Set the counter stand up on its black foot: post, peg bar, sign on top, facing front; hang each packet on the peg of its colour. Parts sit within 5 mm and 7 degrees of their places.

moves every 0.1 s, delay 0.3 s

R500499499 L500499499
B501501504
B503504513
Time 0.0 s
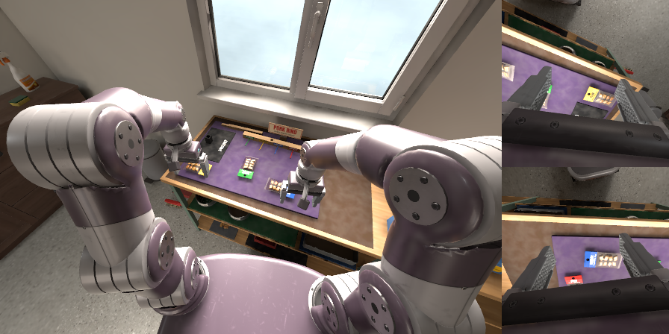C552 R539639321500600500401500514094e547536269 L449627342500600500401500514094e455536283 E508551

B507508526
R499500500 B510512539
B513516551
B515520561
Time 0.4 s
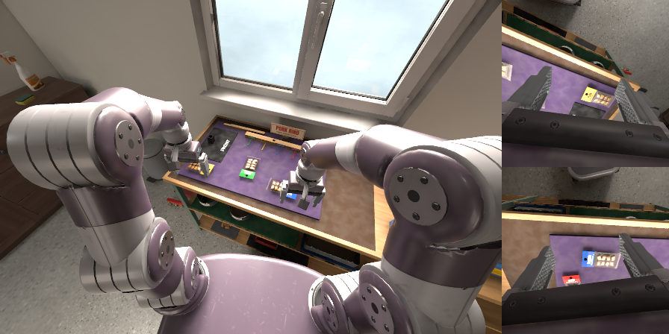C552 R539638321500600500401500514094e547536269 L448627342500600500401500513094e455536283 E507551

B517522569
B518524575
B518525578
B518526580
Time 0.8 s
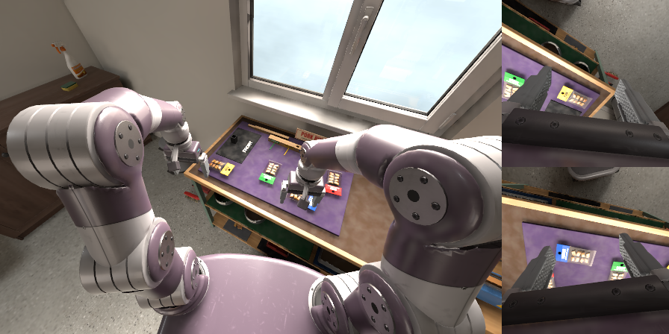C552 R539639321500600500401500514094e548536267 L448627342500600499401500513094e456536283 E507551

B518525579
B518524575
B517521568
B515519561
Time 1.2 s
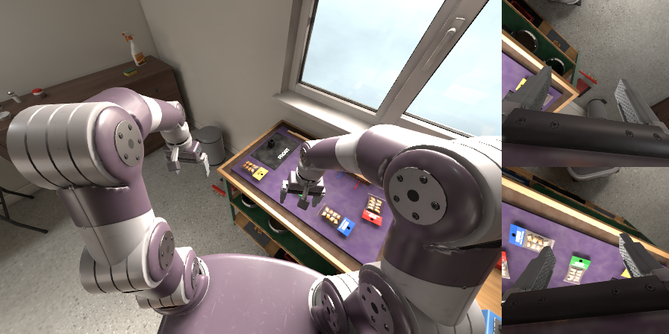C552 R539639321500600500401500514094e547536269 L448627342500600499401500513094e454536283 E508551

B512516551
B509512538
B506508525
B503503513
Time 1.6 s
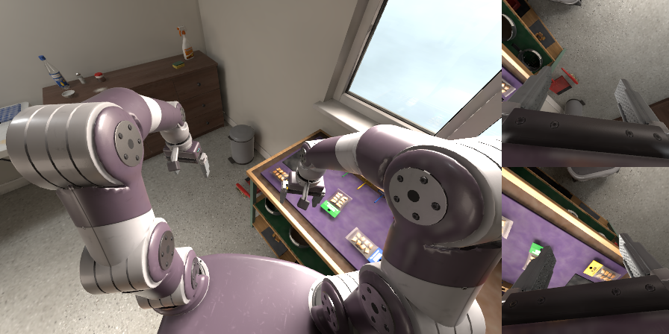C552 R539639321500600500401501514094e549536267 L449627342500600499401500513094e456536282 E508551

B504500508
B508497514
B514495528
B520493542
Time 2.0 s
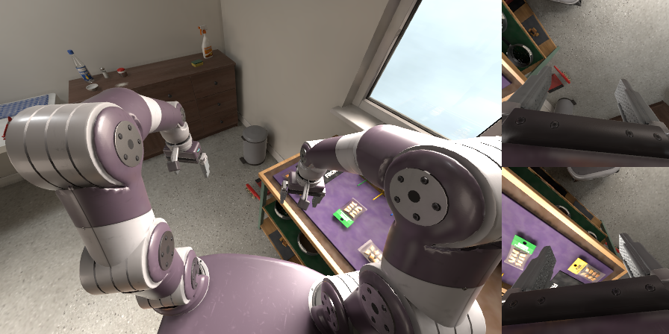C552 R540639321501600500401501514094e548536269 L449627342500600499401500513094e455536282 E508551

B526492553
B531491562
B535490570
B537489576
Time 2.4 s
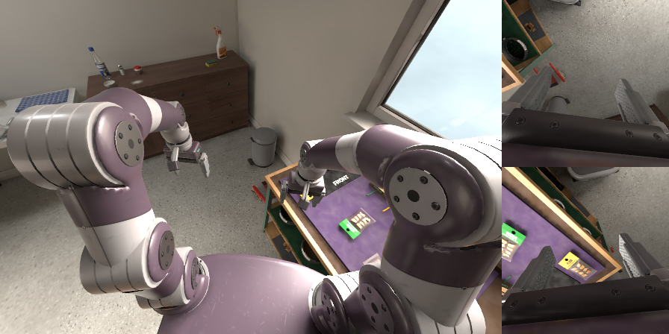C552 R539638321500600500401500514094e547536268 L449627342500600500401500513094e455536283 E508551

B539489580
B539489580
B538489578
B537490575
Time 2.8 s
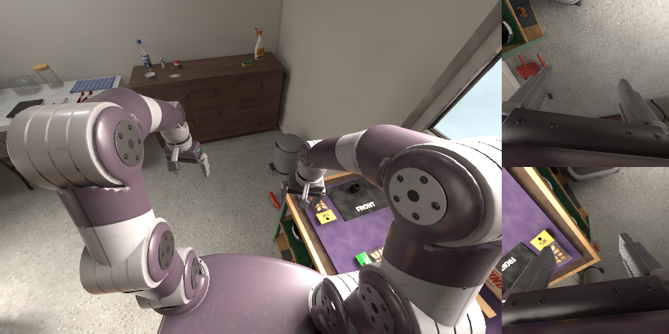C552 R539639321500600500401500514094e547536266 L448627342500600500401500513094e455536283 E508551

B533491568
B530491561
B524492550
B519494538
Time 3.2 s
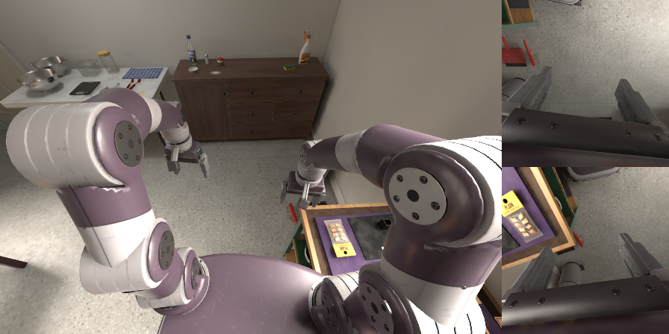C552 R539639321500600500401500514094e546536266 L448627342500600499401500513094e454536282 E507551

B512496525
B506498512
hold
hold
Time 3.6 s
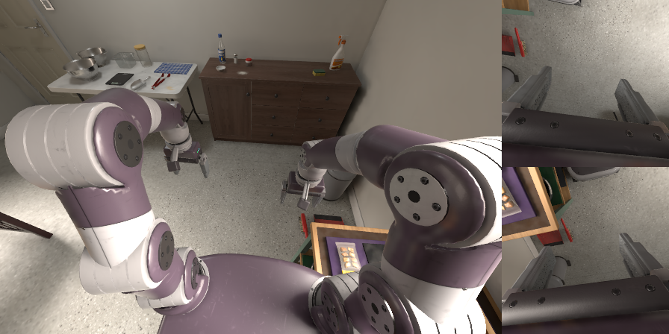C552 R539639320500600500401500514094e547536267 L448627342500600499401500513094e454536282 E507551

hold
hold
hold
E489500
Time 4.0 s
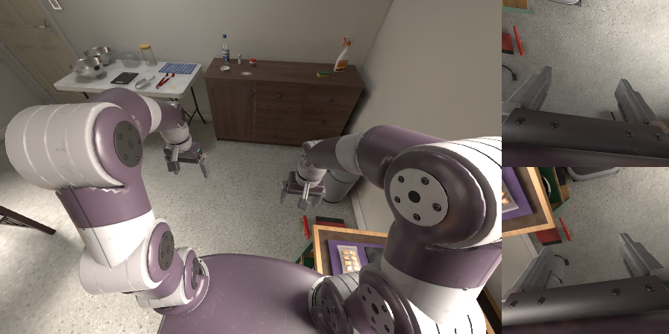C552 R539638321500600500401500514094e547536269 L449627342500600500401500513094e455536283 E508551

E466501
E435502
E402502
E374503
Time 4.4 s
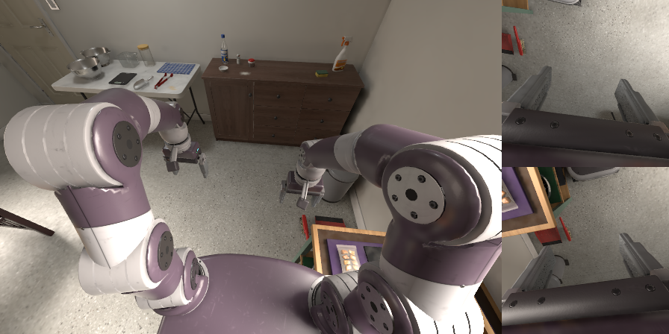C552 R537639322500600500401500512094e546536270 L446627341500600499401500512094e454536282 E506551

E353503
E342504
E341504
E352504
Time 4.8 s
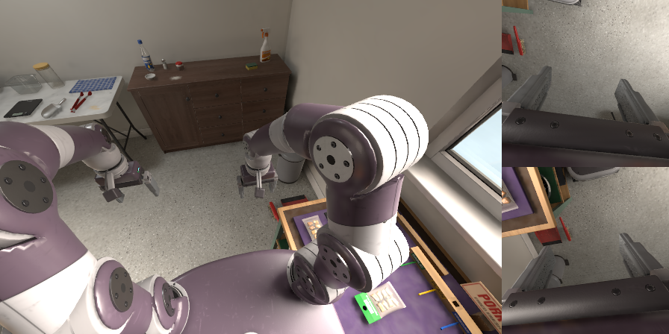C552 R497638329500600500404500472094e526536285 L406627311500600499404500472094e436536260 E483551

E373503
E401502
E436501
hold
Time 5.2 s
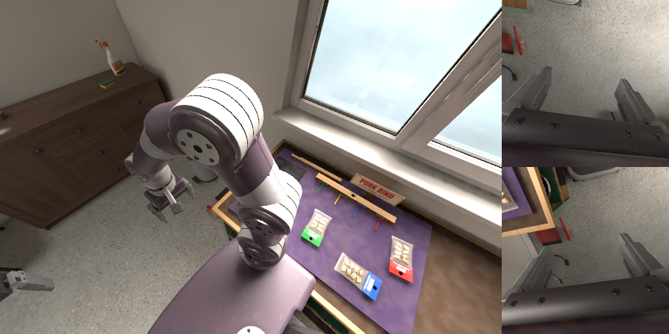C553 R436638308500600500441500419094e486536290 L374627238500600500441500419094e429535215 E446552

hold
hold
hold
hold
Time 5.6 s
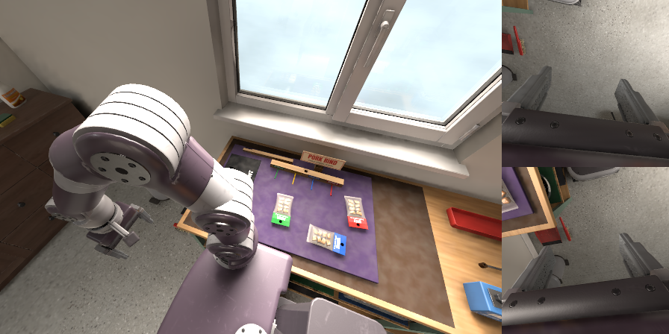C553 R417638287500600500465500406094e469536284 L376627203501600500465500406094e436535196 E430553

hold
R501506514501506504462 L500505484500493503500
R500513529501512509500 L500511467500485507500
R503518542502517514500 L502514452500477510500
R506519549504521516500 L506514444500473510500
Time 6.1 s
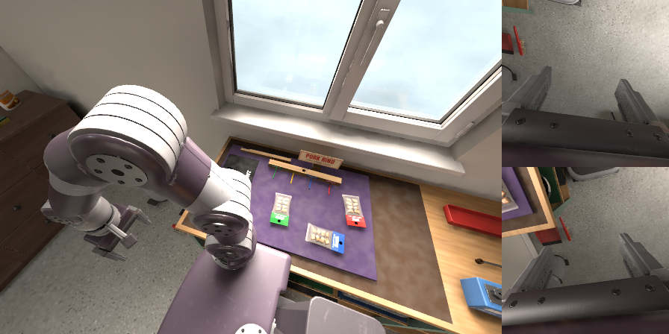C553 R416638287500600500465500406092e469536283 L377627202500600500467500406094e436535196 E430553

R511519552505523517500 L512512439500470506500
R514517550506523516500 L516507440500469502500
R516514543506521513500 L516503448500473498500
R515511535505518511500e509509504 L515500456501477496500e498500494
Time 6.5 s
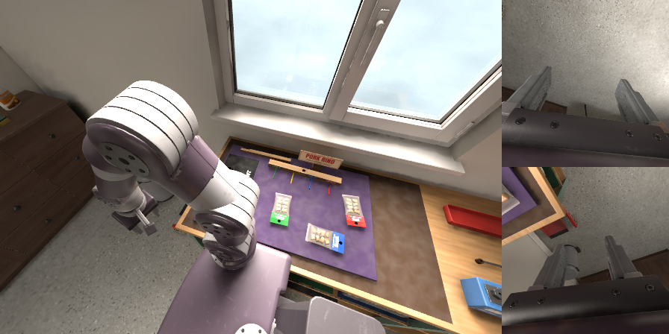C553 R417645302484599504446495416056e470536287 L377632185489599499495499400094e439535192 E430553

R514510530504516510500 L514500461501480496500e495502488
R515510529504516509500e509513503 L512500468500483497500e497500493
R518509530505517507500 L509499475500487498500
R519509531506518507500 L508500481500490498500
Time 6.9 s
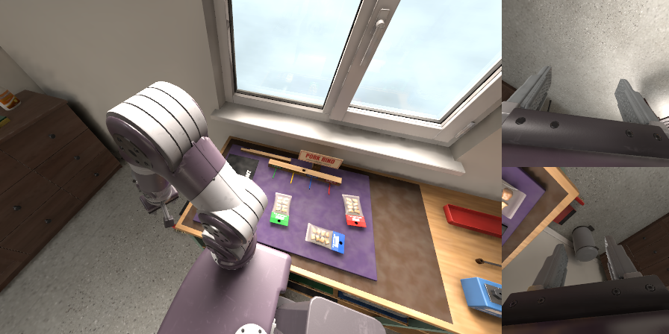C553 R423652320468593519424487436056e472538291 L384634162491600498536501407094e439535187 E430553

R521512535506521506500e486506519 L506500486500493498500
R525517542508526506500e474509532 L503500493500496499500e498499497
R530520549510529504500e471516538 Le500500500
R535521554512531501500e473524538
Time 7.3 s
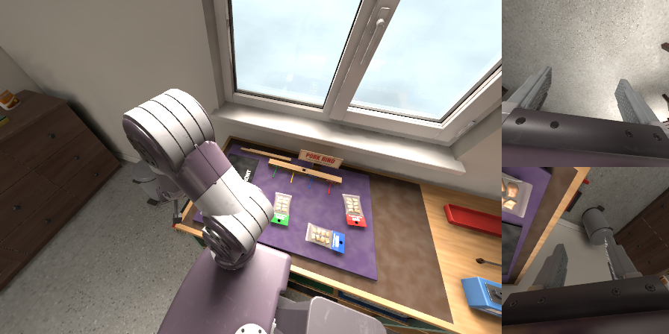C553 R429655331464587533413481455056e473542293 L387634152495600498552500415094e437535183 E430553

R537517554513530497500e477526535
R539514554514529494500e479527534
R540512551513528492500e482527532 L501499499
R541510549512528490500
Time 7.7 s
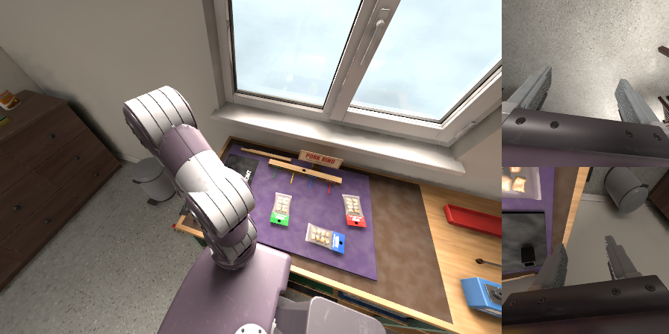C553 R442664351479580556402480491056e464549307 L388634151496600498554500416094e437536182 E430553

R543508546510528489500
R544506543509528490500
R545505539507529490500
R545504535505529491500
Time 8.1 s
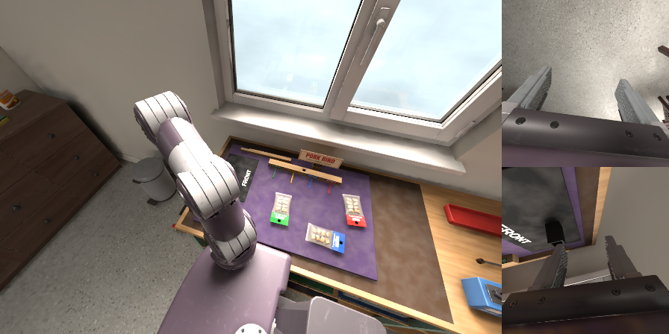C553 R458669372512570570404490526056e457559321 L388633151496600498554500416094e437536182 E430553

R544504532503530493500
R544504530502530495500
R544504527500530498500
R544503525499531500500
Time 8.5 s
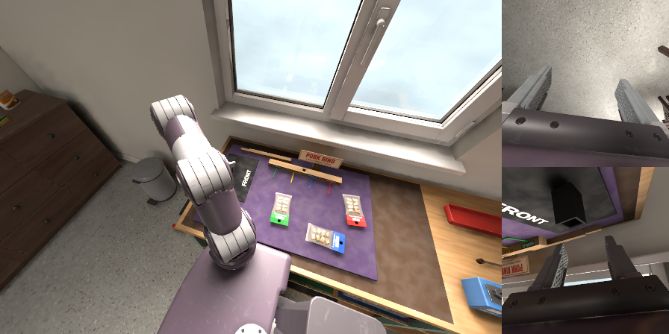C553 R476671387548561563421499562056e456568334 L388634151496600498554500416094e437536182 E430553

R543502523499531502500
R543503522499530505500
R543502521500529508500
R543501520500528510500
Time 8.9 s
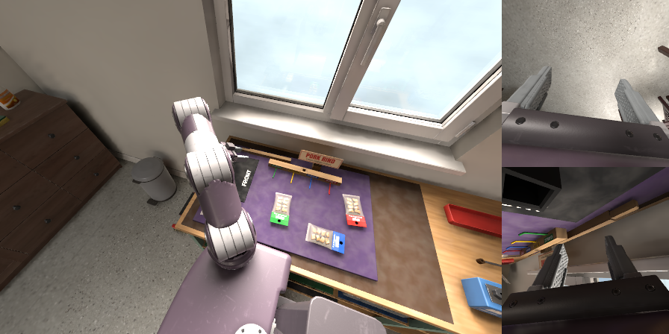C553 R494673398572560536455501589056e462576346 L388633151496600498554500416094e437536182 E430553

R543500518500527511500
R543500516501527514500
R539500513501523514500
R530499509502516512500
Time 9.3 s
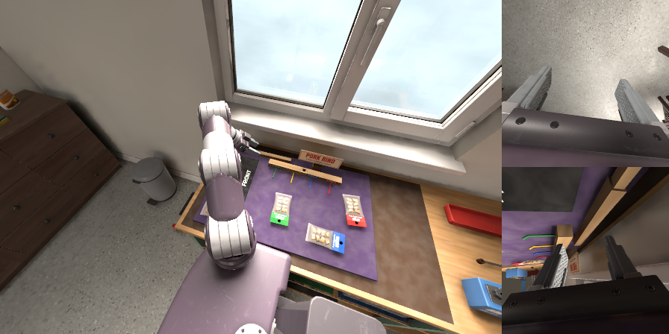C553 R512674407573569504495499600056e474585355 L388633151496600498554500416094e437536182 E430553

R519498504502510508500
R509498501501505504500
R502498500
hold
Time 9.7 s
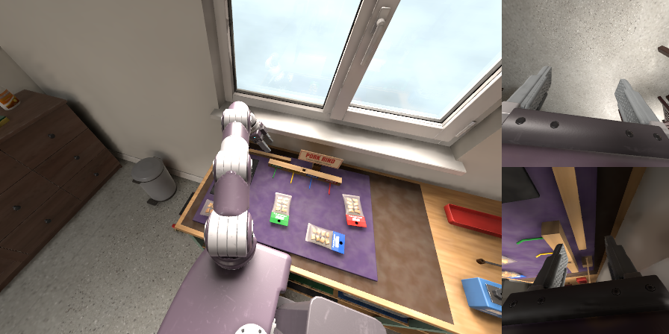C553 R526674412557581485525500597056e488594360 L388633150496600497554500416094e437536181 E430553

hold
hold
hold
R500498498 L500500498
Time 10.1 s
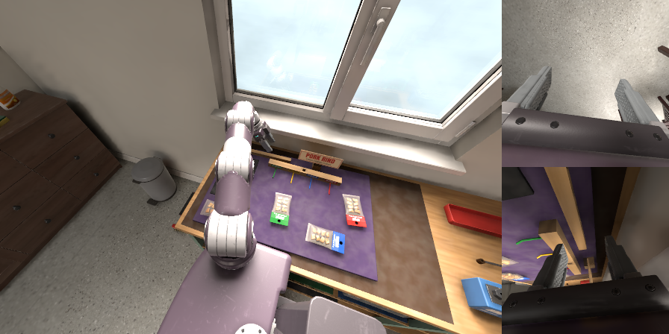C553 R527674412555582484528500596056e491596360 L388633151496600497554500416094e437536182 E430553

hold
L500500498
hold
hold
R501511492500503499500
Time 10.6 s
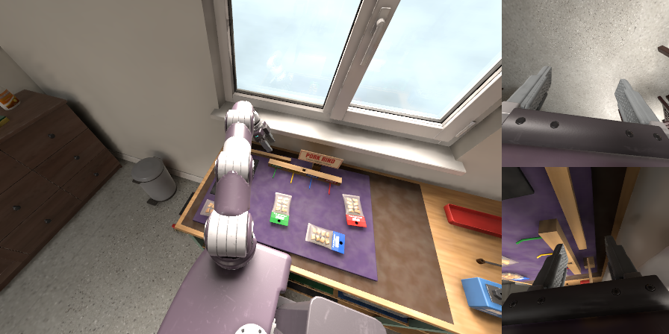C553 R527674412555582484528500596056e491595360 L388633150496600497554500416094e437536182 E430553

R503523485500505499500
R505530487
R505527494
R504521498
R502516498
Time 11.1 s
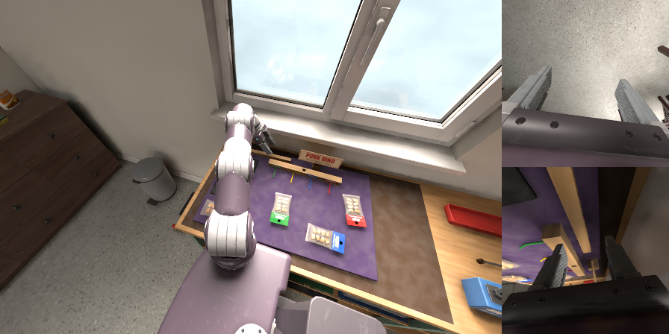C553 R528679409555581482531500595056e491597361 L388633150496600497554500416094e437536182 E430553

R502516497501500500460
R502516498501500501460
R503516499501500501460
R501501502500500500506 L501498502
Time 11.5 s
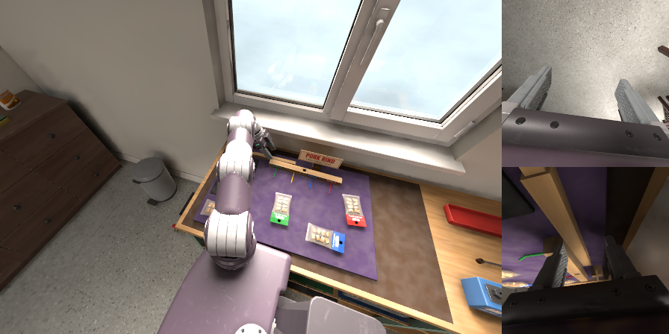C553 R529685409556581481532500595055e492603362 L388634151496600498554500416094e437536183 E430553

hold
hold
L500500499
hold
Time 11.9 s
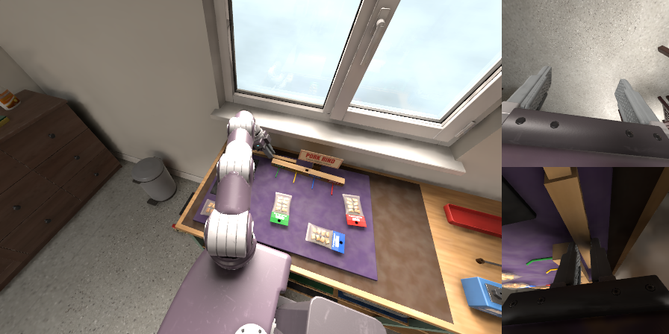C553 R529686408556581480533501595021e492604362 L388634151496600497554500416094e437536182 E430553

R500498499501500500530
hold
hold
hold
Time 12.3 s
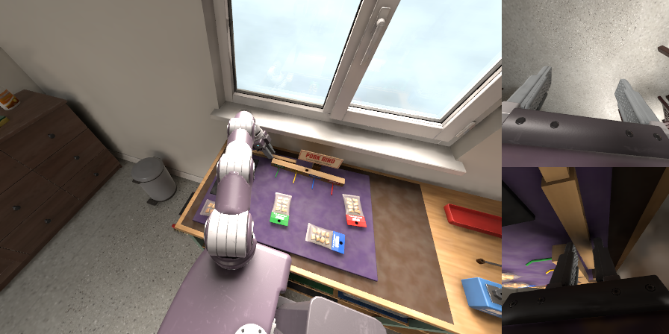C553 R529687408555581480532502595026e492604361 L388633150496600497554500416094e437536182 E430553

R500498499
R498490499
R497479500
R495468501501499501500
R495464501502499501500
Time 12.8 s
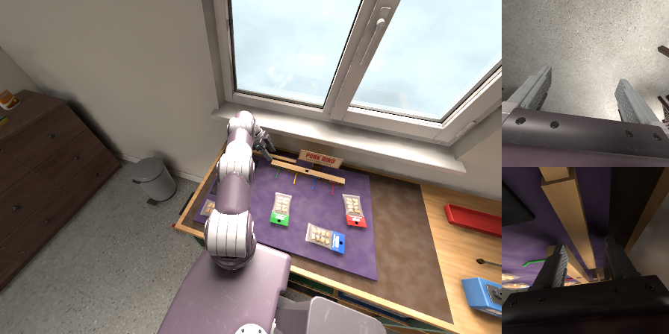C553 R529687408555581480533501595056e492603361 L388634150496600497554500416094e437536181 E430553

R496472501
hold
hold
hold
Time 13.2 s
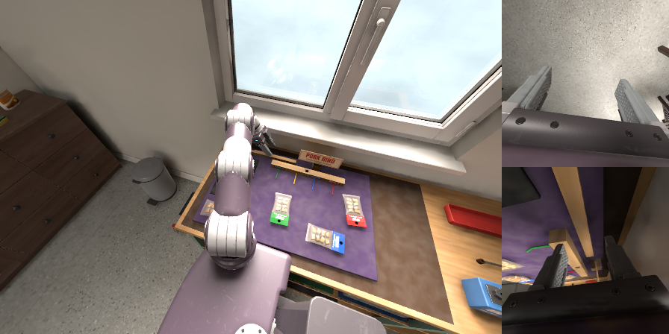C553 R527676408555582482531500595056e491594360 L388634150496600497554500416094e437536181 E430553

hold
hold
R513505493500502500500
R525512489
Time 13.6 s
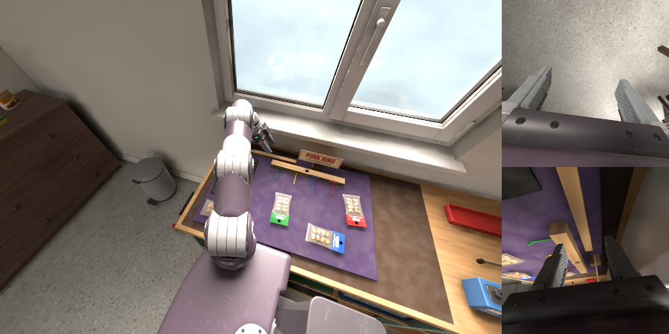C553 R527673408555582482532500595056e491592359 L388634150496600497554500416094e437536181 E430553

R522518490500502501500
R511520495
R505522497500500500500
R504522497
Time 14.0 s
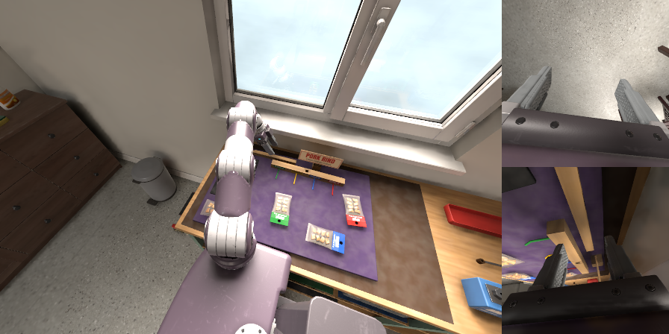C553 R530675407555582481533500594056e494593359 L388634150496600497554500416094e437536182 E430553

R503518498
R503522497500500500460
R504522498500500500460
R501503503500500500500
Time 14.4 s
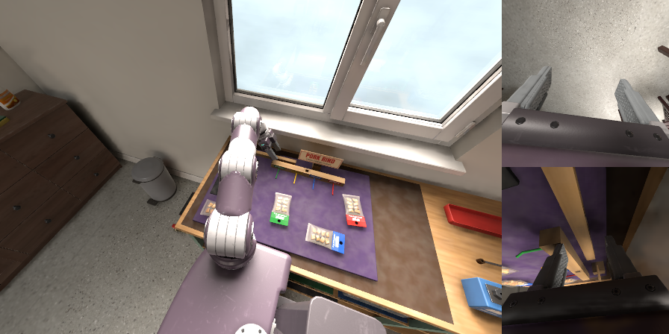C553 R535683406554582480534500594056e496598360 L388634151496600497554500416094e437536182 E430553

R501501503499500500533
hold
hold
hold
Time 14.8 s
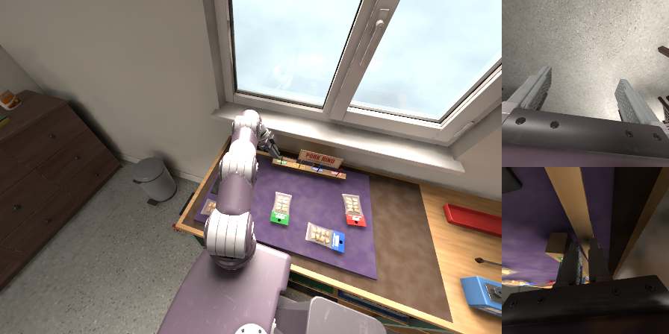C553 R536685406554581479534502594015e496601362 L388635151496600498554500416094e438536183 E430553

R500498498501500500507
hold
hold
R499494500
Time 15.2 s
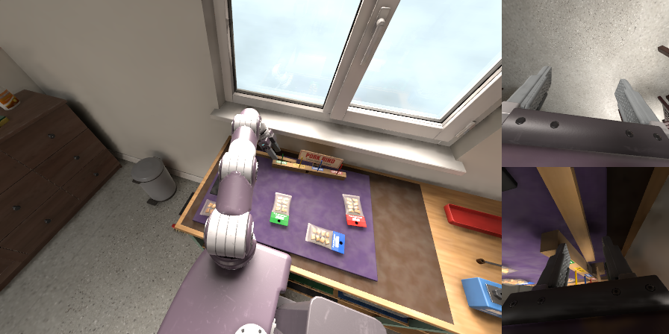C553 R535683406554581479534502594049e496600361 L388634150496600497554500416094e437536182 E430553

R497485499501500500500
R495476499
R494471500502500500500
R495477500
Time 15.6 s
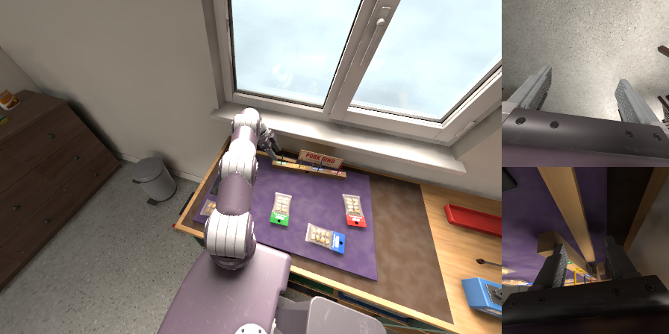C553 R535683405554581479534502594056e496599360 L388633150496600497554500416094e437536181 E430553

hold
R499497499
R500499499
R500499499
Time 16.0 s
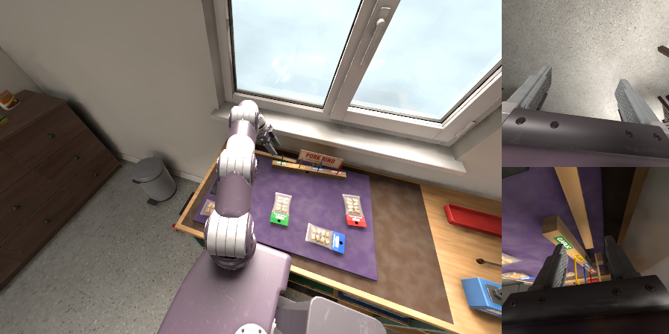C553 R533674406554582481534500594056e494591359 L388634150496600497554500416094e437536182 E430553

R502508498
R504521498
R506530498
R506530498
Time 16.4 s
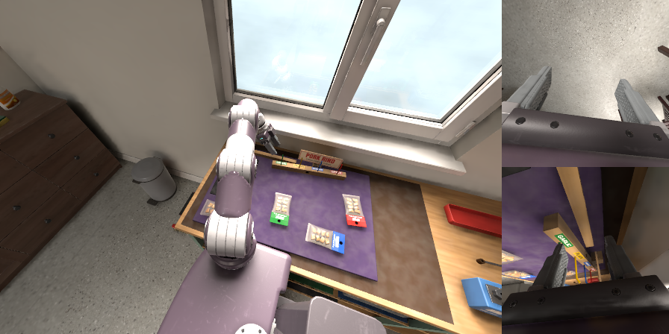C553 R533673406554582481534500594056e494590358 L388634150496600497554500416094e437536181 E430553

R505524497
R503517498
R502509498
R501503499
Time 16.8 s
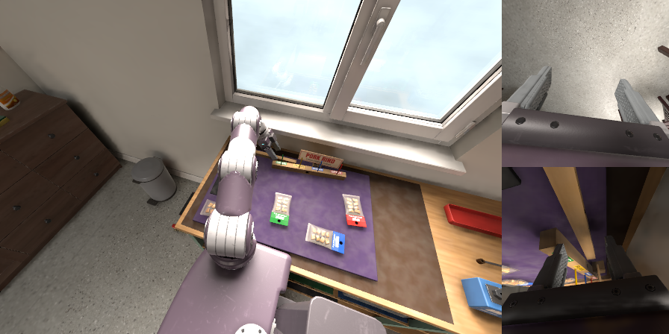C553 R535684405554582480534500594056e496598360 L388634150496600497554500416094e437536181 E430553

hold
R500499500500500500460
R499498500500500500460
R499499499500500500460
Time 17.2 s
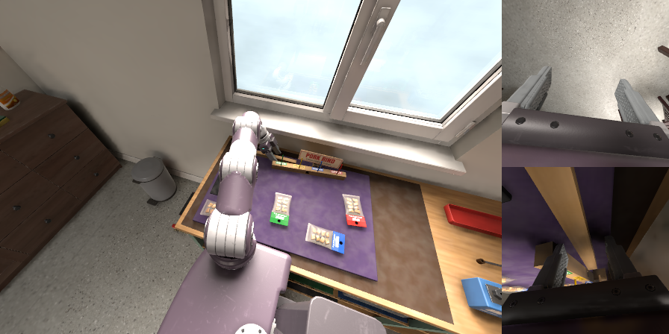C553 R536689405554582480534500594056e496602360 L388634150496600497554500416094e437536181 E430553

R500499499500500499477
hold
R500499499500500500500
hold
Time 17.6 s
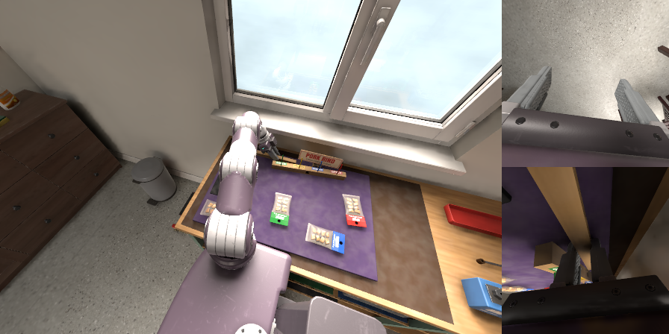C553 R536689405554582480534500594019e496602361 L388634150496600497554500416094e437536181 E430553

hold
R500498499
R500492499
R500484499
R500474500
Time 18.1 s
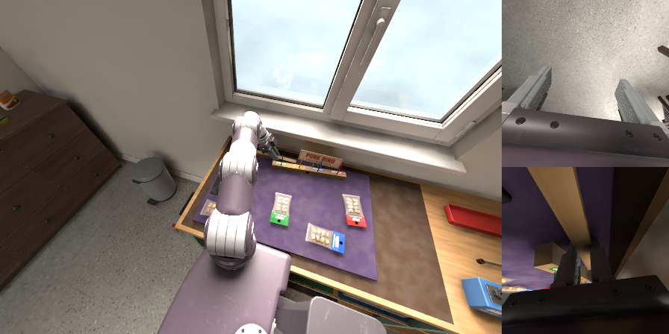C553 R536689405554582480534500594019e496602361 L388634150496600497554500416094e437536181 E430553

R497468498500501499500
R487469492502508495500
R475474485504515491500
R468477480506519487500
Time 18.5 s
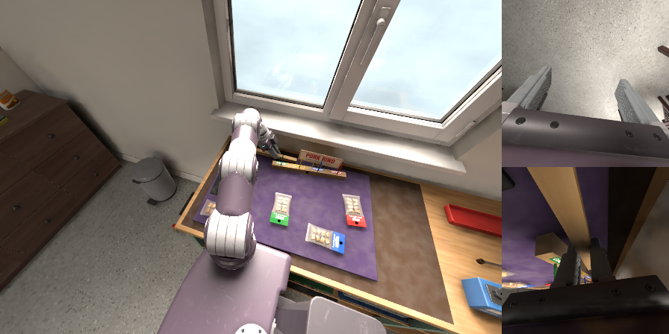C553 R536685405554582480534500594019e496597360 L388634150496600497554500416094e437536181 E430553

R466476479507520485500
R467477480510521485500
R468479481512521485500
R471483482514520485500
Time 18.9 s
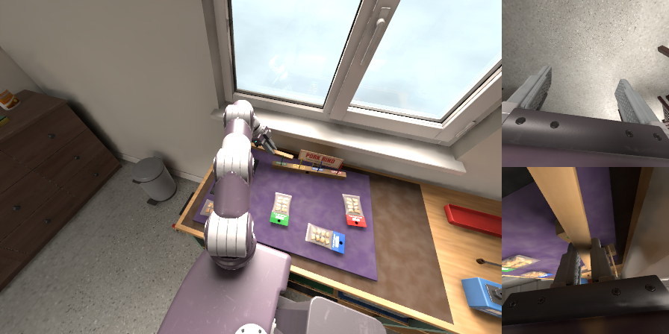C553 R527672400560576475549490587019e489589358 L388634150496600497554500416094e437536181 E430553

R472485485516520485500
R474488487518520486500
R475490489520520487500
R477492490520519488500
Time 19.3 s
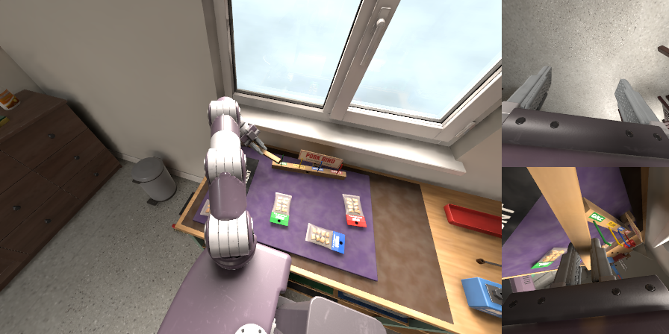C553 R514664393567567469566464566019e479584356 L388634150496600497554500416094e437536182 E430553

R479493491521519488500
R480493493522519488500
R481493494522519488500
R482493494523519489500
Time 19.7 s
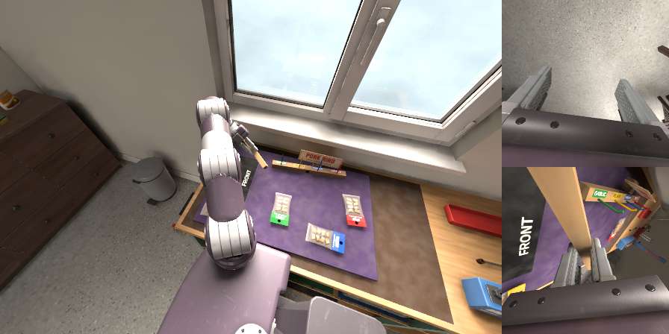C553 R504660389571563468570437533019e472582354 L388634150496600497554500416094e437536182 E430553

R483492494523519489500
R484491494523518489500
R485490494523518488500
R486490494524518488500
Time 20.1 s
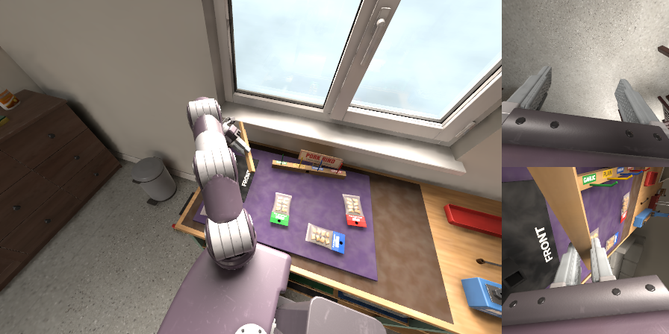C553 R496657387573561468561422491019e467581352 L388634150496600497554500416094e437536181 E430553

R486489494525518488500
R487489494525518489500
R487491495525517489500
R487492495524517490500
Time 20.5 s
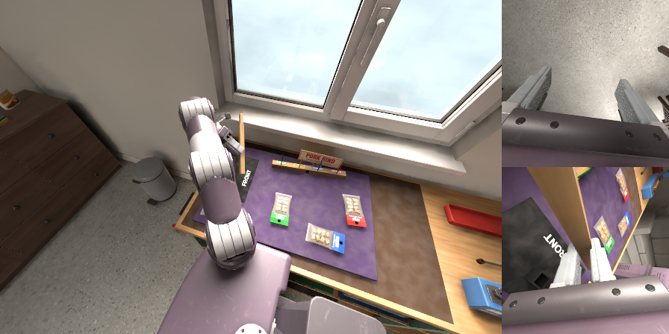C553 R489654385575559470541423451019e463579350 L388634150496600497554500416094e437536182 E430553

R487493495525517490500
R487495496525517491500
R486496496526517491500
R487498496526517491500
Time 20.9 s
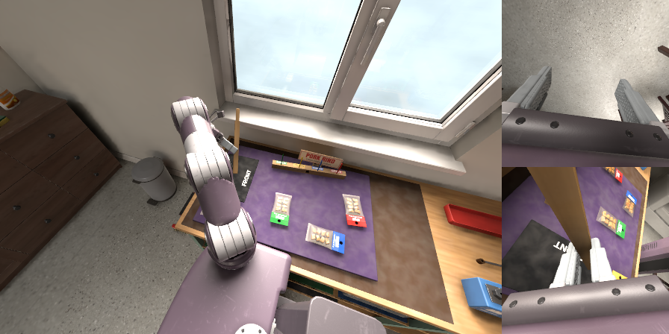C553 R484650383577557472517439422019e459578347 L388634150496600497554500416094e437536182 E430553

R487499496525517492500
R489499496520514494500
R492499497515510496500
R497499498509505498500
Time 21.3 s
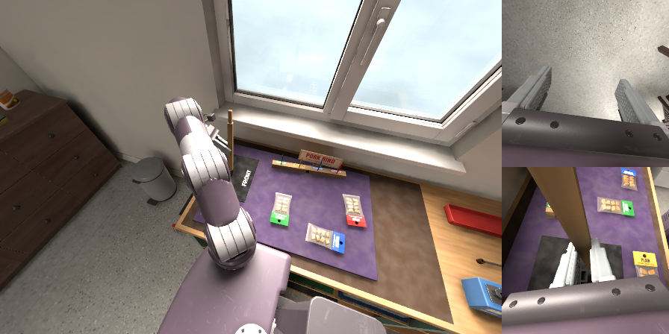C553 R477649382578557474486476404019e456578345 L388634150496600497554500416094e437536182 E430553

hold
R501499500
hold
R501500500
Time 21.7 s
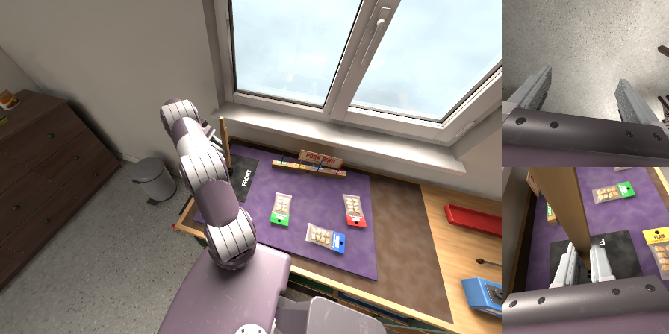C553 R474649381578557475470499404019e454578344 L388634150496600497554500416094e437536182 E430553

R500503500
R499507501499500499500
R499509501
R499509501
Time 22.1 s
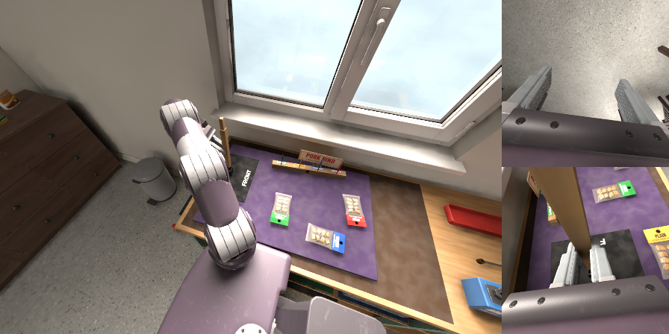C553 R474649381578557476470500405019e454578344 L388634150496600497554500416094e437536182 E430553

R500508501
R501509500
R501509499500500500500
R501509499
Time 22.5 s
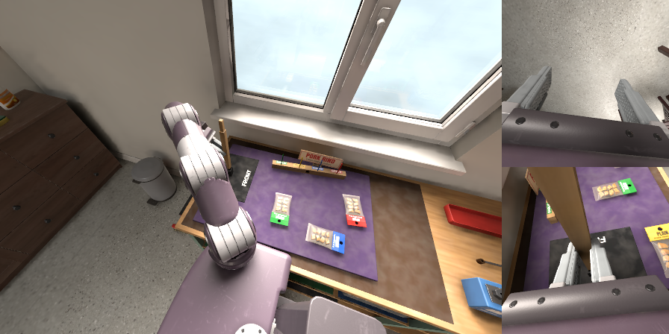C553 R473652381579556475470500405019e453581346 L388634150496600497554500416094e437536182 E430553

hold
hold
R501499500
hold
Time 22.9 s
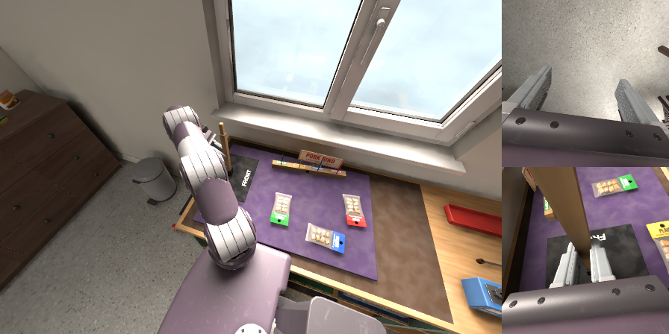C553 R473656382579556475470499405019e453584347 L388634150496600497554500416094e437536182 E430553

R501500500
R500507500501500499500
R500514500501500498500
R500519501500499498500
R500519501500499498500
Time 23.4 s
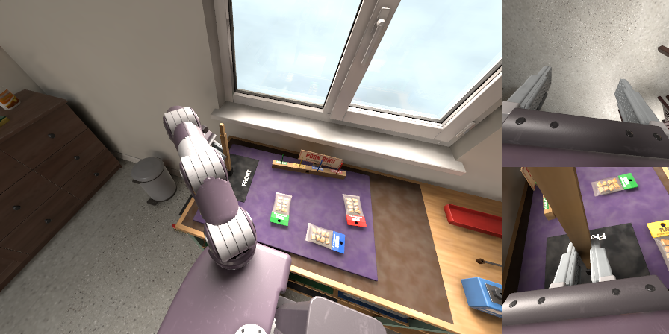C553 R473657382579556475470499405019e453585347 L388634150496600497554500416094e437536182 E430553

R500515501
R500512500
R500508501
hold
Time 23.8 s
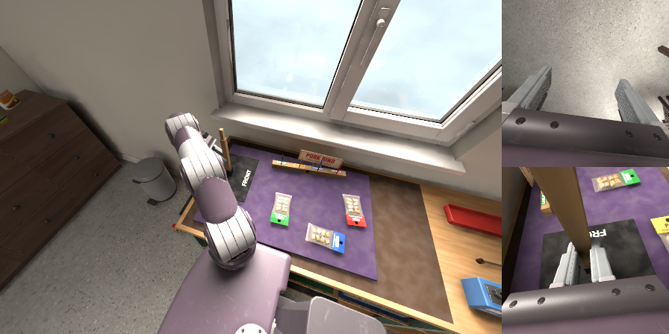C553 R473663382581554475471499404019e451591349 L388634151496600497554500416094e437536182 E430553

hold
R500506501501500501529
hold
hold
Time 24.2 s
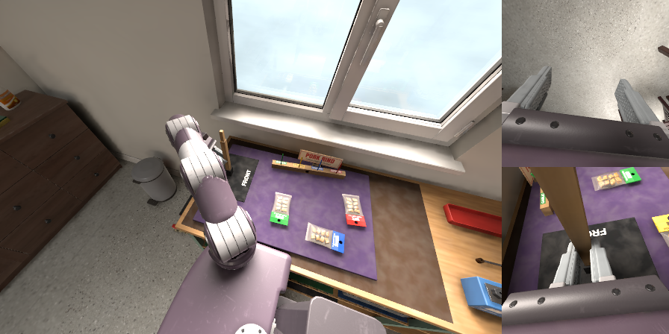C553 R473665382581553475471500404019e450593349 L388634151496600498554500416094e437536183 E430553

hold
R496497500
R486494503
R477491506
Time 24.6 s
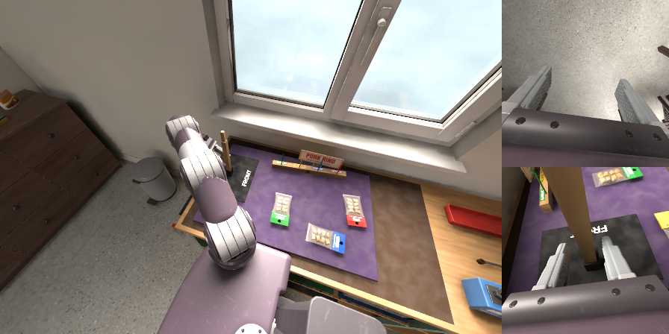C554 R473667382581554475471500404048e451593348 L388634150496600497554500416094e437536181 E430553

R472490508
R477492506
hold
R499498500
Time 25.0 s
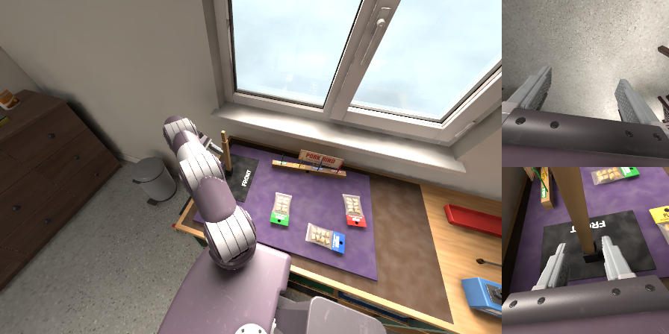C553 R466664384581554475471500404048e448596348 L388634150496600497554500416094e437536182 E430553

hold
R501499499
hold
hold
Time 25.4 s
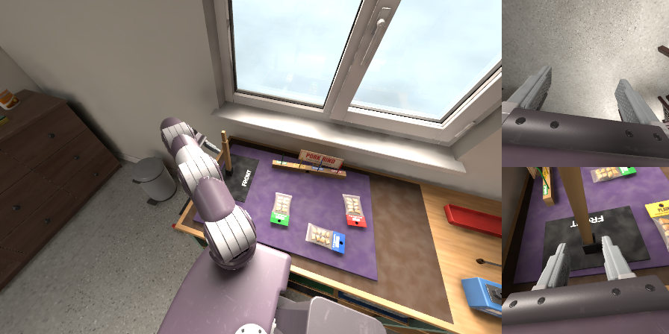C553 R461663385581554475471500404048e446599348 L388634150496600497554500416094e437536182 E430553

R501500500
hold
hold
hold
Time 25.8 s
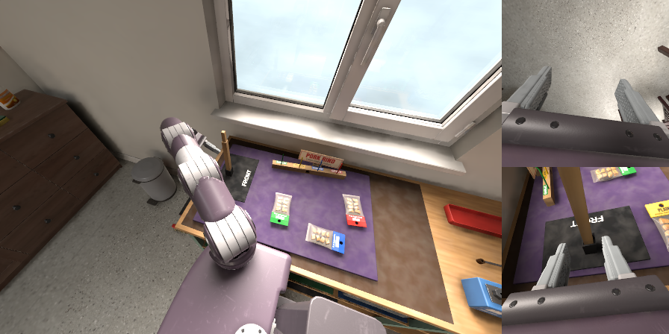C553 R461663385581554475471500404048e446599348 L388634150496600497554500416094e437536182 E430553

R501489508498491499482
R501477517496481499500
R500466524494473497500
R500461527491469495500
R501459527488468493500
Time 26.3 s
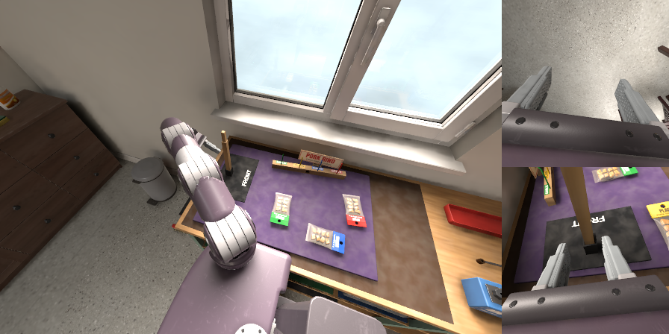C553 R462662387582553478475499403048e445599348 L388634150496600497554500416094e437536181 E430553

R503459525486468491500
R507461522484470489500
R511463519483472486500
R517465518481475484500
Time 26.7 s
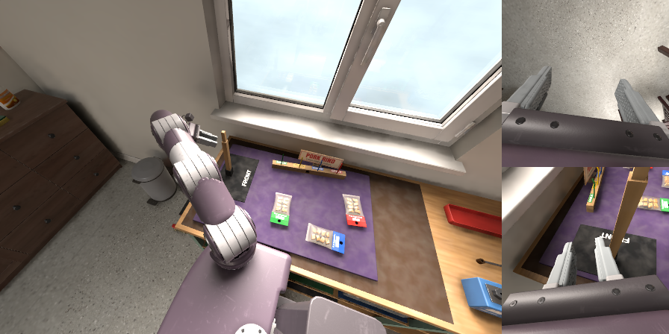C553 R462647398588547507515487402030e444587343 L388634150496600497554500416094e437536182 E430553

R523468516479477483500
R530471515478479481500
R535474514479480480500
R539476514479481480500
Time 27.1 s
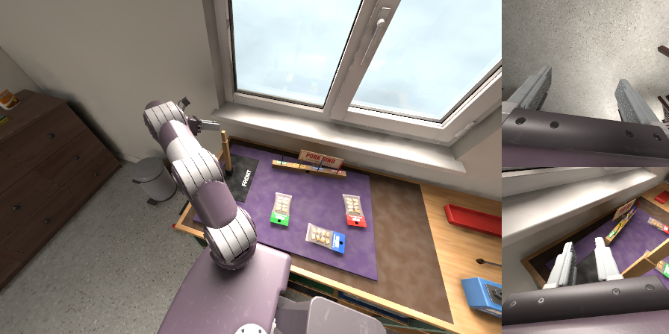C553 R466632406587536532546458422030e447575339 L388634150496600497554500416094e437536182 E430553

R541478513479482479500
R542480513479482479500
R543483513479481480500
R542487512480480481500
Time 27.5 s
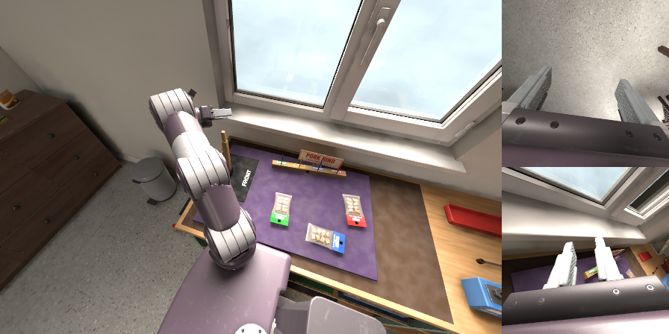C553 R480621413584525548548424456030e456565337 L388634150496600497554500416094e437536182 E430553

R539491510480480481500
R535496508480479482500e529482493 Le500501500
R531500505479479483500
R527506502478478484500
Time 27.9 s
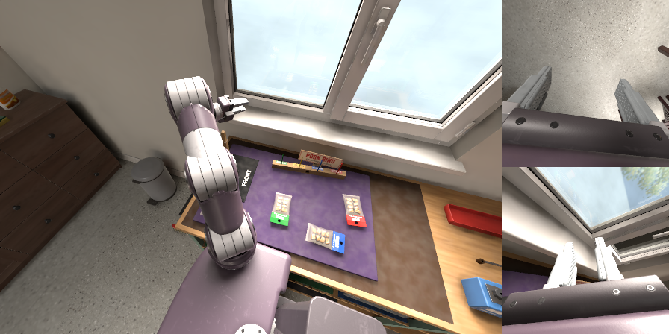C553 R497614418575519564529405493030e469557334 L388634150496600497554500416094e437536182 E430553

R524510499478478485500
R521515495478478486500
R519519491477479487500
R519523488475479487500
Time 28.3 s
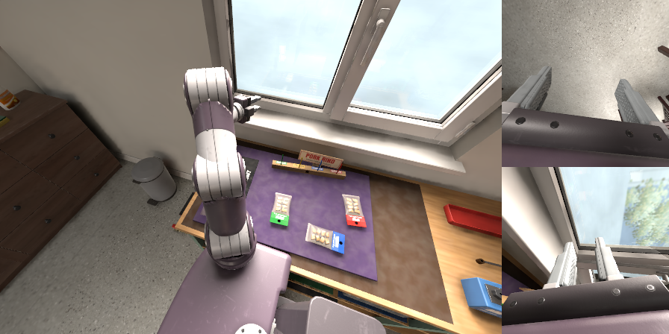C553 R510615421558524578501404528030e481550330 L388634150496600497554500416094e437536182 E430553

R519526485474480488500
R521528481474480488500
R523529478473480489500
R526529476472481490500
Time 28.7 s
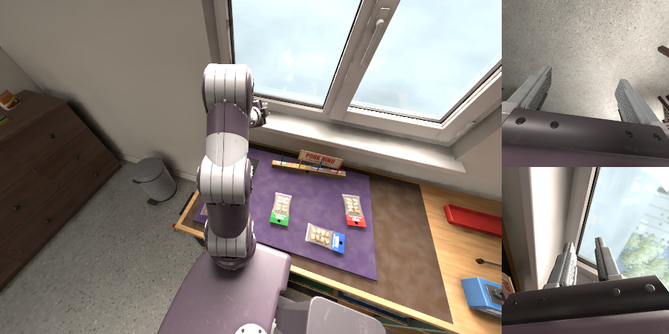C553 R518623418540541582471421554030e490547326 L388634150496600497554500416094e437536182 E430553

R528529476472482490500
R532529475472483491500
R534527475473482492500
R536525475473482494500
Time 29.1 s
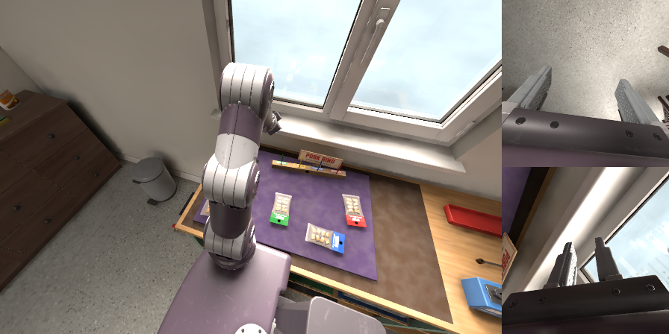C553 R527635409526566570442452566030e499546324 L388634150496600497554500416094e437536182 E430553

R536524475474482496500
R536523477475483498500
R533521480477482500500
R529520482478481503500
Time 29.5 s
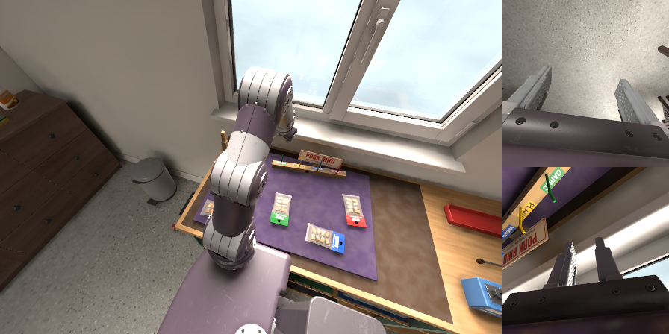C553 R541647399519587546422485560030e508550327 L388634150496600497554500416094e437536182 E430553

R525518484481482505500
R519515486485485506500
R512510490490489505500
R505504494495494503500
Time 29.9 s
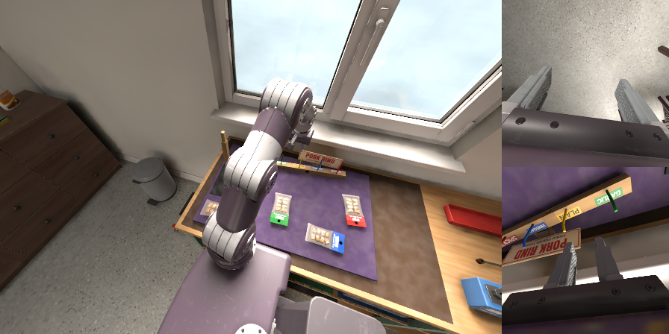C553 R553655391512597522409502542030e518559333 L388634150496600498554500416094e437536182 E430553

hold
hold
hold
hold
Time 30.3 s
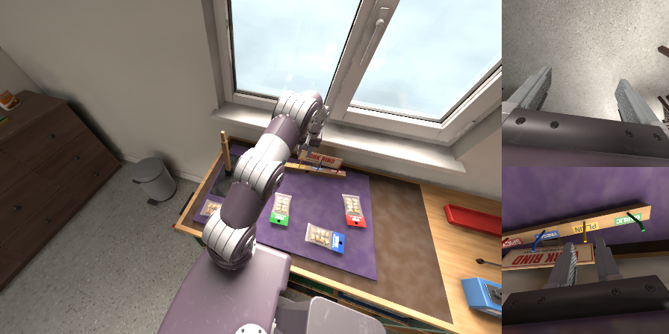C553 R560661386501600503403500523030e525567336 L388634150496600497554500416094e437536182 E430553

hold
R499499500
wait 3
R499508499
R499518498
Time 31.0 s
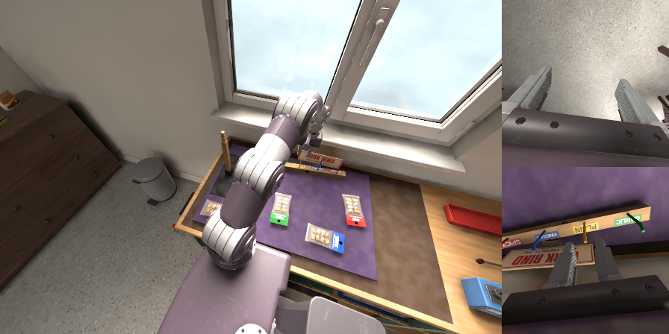C553 R560661386501600503403500523030e525567337 L388634150496600497554500416094e437536182 E430553

R499522498500499499500
R499520498
R499515499
R499510499501500500500
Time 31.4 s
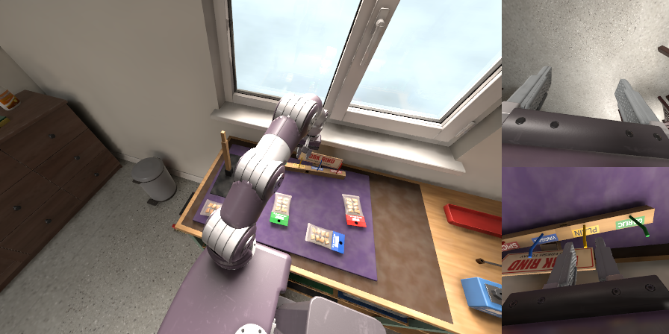C553 R560666386501600503403500523030e526569337 L388634150496600497554500416094e437536182 E430553

R499504499
hold
hold
R499499499500500500470
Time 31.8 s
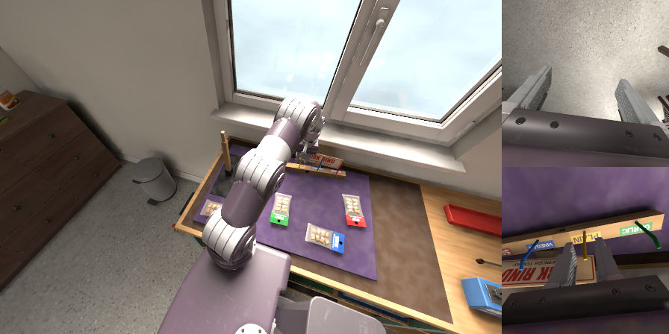C553 R560672386501600504402501522030e527573339 L388634150496600497554500416094e437536182 E430553

hold
hold
hold
hold
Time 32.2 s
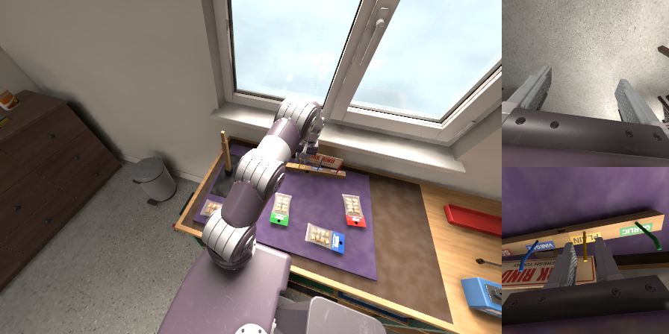C553 R560672385501600504402500522016e527573339 L388634150496600497554500416094e437536182 E430553

hold
R499499496504500498506
R499499493508500497500
R498499489513500497500
R497499487515499497500
R497500484514500497500
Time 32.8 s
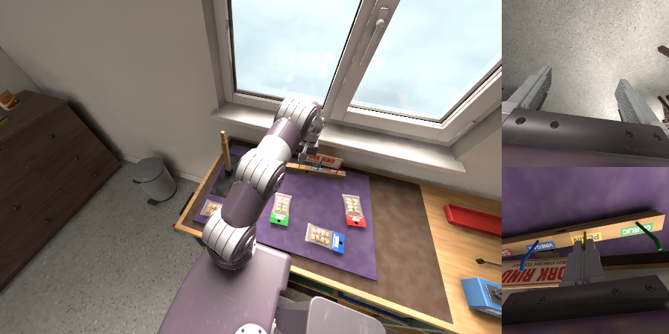C553 R560672385501600504402500522005e526571338 L388634150496600497554500416094e437536182 E430553

R497501483511500497500
R497503482
R496505481
R495507481
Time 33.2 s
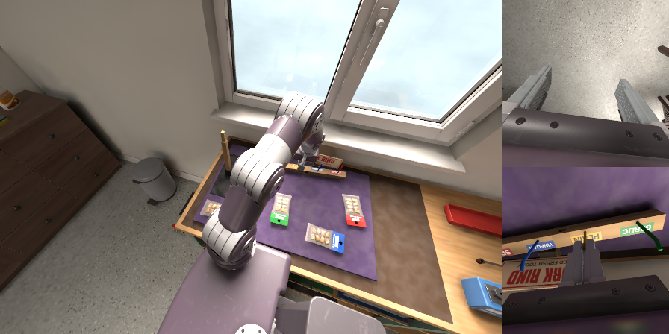C553 R559672381506597524402501521005e526564331 L388634150496600497554500416094e437536182 E430553

R495509481
R495511481
R496512481
R496514482
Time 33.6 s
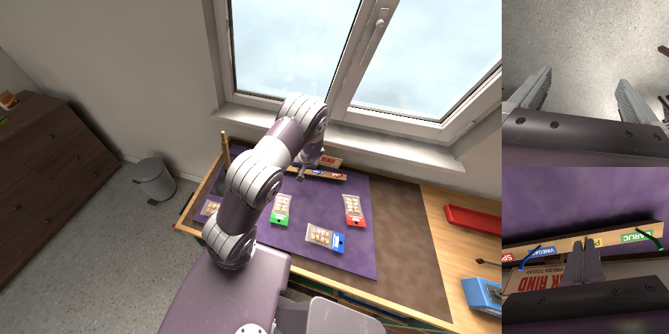C553 R558674373507595531402501522005e526563326 L388634150496600497554500416094e437536182 E430553

R496515483
R496515486
R497515488
R497514490
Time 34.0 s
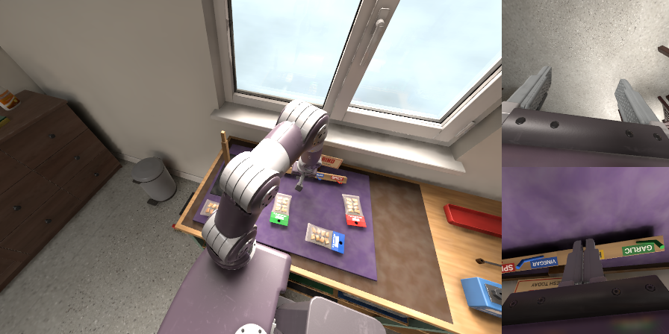C553 R556679366508595531402501522005e526565323 L388634150496600497554500416094e437536182 E430553

R498513492
R498511493
R498509495
R498507497
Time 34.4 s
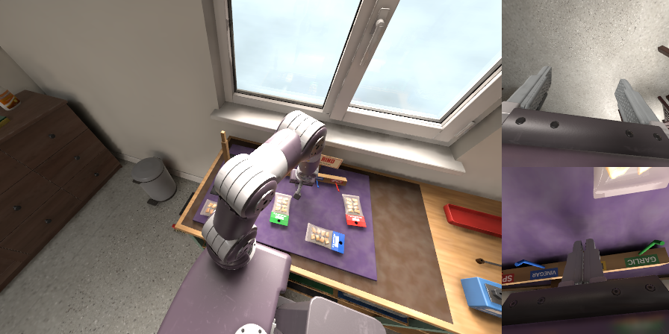C553 R555685361508595531402501522005e526570320 L388634151496600497554500416094e437536182 E430553

R499505498500500500500
R499503498
hold
hold
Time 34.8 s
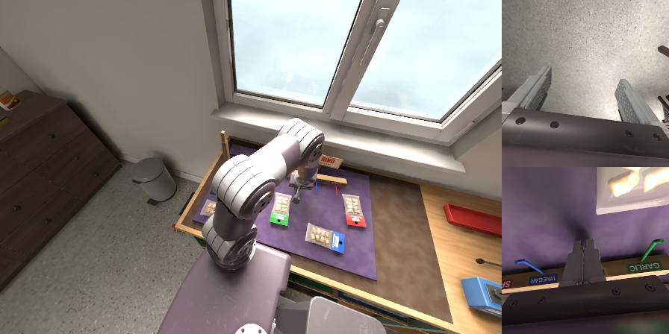C553 R554689359508595531402501522005e526574319 L388634151496600497554500416094e437536182 E430553

hold
R499499500500500500515
hold
hold
hold
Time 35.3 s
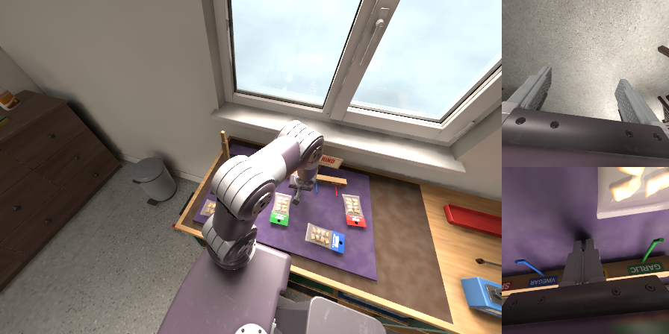C553 R554690359508595531402501522005e526574319 L388634150496600497554500416094e437536182 E430553

R500494500500500500510
R500484500
R500474500500500500514
R499467500
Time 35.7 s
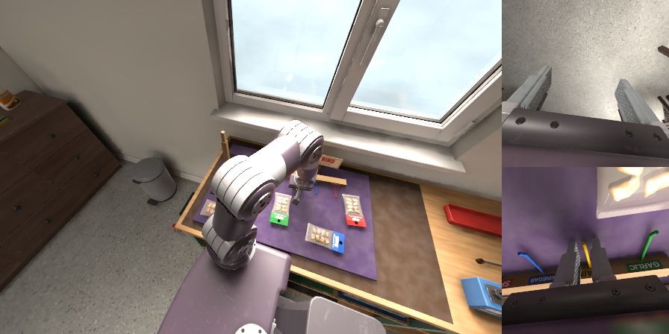C553 R554690359508595531402501522020e525574319 L388634150496600497554500416094e437536182 E430553

R499472499
R499485500
hold
hold
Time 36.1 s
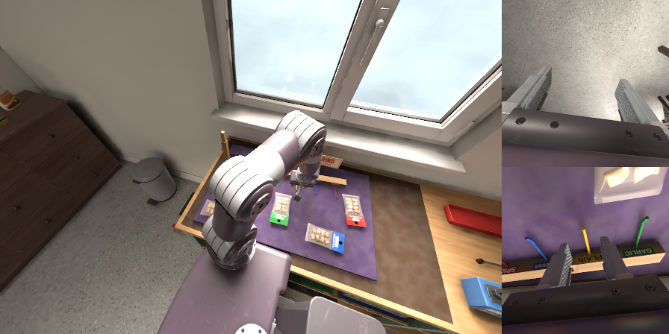C553 R554681359508595531402501522044e524566317 L388634150496600497554500416094e437536182 E430553

hold
hold
R497497511500492502522
R495495522500483504500
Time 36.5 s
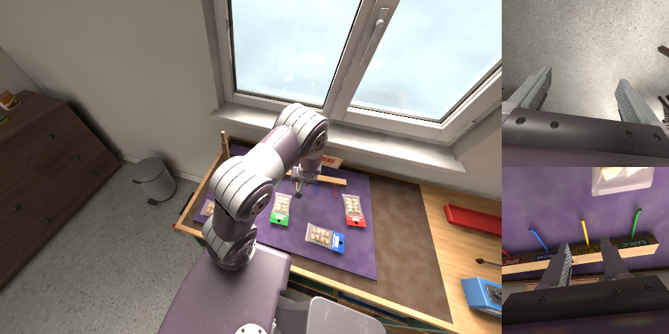C553 R554677359508595531402501522044e524563317 L388634150496600497554500416094e437536182 E430553

R494495527499475505500
R495495524497471506500
R498495515493470505500
R502496505489471502500
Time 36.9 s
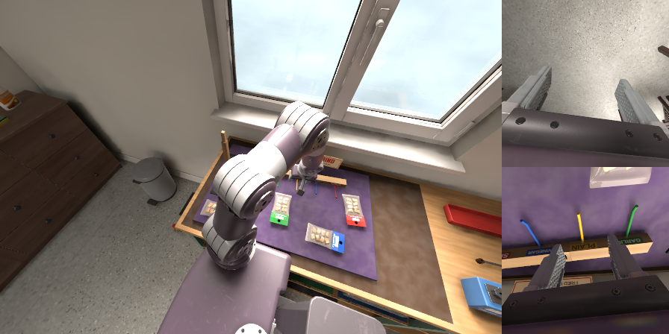C553 R553676363502595532401498510066e525563320 L388634151496600498554500416094e437536182 E430553

R509496498486473498500
R516497495485475493500
R518499499487476486500
R516501505489477481500
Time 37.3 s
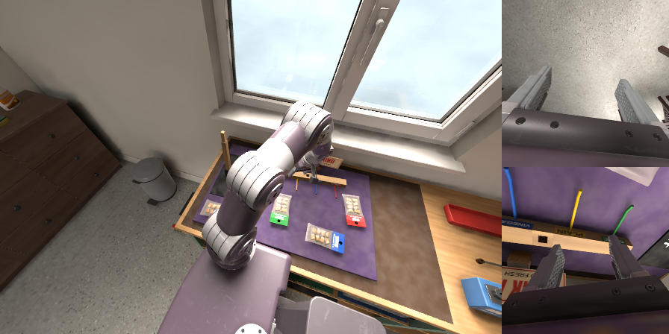C553 R553674370484597519405490470066e529567326 L388634150496600497554500416094e437536182 E430553

R511502509491476479500
R507502508490475480500
R509499505488475482500
R514497503487476482500
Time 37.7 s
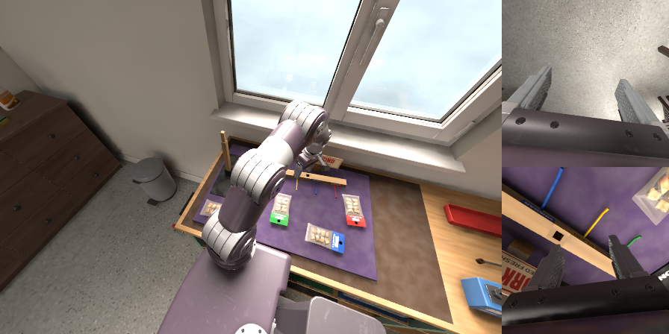C553 R560674369498600496420496440066e528570333 L388634150496600497554500416094e437536182 E430553

R515496503489476482500
R512497504492475484500
R506498505495478488500
R501500505498483493500
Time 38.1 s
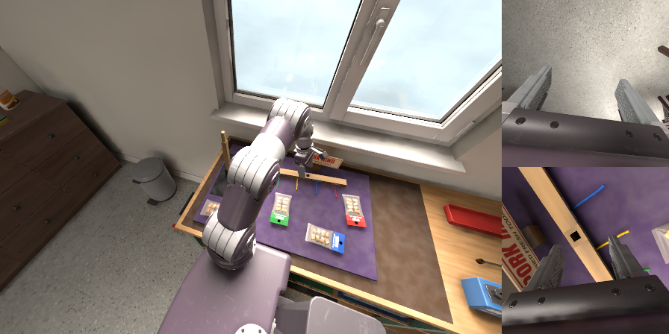C553 R565674372527595484446501416066e521573338 L388634150496600497554500416094e437536182 E430553

R498501503500490497500
hold
R499499500
hold
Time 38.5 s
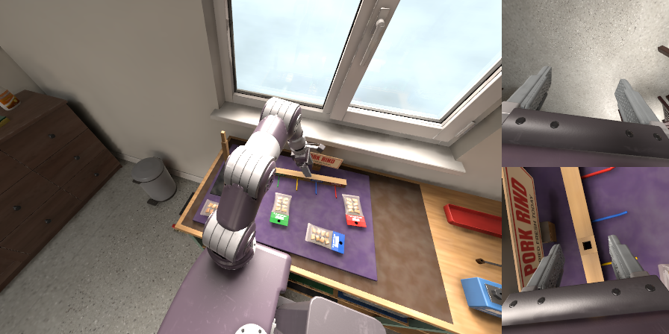C553 R569674374548587488474501403066e517573340 L388634150496600497554500416094e437536182 E430553

R500501499
R503512497
R506524496499500499500
R506530496
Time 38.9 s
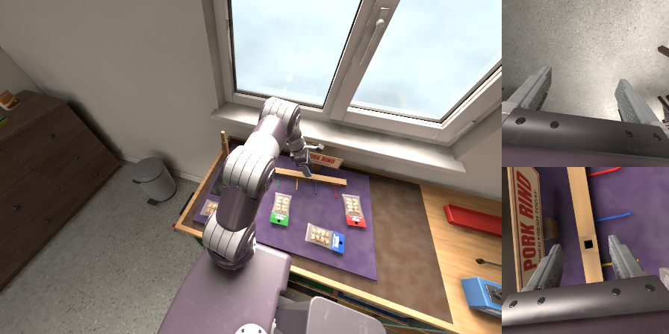C553 R568674374549587490477501403066e517573340 L388634150496600497554500416094e437536182 E430553

R504528498500500500500
R502521499
R501514499
R500506499
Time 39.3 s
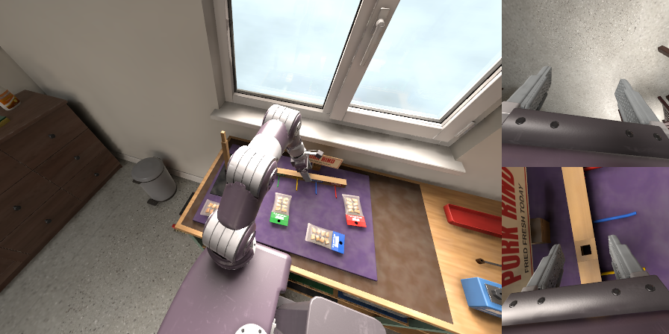C553 R570682373549586489477500403066e519580342 L388634150496600497554500416094e437536182 E430553

R500501499
hold
R500499499500500500460
R499499500500500500460
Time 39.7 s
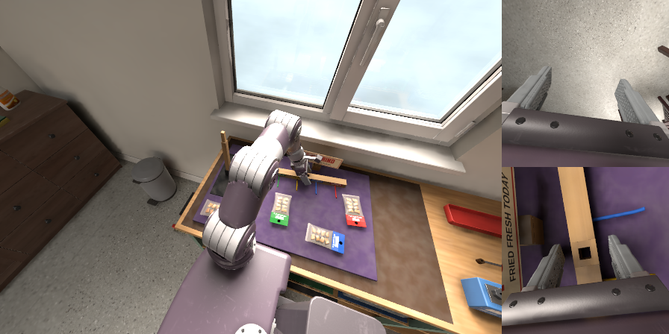C553 R571689373549586489477500403066e521585343 L388634150496600497554500416094e437536182 E430553

R499499500500500500460
R499501499500500500468
R500501499
hold
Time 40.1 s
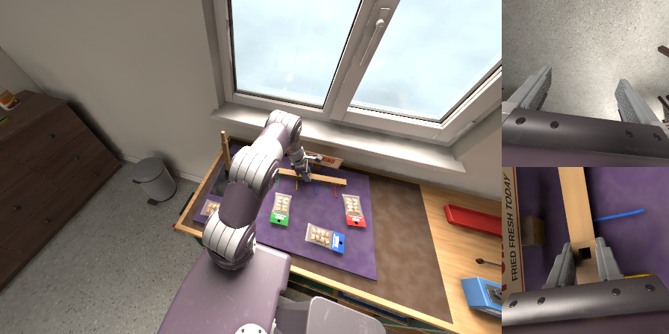C553 R571689373549586489477501403032e521585343 L388634150496600497554500416094e437536182 E430553

hold
R500494499
R500487499
R500475500500500500500
R496466499499499500500
R485460502497496501500
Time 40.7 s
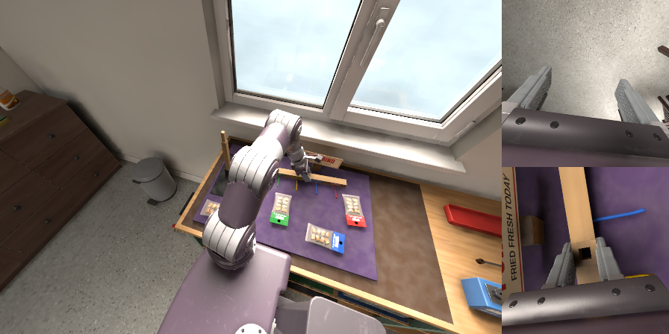C553 R571688373549586489477501403032e521584343 L388634150496600497554500416094e437536182 E430553

R473459504494491501500
R462458504491488502500
R456458503490486503500
R452459501491484504500
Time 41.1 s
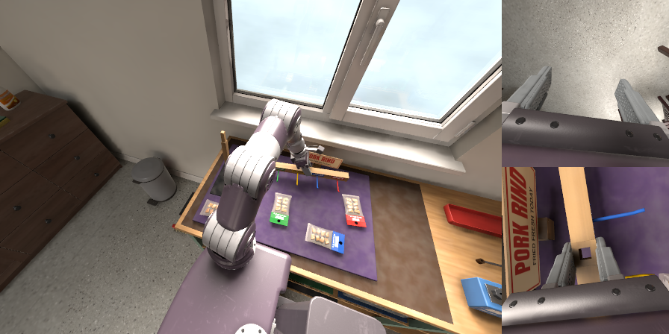C553 R569677373549587489480499402032e518575340 L388634150495600497554500416094e437536182 E430553

R450462500492482504500
R448464500493480504500
R447466502494479504500
R448467506497478503500
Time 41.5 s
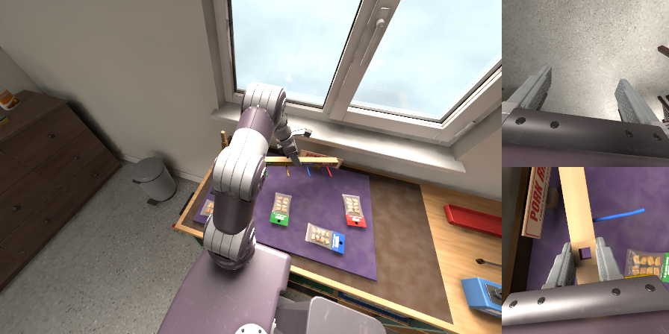C553 R552660375548587488500487401032e506561336 L388634150496600497554500416094e437536182 E430553

R449466510500477503500
R449463513502477504500
R450461514503477504500
R452460513505478504500
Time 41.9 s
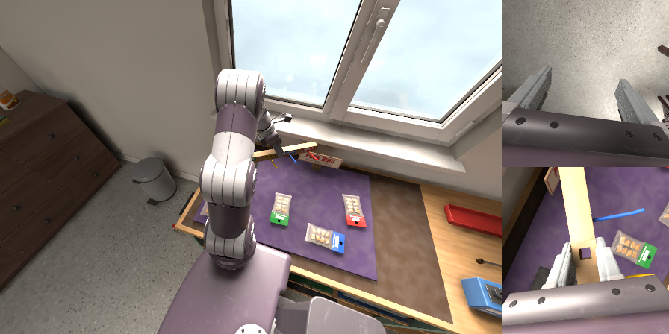C553 R531646376547588496530480407032e494550328 L388634150496600497554500416094e437536182 E430553

R451459512506478504500
R450458510506478504500
R449460508506478503500
R447462506507478503500
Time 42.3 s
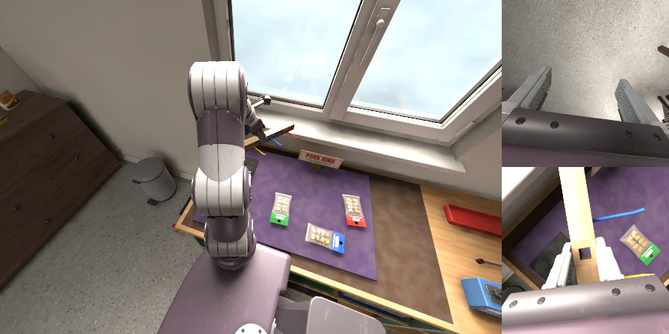C553 R511631382541590514559486421032e487542316 L388634150496600497554500416094e437536182 E430553

R445468504507478503500
R442478501507479502500
R441490499506480501500
R451501498503484500500
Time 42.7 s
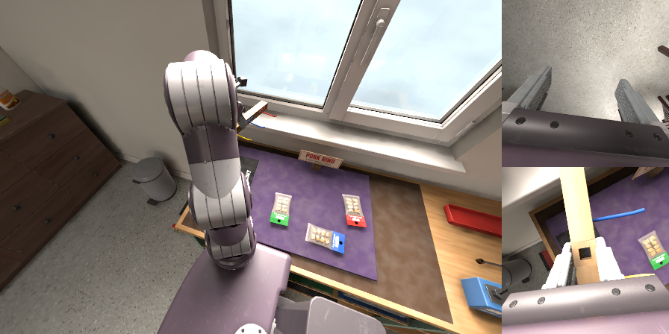C553 R490616386530589534581495442032e483536304 L388634150496600497554500416094e437536182 E430553

R464506498502489500500
R481506499501494501500
R493502499
hold
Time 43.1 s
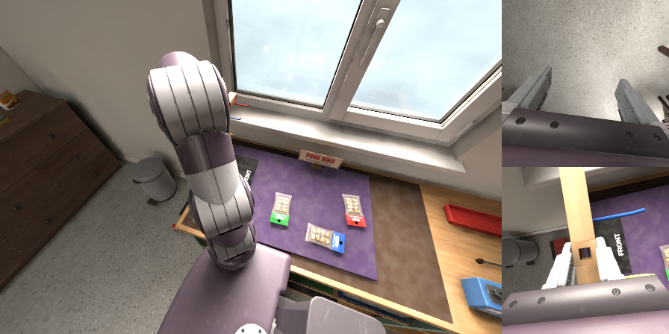C553 R466611386518586547594499467032e480535299 L388634151496600497554500416094e437536182 E430553

hold
hold
hold
R510500497
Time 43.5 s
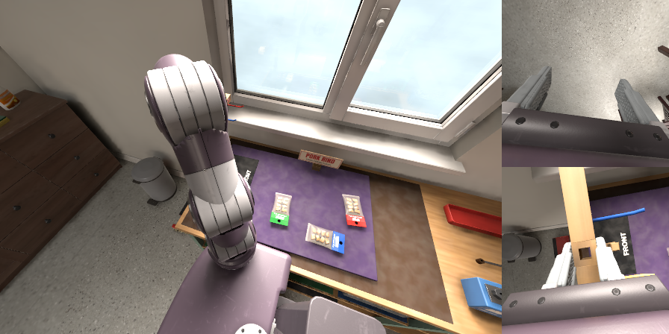C553 R463613386515586549596500471032e479535300 L388634150496600497554500416094e437536182 E430553

R520502495
R525503494499500500500
R523502494
R517502495
R511501497
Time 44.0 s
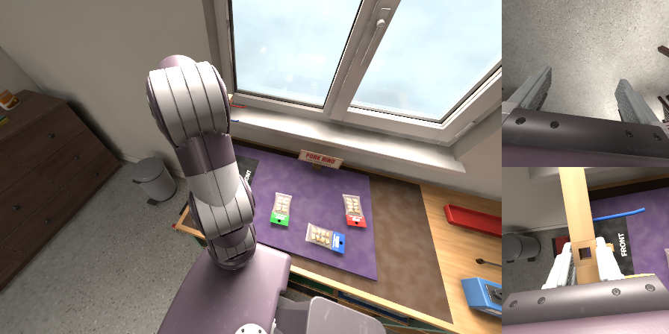C553 R466613385515586549596500471032e481535298 L388634150496600497554500416094e437536182 E430553

R505501499
R502503499
R500506499
R500508499
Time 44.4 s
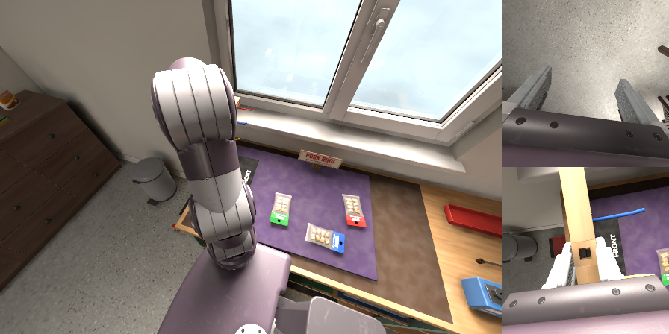C553 R474614383515587548596500471032e483535296 L388634150496600497554500416094e437536182 E430553

R500509500
R501508500
hold
R500501499
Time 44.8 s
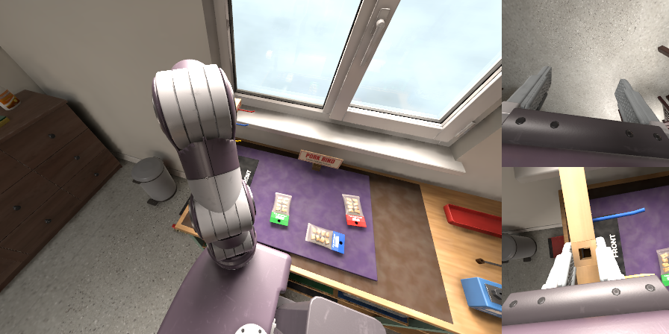C553 R474616383515587548596500471032e483535297 L388634150496600497554500416094e437536182 E430553

R500499499
hold
hold
hold
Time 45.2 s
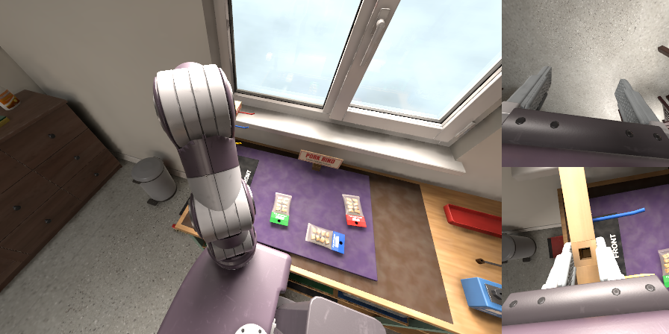C553 R474620383515587548596500471032e482535298 L388634150496600497554500416094e437536182 E430553

hold
R501499500
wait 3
R501508499500500498500
R501517499499500497500
R500522499499500497500
R499521500499500498500
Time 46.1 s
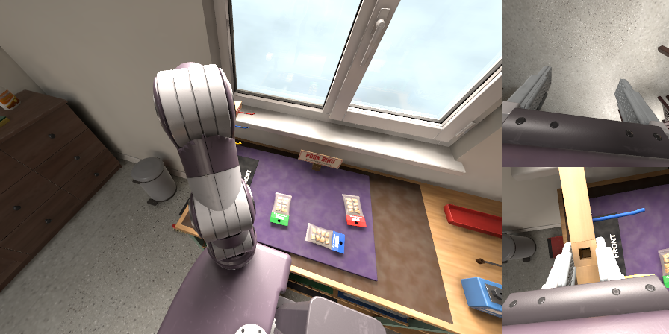C553 R474620383515587548596500471032e482535298 L388634150496600497554500416094e437536182 E430553

R500516499
R500510499
R501504499500500499500
hold
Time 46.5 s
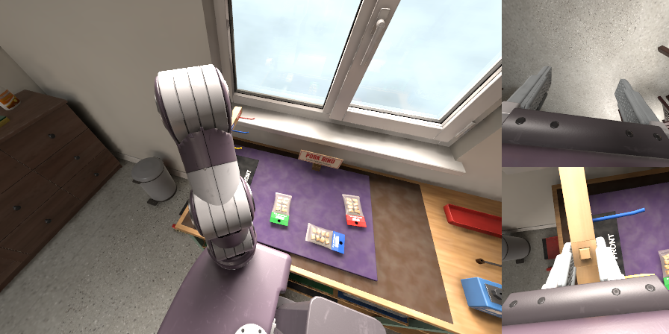C553 R474628383518586547596496471032e480538302 L388634150496600497554500416094e437536182 E430553

hold
hold
R501502500499500500522
hold
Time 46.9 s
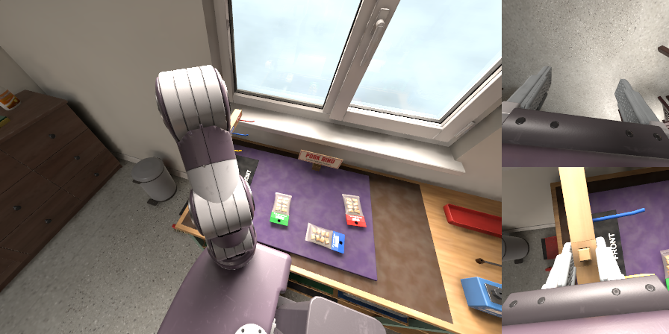C553 R474630383518586547596495471032e480538304 L388634151496600498554500416094e437536182 E430553

R501501501500500499500
hold
R500492500
R500479500
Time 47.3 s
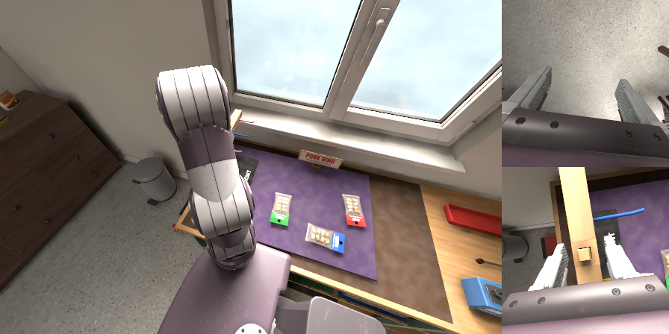C553 R474631383518587546596495471054e480538304 L388634150496600497554500416094e437536182 E430553

R501467500
R501461499
R500468499
R500484500
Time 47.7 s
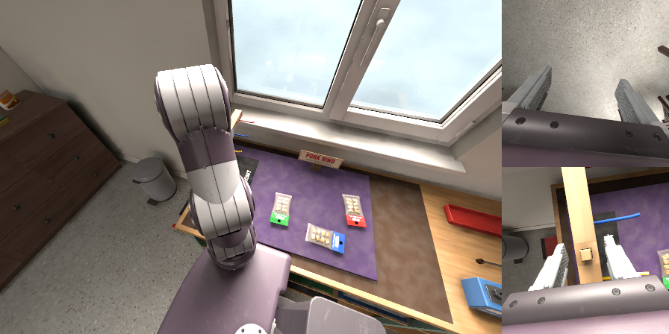C553 R474625383519586547595495471054e480537302 L388634150496600497554500416094e437536182 E430553

hold
hold
hold
hold
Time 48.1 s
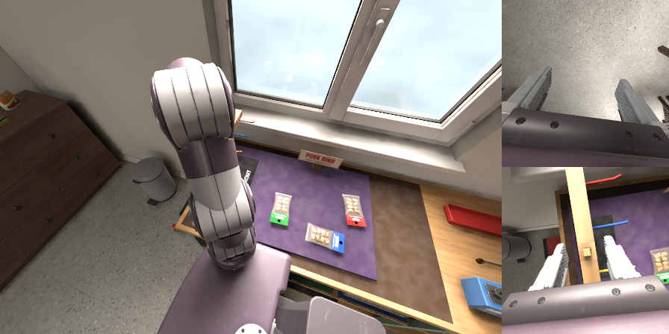C553 R474615383519586547596495471054e482535297 L388634151496600497554500416094e437536182 E430553

R504499504503507507476
R508498509506515514500
R513496515508521520500
R516494518510524524500
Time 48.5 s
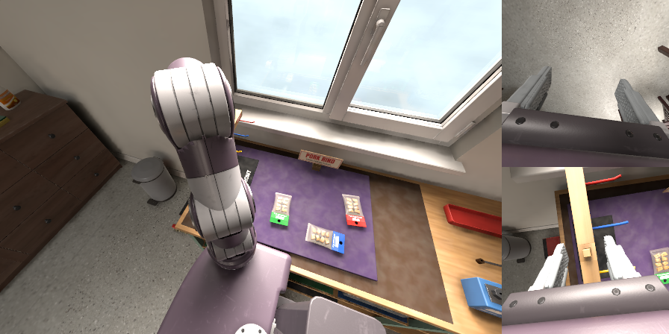C553 R474615383519586547595495470052e482535297 L388634151496600497554500416094e437536182 E430553

R518492520512526525500
R519490521514527525500
R519488521515526524500
R520487522515526525500
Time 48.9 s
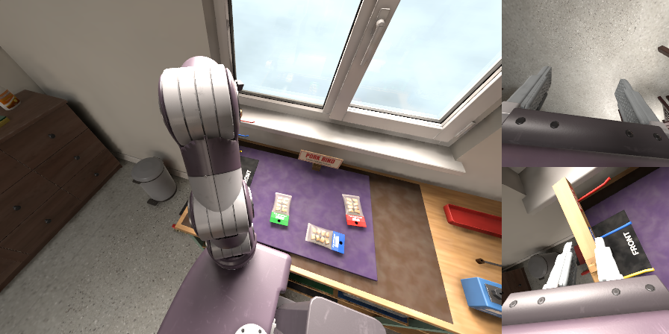C553 R480614389508584553578528444030e484535297 L388634150496600497554500416094e437536182 E430553

R520486522516525525500
R521486523517525524500
R522485522518524524500
R522485520519523524500
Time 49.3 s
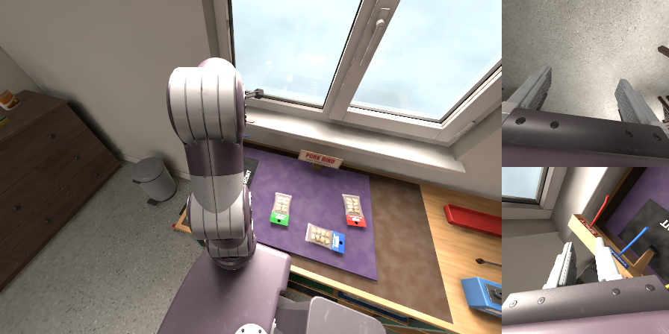C553 R488609398503573568537562431030e486535298 L388634151496600497554500416094e437536182 E430553

R522485518520522524500e503501507
R522486516520522523500e503502509
R523487514521522523500e502504511
R523489511522522522500e501506511
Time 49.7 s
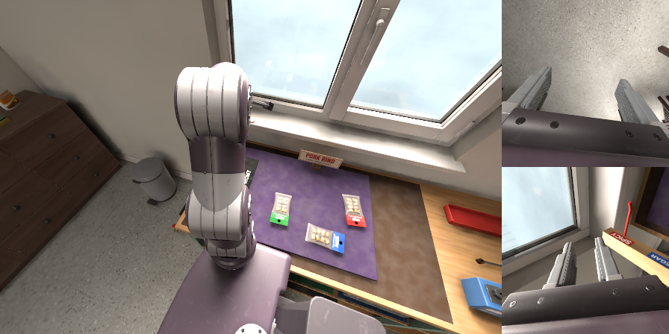C553 R495604406505557582495582443030e488536299 L388634150496600497554500416094e437536182 E430553

R522489507522521522500e500506512
R521489504522521522500e499506514
R521490500523520522500
R522492496524520521500
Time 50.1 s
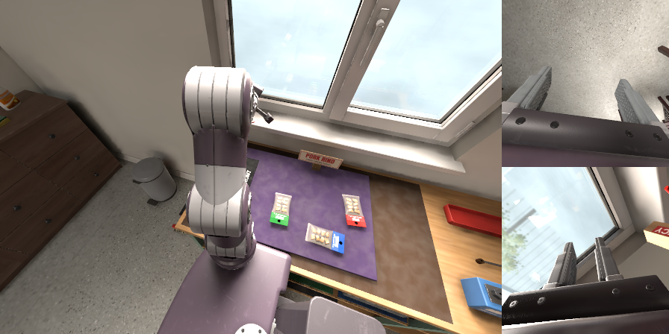C553 R506598413520532593449584482030e489538304 L388634150496600497554500416094e437536182 E430553

R522493493525520521500
R521494491525519521500
R520495489525518521500
R520495488526517521500
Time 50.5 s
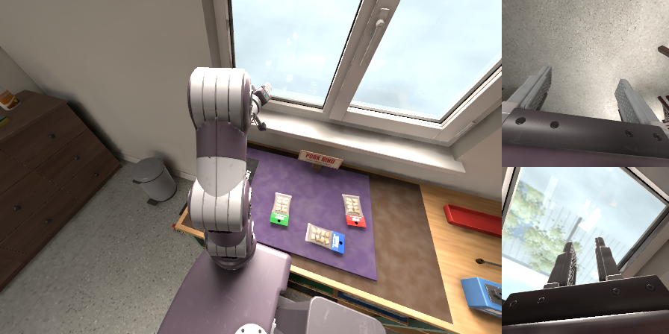C553 R515594412540510591426563526030e488541309 L388634150496600497554500416094e437536182 E430553

R520496487527516521500
R520498486527515520500
R520499486528514520500
R520500486529514521500
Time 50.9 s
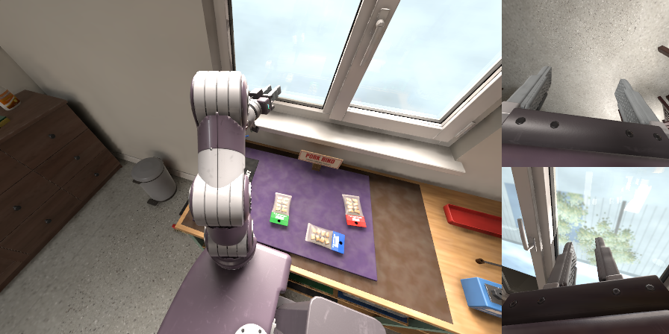C553 R524592408562494578424522561030e487545315 L388634150496600497554500416094e437536182 E430553

R521502487529513520500
R522504488529513520500
R523506488530513520500
R522508489530512520500
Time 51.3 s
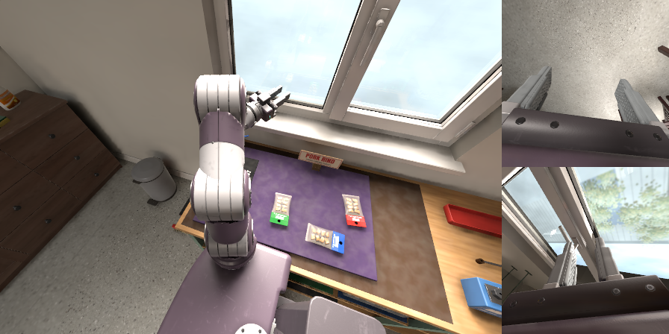C553 R531592402577487563436480574030e486549320 L388634150496600497554500416094e437536182 E430553

R522511490530511519500
R523513491531512518500
R524515492531513518500
R524517492531513518500
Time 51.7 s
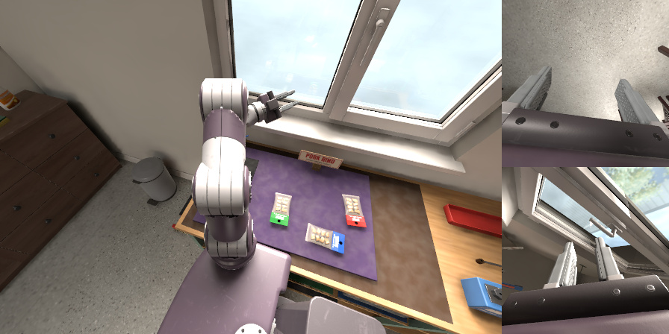C553 R542595397591489539465429562030e487553325 L388634150496600497554500416094e437536182 E430553

R524519492531512517500
R524521493531513516500
R523522494531514516500
R522525494531514515500
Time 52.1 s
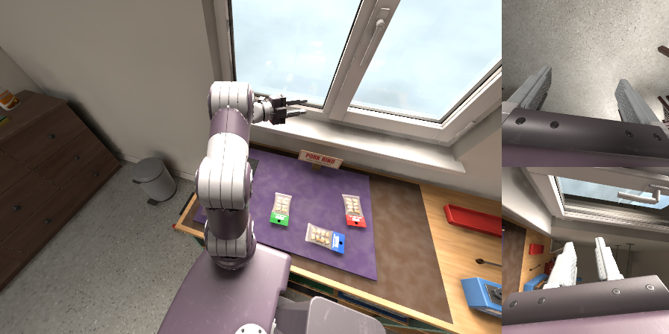C553 R551601394598499522492406532030e490557330 L388634150496600497554500416094e437536182 E430553

R522527495531515514500
R522529495531516514500
R522530496531517514500
R521532496531518513500
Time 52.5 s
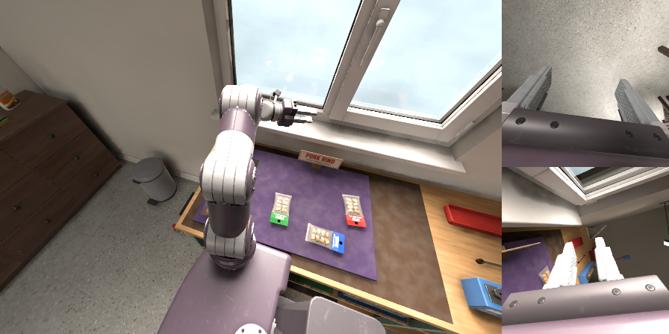C553 R562612391598517503517404480030e494561334 L388634150496600497554500416094e437536182 E430553

R520533496531519513500
R519534496530519512500
R519535497530520511500
R518536498529521511500
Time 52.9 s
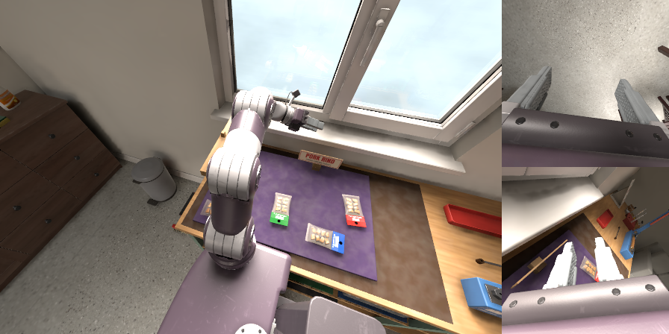C553 R571626390592537491523427435030e500567339 L388634150496600497554500416094e437536182 E430553

R518536498530522510500
R517536498529522510500
R517536499528523509500
R516533500527523509500
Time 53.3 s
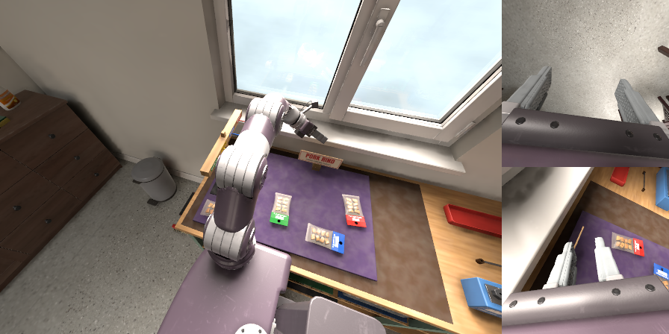C553 R579641389581557485507465407030e508574342 L388634150496600497554500416094e437536182 E430553

R513527500523520507500
R509518500516514505500
R504509499509507502500
R501502499503503501500
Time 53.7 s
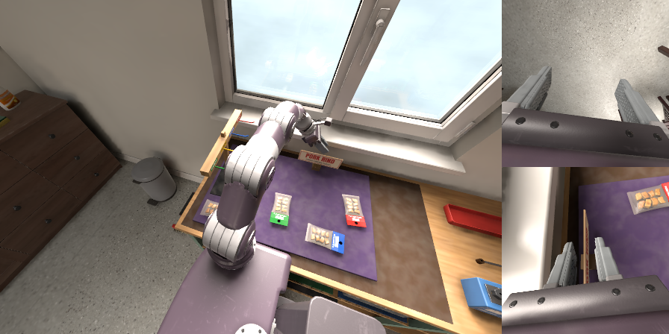C553 R586656389568572486476503403030e517583343 L388634150496600497554500416094e437536182 E430553

hold
hold
hold
hold
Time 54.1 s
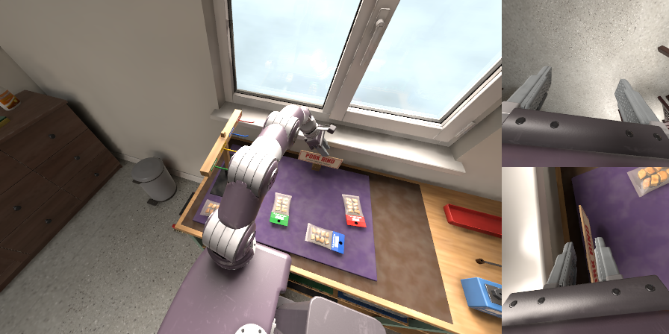C553 R588660389564576487466513407030e520585343 L388634150496600497554500416094e437536182 E430553

R499498499
R498498498
hold
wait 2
R499513501500499499500
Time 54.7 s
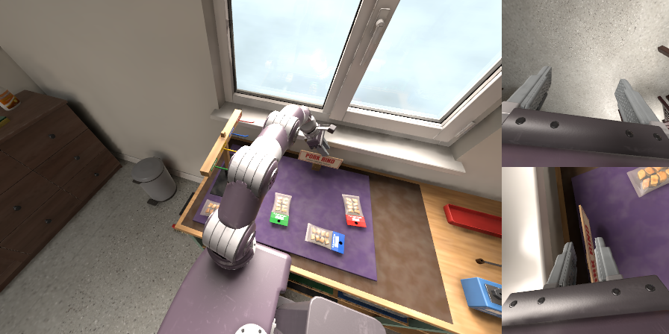C553 R588659389564576487466512407030e520585343 L388634150496600497554500416094e437536182 E430553

R499526502
R499531502
R500527502
R500520501
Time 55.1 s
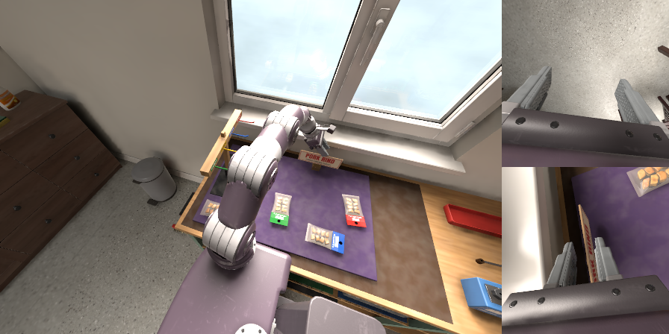C553 R587661389564576487467512407030e520586343 L388634150496600497554500416094e437536182 E430553

R500513501501499500500
R500506500
hold
R499499499
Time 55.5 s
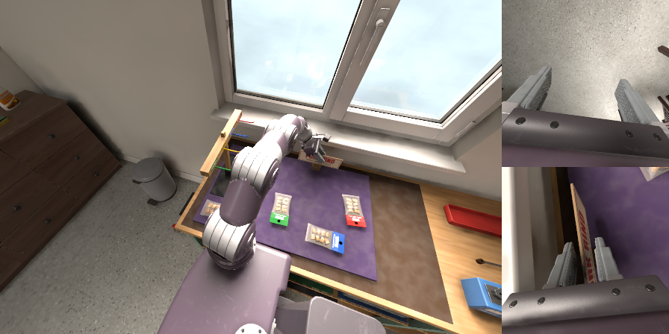C553 R587673390564575487467512406030e521595345 L388634150496600497554500416094e437536181 E430553

R499498500500500500470
hold
hold
hold
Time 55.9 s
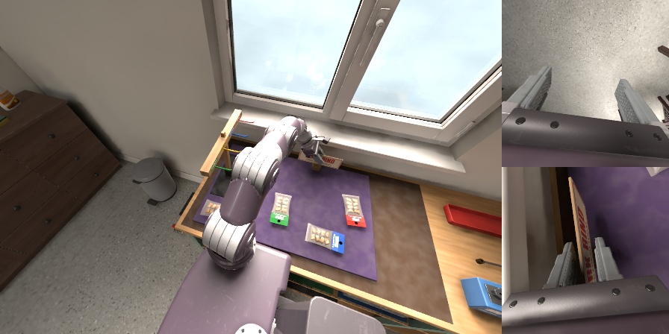C553 R588675390564576488468513406030e521596345 L388634150496600497554500416094e437536182 E430553

hold
hold
R498498494496500501500
R496497489493500503500
R496498487492501503500
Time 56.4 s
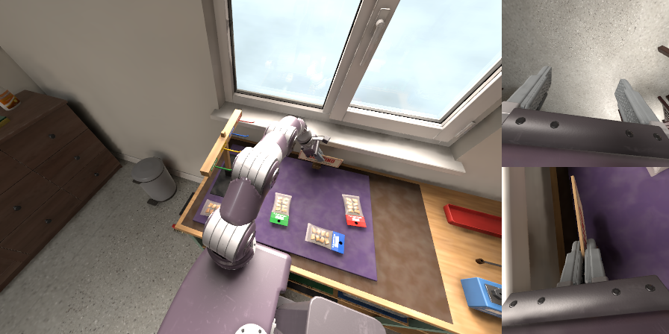C553 R588674390565575488468513406008e521596346 L388634150496600497554500416094e437536182 E430553

R496500488493501503500
R497501492495500502500
hold
hold
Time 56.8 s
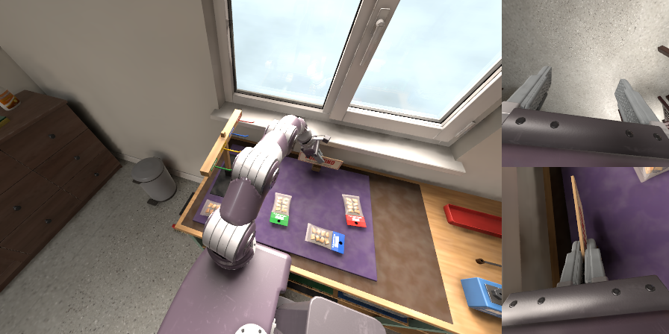C553 R587674387562576482467505406008e521595346 L388634150496600497554500416094e437536182 E430553

hold
R499493500
R500486500500500499500
R500478500
R497473500
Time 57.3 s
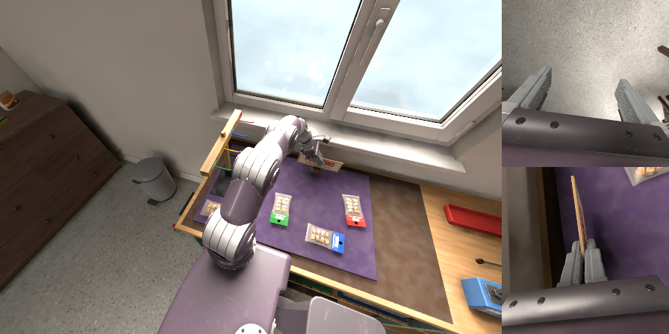C553 R586675385561577479467500406008e521596346 L388634150496600497554500416094e437536182 E430553

R485467505496495500500
R471462509491488500500
R460458510488484500500
R455456508487483500500
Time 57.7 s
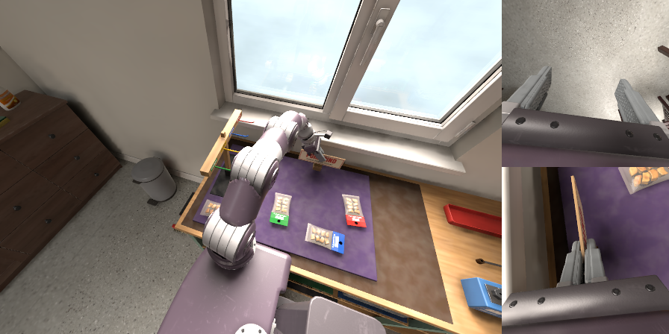C553 R586669385561576479467500405008e520590345 L388634150496600497554500416094e437536182 E430553

R452457504487483502500
R450459501487483505500
R448461498487483509500
R446464496488483511500
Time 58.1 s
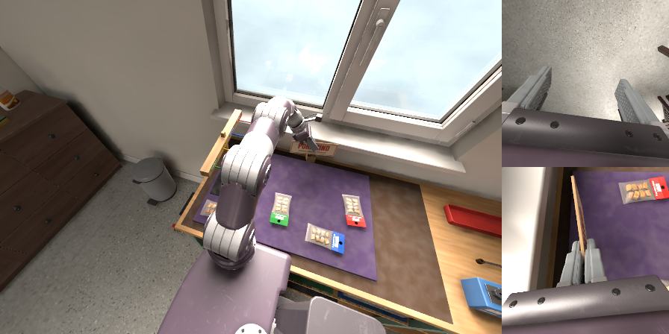C553 R572651389566573481487486402008e510578344 L388634150496600497554500416094e437536182 E430553

R444465497491483513500
R444466499494484514500
R445465504498484514500
R445463507502484512500
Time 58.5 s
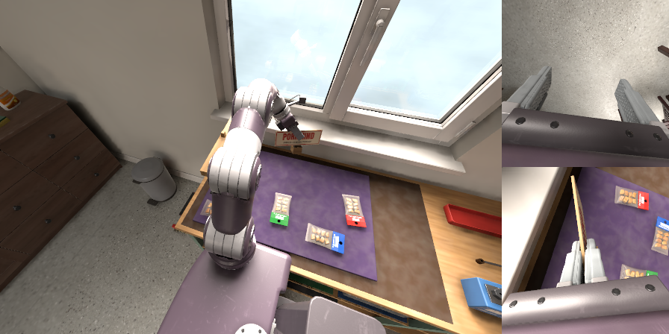C553 R551635390562576484514469406008e499564338 L388634150496600497554500416094e437536182 E430553

R446461509505484510500
R446460509507484507500
R447459509510483505500
R447459508511483503500
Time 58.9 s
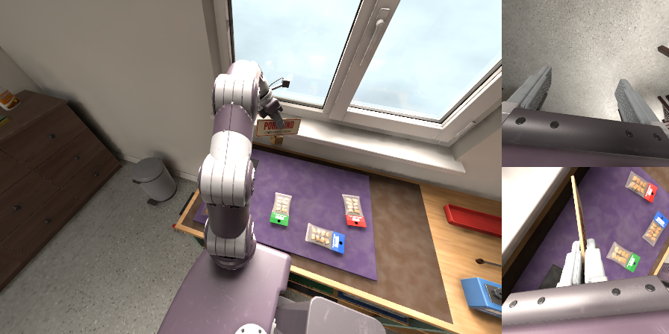C553 R531623391552585493537470412008e491552329 L388634150496600497554500416094e437536182 E430553

R446460505512483502500
R445463502514482501500
R443471497514480500500
R442479492513477499500
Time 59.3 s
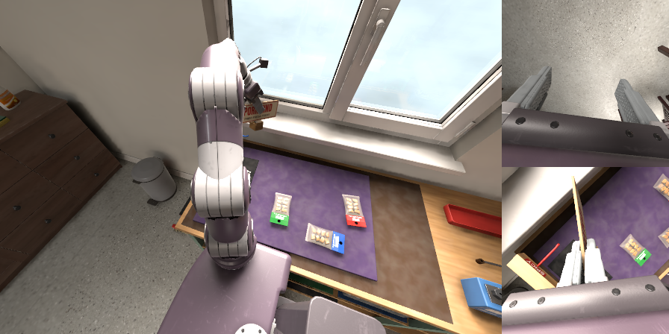C553 R509607395544589514559483421008e485544317 L388634150496600497554500416094e437536182 E430553

R443494487511475499500
R446505482509474499500e502490468 Le500501500
R458512482505479499500e503490477 Le500502500
R471512485502484500500e503492485 Le500502500
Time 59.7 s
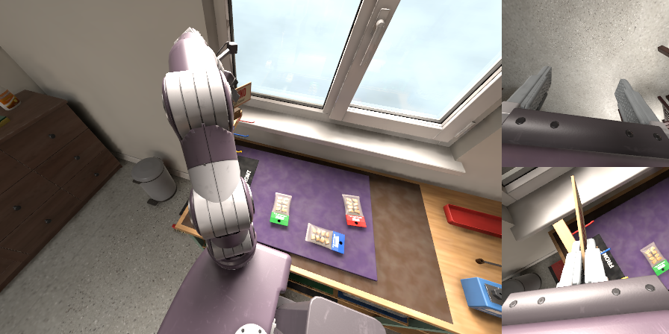C553 R484593395536582545581497441008e481539303 L388634151496600497554500416094e437536182 E430553

R484508492501491501500
R494503497
hold
hold
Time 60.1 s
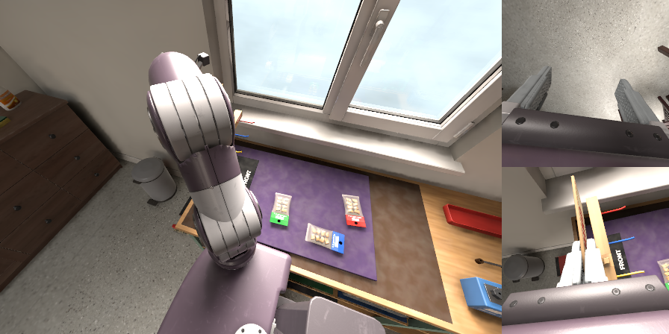C553 R466597388522577561594499467008e482536293 L388635151496600497554500416094e437537182 E430553

hold
hold
R501500501
R502500501
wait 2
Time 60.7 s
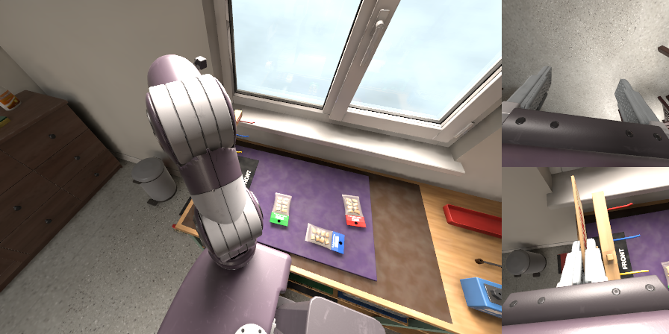C553 R464598387519576562595500470008e482536292 L388635151496600497554500416094e437537182 E430553

hold
R509501497500500499500
R518503494
R522504492e507494490 Le500501500
R520504492e505492492 Le500502500
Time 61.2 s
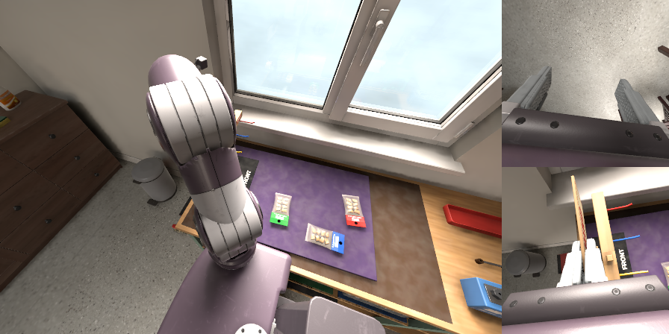C553 R465598387519576561595500470008e482536292 L388635151496600497554500416094e437537182 E430553

R515504495499500499500
R510502497
R505502498
R502504499
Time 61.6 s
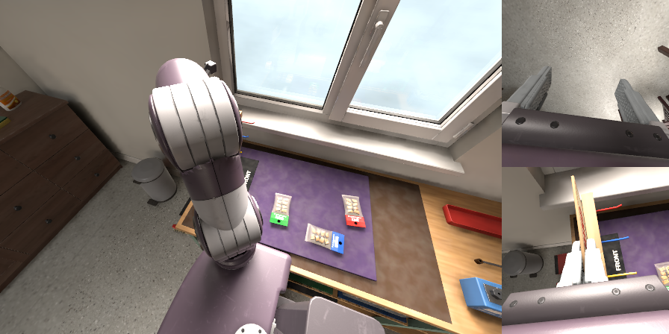C553 R472600385519576562595500470008e484535289 L388635151496600498554500416094e437538182 E430553

R500506500
R500508500
R500509500
R500508500
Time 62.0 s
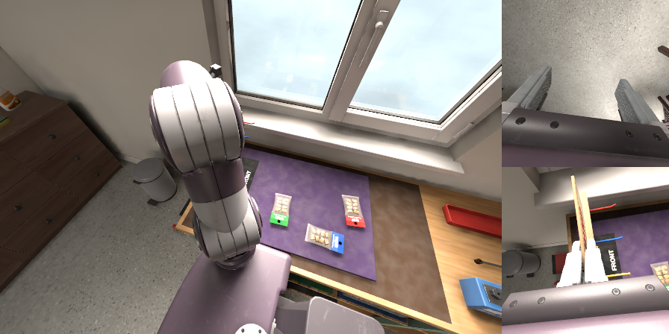C553 R475602384520577561596499470008e485535288 L388636151496600497554500416094e438538182 E430553

R500505500
hold
hold
hold
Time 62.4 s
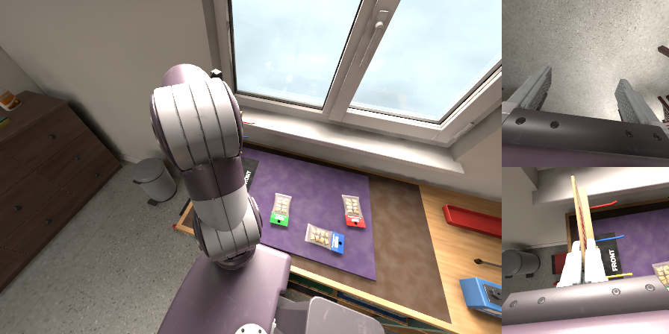C553 R475606384520577561595498470008e485535289 L388636150496600497554500416094e438538182 E430553

R501504499500499501500
R501509499
R499509499501500500500
R496505499501500498500
R494503498501500498500e498497503 Le500501500
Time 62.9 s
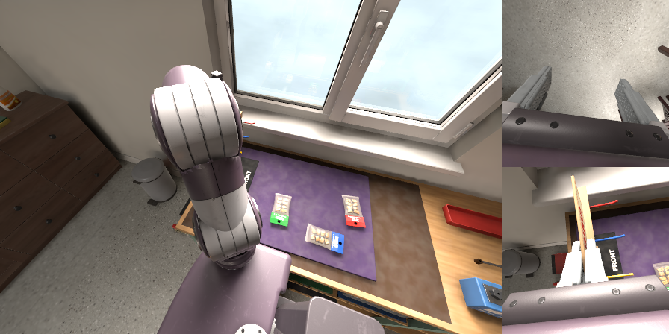C553 R475606384520577561596499471008e485535289 L388636151496600497554500416094e438538182 E430553

R495502497501500498500e498497502
R497501498e499498501
Re500500500
hold
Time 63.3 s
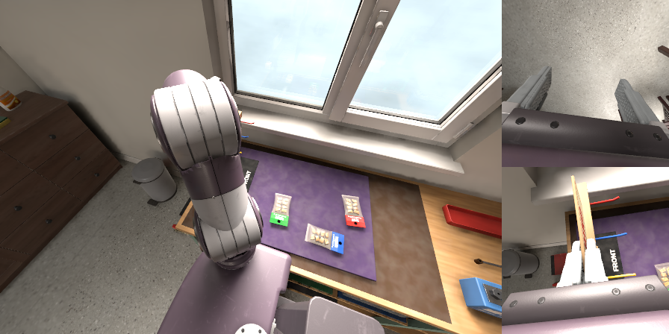C553 R473610383521576562596498471008e484536290 L388636151496600497554500416094e438539182 E430553

hold
R500500500500500500522
hold
hold
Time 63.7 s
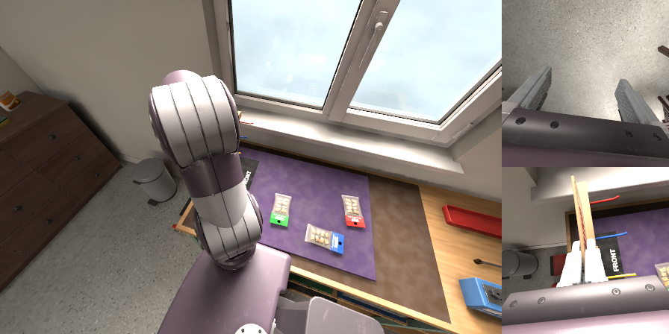C553 R473611383521575562596497471008e484535290 L388636150496600497554500416094e438539182 E430553

hold
R499495496
R497487489
R495479483
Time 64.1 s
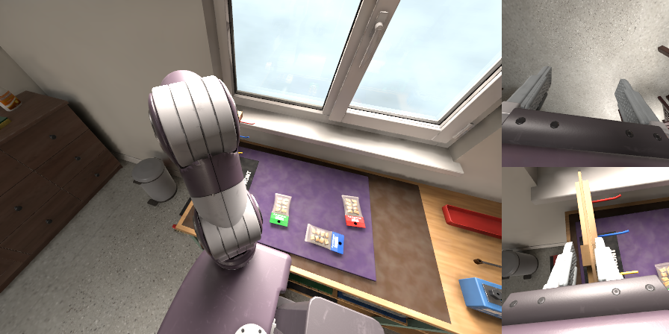C553 R472611383521575562596497471030e484535290 L388636151496600497554500416094e438539182 E430553

R494476479
R495480483
R498490491
R500497498499500500500
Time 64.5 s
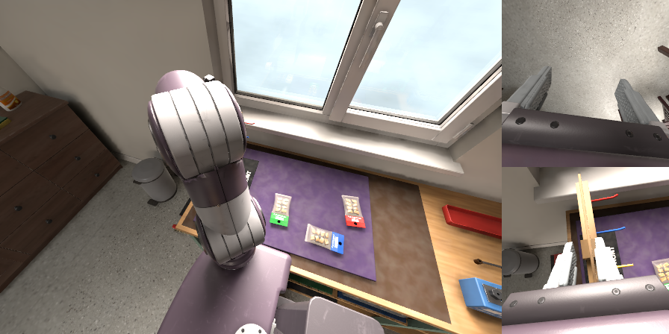C553 R471605378521575563596497471030e485535286 L388636150496600497554500416094e438539182 E430553

R500500501
hold
R498499499499498496500
R494496498498493488500
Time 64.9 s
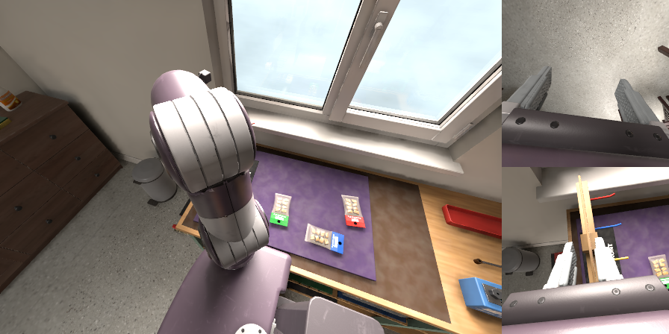C553 R470601375521575563596497471030e488534281 L388636151496600497554500416094e438539183 E430553

R488494497496488479500e492494511 Le500501500
R483494496496484473500
R478499495496482470500
R475507495496480471500
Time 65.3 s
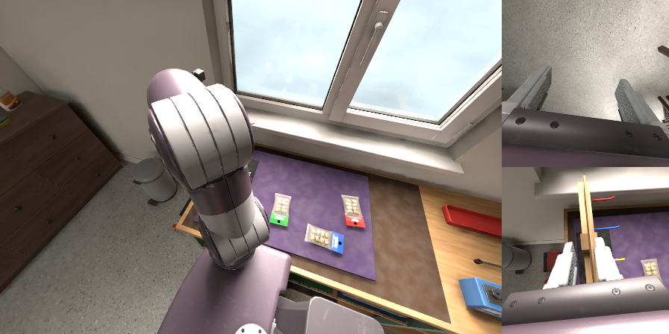C553 R468600374526574562596485477030e487534283 L388636151496600497554500416094e438539182 E430553

R473516495495478472500
R473525494495476473500
R474533493495475473500
R476539491494475475500
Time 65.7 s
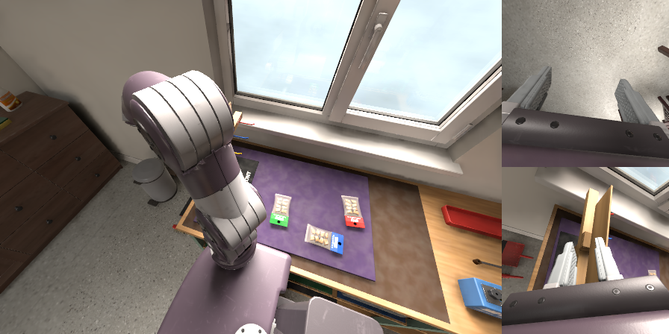C553 R459602372538564567584446504030e481534289 L388637151496600497554500416094e438540182 E430553

R479543489493475476500
R482544488493474477500
R485544488493474477500
R486544487493474477500
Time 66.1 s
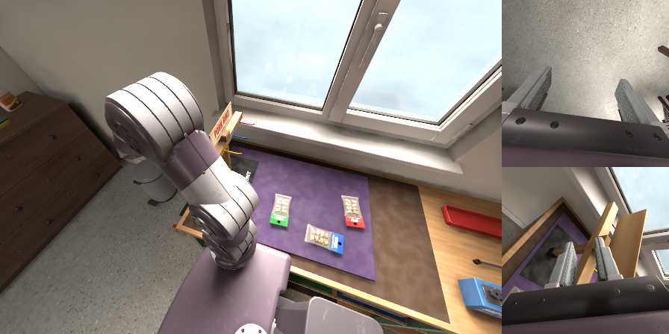C553 R448616369536556575551421534030e470537295 L388637151496600497554500416094e438540182 E430553

R486542487492473477500
R487541488492472477500
R486540489492472478500
R484540488491472479500
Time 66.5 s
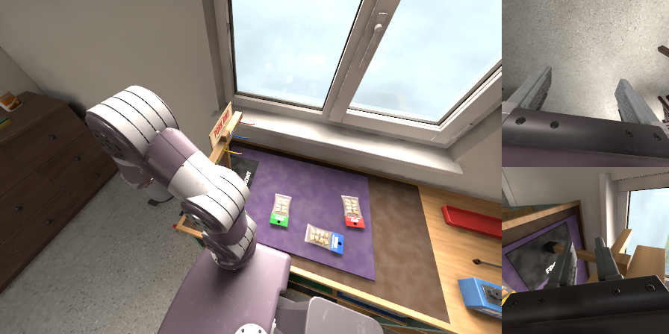C553 R441634364525553581505416553030e459544298 L388637151496600497554500416094e438540182 E430553

R482540488490472481500
R480541487489471482500
R480541485488471482500
R482542482488471482500
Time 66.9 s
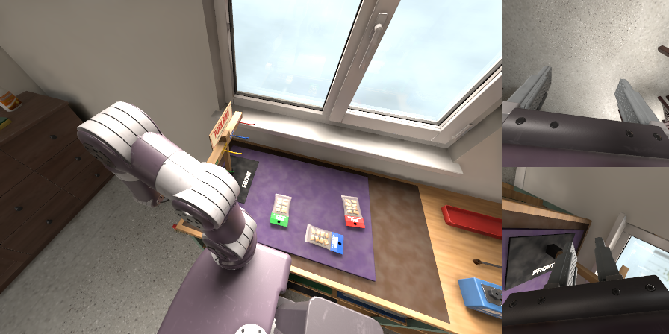C553 R435649360512556582463426556030e449552301 L388637151496600497554500416094e438540182 E430553

R486538482488474485500
R490530485490479489500
R495518490493487493500
R499508495497494497500
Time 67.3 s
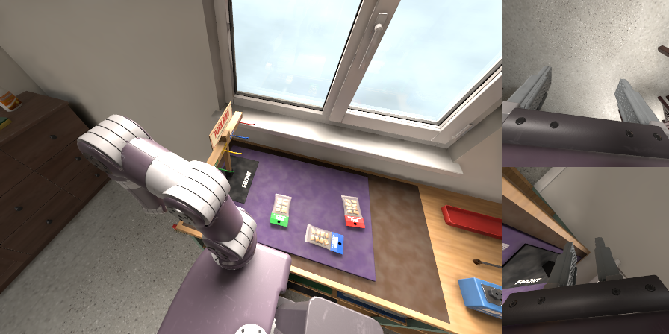C553 R426668352495569573421453539030e441560304 L388637151496600497554500416094e438540182 E430553

hold
hold
hold
hold
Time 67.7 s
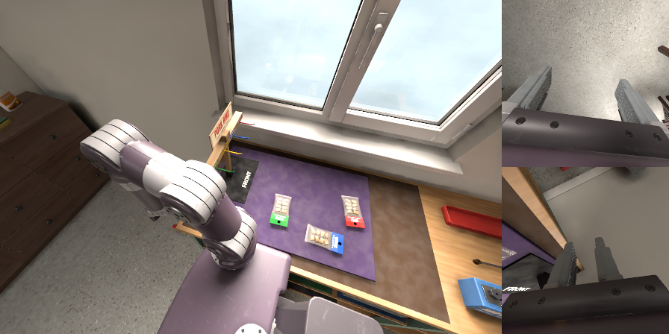C553 R424675349490575566412463529030e438564306 L388637151496600497554500416094e438540182 E430553

B499500499
B491502489
B478505472
R503498499 B466508456
R505497498500500501500 B462509451
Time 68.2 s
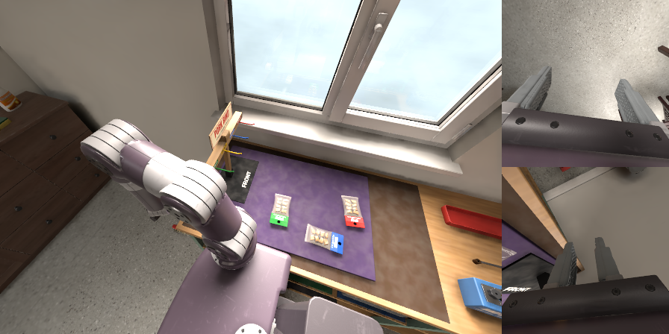C553 R424675349490575566412463529030e438564306 L388637150496600497554500416094e438540182 E430553

B467508456
B481505474
B489502485
R494502502 B484502479
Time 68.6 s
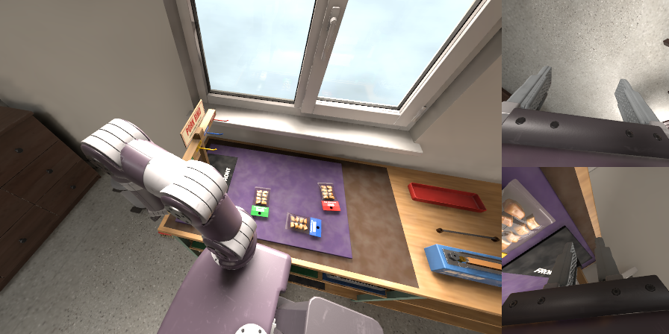C553 R424675349490575565412462529030e435563306 L388637150495600497554500416094e437540183 E430553

B472503463
B463504453
B463503455
B473502467
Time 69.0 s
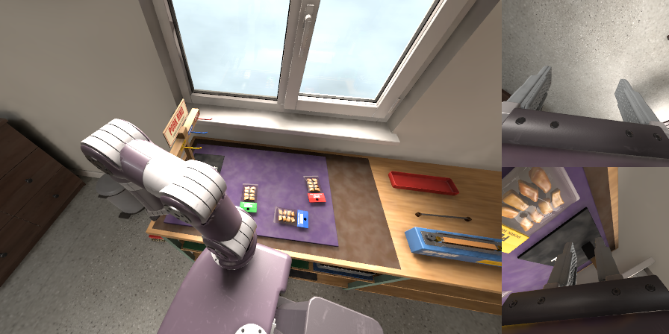C554 R425676348491575565412463529030e439564305 L389638150497600497554500416094e440540181 E430553

hold
hold
hold
hold
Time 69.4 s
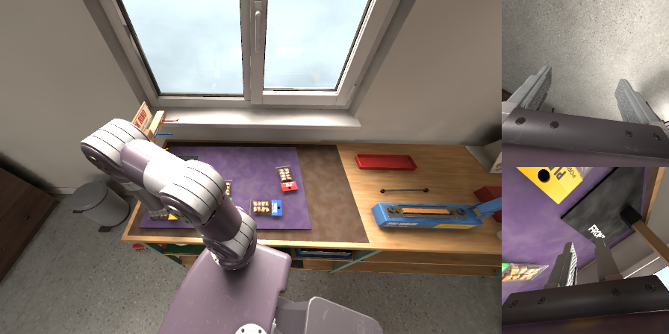C553 R422674349489575565412462529030e434563306 L387636151495600498554501416094e434540183 E430553

hold
hold
hold
hold
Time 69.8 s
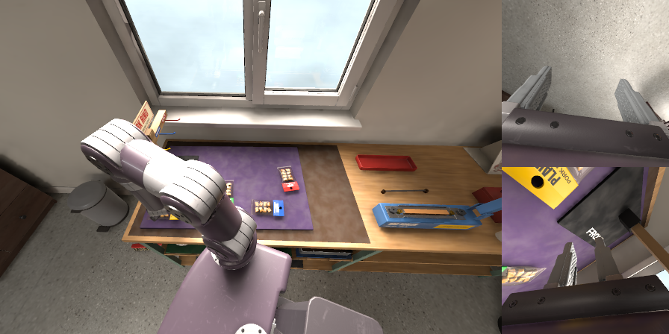C553 R424675348490575565412463529030e440564305 L389637150496600497554500416094e439540182 E430553

hold
hold
R500499500502492498540
R499498499504482495540
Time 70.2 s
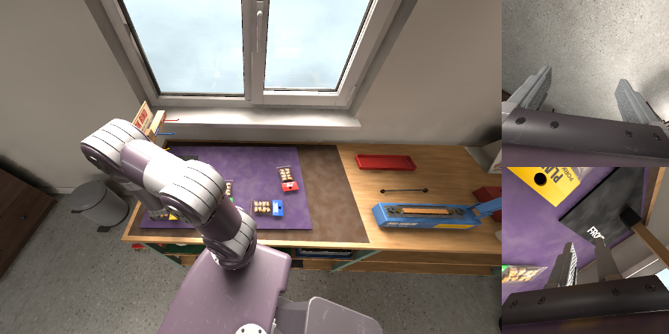C553 R424675349490575565412463529030e439564306 L388637151496600497554500416094e438540182 E430553

R497499496506474494540
R495500493506470494532
R493500490506468494500
R493500489505467494500
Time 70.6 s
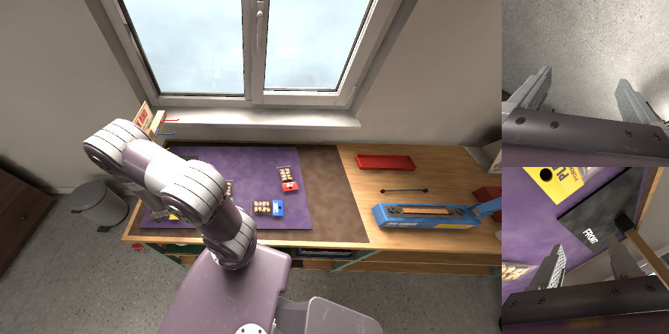C553 R423675348482573566407466513070e439564306 L388637151496600497554500416094e438540182 E430553

R495500490505468495500
R496500492505468495500
R498501493505468494500
R499500494506467493500
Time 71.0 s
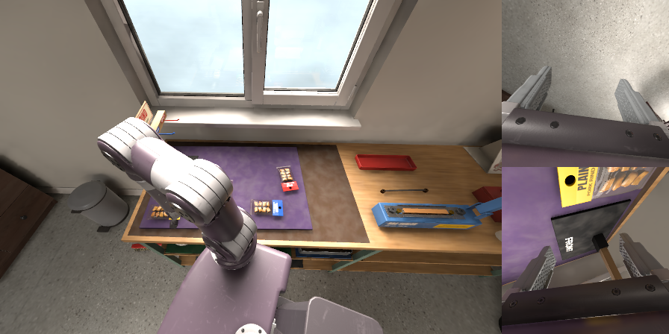C553 R420675344460571558409475467094e443565309 L388637151496600497554500416094e438540182 E430553

R497500493505468493500
R495500490503468494500
R493501485501467493500
R493502482500467491500
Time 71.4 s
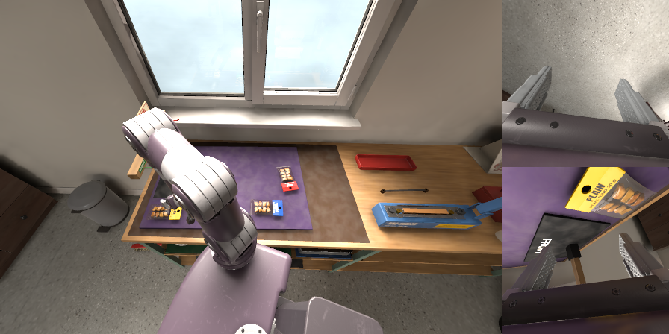C553 R419675341443571541432487428094e450566317 L388637150496600498554500416094e438540182 E430553

R495502482500468488500
R499502484501470486500
R502502490502476487500
R504501496503483491500
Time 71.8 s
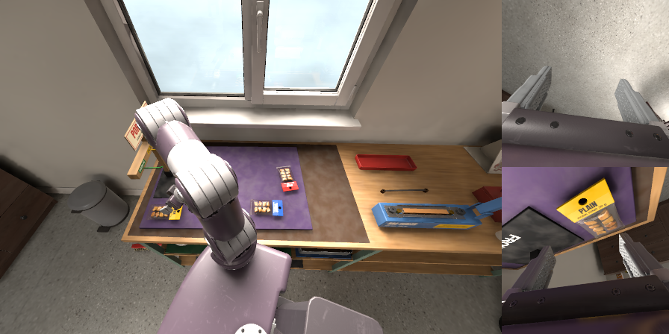C553 R416676335438577514471494405094e455563322 L388637150496600497554500416094e438540182 E430553

R503500499502491495500
hold
hold
R497512499e496513500 Le503506502
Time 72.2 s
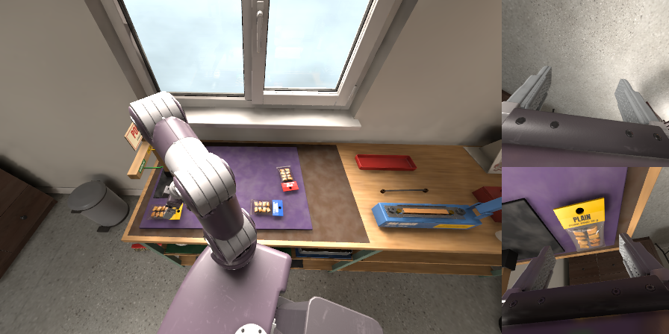C553 R416677331449586499501500400094e454559322 L388637150496600497554500416094e438540182 E430553

R494525499500501500500e488524505
R494530500e486529508 Le503504502
R496527500
R498522500
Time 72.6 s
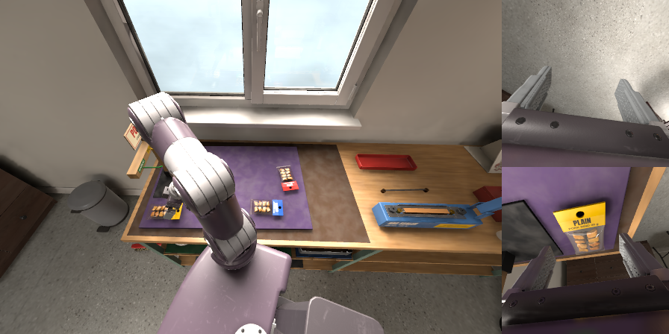C553 R416679331450587499502500400094e453559322 L388635151496600497554500416094e438539183 E430553

R499514499
R500506500
hold
hold
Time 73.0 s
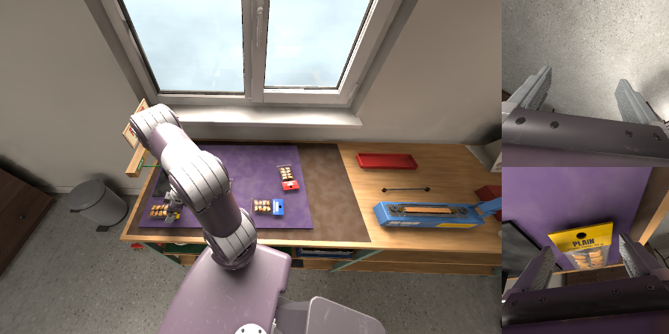C553 R414688331450587499501499400094e448569325 L388634150496600497554500416094e439539183 E430553

R501499500501500500472
hold
hold
hold
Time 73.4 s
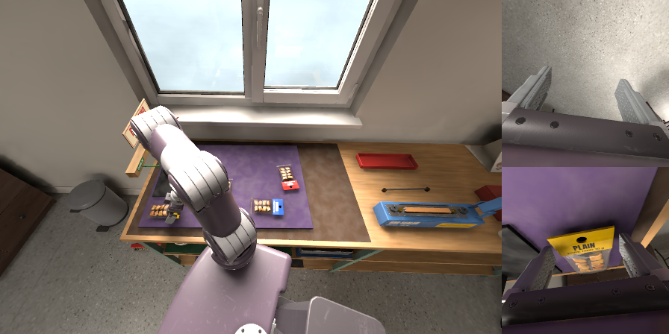C553 R414689331450587499501500400094e447570326 L388634150496600497554500416094e439539183 E430553

hold
hold
R500493499
R500485499499500500497
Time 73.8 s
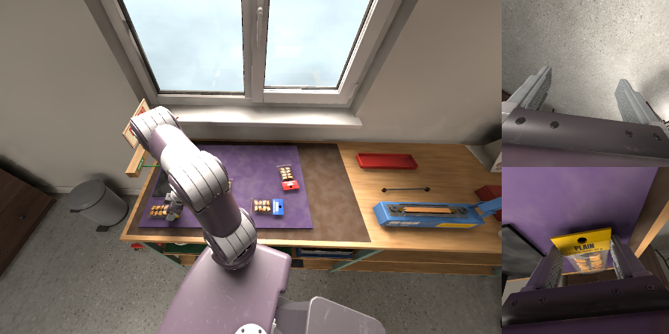C553 R414689331450587500501500400069e447570326 L388634150496600497554500416094e439539183 E430553

R500475500
R500469501500499502500
R498473505505492507500
R496481509510483513500
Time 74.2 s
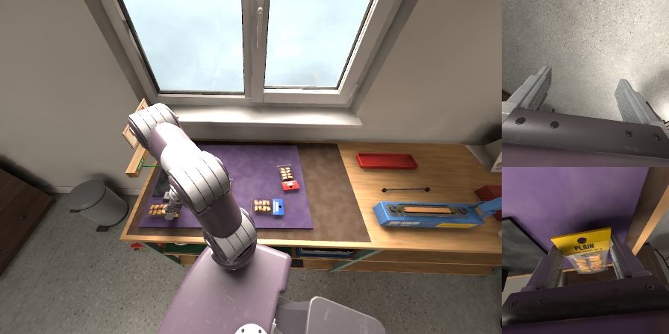C553 R414685331450587499501500400068e448568325 L388634150496600497554500416094e439539183 E430553

R496483513514478517500
R497481514517476518500
R500480513520476517500
R502480512522477516500
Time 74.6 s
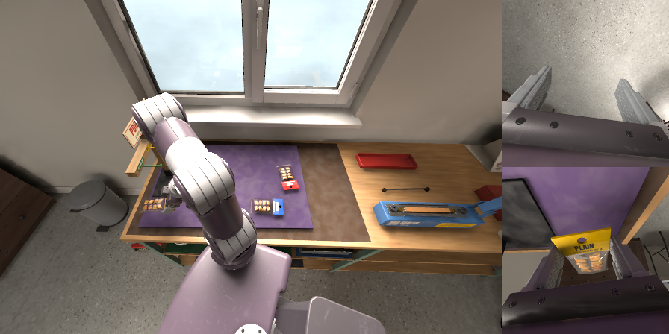C553 R412675333440580498516510402068e454561324 L388634151496600498554500416094e439539183 E430553

R504481511523478514500
R505482512525477512500
R507485513526477509500
R509487513527477507500
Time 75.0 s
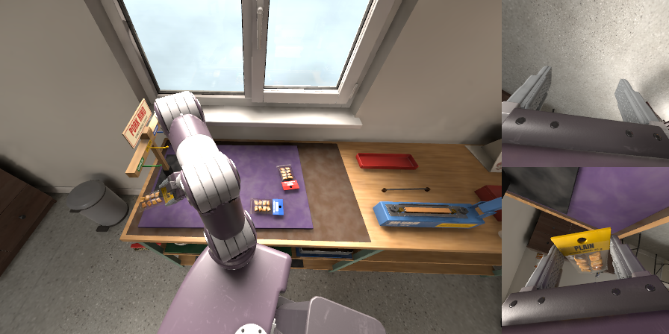C553 R412667339424565496541544420068e462562328 L388634150496600497554500416094e439539183 E430553

R511488515529478505500
R512489516530479503500
R513488517530480502500
R514487519531480502500
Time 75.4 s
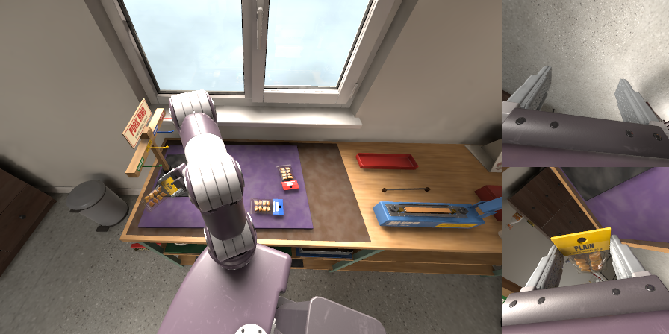C553 R415662343419558493554570454068e469562330 L388634150496600497554500416094e439539183 E430553

R515485519531480502500
R515482519531481503500
R514479518531482504500
R513478517531482504500
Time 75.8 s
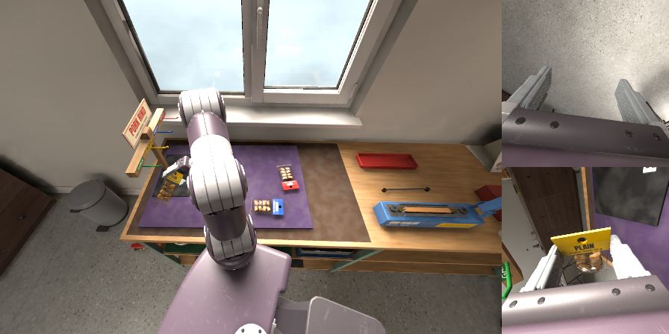C553 R421657352419558494557581512068e474560329 L388634150496600497554500416094e439539183 E430553

R510477516531482505500
R508478515531482505500
R504478515531482504500
R501478515531482504500
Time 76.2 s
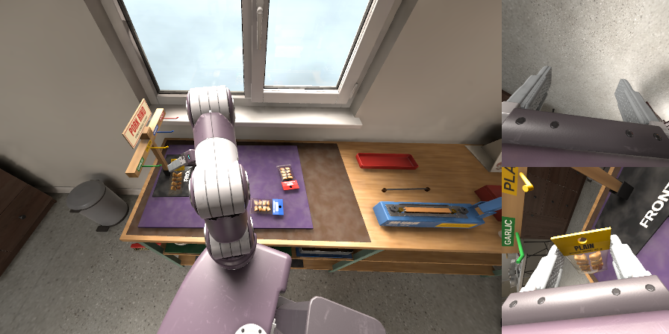C553 R427648359417556498543567560068e480557326 L388634150496600497554500416094e439539183 E430553

R497479515532482503500
R495482514531482502500
R494485512525485501500
R495489508518490501500
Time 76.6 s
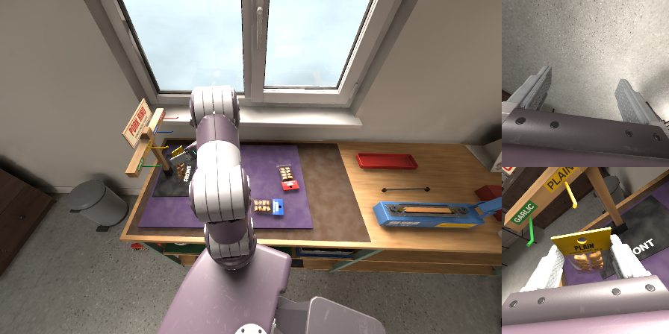C553 R428639365414551499519534592068e482556324 L388634150496600497554500416094e439539183 E430553

R497494504510495501500
R499497501
hold
hold
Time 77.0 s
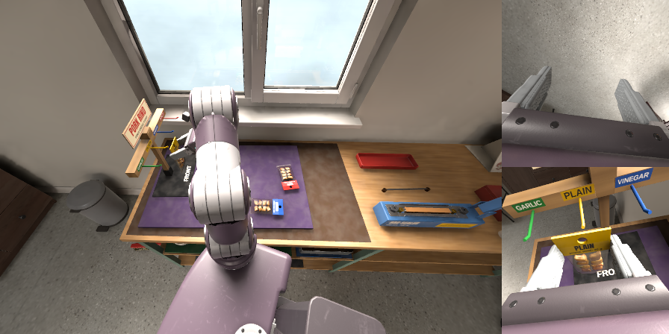C553 R426634370414550500501501600068e482555323 L388634150496600497554500416094e439539183 E430553

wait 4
R492503499500499501500
R485507499500498501500
R484507500
R487505500
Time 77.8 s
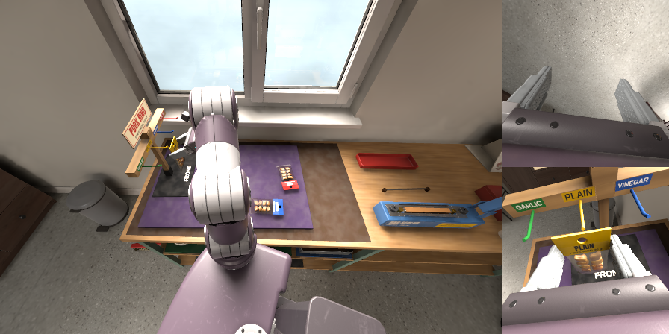C553 R426634370414550500500500600068e482555323 L388634150496600497554500416094e439539183 E430553

R488505499
R487506499
R485504500
R483502499
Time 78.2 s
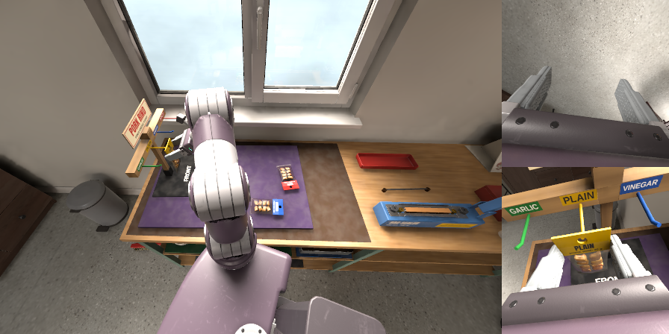C553 R420636370413549498498500600068e479558325 L388634150496600497554500416094e439539183 E430553

R485501499
R489500499
R495499500
hold
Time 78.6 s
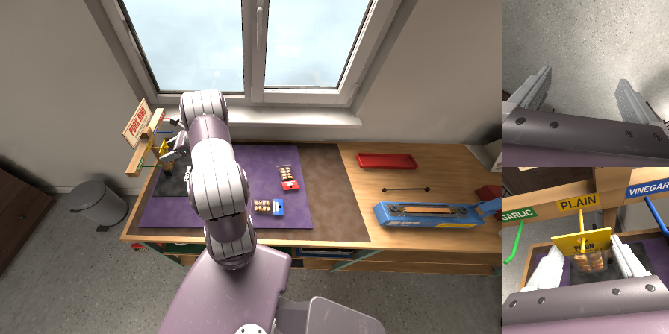C553 R413639370413550498498500600068e475559326 L388634150496600497554500416094e439539183 E430553

hold
hold
hold
R500499499500500500526
hold
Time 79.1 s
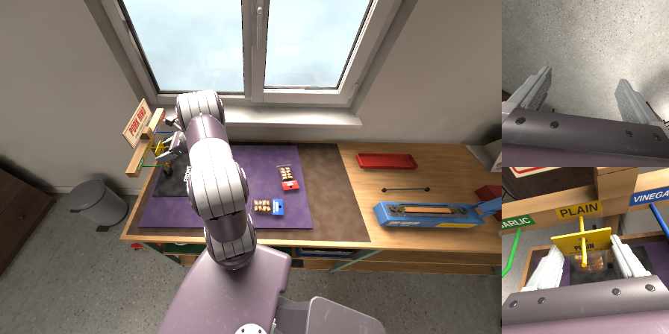C553 R410639370413550499498500600068e474560326 L388634150496600497554500416094e439539183 E430553

hold
hold
R505500500
R513500500
R523494500
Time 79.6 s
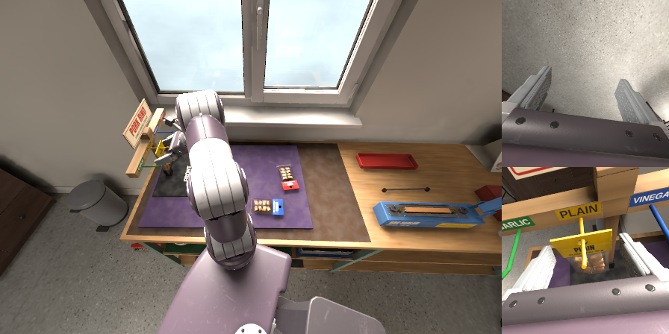C553 R410639370413550498499500600094e474560326 L388634150496600497554500416094e439539183 E430553

R532484500
R529482500
R516489500
hold
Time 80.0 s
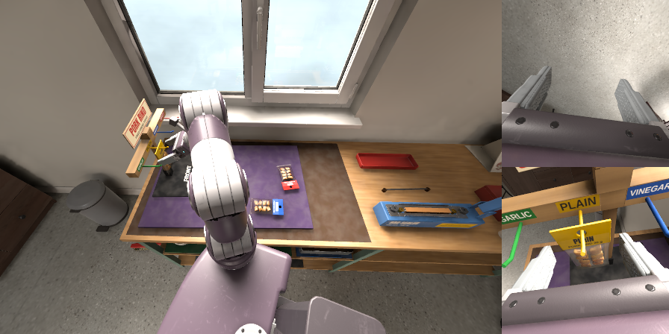C553 R415638370413550499499500600094e477559326 L388634150496600497554500416094e439539183 E430553

hold
hold
hold
R509501503495508503500
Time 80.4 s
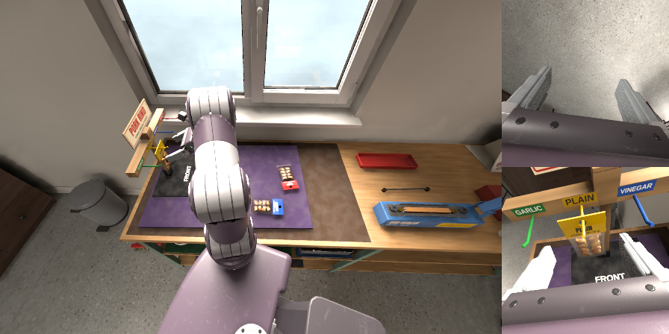C553 R422634370413549499499500600094e480556324 L388634150496600497554500416094e439539183 E430553

R519504507490516506500
R528507510485524508500
R532508511482528510500
R534508511480531512500
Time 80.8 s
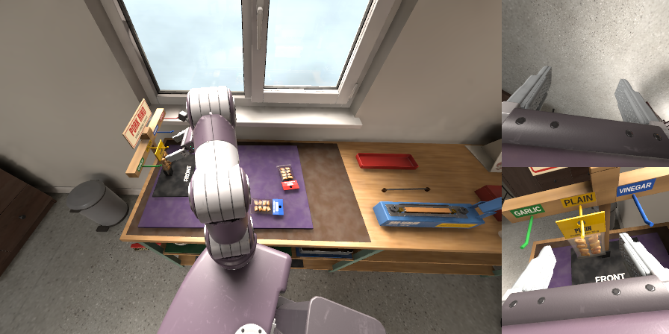C553 R423634371412548501502503600094e481556324 L388634150496600497554500416094e439539183 E430553

R534509510480531512500
R533509509480530512500
R532508508480530513500
R531509507480530513500
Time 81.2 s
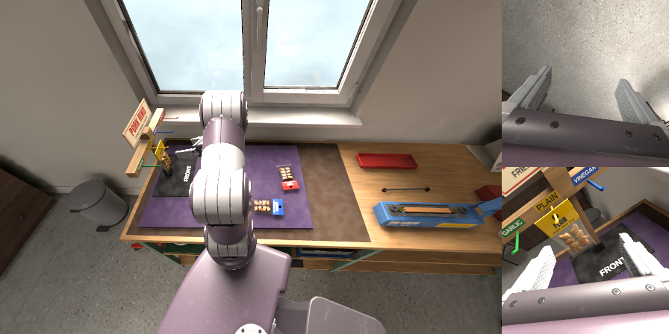C553 R436637375411538524537529588094e487558323 L388634150496600497554500416094e439539183 E430553

R530509507479529514500
R530510507479529514500
R530510507480529514500
R531511507480530514500
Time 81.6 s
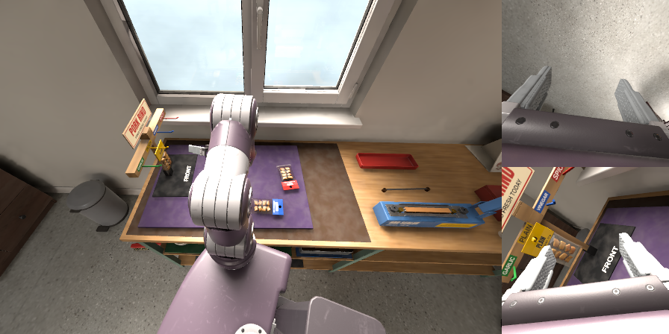C553 R449641379421533551559560554094e492559322 L388634150496600497554500416094e439539183 E430553

R533513507480530514500
R536515508481531514500
R538515508481531513500
R540516508481531512500
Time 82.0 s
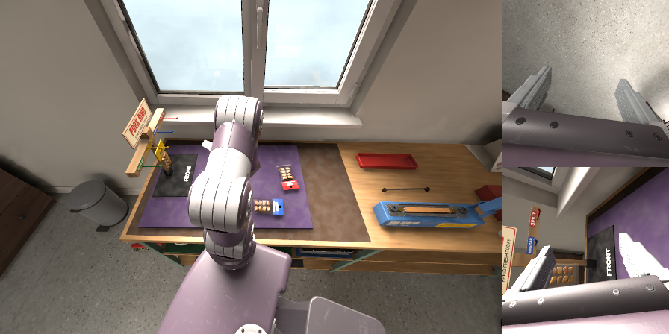C553 R462645381439536570557582508094e494559321 L388634150496600497554500416094e439539183 E430553

R542517507482532511500
R544518504482533510500
R546517502482533510500
R547517500482533509500
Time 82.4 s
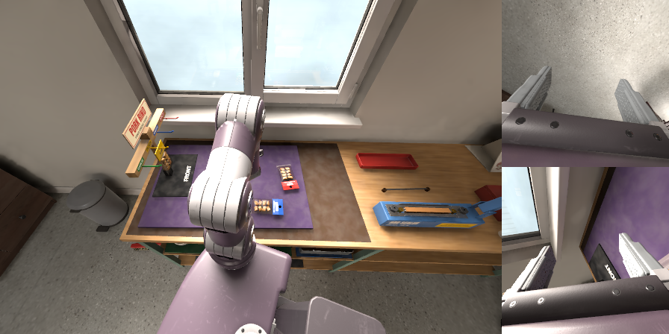C553 R477652385464548580534587464094e495558321 L388634150496600497554500416094e439539183 E430553

R546517497482532509500
R544516494482532510500
R543515491482532510500
R540514489482531510500
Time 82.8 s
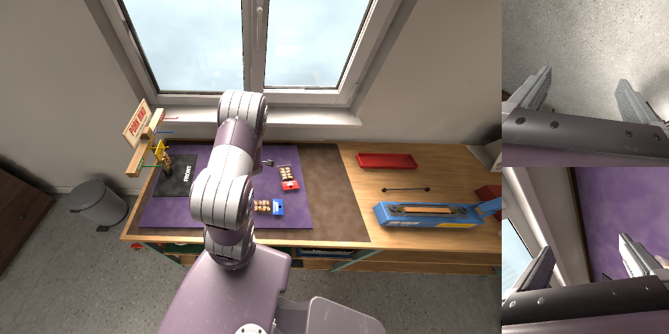C553 R496659385492565576498576435094e496556321 L388634150496600497554500416094e439539183 E430553

R538513487482531511500
R536512485483530512500
R535511484483530513500
R536509483483529513500
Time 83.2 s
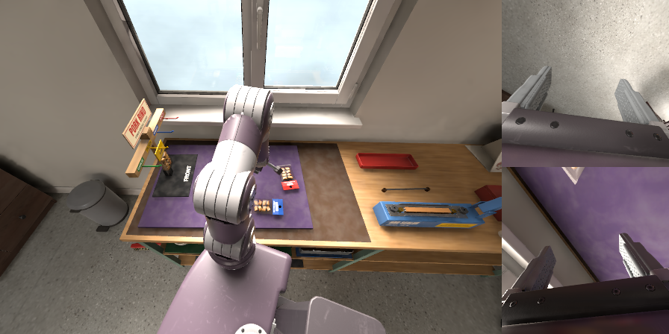C553 R514666382511582556456555429094e499555323 L388634150496600497554500416094e439539183 E430553

R539508481483529513500
R542508478484529513500
R542508478485528511500
R536507480487523509500
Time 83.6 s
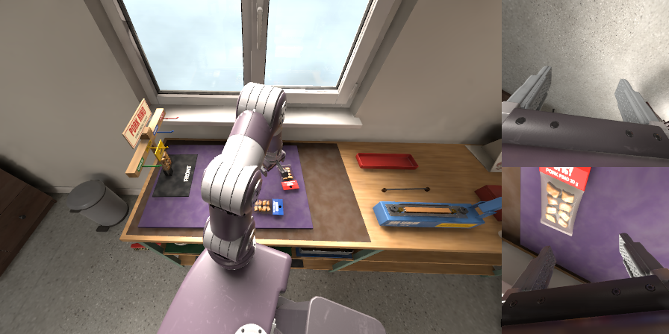C553 R528671375513595529421527445094e506557327 L388634150496600497554500416094e439539183 E430553

R526505484490517505500
R514502491495509502500
hold
hold
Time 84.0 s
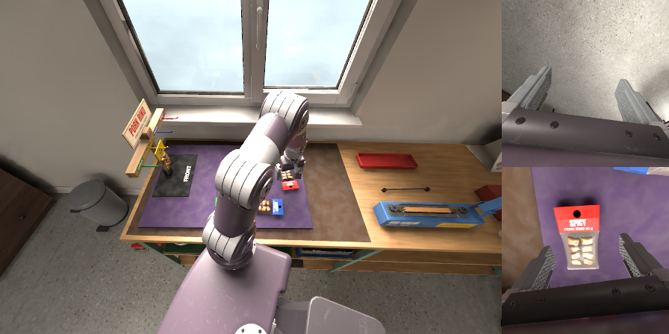C553 R544675366502600505403503477094e518562329 L388634150496600498554500416094e438539183 E430553

hold
R500499499500500500500
hold
R498506501500501500500
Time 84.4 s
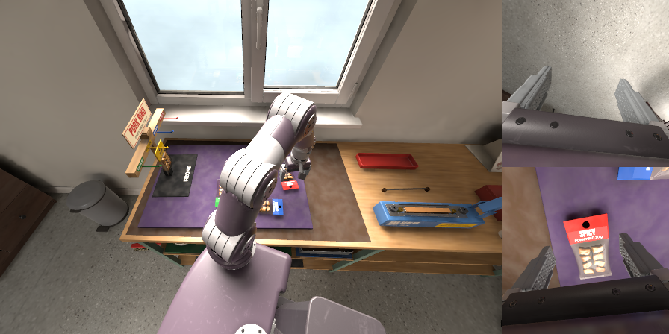C553 R547676364500600501401500485094e521564329 L388634150496600497554500416094e438539183 E430553

R496519502
R496529502499501500500
R497530501
R498525500
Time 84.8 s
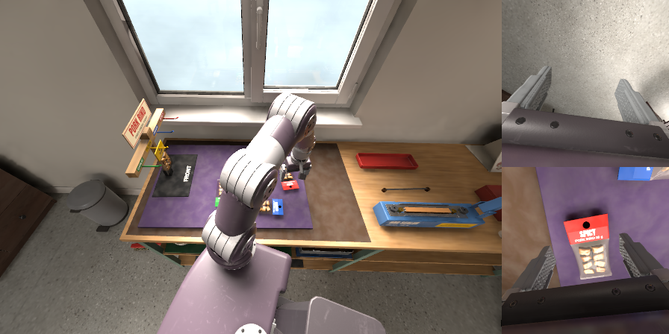C553 R547677364500600501401500485094e521565330 L388634150496600497554500416094e438539183 E430553

R499518500
R500510499
hold
hold
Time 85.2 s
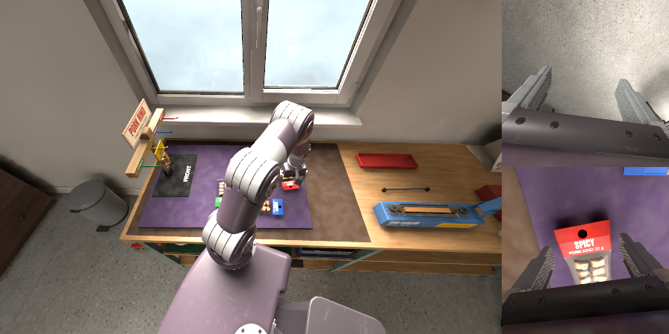C553 R546688365500600500401500486094e524573334 L388634150496600497554500416094e438539183 E430553

R499499500
R499499500500500500472
hold
hold
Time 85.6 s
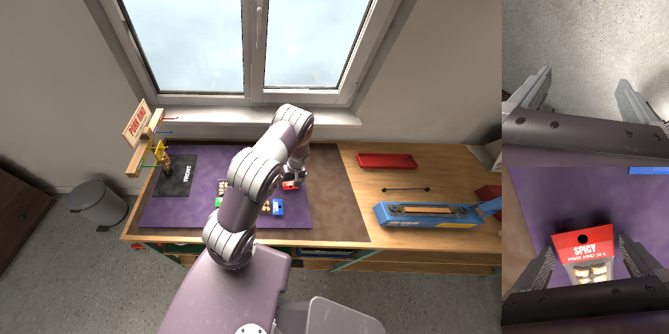C553 R546691365500600500401500486094e524575335 L388634150496600497554500416094e438539183 E430553

hold
hold
hold
hold
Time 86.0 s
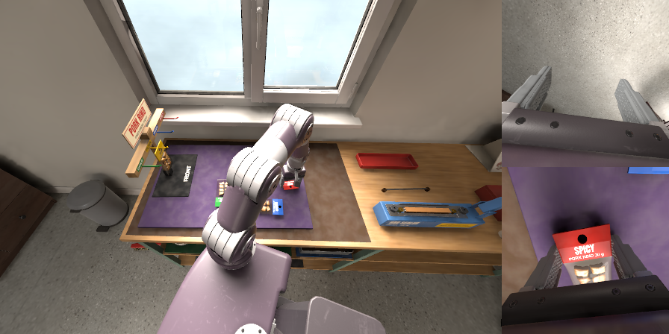C553 R546691365500600500401500486071e524575335 L388634150496600497554500416094e438539183 E430553

hold
hold
R499499500
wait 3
R499492499501500500497
R499484499
R500474499
R498470501501499499500
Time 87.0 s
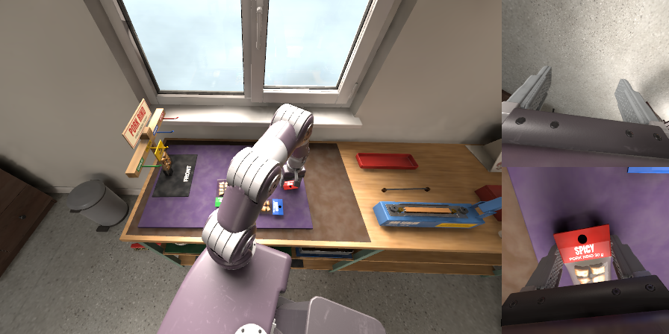C553 R546691365500600500401500486068e524575335 L388634150496600497554500416094e438539183 E430553

R489475513506493495500
R479484526512486491500
R470488534516481488500
R466486536518478488500
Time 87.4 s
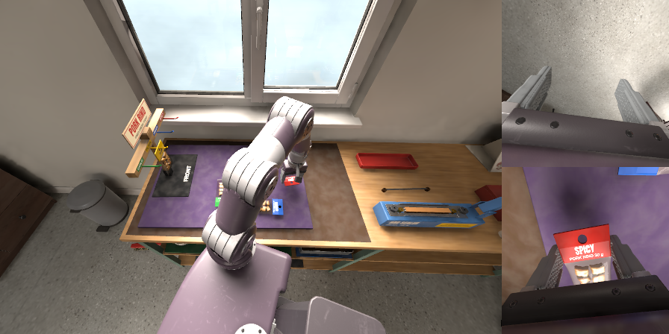C553 R546681365501600502401502485068e522568332 L388634150496600497554500416094e438539183 E430553

R465484535520477488500
R465482533520476488500
R463481532520475488500
R460481532520475489500
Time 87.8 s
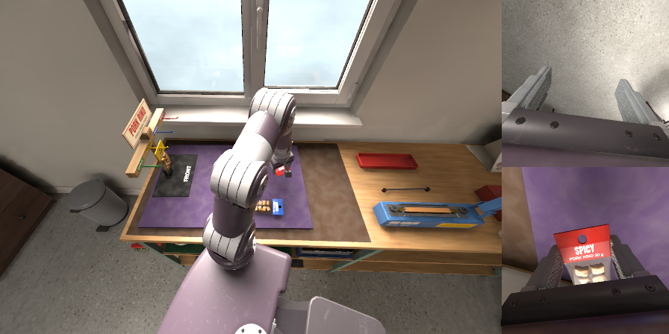C553 R534675379514595527411524461068e511562331 L388634150496600497554500416094e439539183 E430553

R462482529520474489500
R463481528520473489500
R463481527520472488500
R464482525520472488500
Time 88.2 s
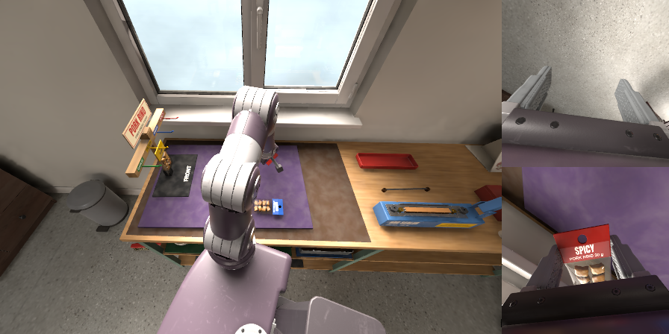C553 R520668393514581557434551444068e502560330 L388634150496600497554500416094e439539183 E430553

R463483523520472488500
R463484521520472488500
R463484520521472488500
R463485517522473488500
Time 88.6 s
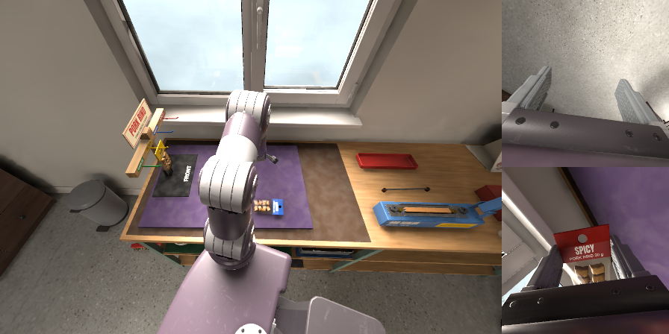C553 R505661404500561580469576442068e498562330 L388634150496600497554500416094e439539183 E430553

R463485515523473487500
R463486513523474487500
R463486511524474487500
R463486508525475487500
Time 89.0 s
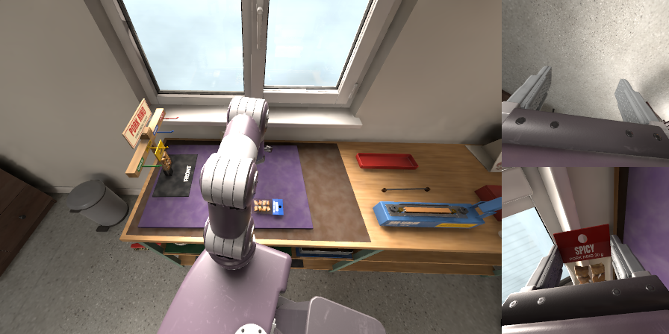C553 R489654412476538589503592462068e498568334 L388634150496600497554500416094e439539183 E430553

R463486507526476487500
R462486505526476488500
R461486504526477488500e496524510 Le500499500
R461485503527478488500
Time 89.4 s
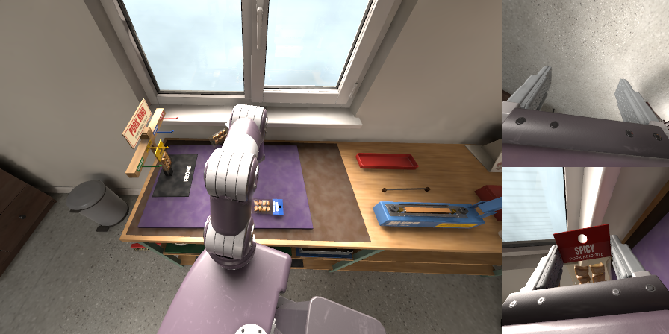C553 R474649416449515585529596500068e498576339 L388634150496600497554500416094e439539183 E430553

R461485501527478489500
R460485500528478489500
R461486499528478489500
R460486497528479489500
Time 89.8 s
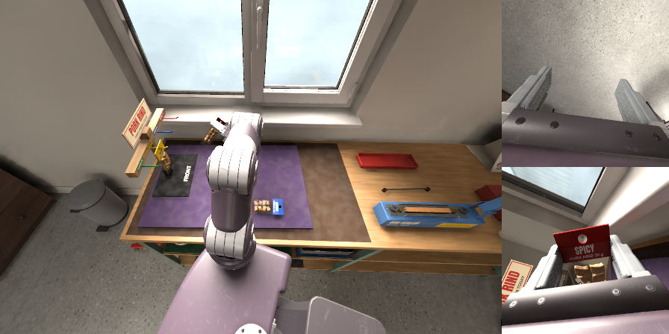C553 R458643418425498566538581545068e496585343 L388634150496600497554500416094e439539183 E430553

R461487496528479488500
R461488495528479488500
R463489494528479488500
R466491493527481489500
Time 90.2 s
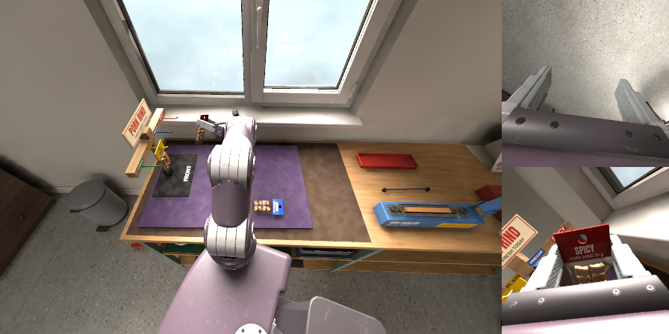C553 R441637418408491538529550582068e492592348 L388634150496600497554500416094e438539182 E430553

R473493494523485491500
R481496495517489493500
R491497497509494496500
R498498498503498499500
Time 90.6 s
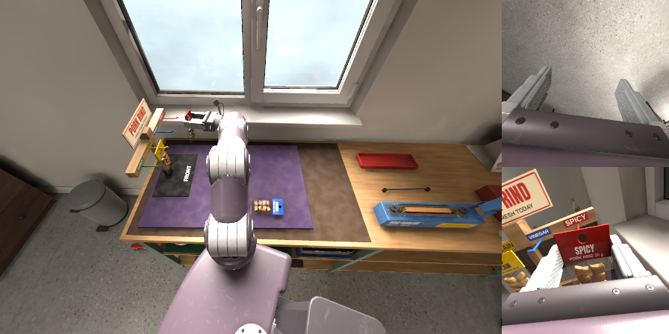C553 R428634416401497510510516598068e486598353 L388634150496600497554500416094e439539182 E430553

hold
hold
hold
hold
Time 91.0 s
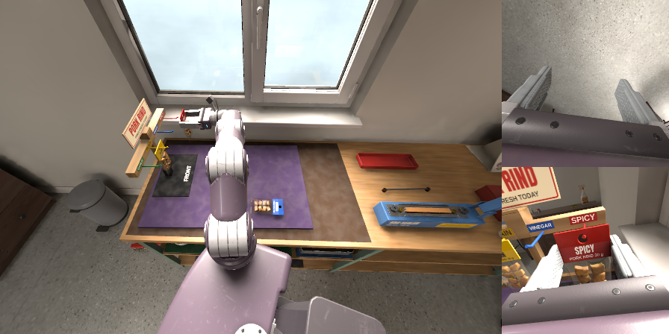C553 R423633415400503500500500600068e484600355 L388634150496600497554500416094e439539182 E430553

hold
R501498498
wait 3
R493501500500500502500
R486504500501500503500
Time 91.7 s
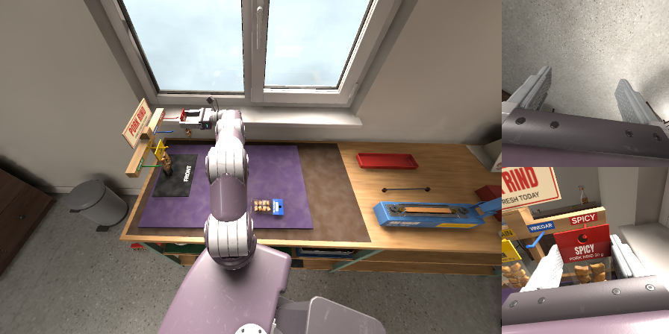C553 R423633415400503500500500600068e484599355 L388634150496600497554500416094e439539182 E430553

R485505499
R487504498
R488504498
R487505498
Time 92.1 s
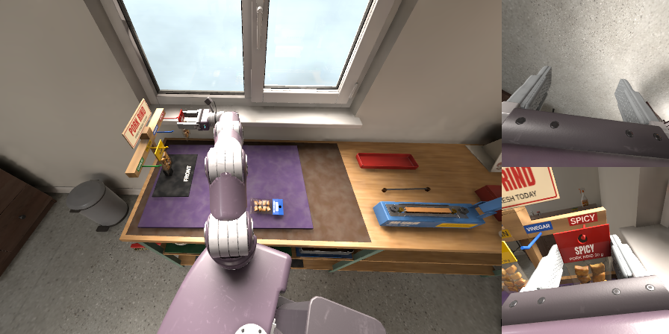C553 R419634416400500500500499600068e482602355 L388634150496600497554500416094e439539182 E430553

R484503499
R483501499
R485500498
R489500498
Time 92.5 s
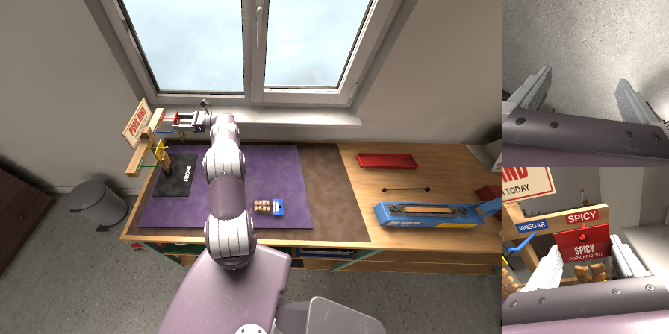C553 R414637415400500500500499600068e479604355 L388634150496600497554500416094e439539182 E430553

R494499499
hold
hold
hold
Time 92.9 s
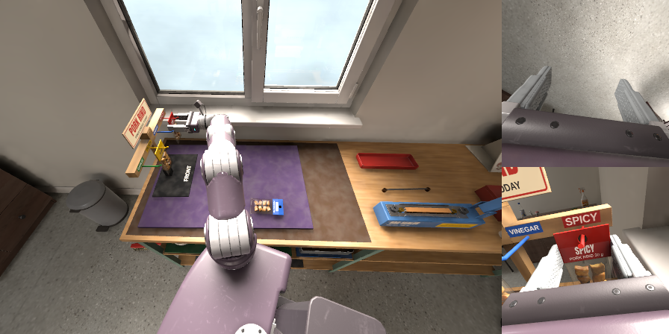C553 R408637415400500500500499600068e476605355 L388634150496600497554500416094e439539182 E430553

R501499499500500500526
hold
hold
hold
R505498498
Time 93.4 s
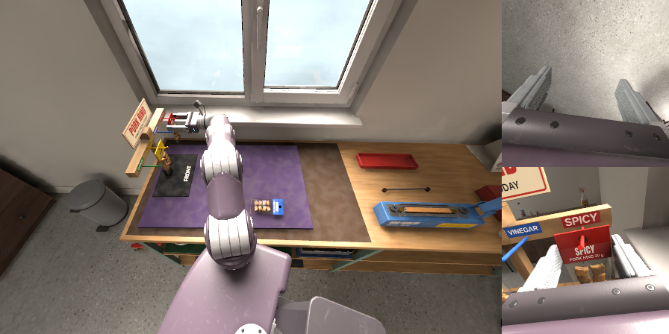C553 R408637415400500500500499600088e475605355 L388634150496600497554500416094e439539182 E430553

R513498499
R524499499
R536500499
R533499499
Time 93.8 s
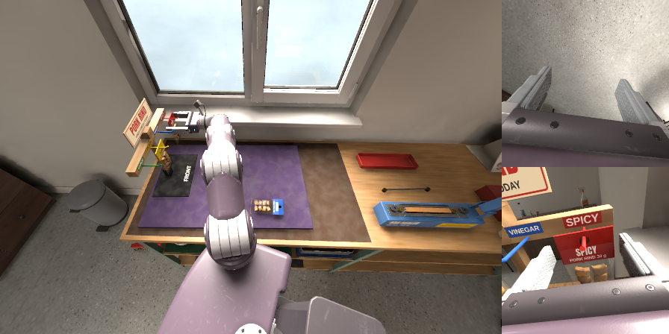C553 R408637415400500500500499600094e476605355 L388634150496600497554500416094e439539182 E430553

R518498499
hold
hold
hold
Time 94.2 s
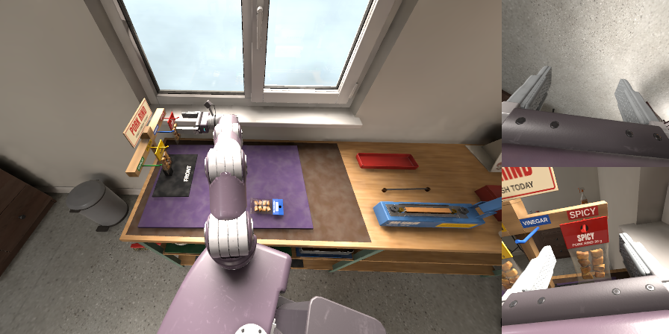C553 R420637415400500500500499600094e482604355 L388634150496600497554500416094e439539182 E430553

R501498499
hold
hold
hold
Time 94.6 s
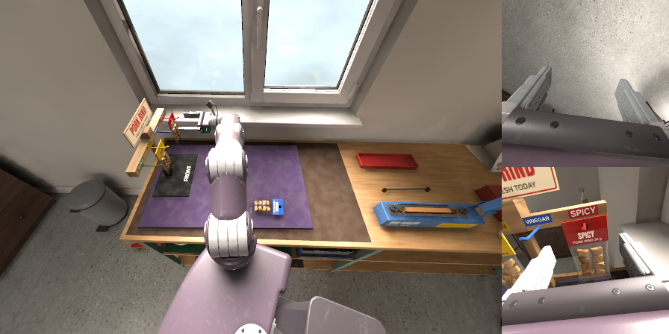C553 R421637415400500500500499600094e483604355 L388634150496600497554500416094e439539182 E430553

R502498500492504504500
R503498500483509508500
R505499500475513510500
R507500500471515512500
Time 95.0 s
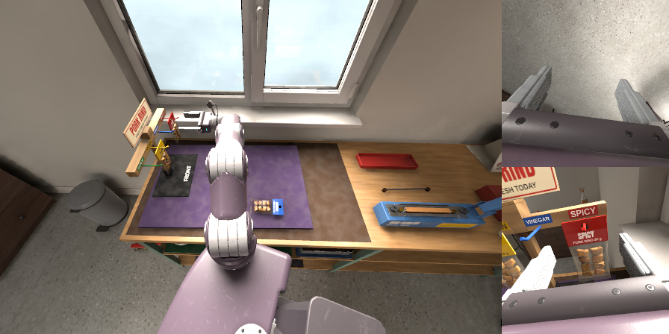C553 R422637415400500500500499600094e483604355 L388634150496600497554500416094e439539182 E430553

R509502500469516513500
R511503501469517513500
R512505500469517513500
R512506499469516514500
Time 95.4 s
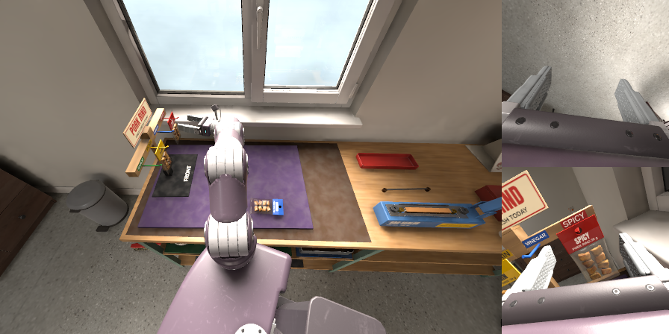C553 R423637416402489519514532594094e483600352 L388634150496600497554500416094e439539182 E430553

R513508497469516514500
R515509494470516514500
R516511491470516515500
R516512488471516515500
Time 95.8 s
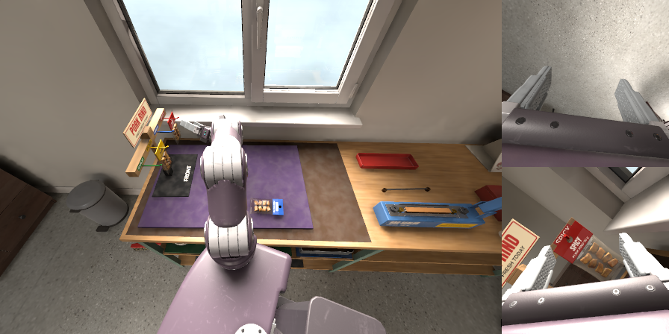C553 R428639416413486547523573565094e482593348 L388634150496600497554500416094e439539183 E430553

R518514485471517516500
R519515481471517517500
R519516478471517517500
R520516475472517517500
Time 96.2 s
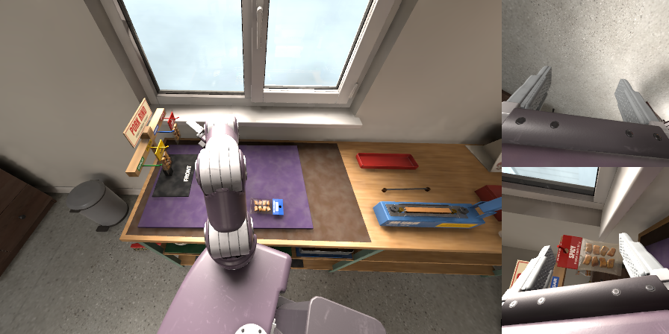C553 R435644413429495570515596522094e479586342 L388634150496600497554500416094e439539183 E430553

R521517474473518517500
R522519472473519517500
R524520472473520516500
R525520472473521515500
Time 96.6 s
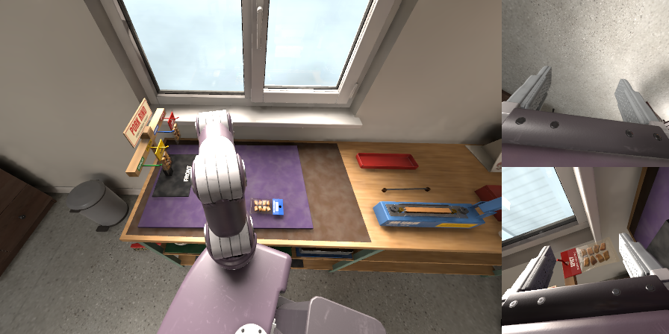C553 R443651404448512584491598480094e477578336 L388634150496600497554500416094e439539183 E430553

R526520472473523514500
R525520471473523513500
R525520468473524512500
R524518466474525512500
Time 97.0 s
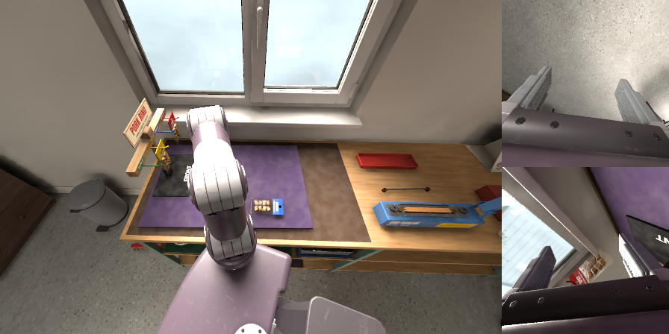C553 R453660392467536587459578452094e475571330 L388634150496600497554500416094e439539183 E430553

R521516464475526511500
R519514461475526511500e499482491
R515512458476526511500 Le499499500
R511509455476527511500
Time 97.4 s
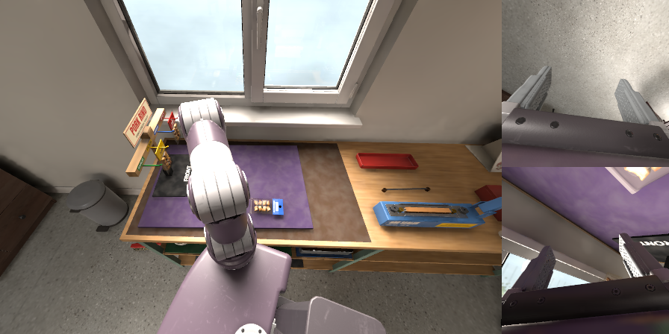C553 R463668379487564576429548448094e474563325 L388634150496600497554500416094e439539183 E430553

R506507452476527511500
R502503452477525511500
R499501460481521509500
R498499471486515507500
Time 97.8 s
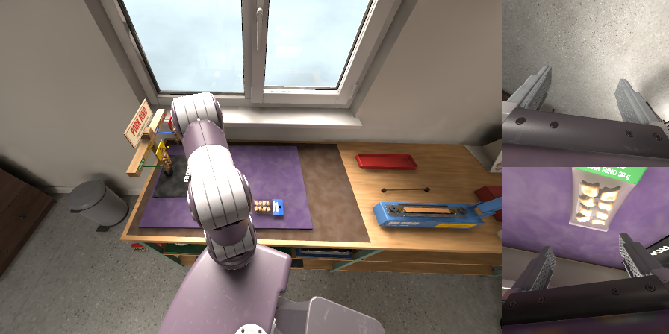C553 R470674361500585552407519469094e474557320 L388635151496600497554500416094e438539183 E430553

R498499485492508504500
R498499496
hold
hold
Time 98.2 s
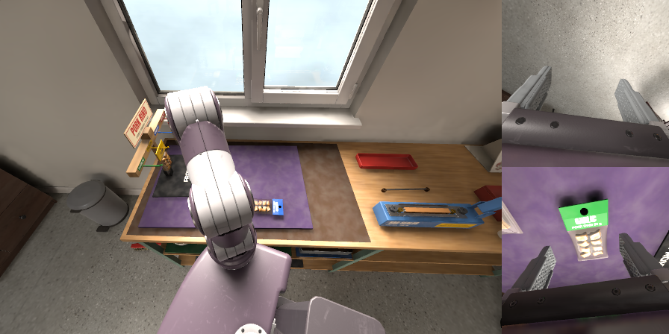C553 R470675344500596528400501497094e475552315 L388635151496600497554500416094e438539183 E430553

hold
hold
R500500501
R500501502
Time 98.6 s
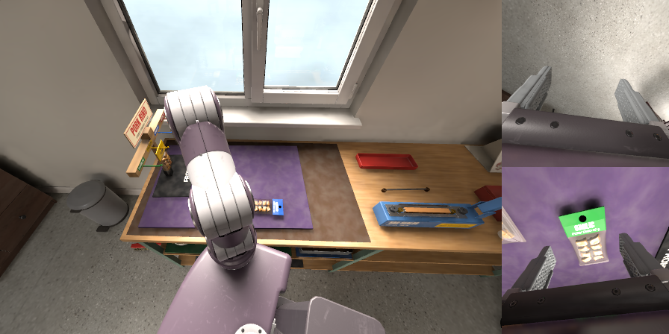C553 R470675342500597525400500499094e475551314 L388635150496600497554500416094e439539183 E430553

hold
hold
hold
R500513501501499500500
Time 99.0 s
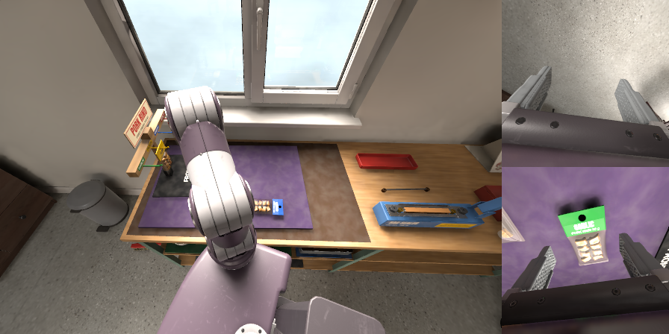C553 R470675343500597526400500498094e475552315 L388635151496600497554500416094e438539183 E430553

R499526501
R499531502501499500500e494529518 Le500499500
R500528502
R500522501
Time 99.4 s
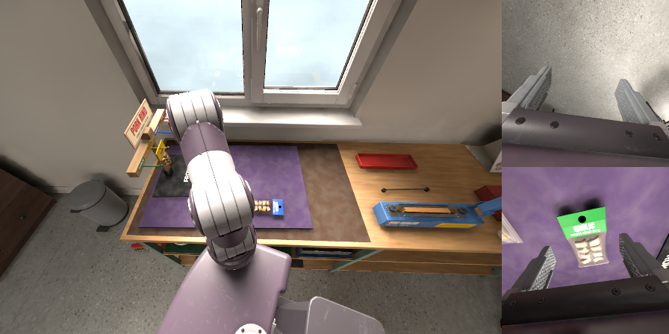C553 R470677343500597526400500498094e474553316 L388635151496600497554500416094e438539183 E430553

R500514500
R500506500
hold
hold
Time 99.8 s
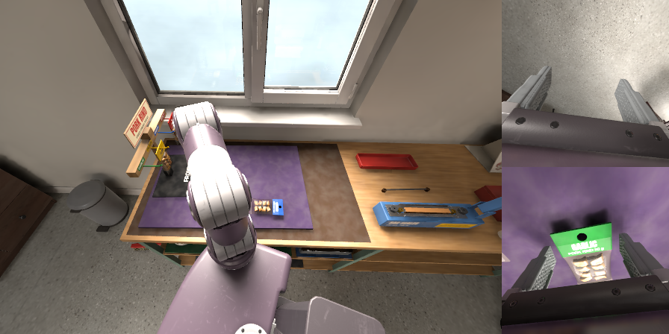C553 R470690344499596527400500497094e472564322 L388635150496600497554500416094e438539182 E430553

R501499500500500500472
hold
hold
R500500500
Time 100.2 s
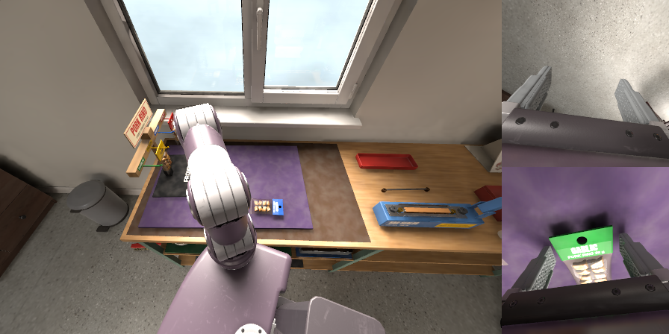C553 R469691344499596527400500497094e471566323 L388635150496600497554500416094e438539183 E430553

hold
hold
R500493500500500500497
R500485500
R499475501
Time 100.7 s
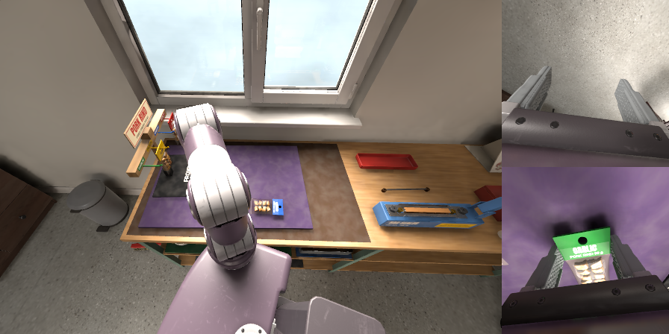C553 R470691344499596527400500497069e472566323 L388635151496600497554500416094e438539183 E430553

R499471501501497500500
R500478504504487498500
R501488508509477495500
R499493510512470493500
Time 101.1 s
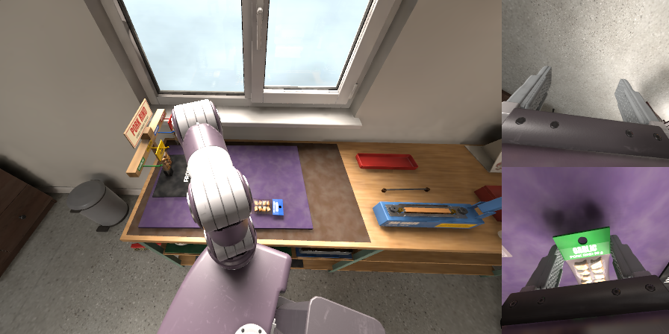C553 R469685344499596527400500497068e473561320 L388635150496600497554500416094e438539183 E430553

R496493510514467493500
R492491508514466493500e504501499
R489489507515466494500e504501502
R485487505515466494500e504500502 Le500501501
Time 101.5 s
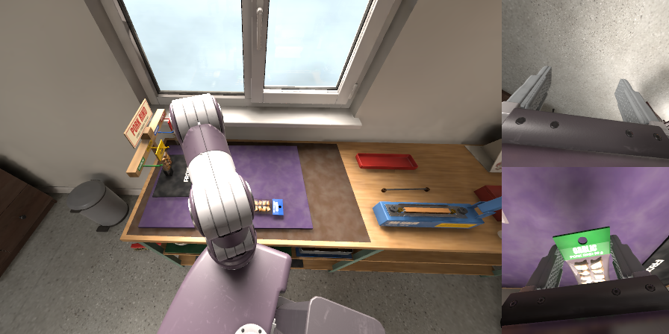C553 R469678347496593537405508470068e475556316 L388635151496600497554500416094e438539183 E430553

R483487505516466495500e505501501
R482485504517467495500e505500502
R481483503517467495500e506500502
R481482502518468494500e507499500
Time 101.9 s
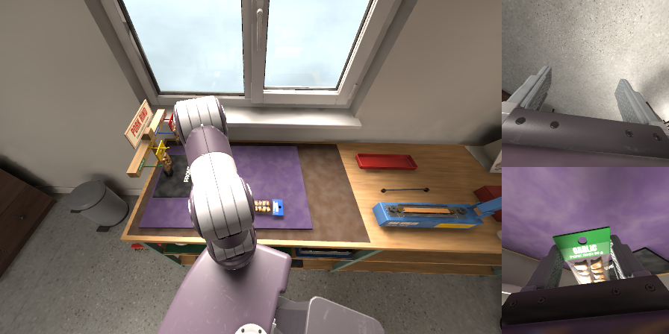C553 R465675350482585550432526432068e476557317 L388635151496600497554500416094e438539183 E430553

R481481502519468493500e507499500
R482480502520469493500e507497503 Le502503501
R484480503520470493500e509497503
R485481503520470492500
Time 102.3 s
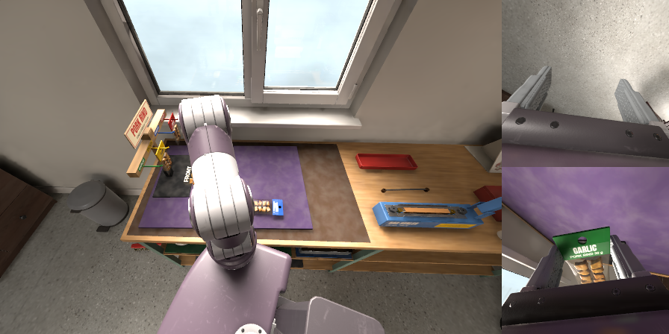C553 R457668351463574557472549418068e479557317 L388635150496600497554500416094e438539183 E430553

R486480502521470491500e509495497
R487481500522471491500e507495500
R488481500522471490500e507495499
R489484499521472490500e506495496
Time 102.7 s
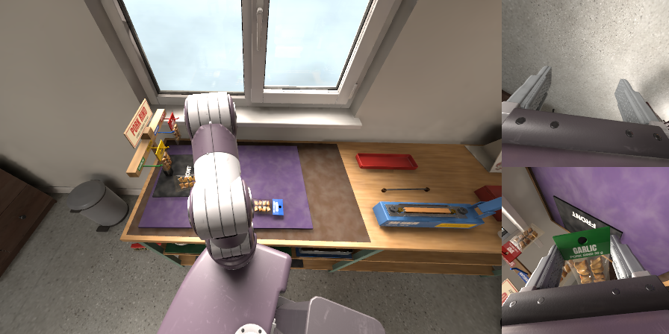C553 R450660352446563556514572432068e482555316 L388635150496600497554500416094e439539183 E430553

R490485498522472490500e506495495
R491486497522472490500e504494501 Le500501500
R490486496522471490500e503492501 Le500501500
R491487495522471489500
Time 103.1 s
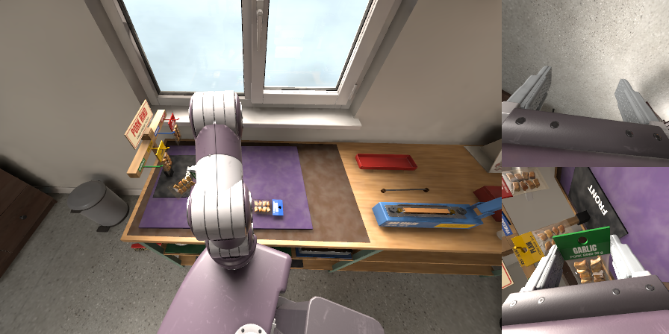C553 R444653352432556548547583470068e485553315 L388636150496600497554500416094e438540183 E430553

R491488495522471490500
R491489495521471490500
R491489495521471490500
R491489496522470490500
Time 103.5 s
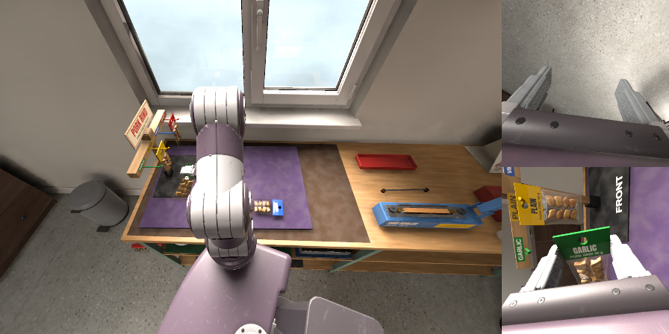C553 R440648350423554536562576520068e486550314 L388636150496600497554500416094e438540183 E430553

R490489496521471490500
R489489497521471490500
R488488499522471491500
R487486500522470491500
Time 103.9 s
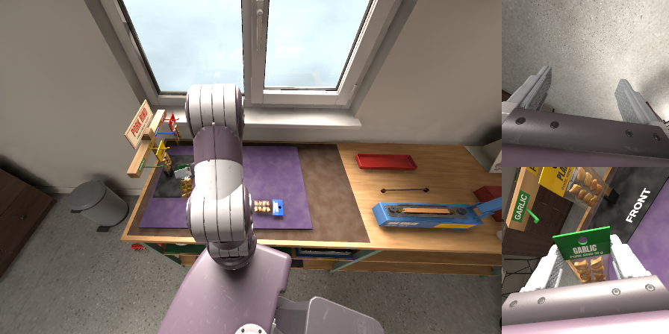C553 R437643349420557519553553566068e485547311 L388636150496600497554500416094e438540183 E430553

R486485501522472492500
R487486502518477493500
R490489502514483495500
R495494501507491498500
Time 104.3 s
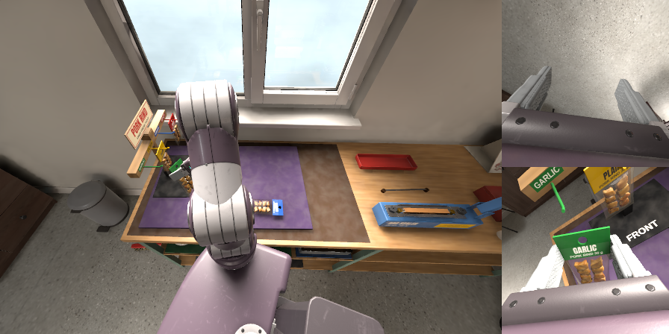C553 R432639348424565505524521595068e483544307 L388636150496600497554500416094e438540183 E430553

hold
hold
hold
hold
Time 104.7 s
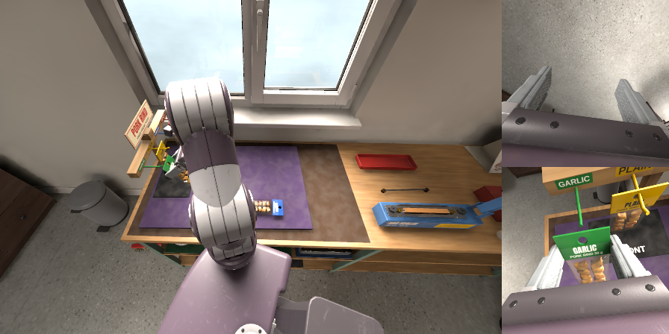C553 R428635349429570500499500600068e481543305 L388636151496600497554500416094e439540183 E430553

hold
R501500499
hold
R500499499
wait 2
R493503500
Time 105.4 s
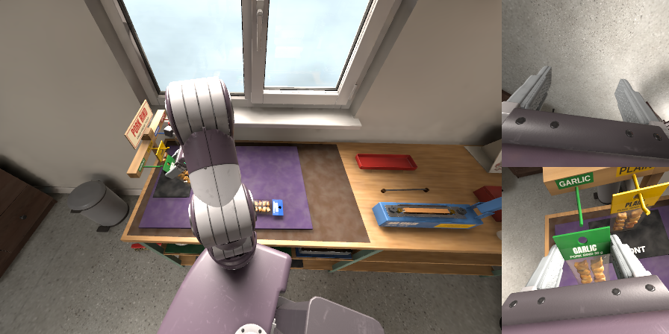C553 R428635349428570500500500600068e481543305 L388636150496600497554500416094e438540183 E430553

R487505499501500499500
R485506499
R487504500
R487505500500500504500
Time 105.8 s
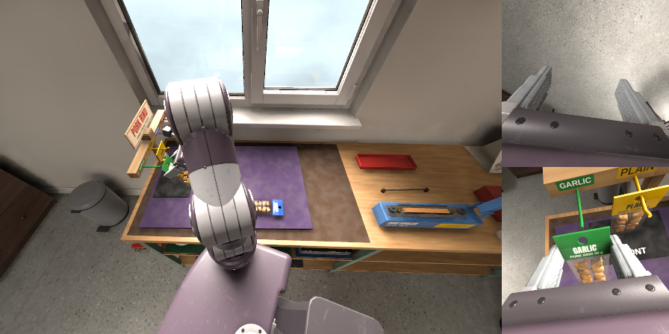C553 R427635348428570500500500600068e480543306 L388636151496600497554500416094e438540183 E430553

R486506499500500508500
R485504499500500513500
R485502500500500515500
R486500500500501516500
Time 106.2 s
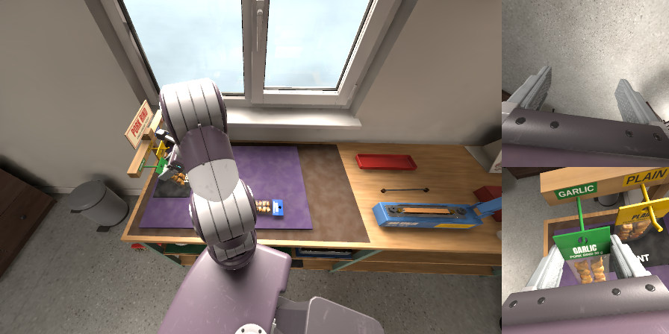C553 R420638348427568500500500600068e478545307 L388636151496600497554500416094e439540183 E430553

R487500500500501515500
R489500500500500513500
R493500500500500509500
R497499500500500505500
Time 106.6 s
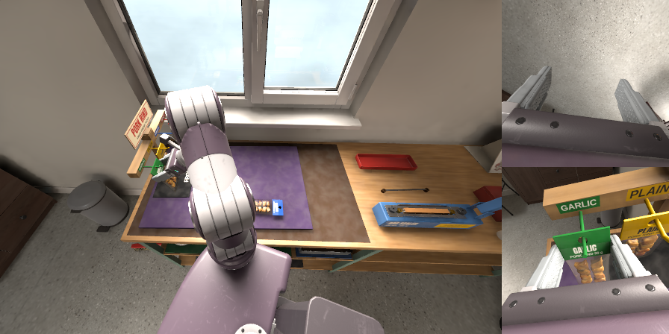C553 R413639348414552500500500600068e476550313 L388636150496600497554500416094e439540183 E430553

hold
hold
R500500499500500500511
hold
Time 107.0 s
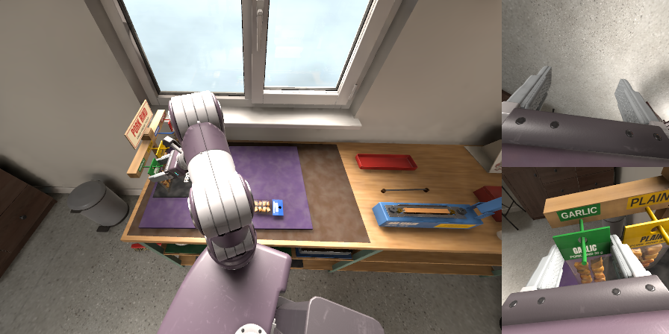C553 R410639348409542500500500600068e475555316 L388636150496600497554500416094e439540183 E430553

hold
R501499500
R502499500
R509499500
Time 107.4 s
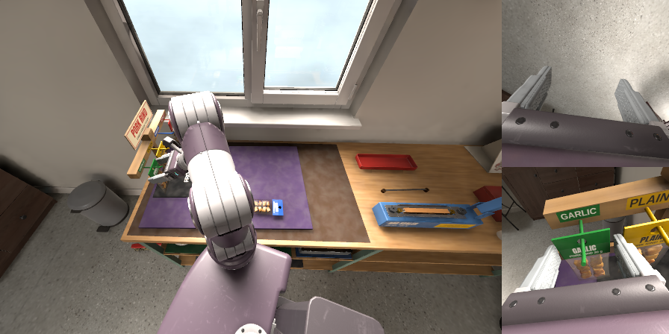C553 R410639348409542500500500600079e475555317 L388636150496600497554500416094e439540183 E430553

R518498500
R529491501
R533484500
R524488500
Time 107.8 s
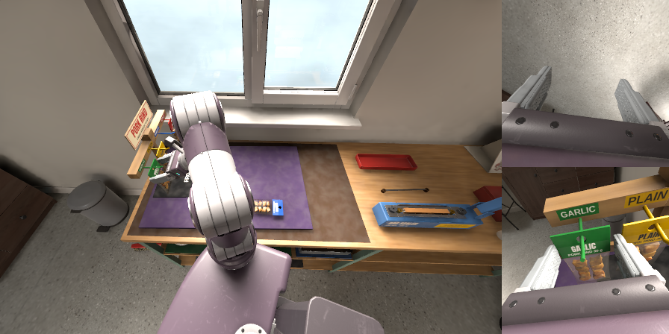C553 R413639348409542500500500600079e475555317 L388636150496600497554500416094e439540183 E430553

R509495499
hold
hold
hold
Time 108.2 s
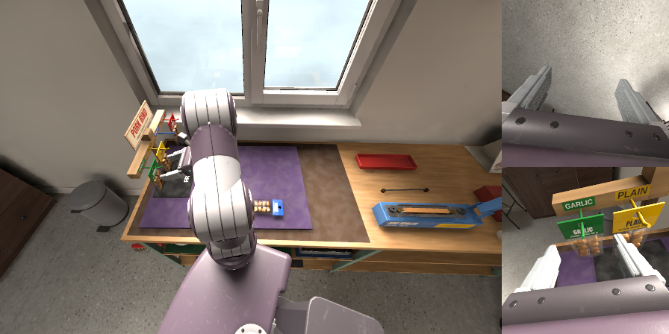C553 R423635348409542500500500600079e481552314 L388636151496600497554500416094e438540183 E430553

R501499500
hold
hold
hold
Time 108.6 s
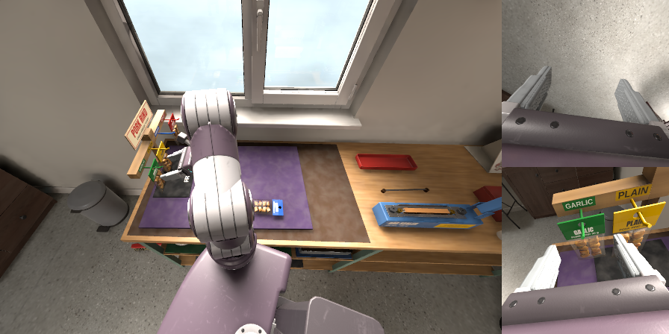C553 R423635348409542500500500600079e482552314 L388636150496600497554500416094e439540183 E430553

hold
hold
hold
hold
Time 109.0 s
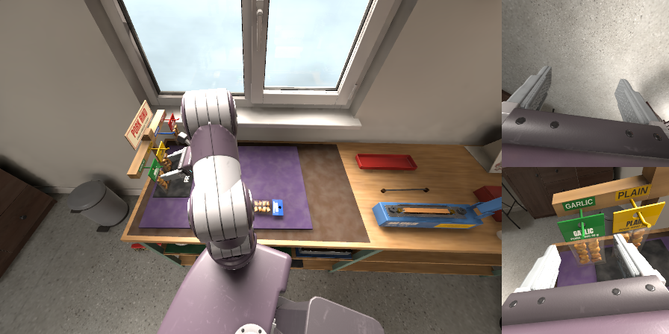C553 R423635348409542500500500600079e482552314 L388636150496600497554500416094e438540183 E430553

hold
hold
hold
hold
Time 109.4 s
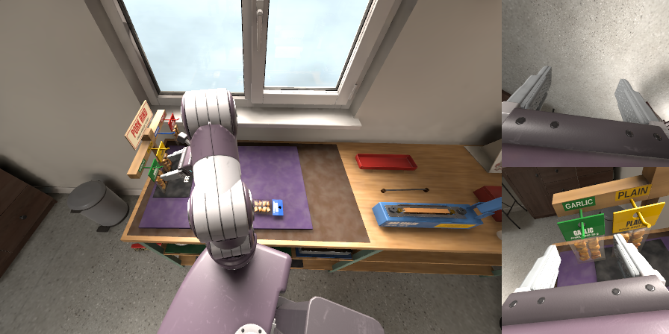C553 R423635348409542500500500600079e482552314 L388636150496600497554500416094e438540183 E430553

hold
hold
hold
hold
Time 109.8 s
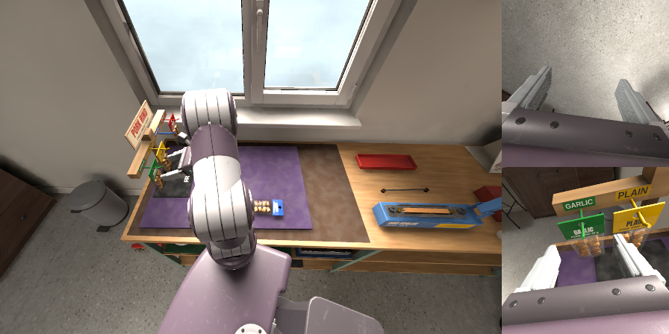C553 R423635348409542500500500600079e482552314 L388636150496600497554500416094e438540183 E430553

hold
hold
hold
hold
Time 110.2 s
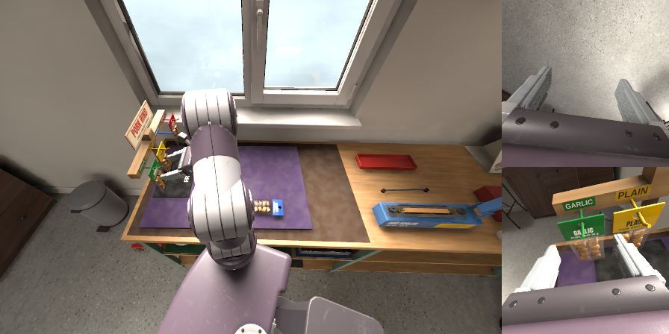C553 R423635348409542500500500600079e482552314 L388636150496600497554500416094e438540183 E430553

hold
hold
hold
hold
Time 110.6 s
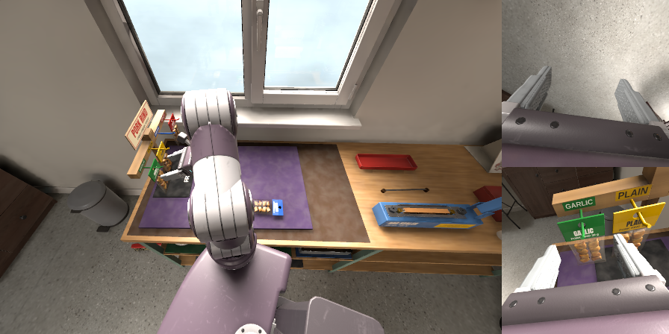C553 R423635348409542500500500600079e482552314 L388636150496600497554500416094e438540183 E430553

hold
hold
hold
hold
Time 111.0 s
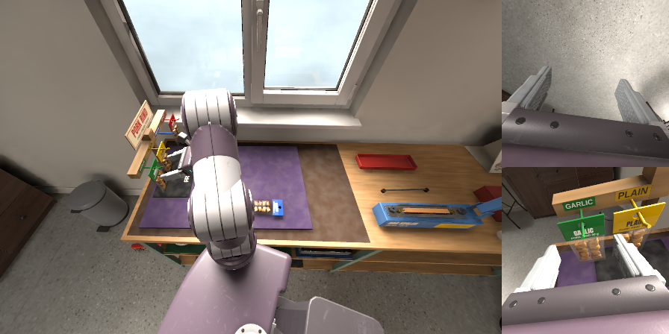C553 R423635348409542500500500600079e482552314 L388636150496600497554500416094e438540183 E430553

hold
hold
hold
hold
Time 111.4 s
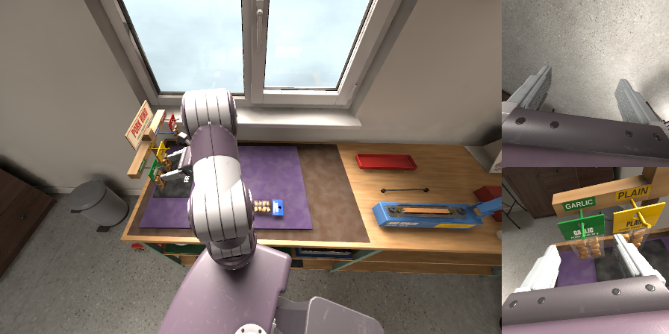C553 R423635348409542500500500600079e482552314 L388636150496600497554500416094e438540183 E430553

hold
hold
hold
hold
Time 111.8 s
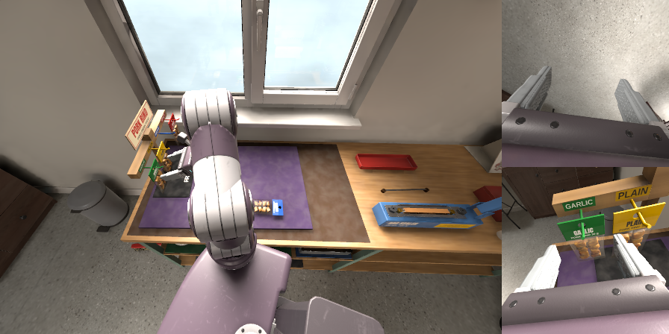C553 R423635348409542500500500600079e482552314 L388636150496600497554500416094e438540183 E430553

R508506504495509500515
R518514509489518501500
R527520512485526501500
R532524512483530501500
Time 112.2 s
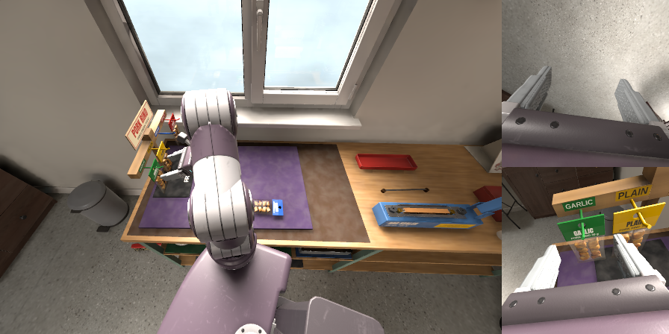C553 R423635348409542500500500600079e482552314 L388636150496600497554500416094e438540183 E430553

R535527511482532500500
R538528509482533500500
R539527508482533499500e509505502 Le500501500
R540528506483534499500e507505501
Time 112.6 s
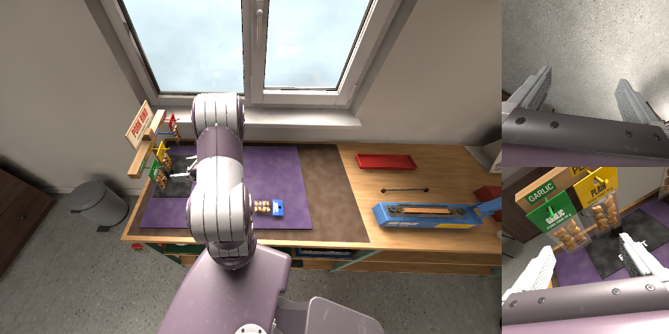C553 R434644353413543525537522590094e485554315 L388636150496600497554500416094e438540183 E430553

R542528504483534498500e506505499
R544527502483534498500e505503499
R546524500484534497500
R548524497484534497500
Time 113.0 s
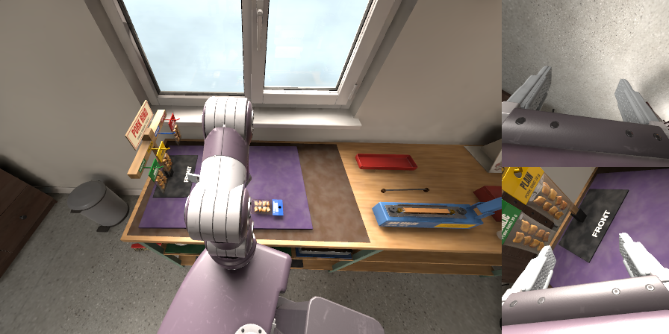C553 R448654356428551548569539561094e489556316 L388636151496600498554500416094e438540183 E430553

R549522495484534496500
R549520494484534496500
R550517493483534497500
R550515491483534498500
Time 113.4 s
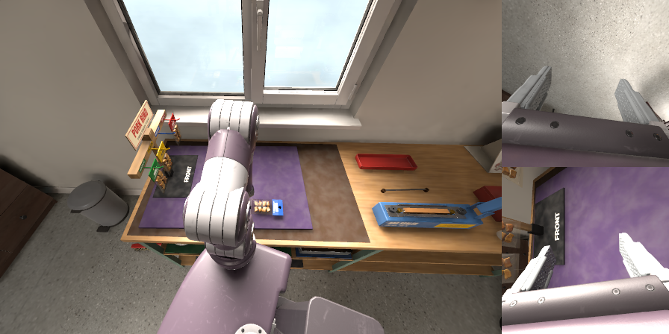C553 R467664356457566562588546513094e492558315 L388636150496600497554500416094e438540183 E430553

R549511490483534499500
R548509489483534501500
R546508488483534502500
R545507487482533503500
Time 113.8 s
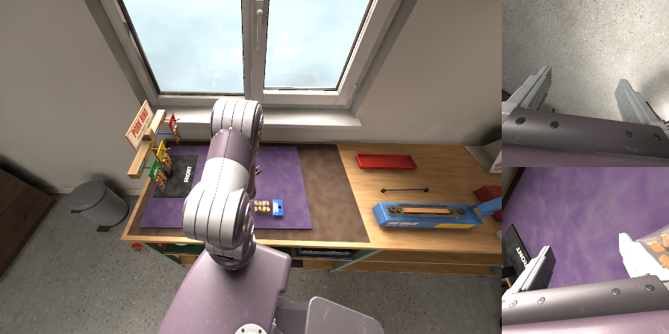C553 R490673352491583556580539455094e493556314 L388636151496600497554500416094e438540183 E430553

R543505485482532505500
R542504483482531507500
R541503479482530508500
R539501478484528509500
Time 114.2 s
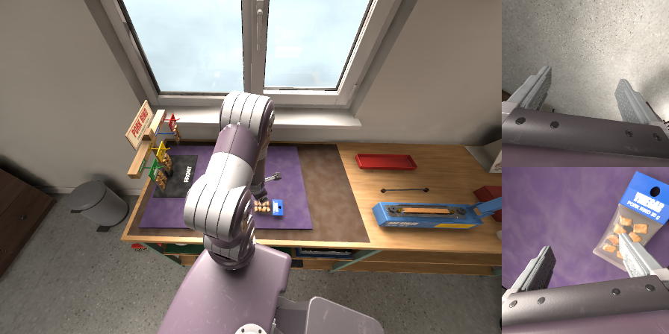C553 R506676347507593537552528420094e498554315 L388636151496600498554500416094e438540183 E430553

R532499479487523508500
R525498483491517507500
R513499490494509503500
hold
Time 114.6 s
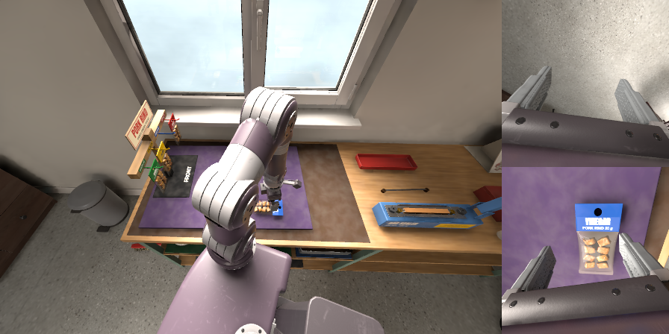C553 R524677338504600507507507400094e508554317 L388636150496600497554500416094e438540183 E430553

hold
hold
R500500500500500500500
R500502500
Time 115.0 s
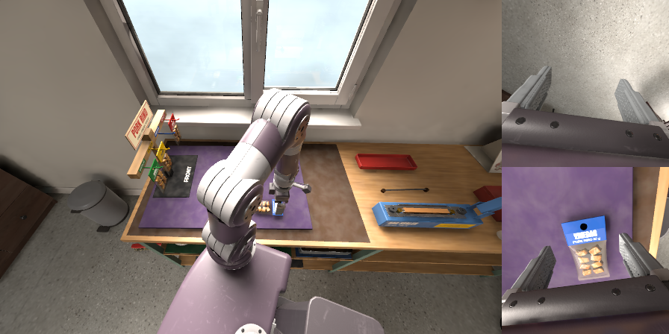C553 R528677334500600500495500400094e513554316 L388636150496600497554500416094e438540183 E430553

R497514500500501500500
R494526500
R495531499
R498528500
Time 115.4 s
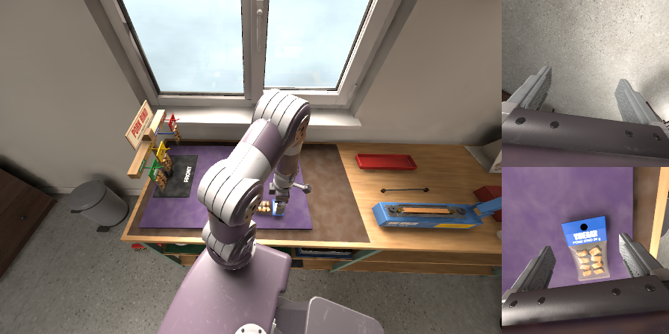C553 R528678335500600500495500400094e513555317 L388636151496600497554500416094e438540183 E430553

R499521500
R499514499
R500506500501500500500
R500502499
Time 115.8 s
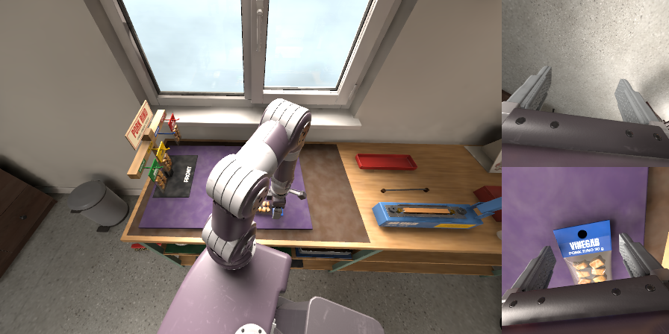C553 R527689334500600500494500400094e517564323 L388636150496600497554500416094e438540183 E430553

hold
R500499500500500500472
hold
hold
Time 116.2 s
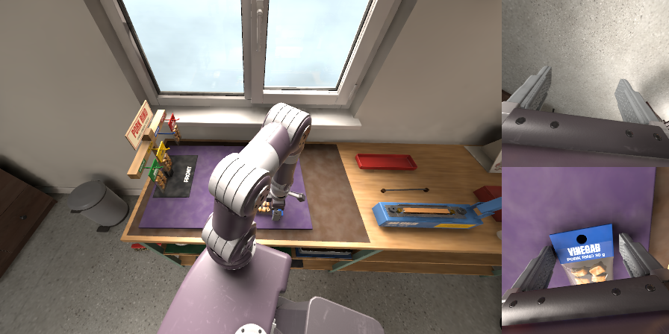C553 R527693334500600500495500400094e519567324 L388636150496600497554500416094e438540183 E430553

hold
hold
hold
hold
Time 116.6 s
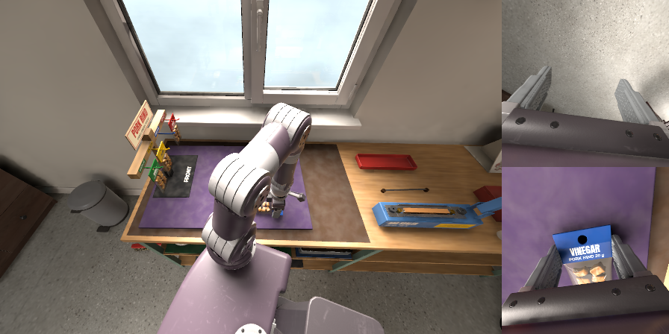C553 R527693335500600500495500400070e519567324 L388636150496600497554500416094e438540183 E430553

hold
R499499500
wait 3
R499493500500501500497
R500485501
R500475501
R499470502501498499500
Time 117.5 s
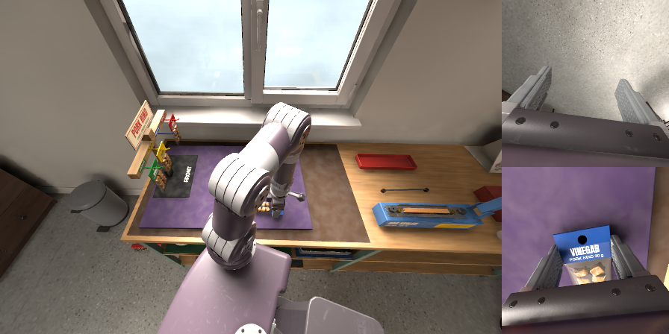C553 R527693335500600500495500400068e519567324 L388636150496600497554500416094e438540183 E430553

R490476514506491496500
R480487525511483492500
R473492532515478490500
R469491533516476491500
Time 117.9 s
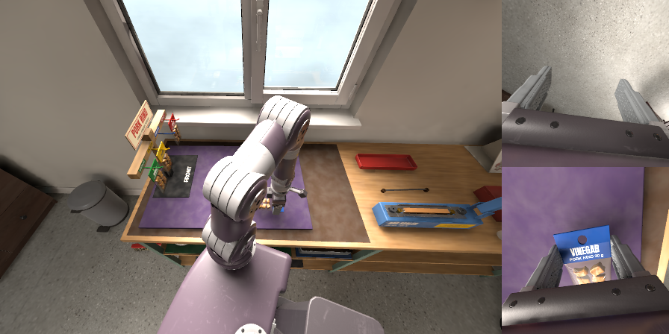C553 R527684335501600501495501400068e515559320 L388636150496600497554500416094e438540183 E430553

R465488535518475492500
R461487534520473493500
R458485534521471494500
R456483535521470495500
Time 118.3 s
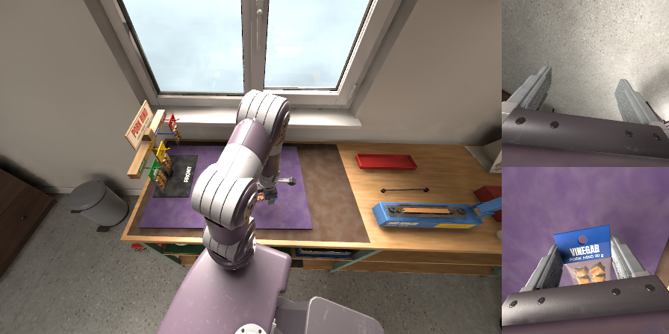C553 R519680345509598518519516403068e504556319 L388636150496600497554500416094e438540183 E430553

R455482535521469496500
R455483534521469498500
R454482533521469500500
R453481532522468501500
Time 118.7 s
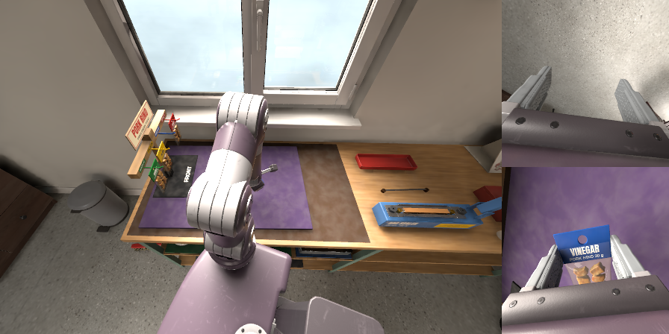C553 R501673361505586550560538429068e495556318 L388636151496600497554500416094e438540183 E430553

R453481529522468502500
R453481527521469503500
R453480525521469504500
R454478522521469505500
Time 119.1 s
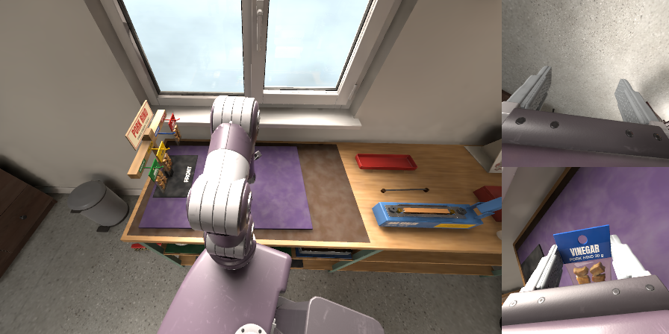C553 R485667373484571569581549468068e492559320 L388636150496600497554500416094e438540183 E430553

R454477519521469505500
R454476517522470505500
R455476514522470505500
R457475511523470505500
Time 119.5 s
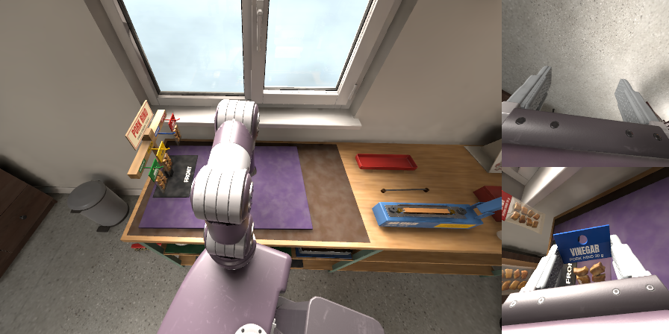C553 R464658386447546571581553526068e493565327 L388636150496600497554500416094e438540183 E430553

R458475509523470505500
R459474506523470505500
R462475503523470505500
R465477500523471504500
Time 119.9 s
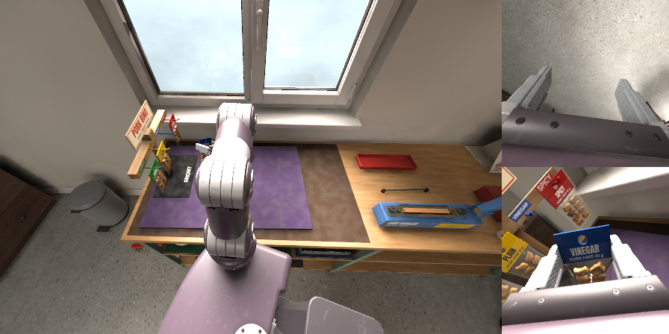C553 R445648392418522553557542571068e491573335 L388636150496600497554500416094e438540183 E430553

R471481497521474503500
R478486496516480503500
R488492496510488502500
hold
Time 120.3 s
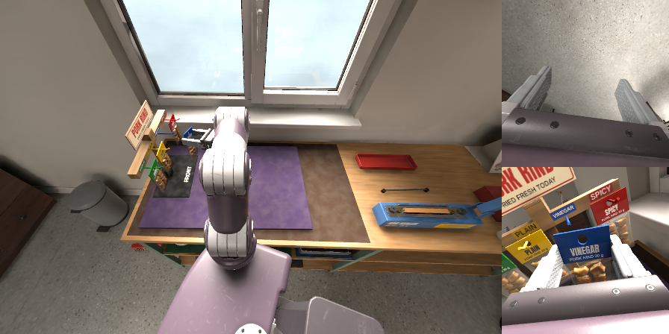C553 R429638394402505518519516597068e487580343 L388636150496600497554500416094e438540182 E430553

hold
hold
hold
R500499500
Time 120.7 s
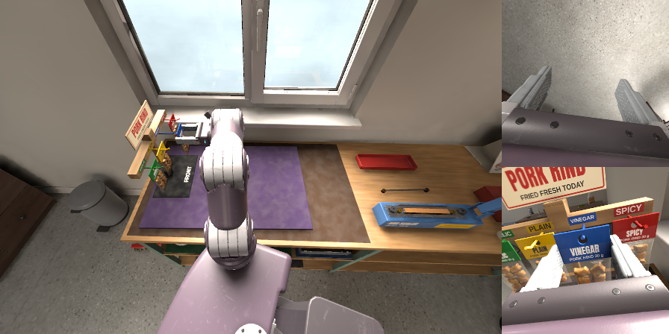C553 R423635393400502499499501600068e484585346 L388636150496600497554500416094e439540182 E430553

R498499499
R492502498501500502500
R487504497502500504500
R486505498
R487504499
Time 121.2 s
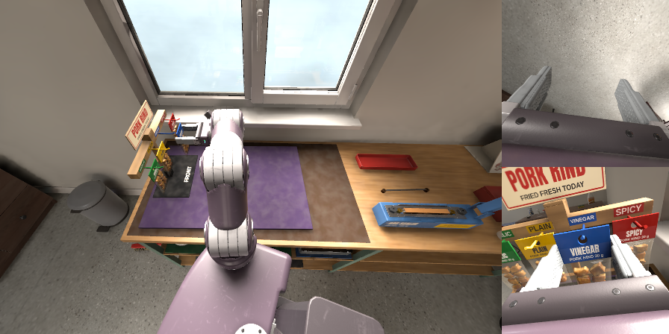C553 R423635393400502499499501600068e484585347 L388636150496600497554500416094e439540182 E430553

R487504499
R486505498
R484503498
R483501499
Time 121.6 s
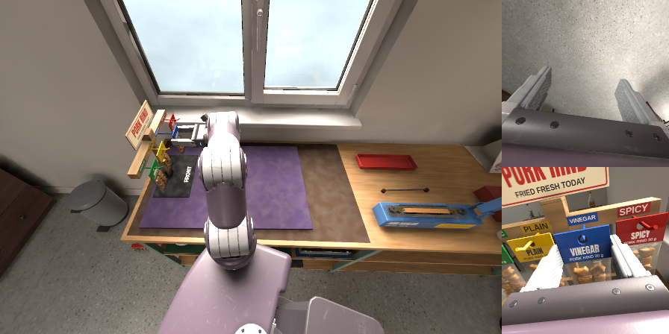C553 R418637393400498499499499600068e480588347 L388636150496600497554500416094e439540182 E430553

R486500499
R490500499
R495499499
hold
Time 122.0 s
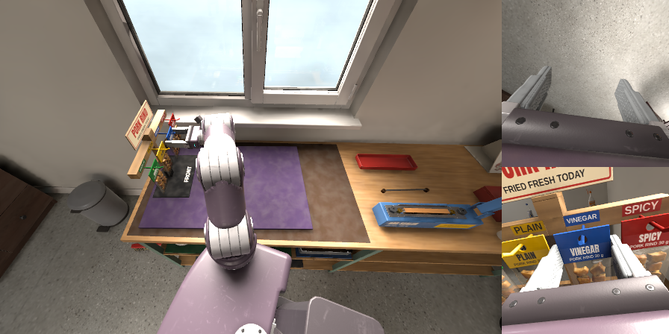C553 R412639393400498499499499600068e476590348 L388636150496600497554500416094e439540182 E430553

hold
hold
hold
hold
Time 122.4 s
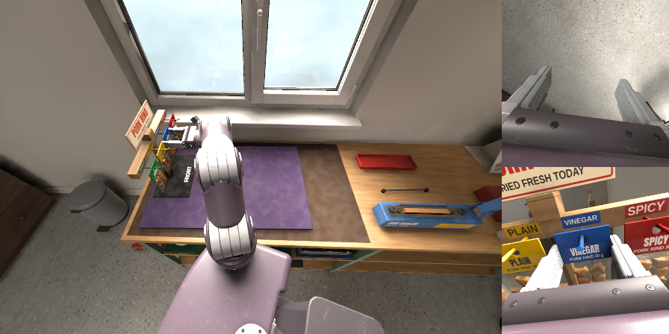C553 R408639393400498499499499600068e475590348 L388636150496600497554500416094e439540183 E430553

R501499498
hold
hold
R501499499500500500511
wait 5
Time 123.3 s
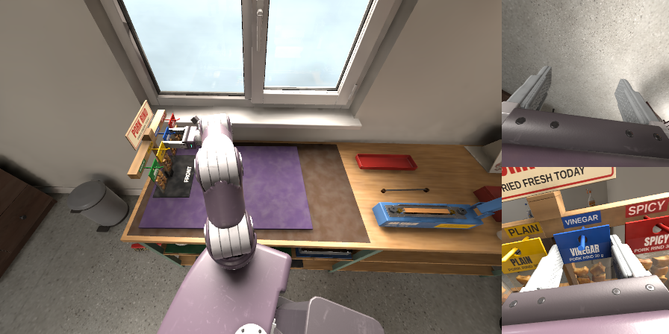C553 R408639393400498499499499600068e475590347 L388636150496600497554500416094e439540183 E430553

hold
R505499499
R513499499
R526499500
R537499500
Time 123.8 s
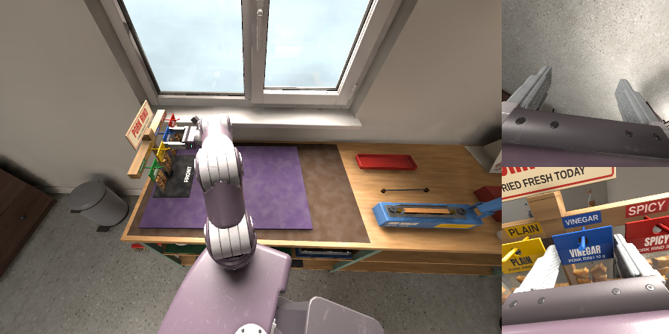C553 R408639393400498499499499600079e475590347 L388636150496600497554500416094e439540183 E430553

R532499500
R516499499
hold
hold
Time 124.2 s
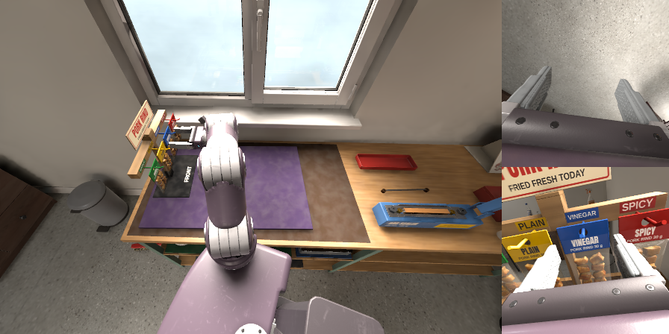C553 R418639393400498499499499600079e481589348 L388636150496600497554500416094e439540183 E430553

hold
hold
R499484499501500501500
R497469498
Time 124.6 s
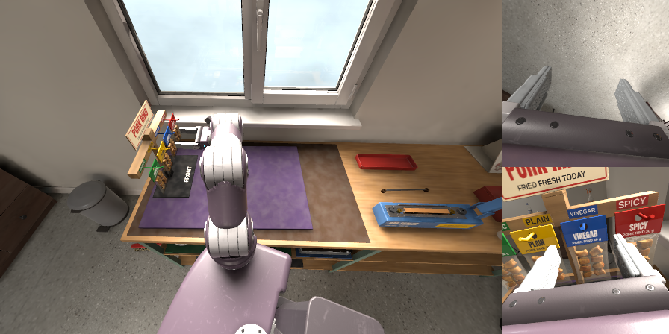C553 R422639393400498499499499600079e483589348 L388636150496600497554500416094e439540183 E430553

R491457493502500501500
R486454487
R476458480500500499500
R469467476498499498500
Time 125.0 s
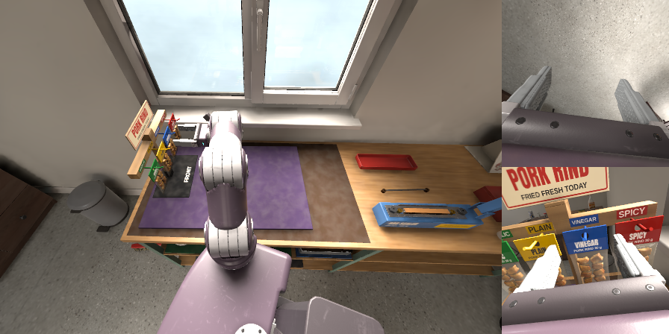C553 R421633392400498499499499600079e482585346 L388636150496600497554500416094e439540182 E430553

R470476478497499498500
R478484484498500499500
R488491491
hold
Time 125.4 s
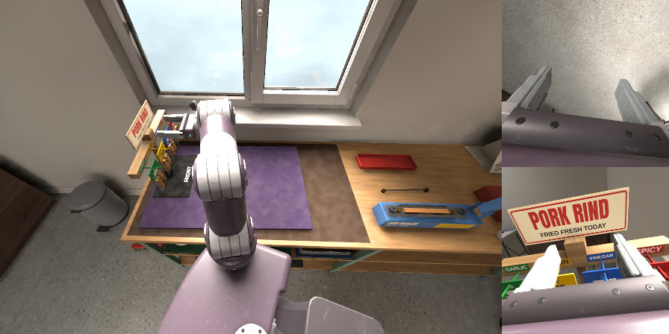C553 R413618387400498500500498600079e478571337 L388636150496600497554500416094e439540183 E430553

hold
hold
hold
R491499498500500499500
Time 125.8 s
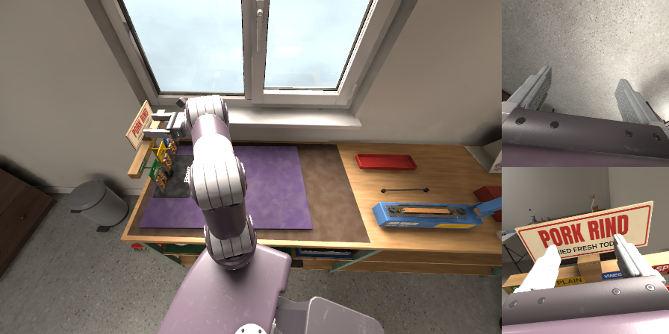C553 R406613381400500500500500600079e475567333 L388636150496600497554500416094e439540183 E430553

R483499498
R484500498500499499500
R490500499
R494499499500500500500
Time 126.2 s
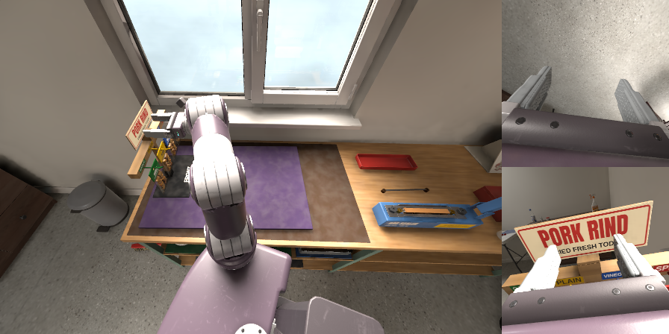C553 R405613381400500499499500600079e474567333 L388636150496600497554500416094e439540183 E430553

R496499499
R496499499
R495499500
R495499500
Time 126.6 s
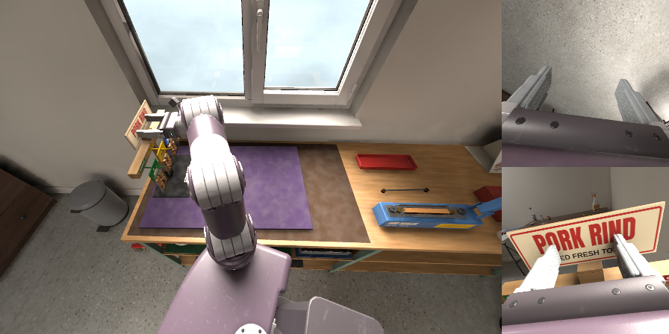C553 R399613381400501498498501600079e472567333 L388636150496600497554500416094e439540183 E430553

R495499499
R495499499
R495499499
hold
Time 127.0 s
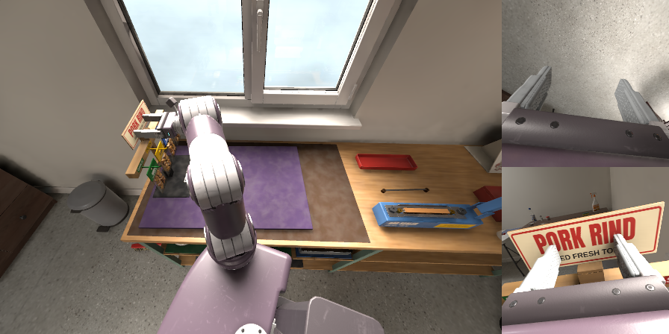C553 R397613381400501499499501600079e471567333 L388636150496600497554500416094e439540183 E430553

hold
R502499499
R504499499
R506499500
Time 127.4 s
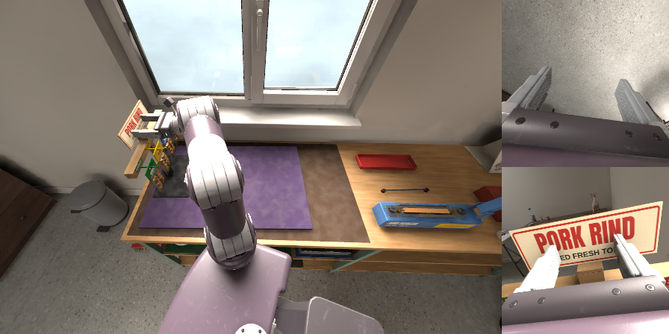C553 R395613381400501499499501600079e470568333 L388636150496600497554500416094e439540183 E430553

R507499500
R507499499
R507499499
hold
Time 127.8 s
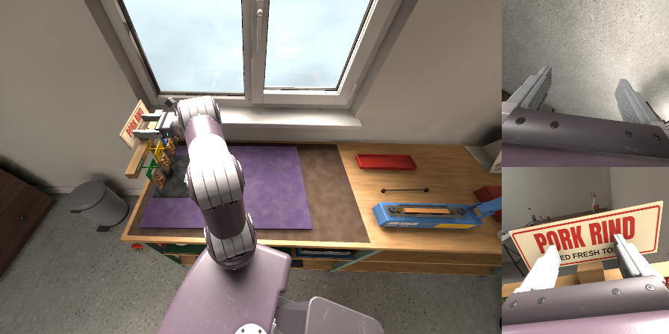C553 R397613381400501499499501600079e471567333 L388636150496600497554500416094e439540183 E430553

hold
hold
hold
R511500500
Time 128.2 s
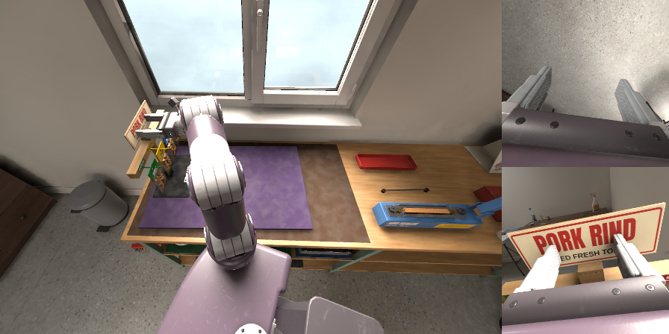C553 R399613381400501499499501600079e472567333 L388636150496600497554500416094e439540183 E430553

R522499500500500500515
R534493500
R543488500
R548486500
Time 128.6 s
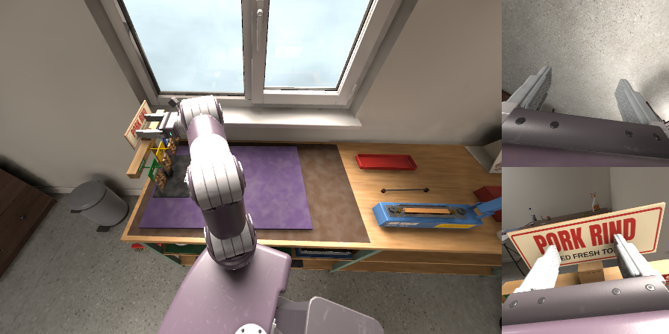C553 R400613381400501499499501600079e473567333 L388636150496600497554500416094e439540183 E430553

R546485500
R540487500
R532490500
R518494500
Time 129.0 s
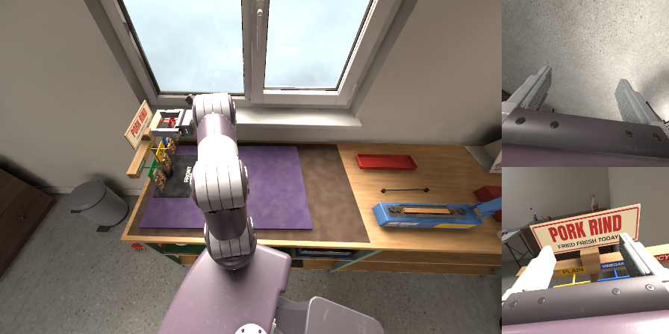C553 R417610381400501499499501600094e481564331 L388636150496600497554500416094e439540183 E430553

hold
hold
R500499500
hold
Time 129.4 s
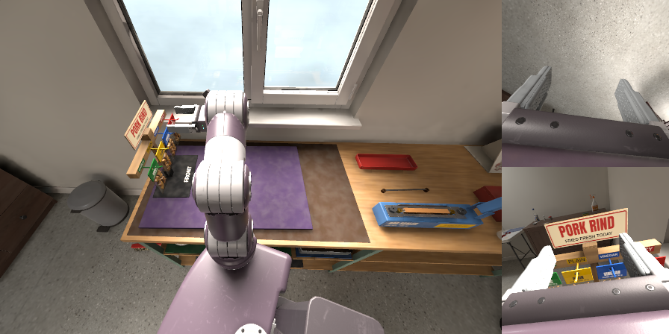C553 R429606382400501499499501600094e487561330 L388636150496600497554500416094e438540183 E430553

hold
hold
R500499499
hold
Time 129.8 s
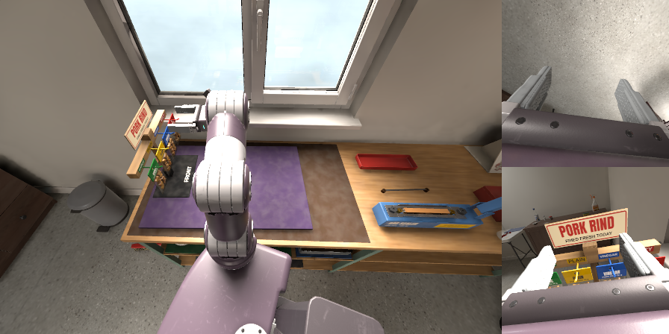C553 R430606382400501499499501600094e487562330 L388636150496600497554500416094e439540183 E430553

hold
hold
hold
hold
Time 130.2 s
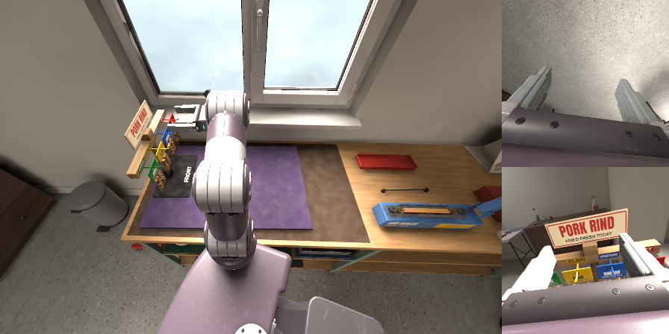C553 R430606382400501499499501600094e487561330 L388636150496600497554500416094e439540183 E430553

hold
hold
hold
hold
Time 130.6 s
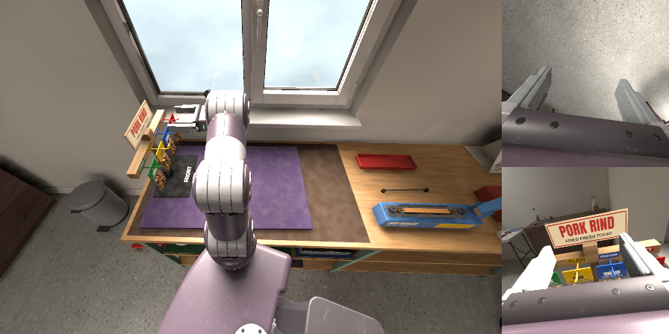C553 R430605382400501499499501600094e487561330 L388636150496600497554500416094e439540183 E430553

done
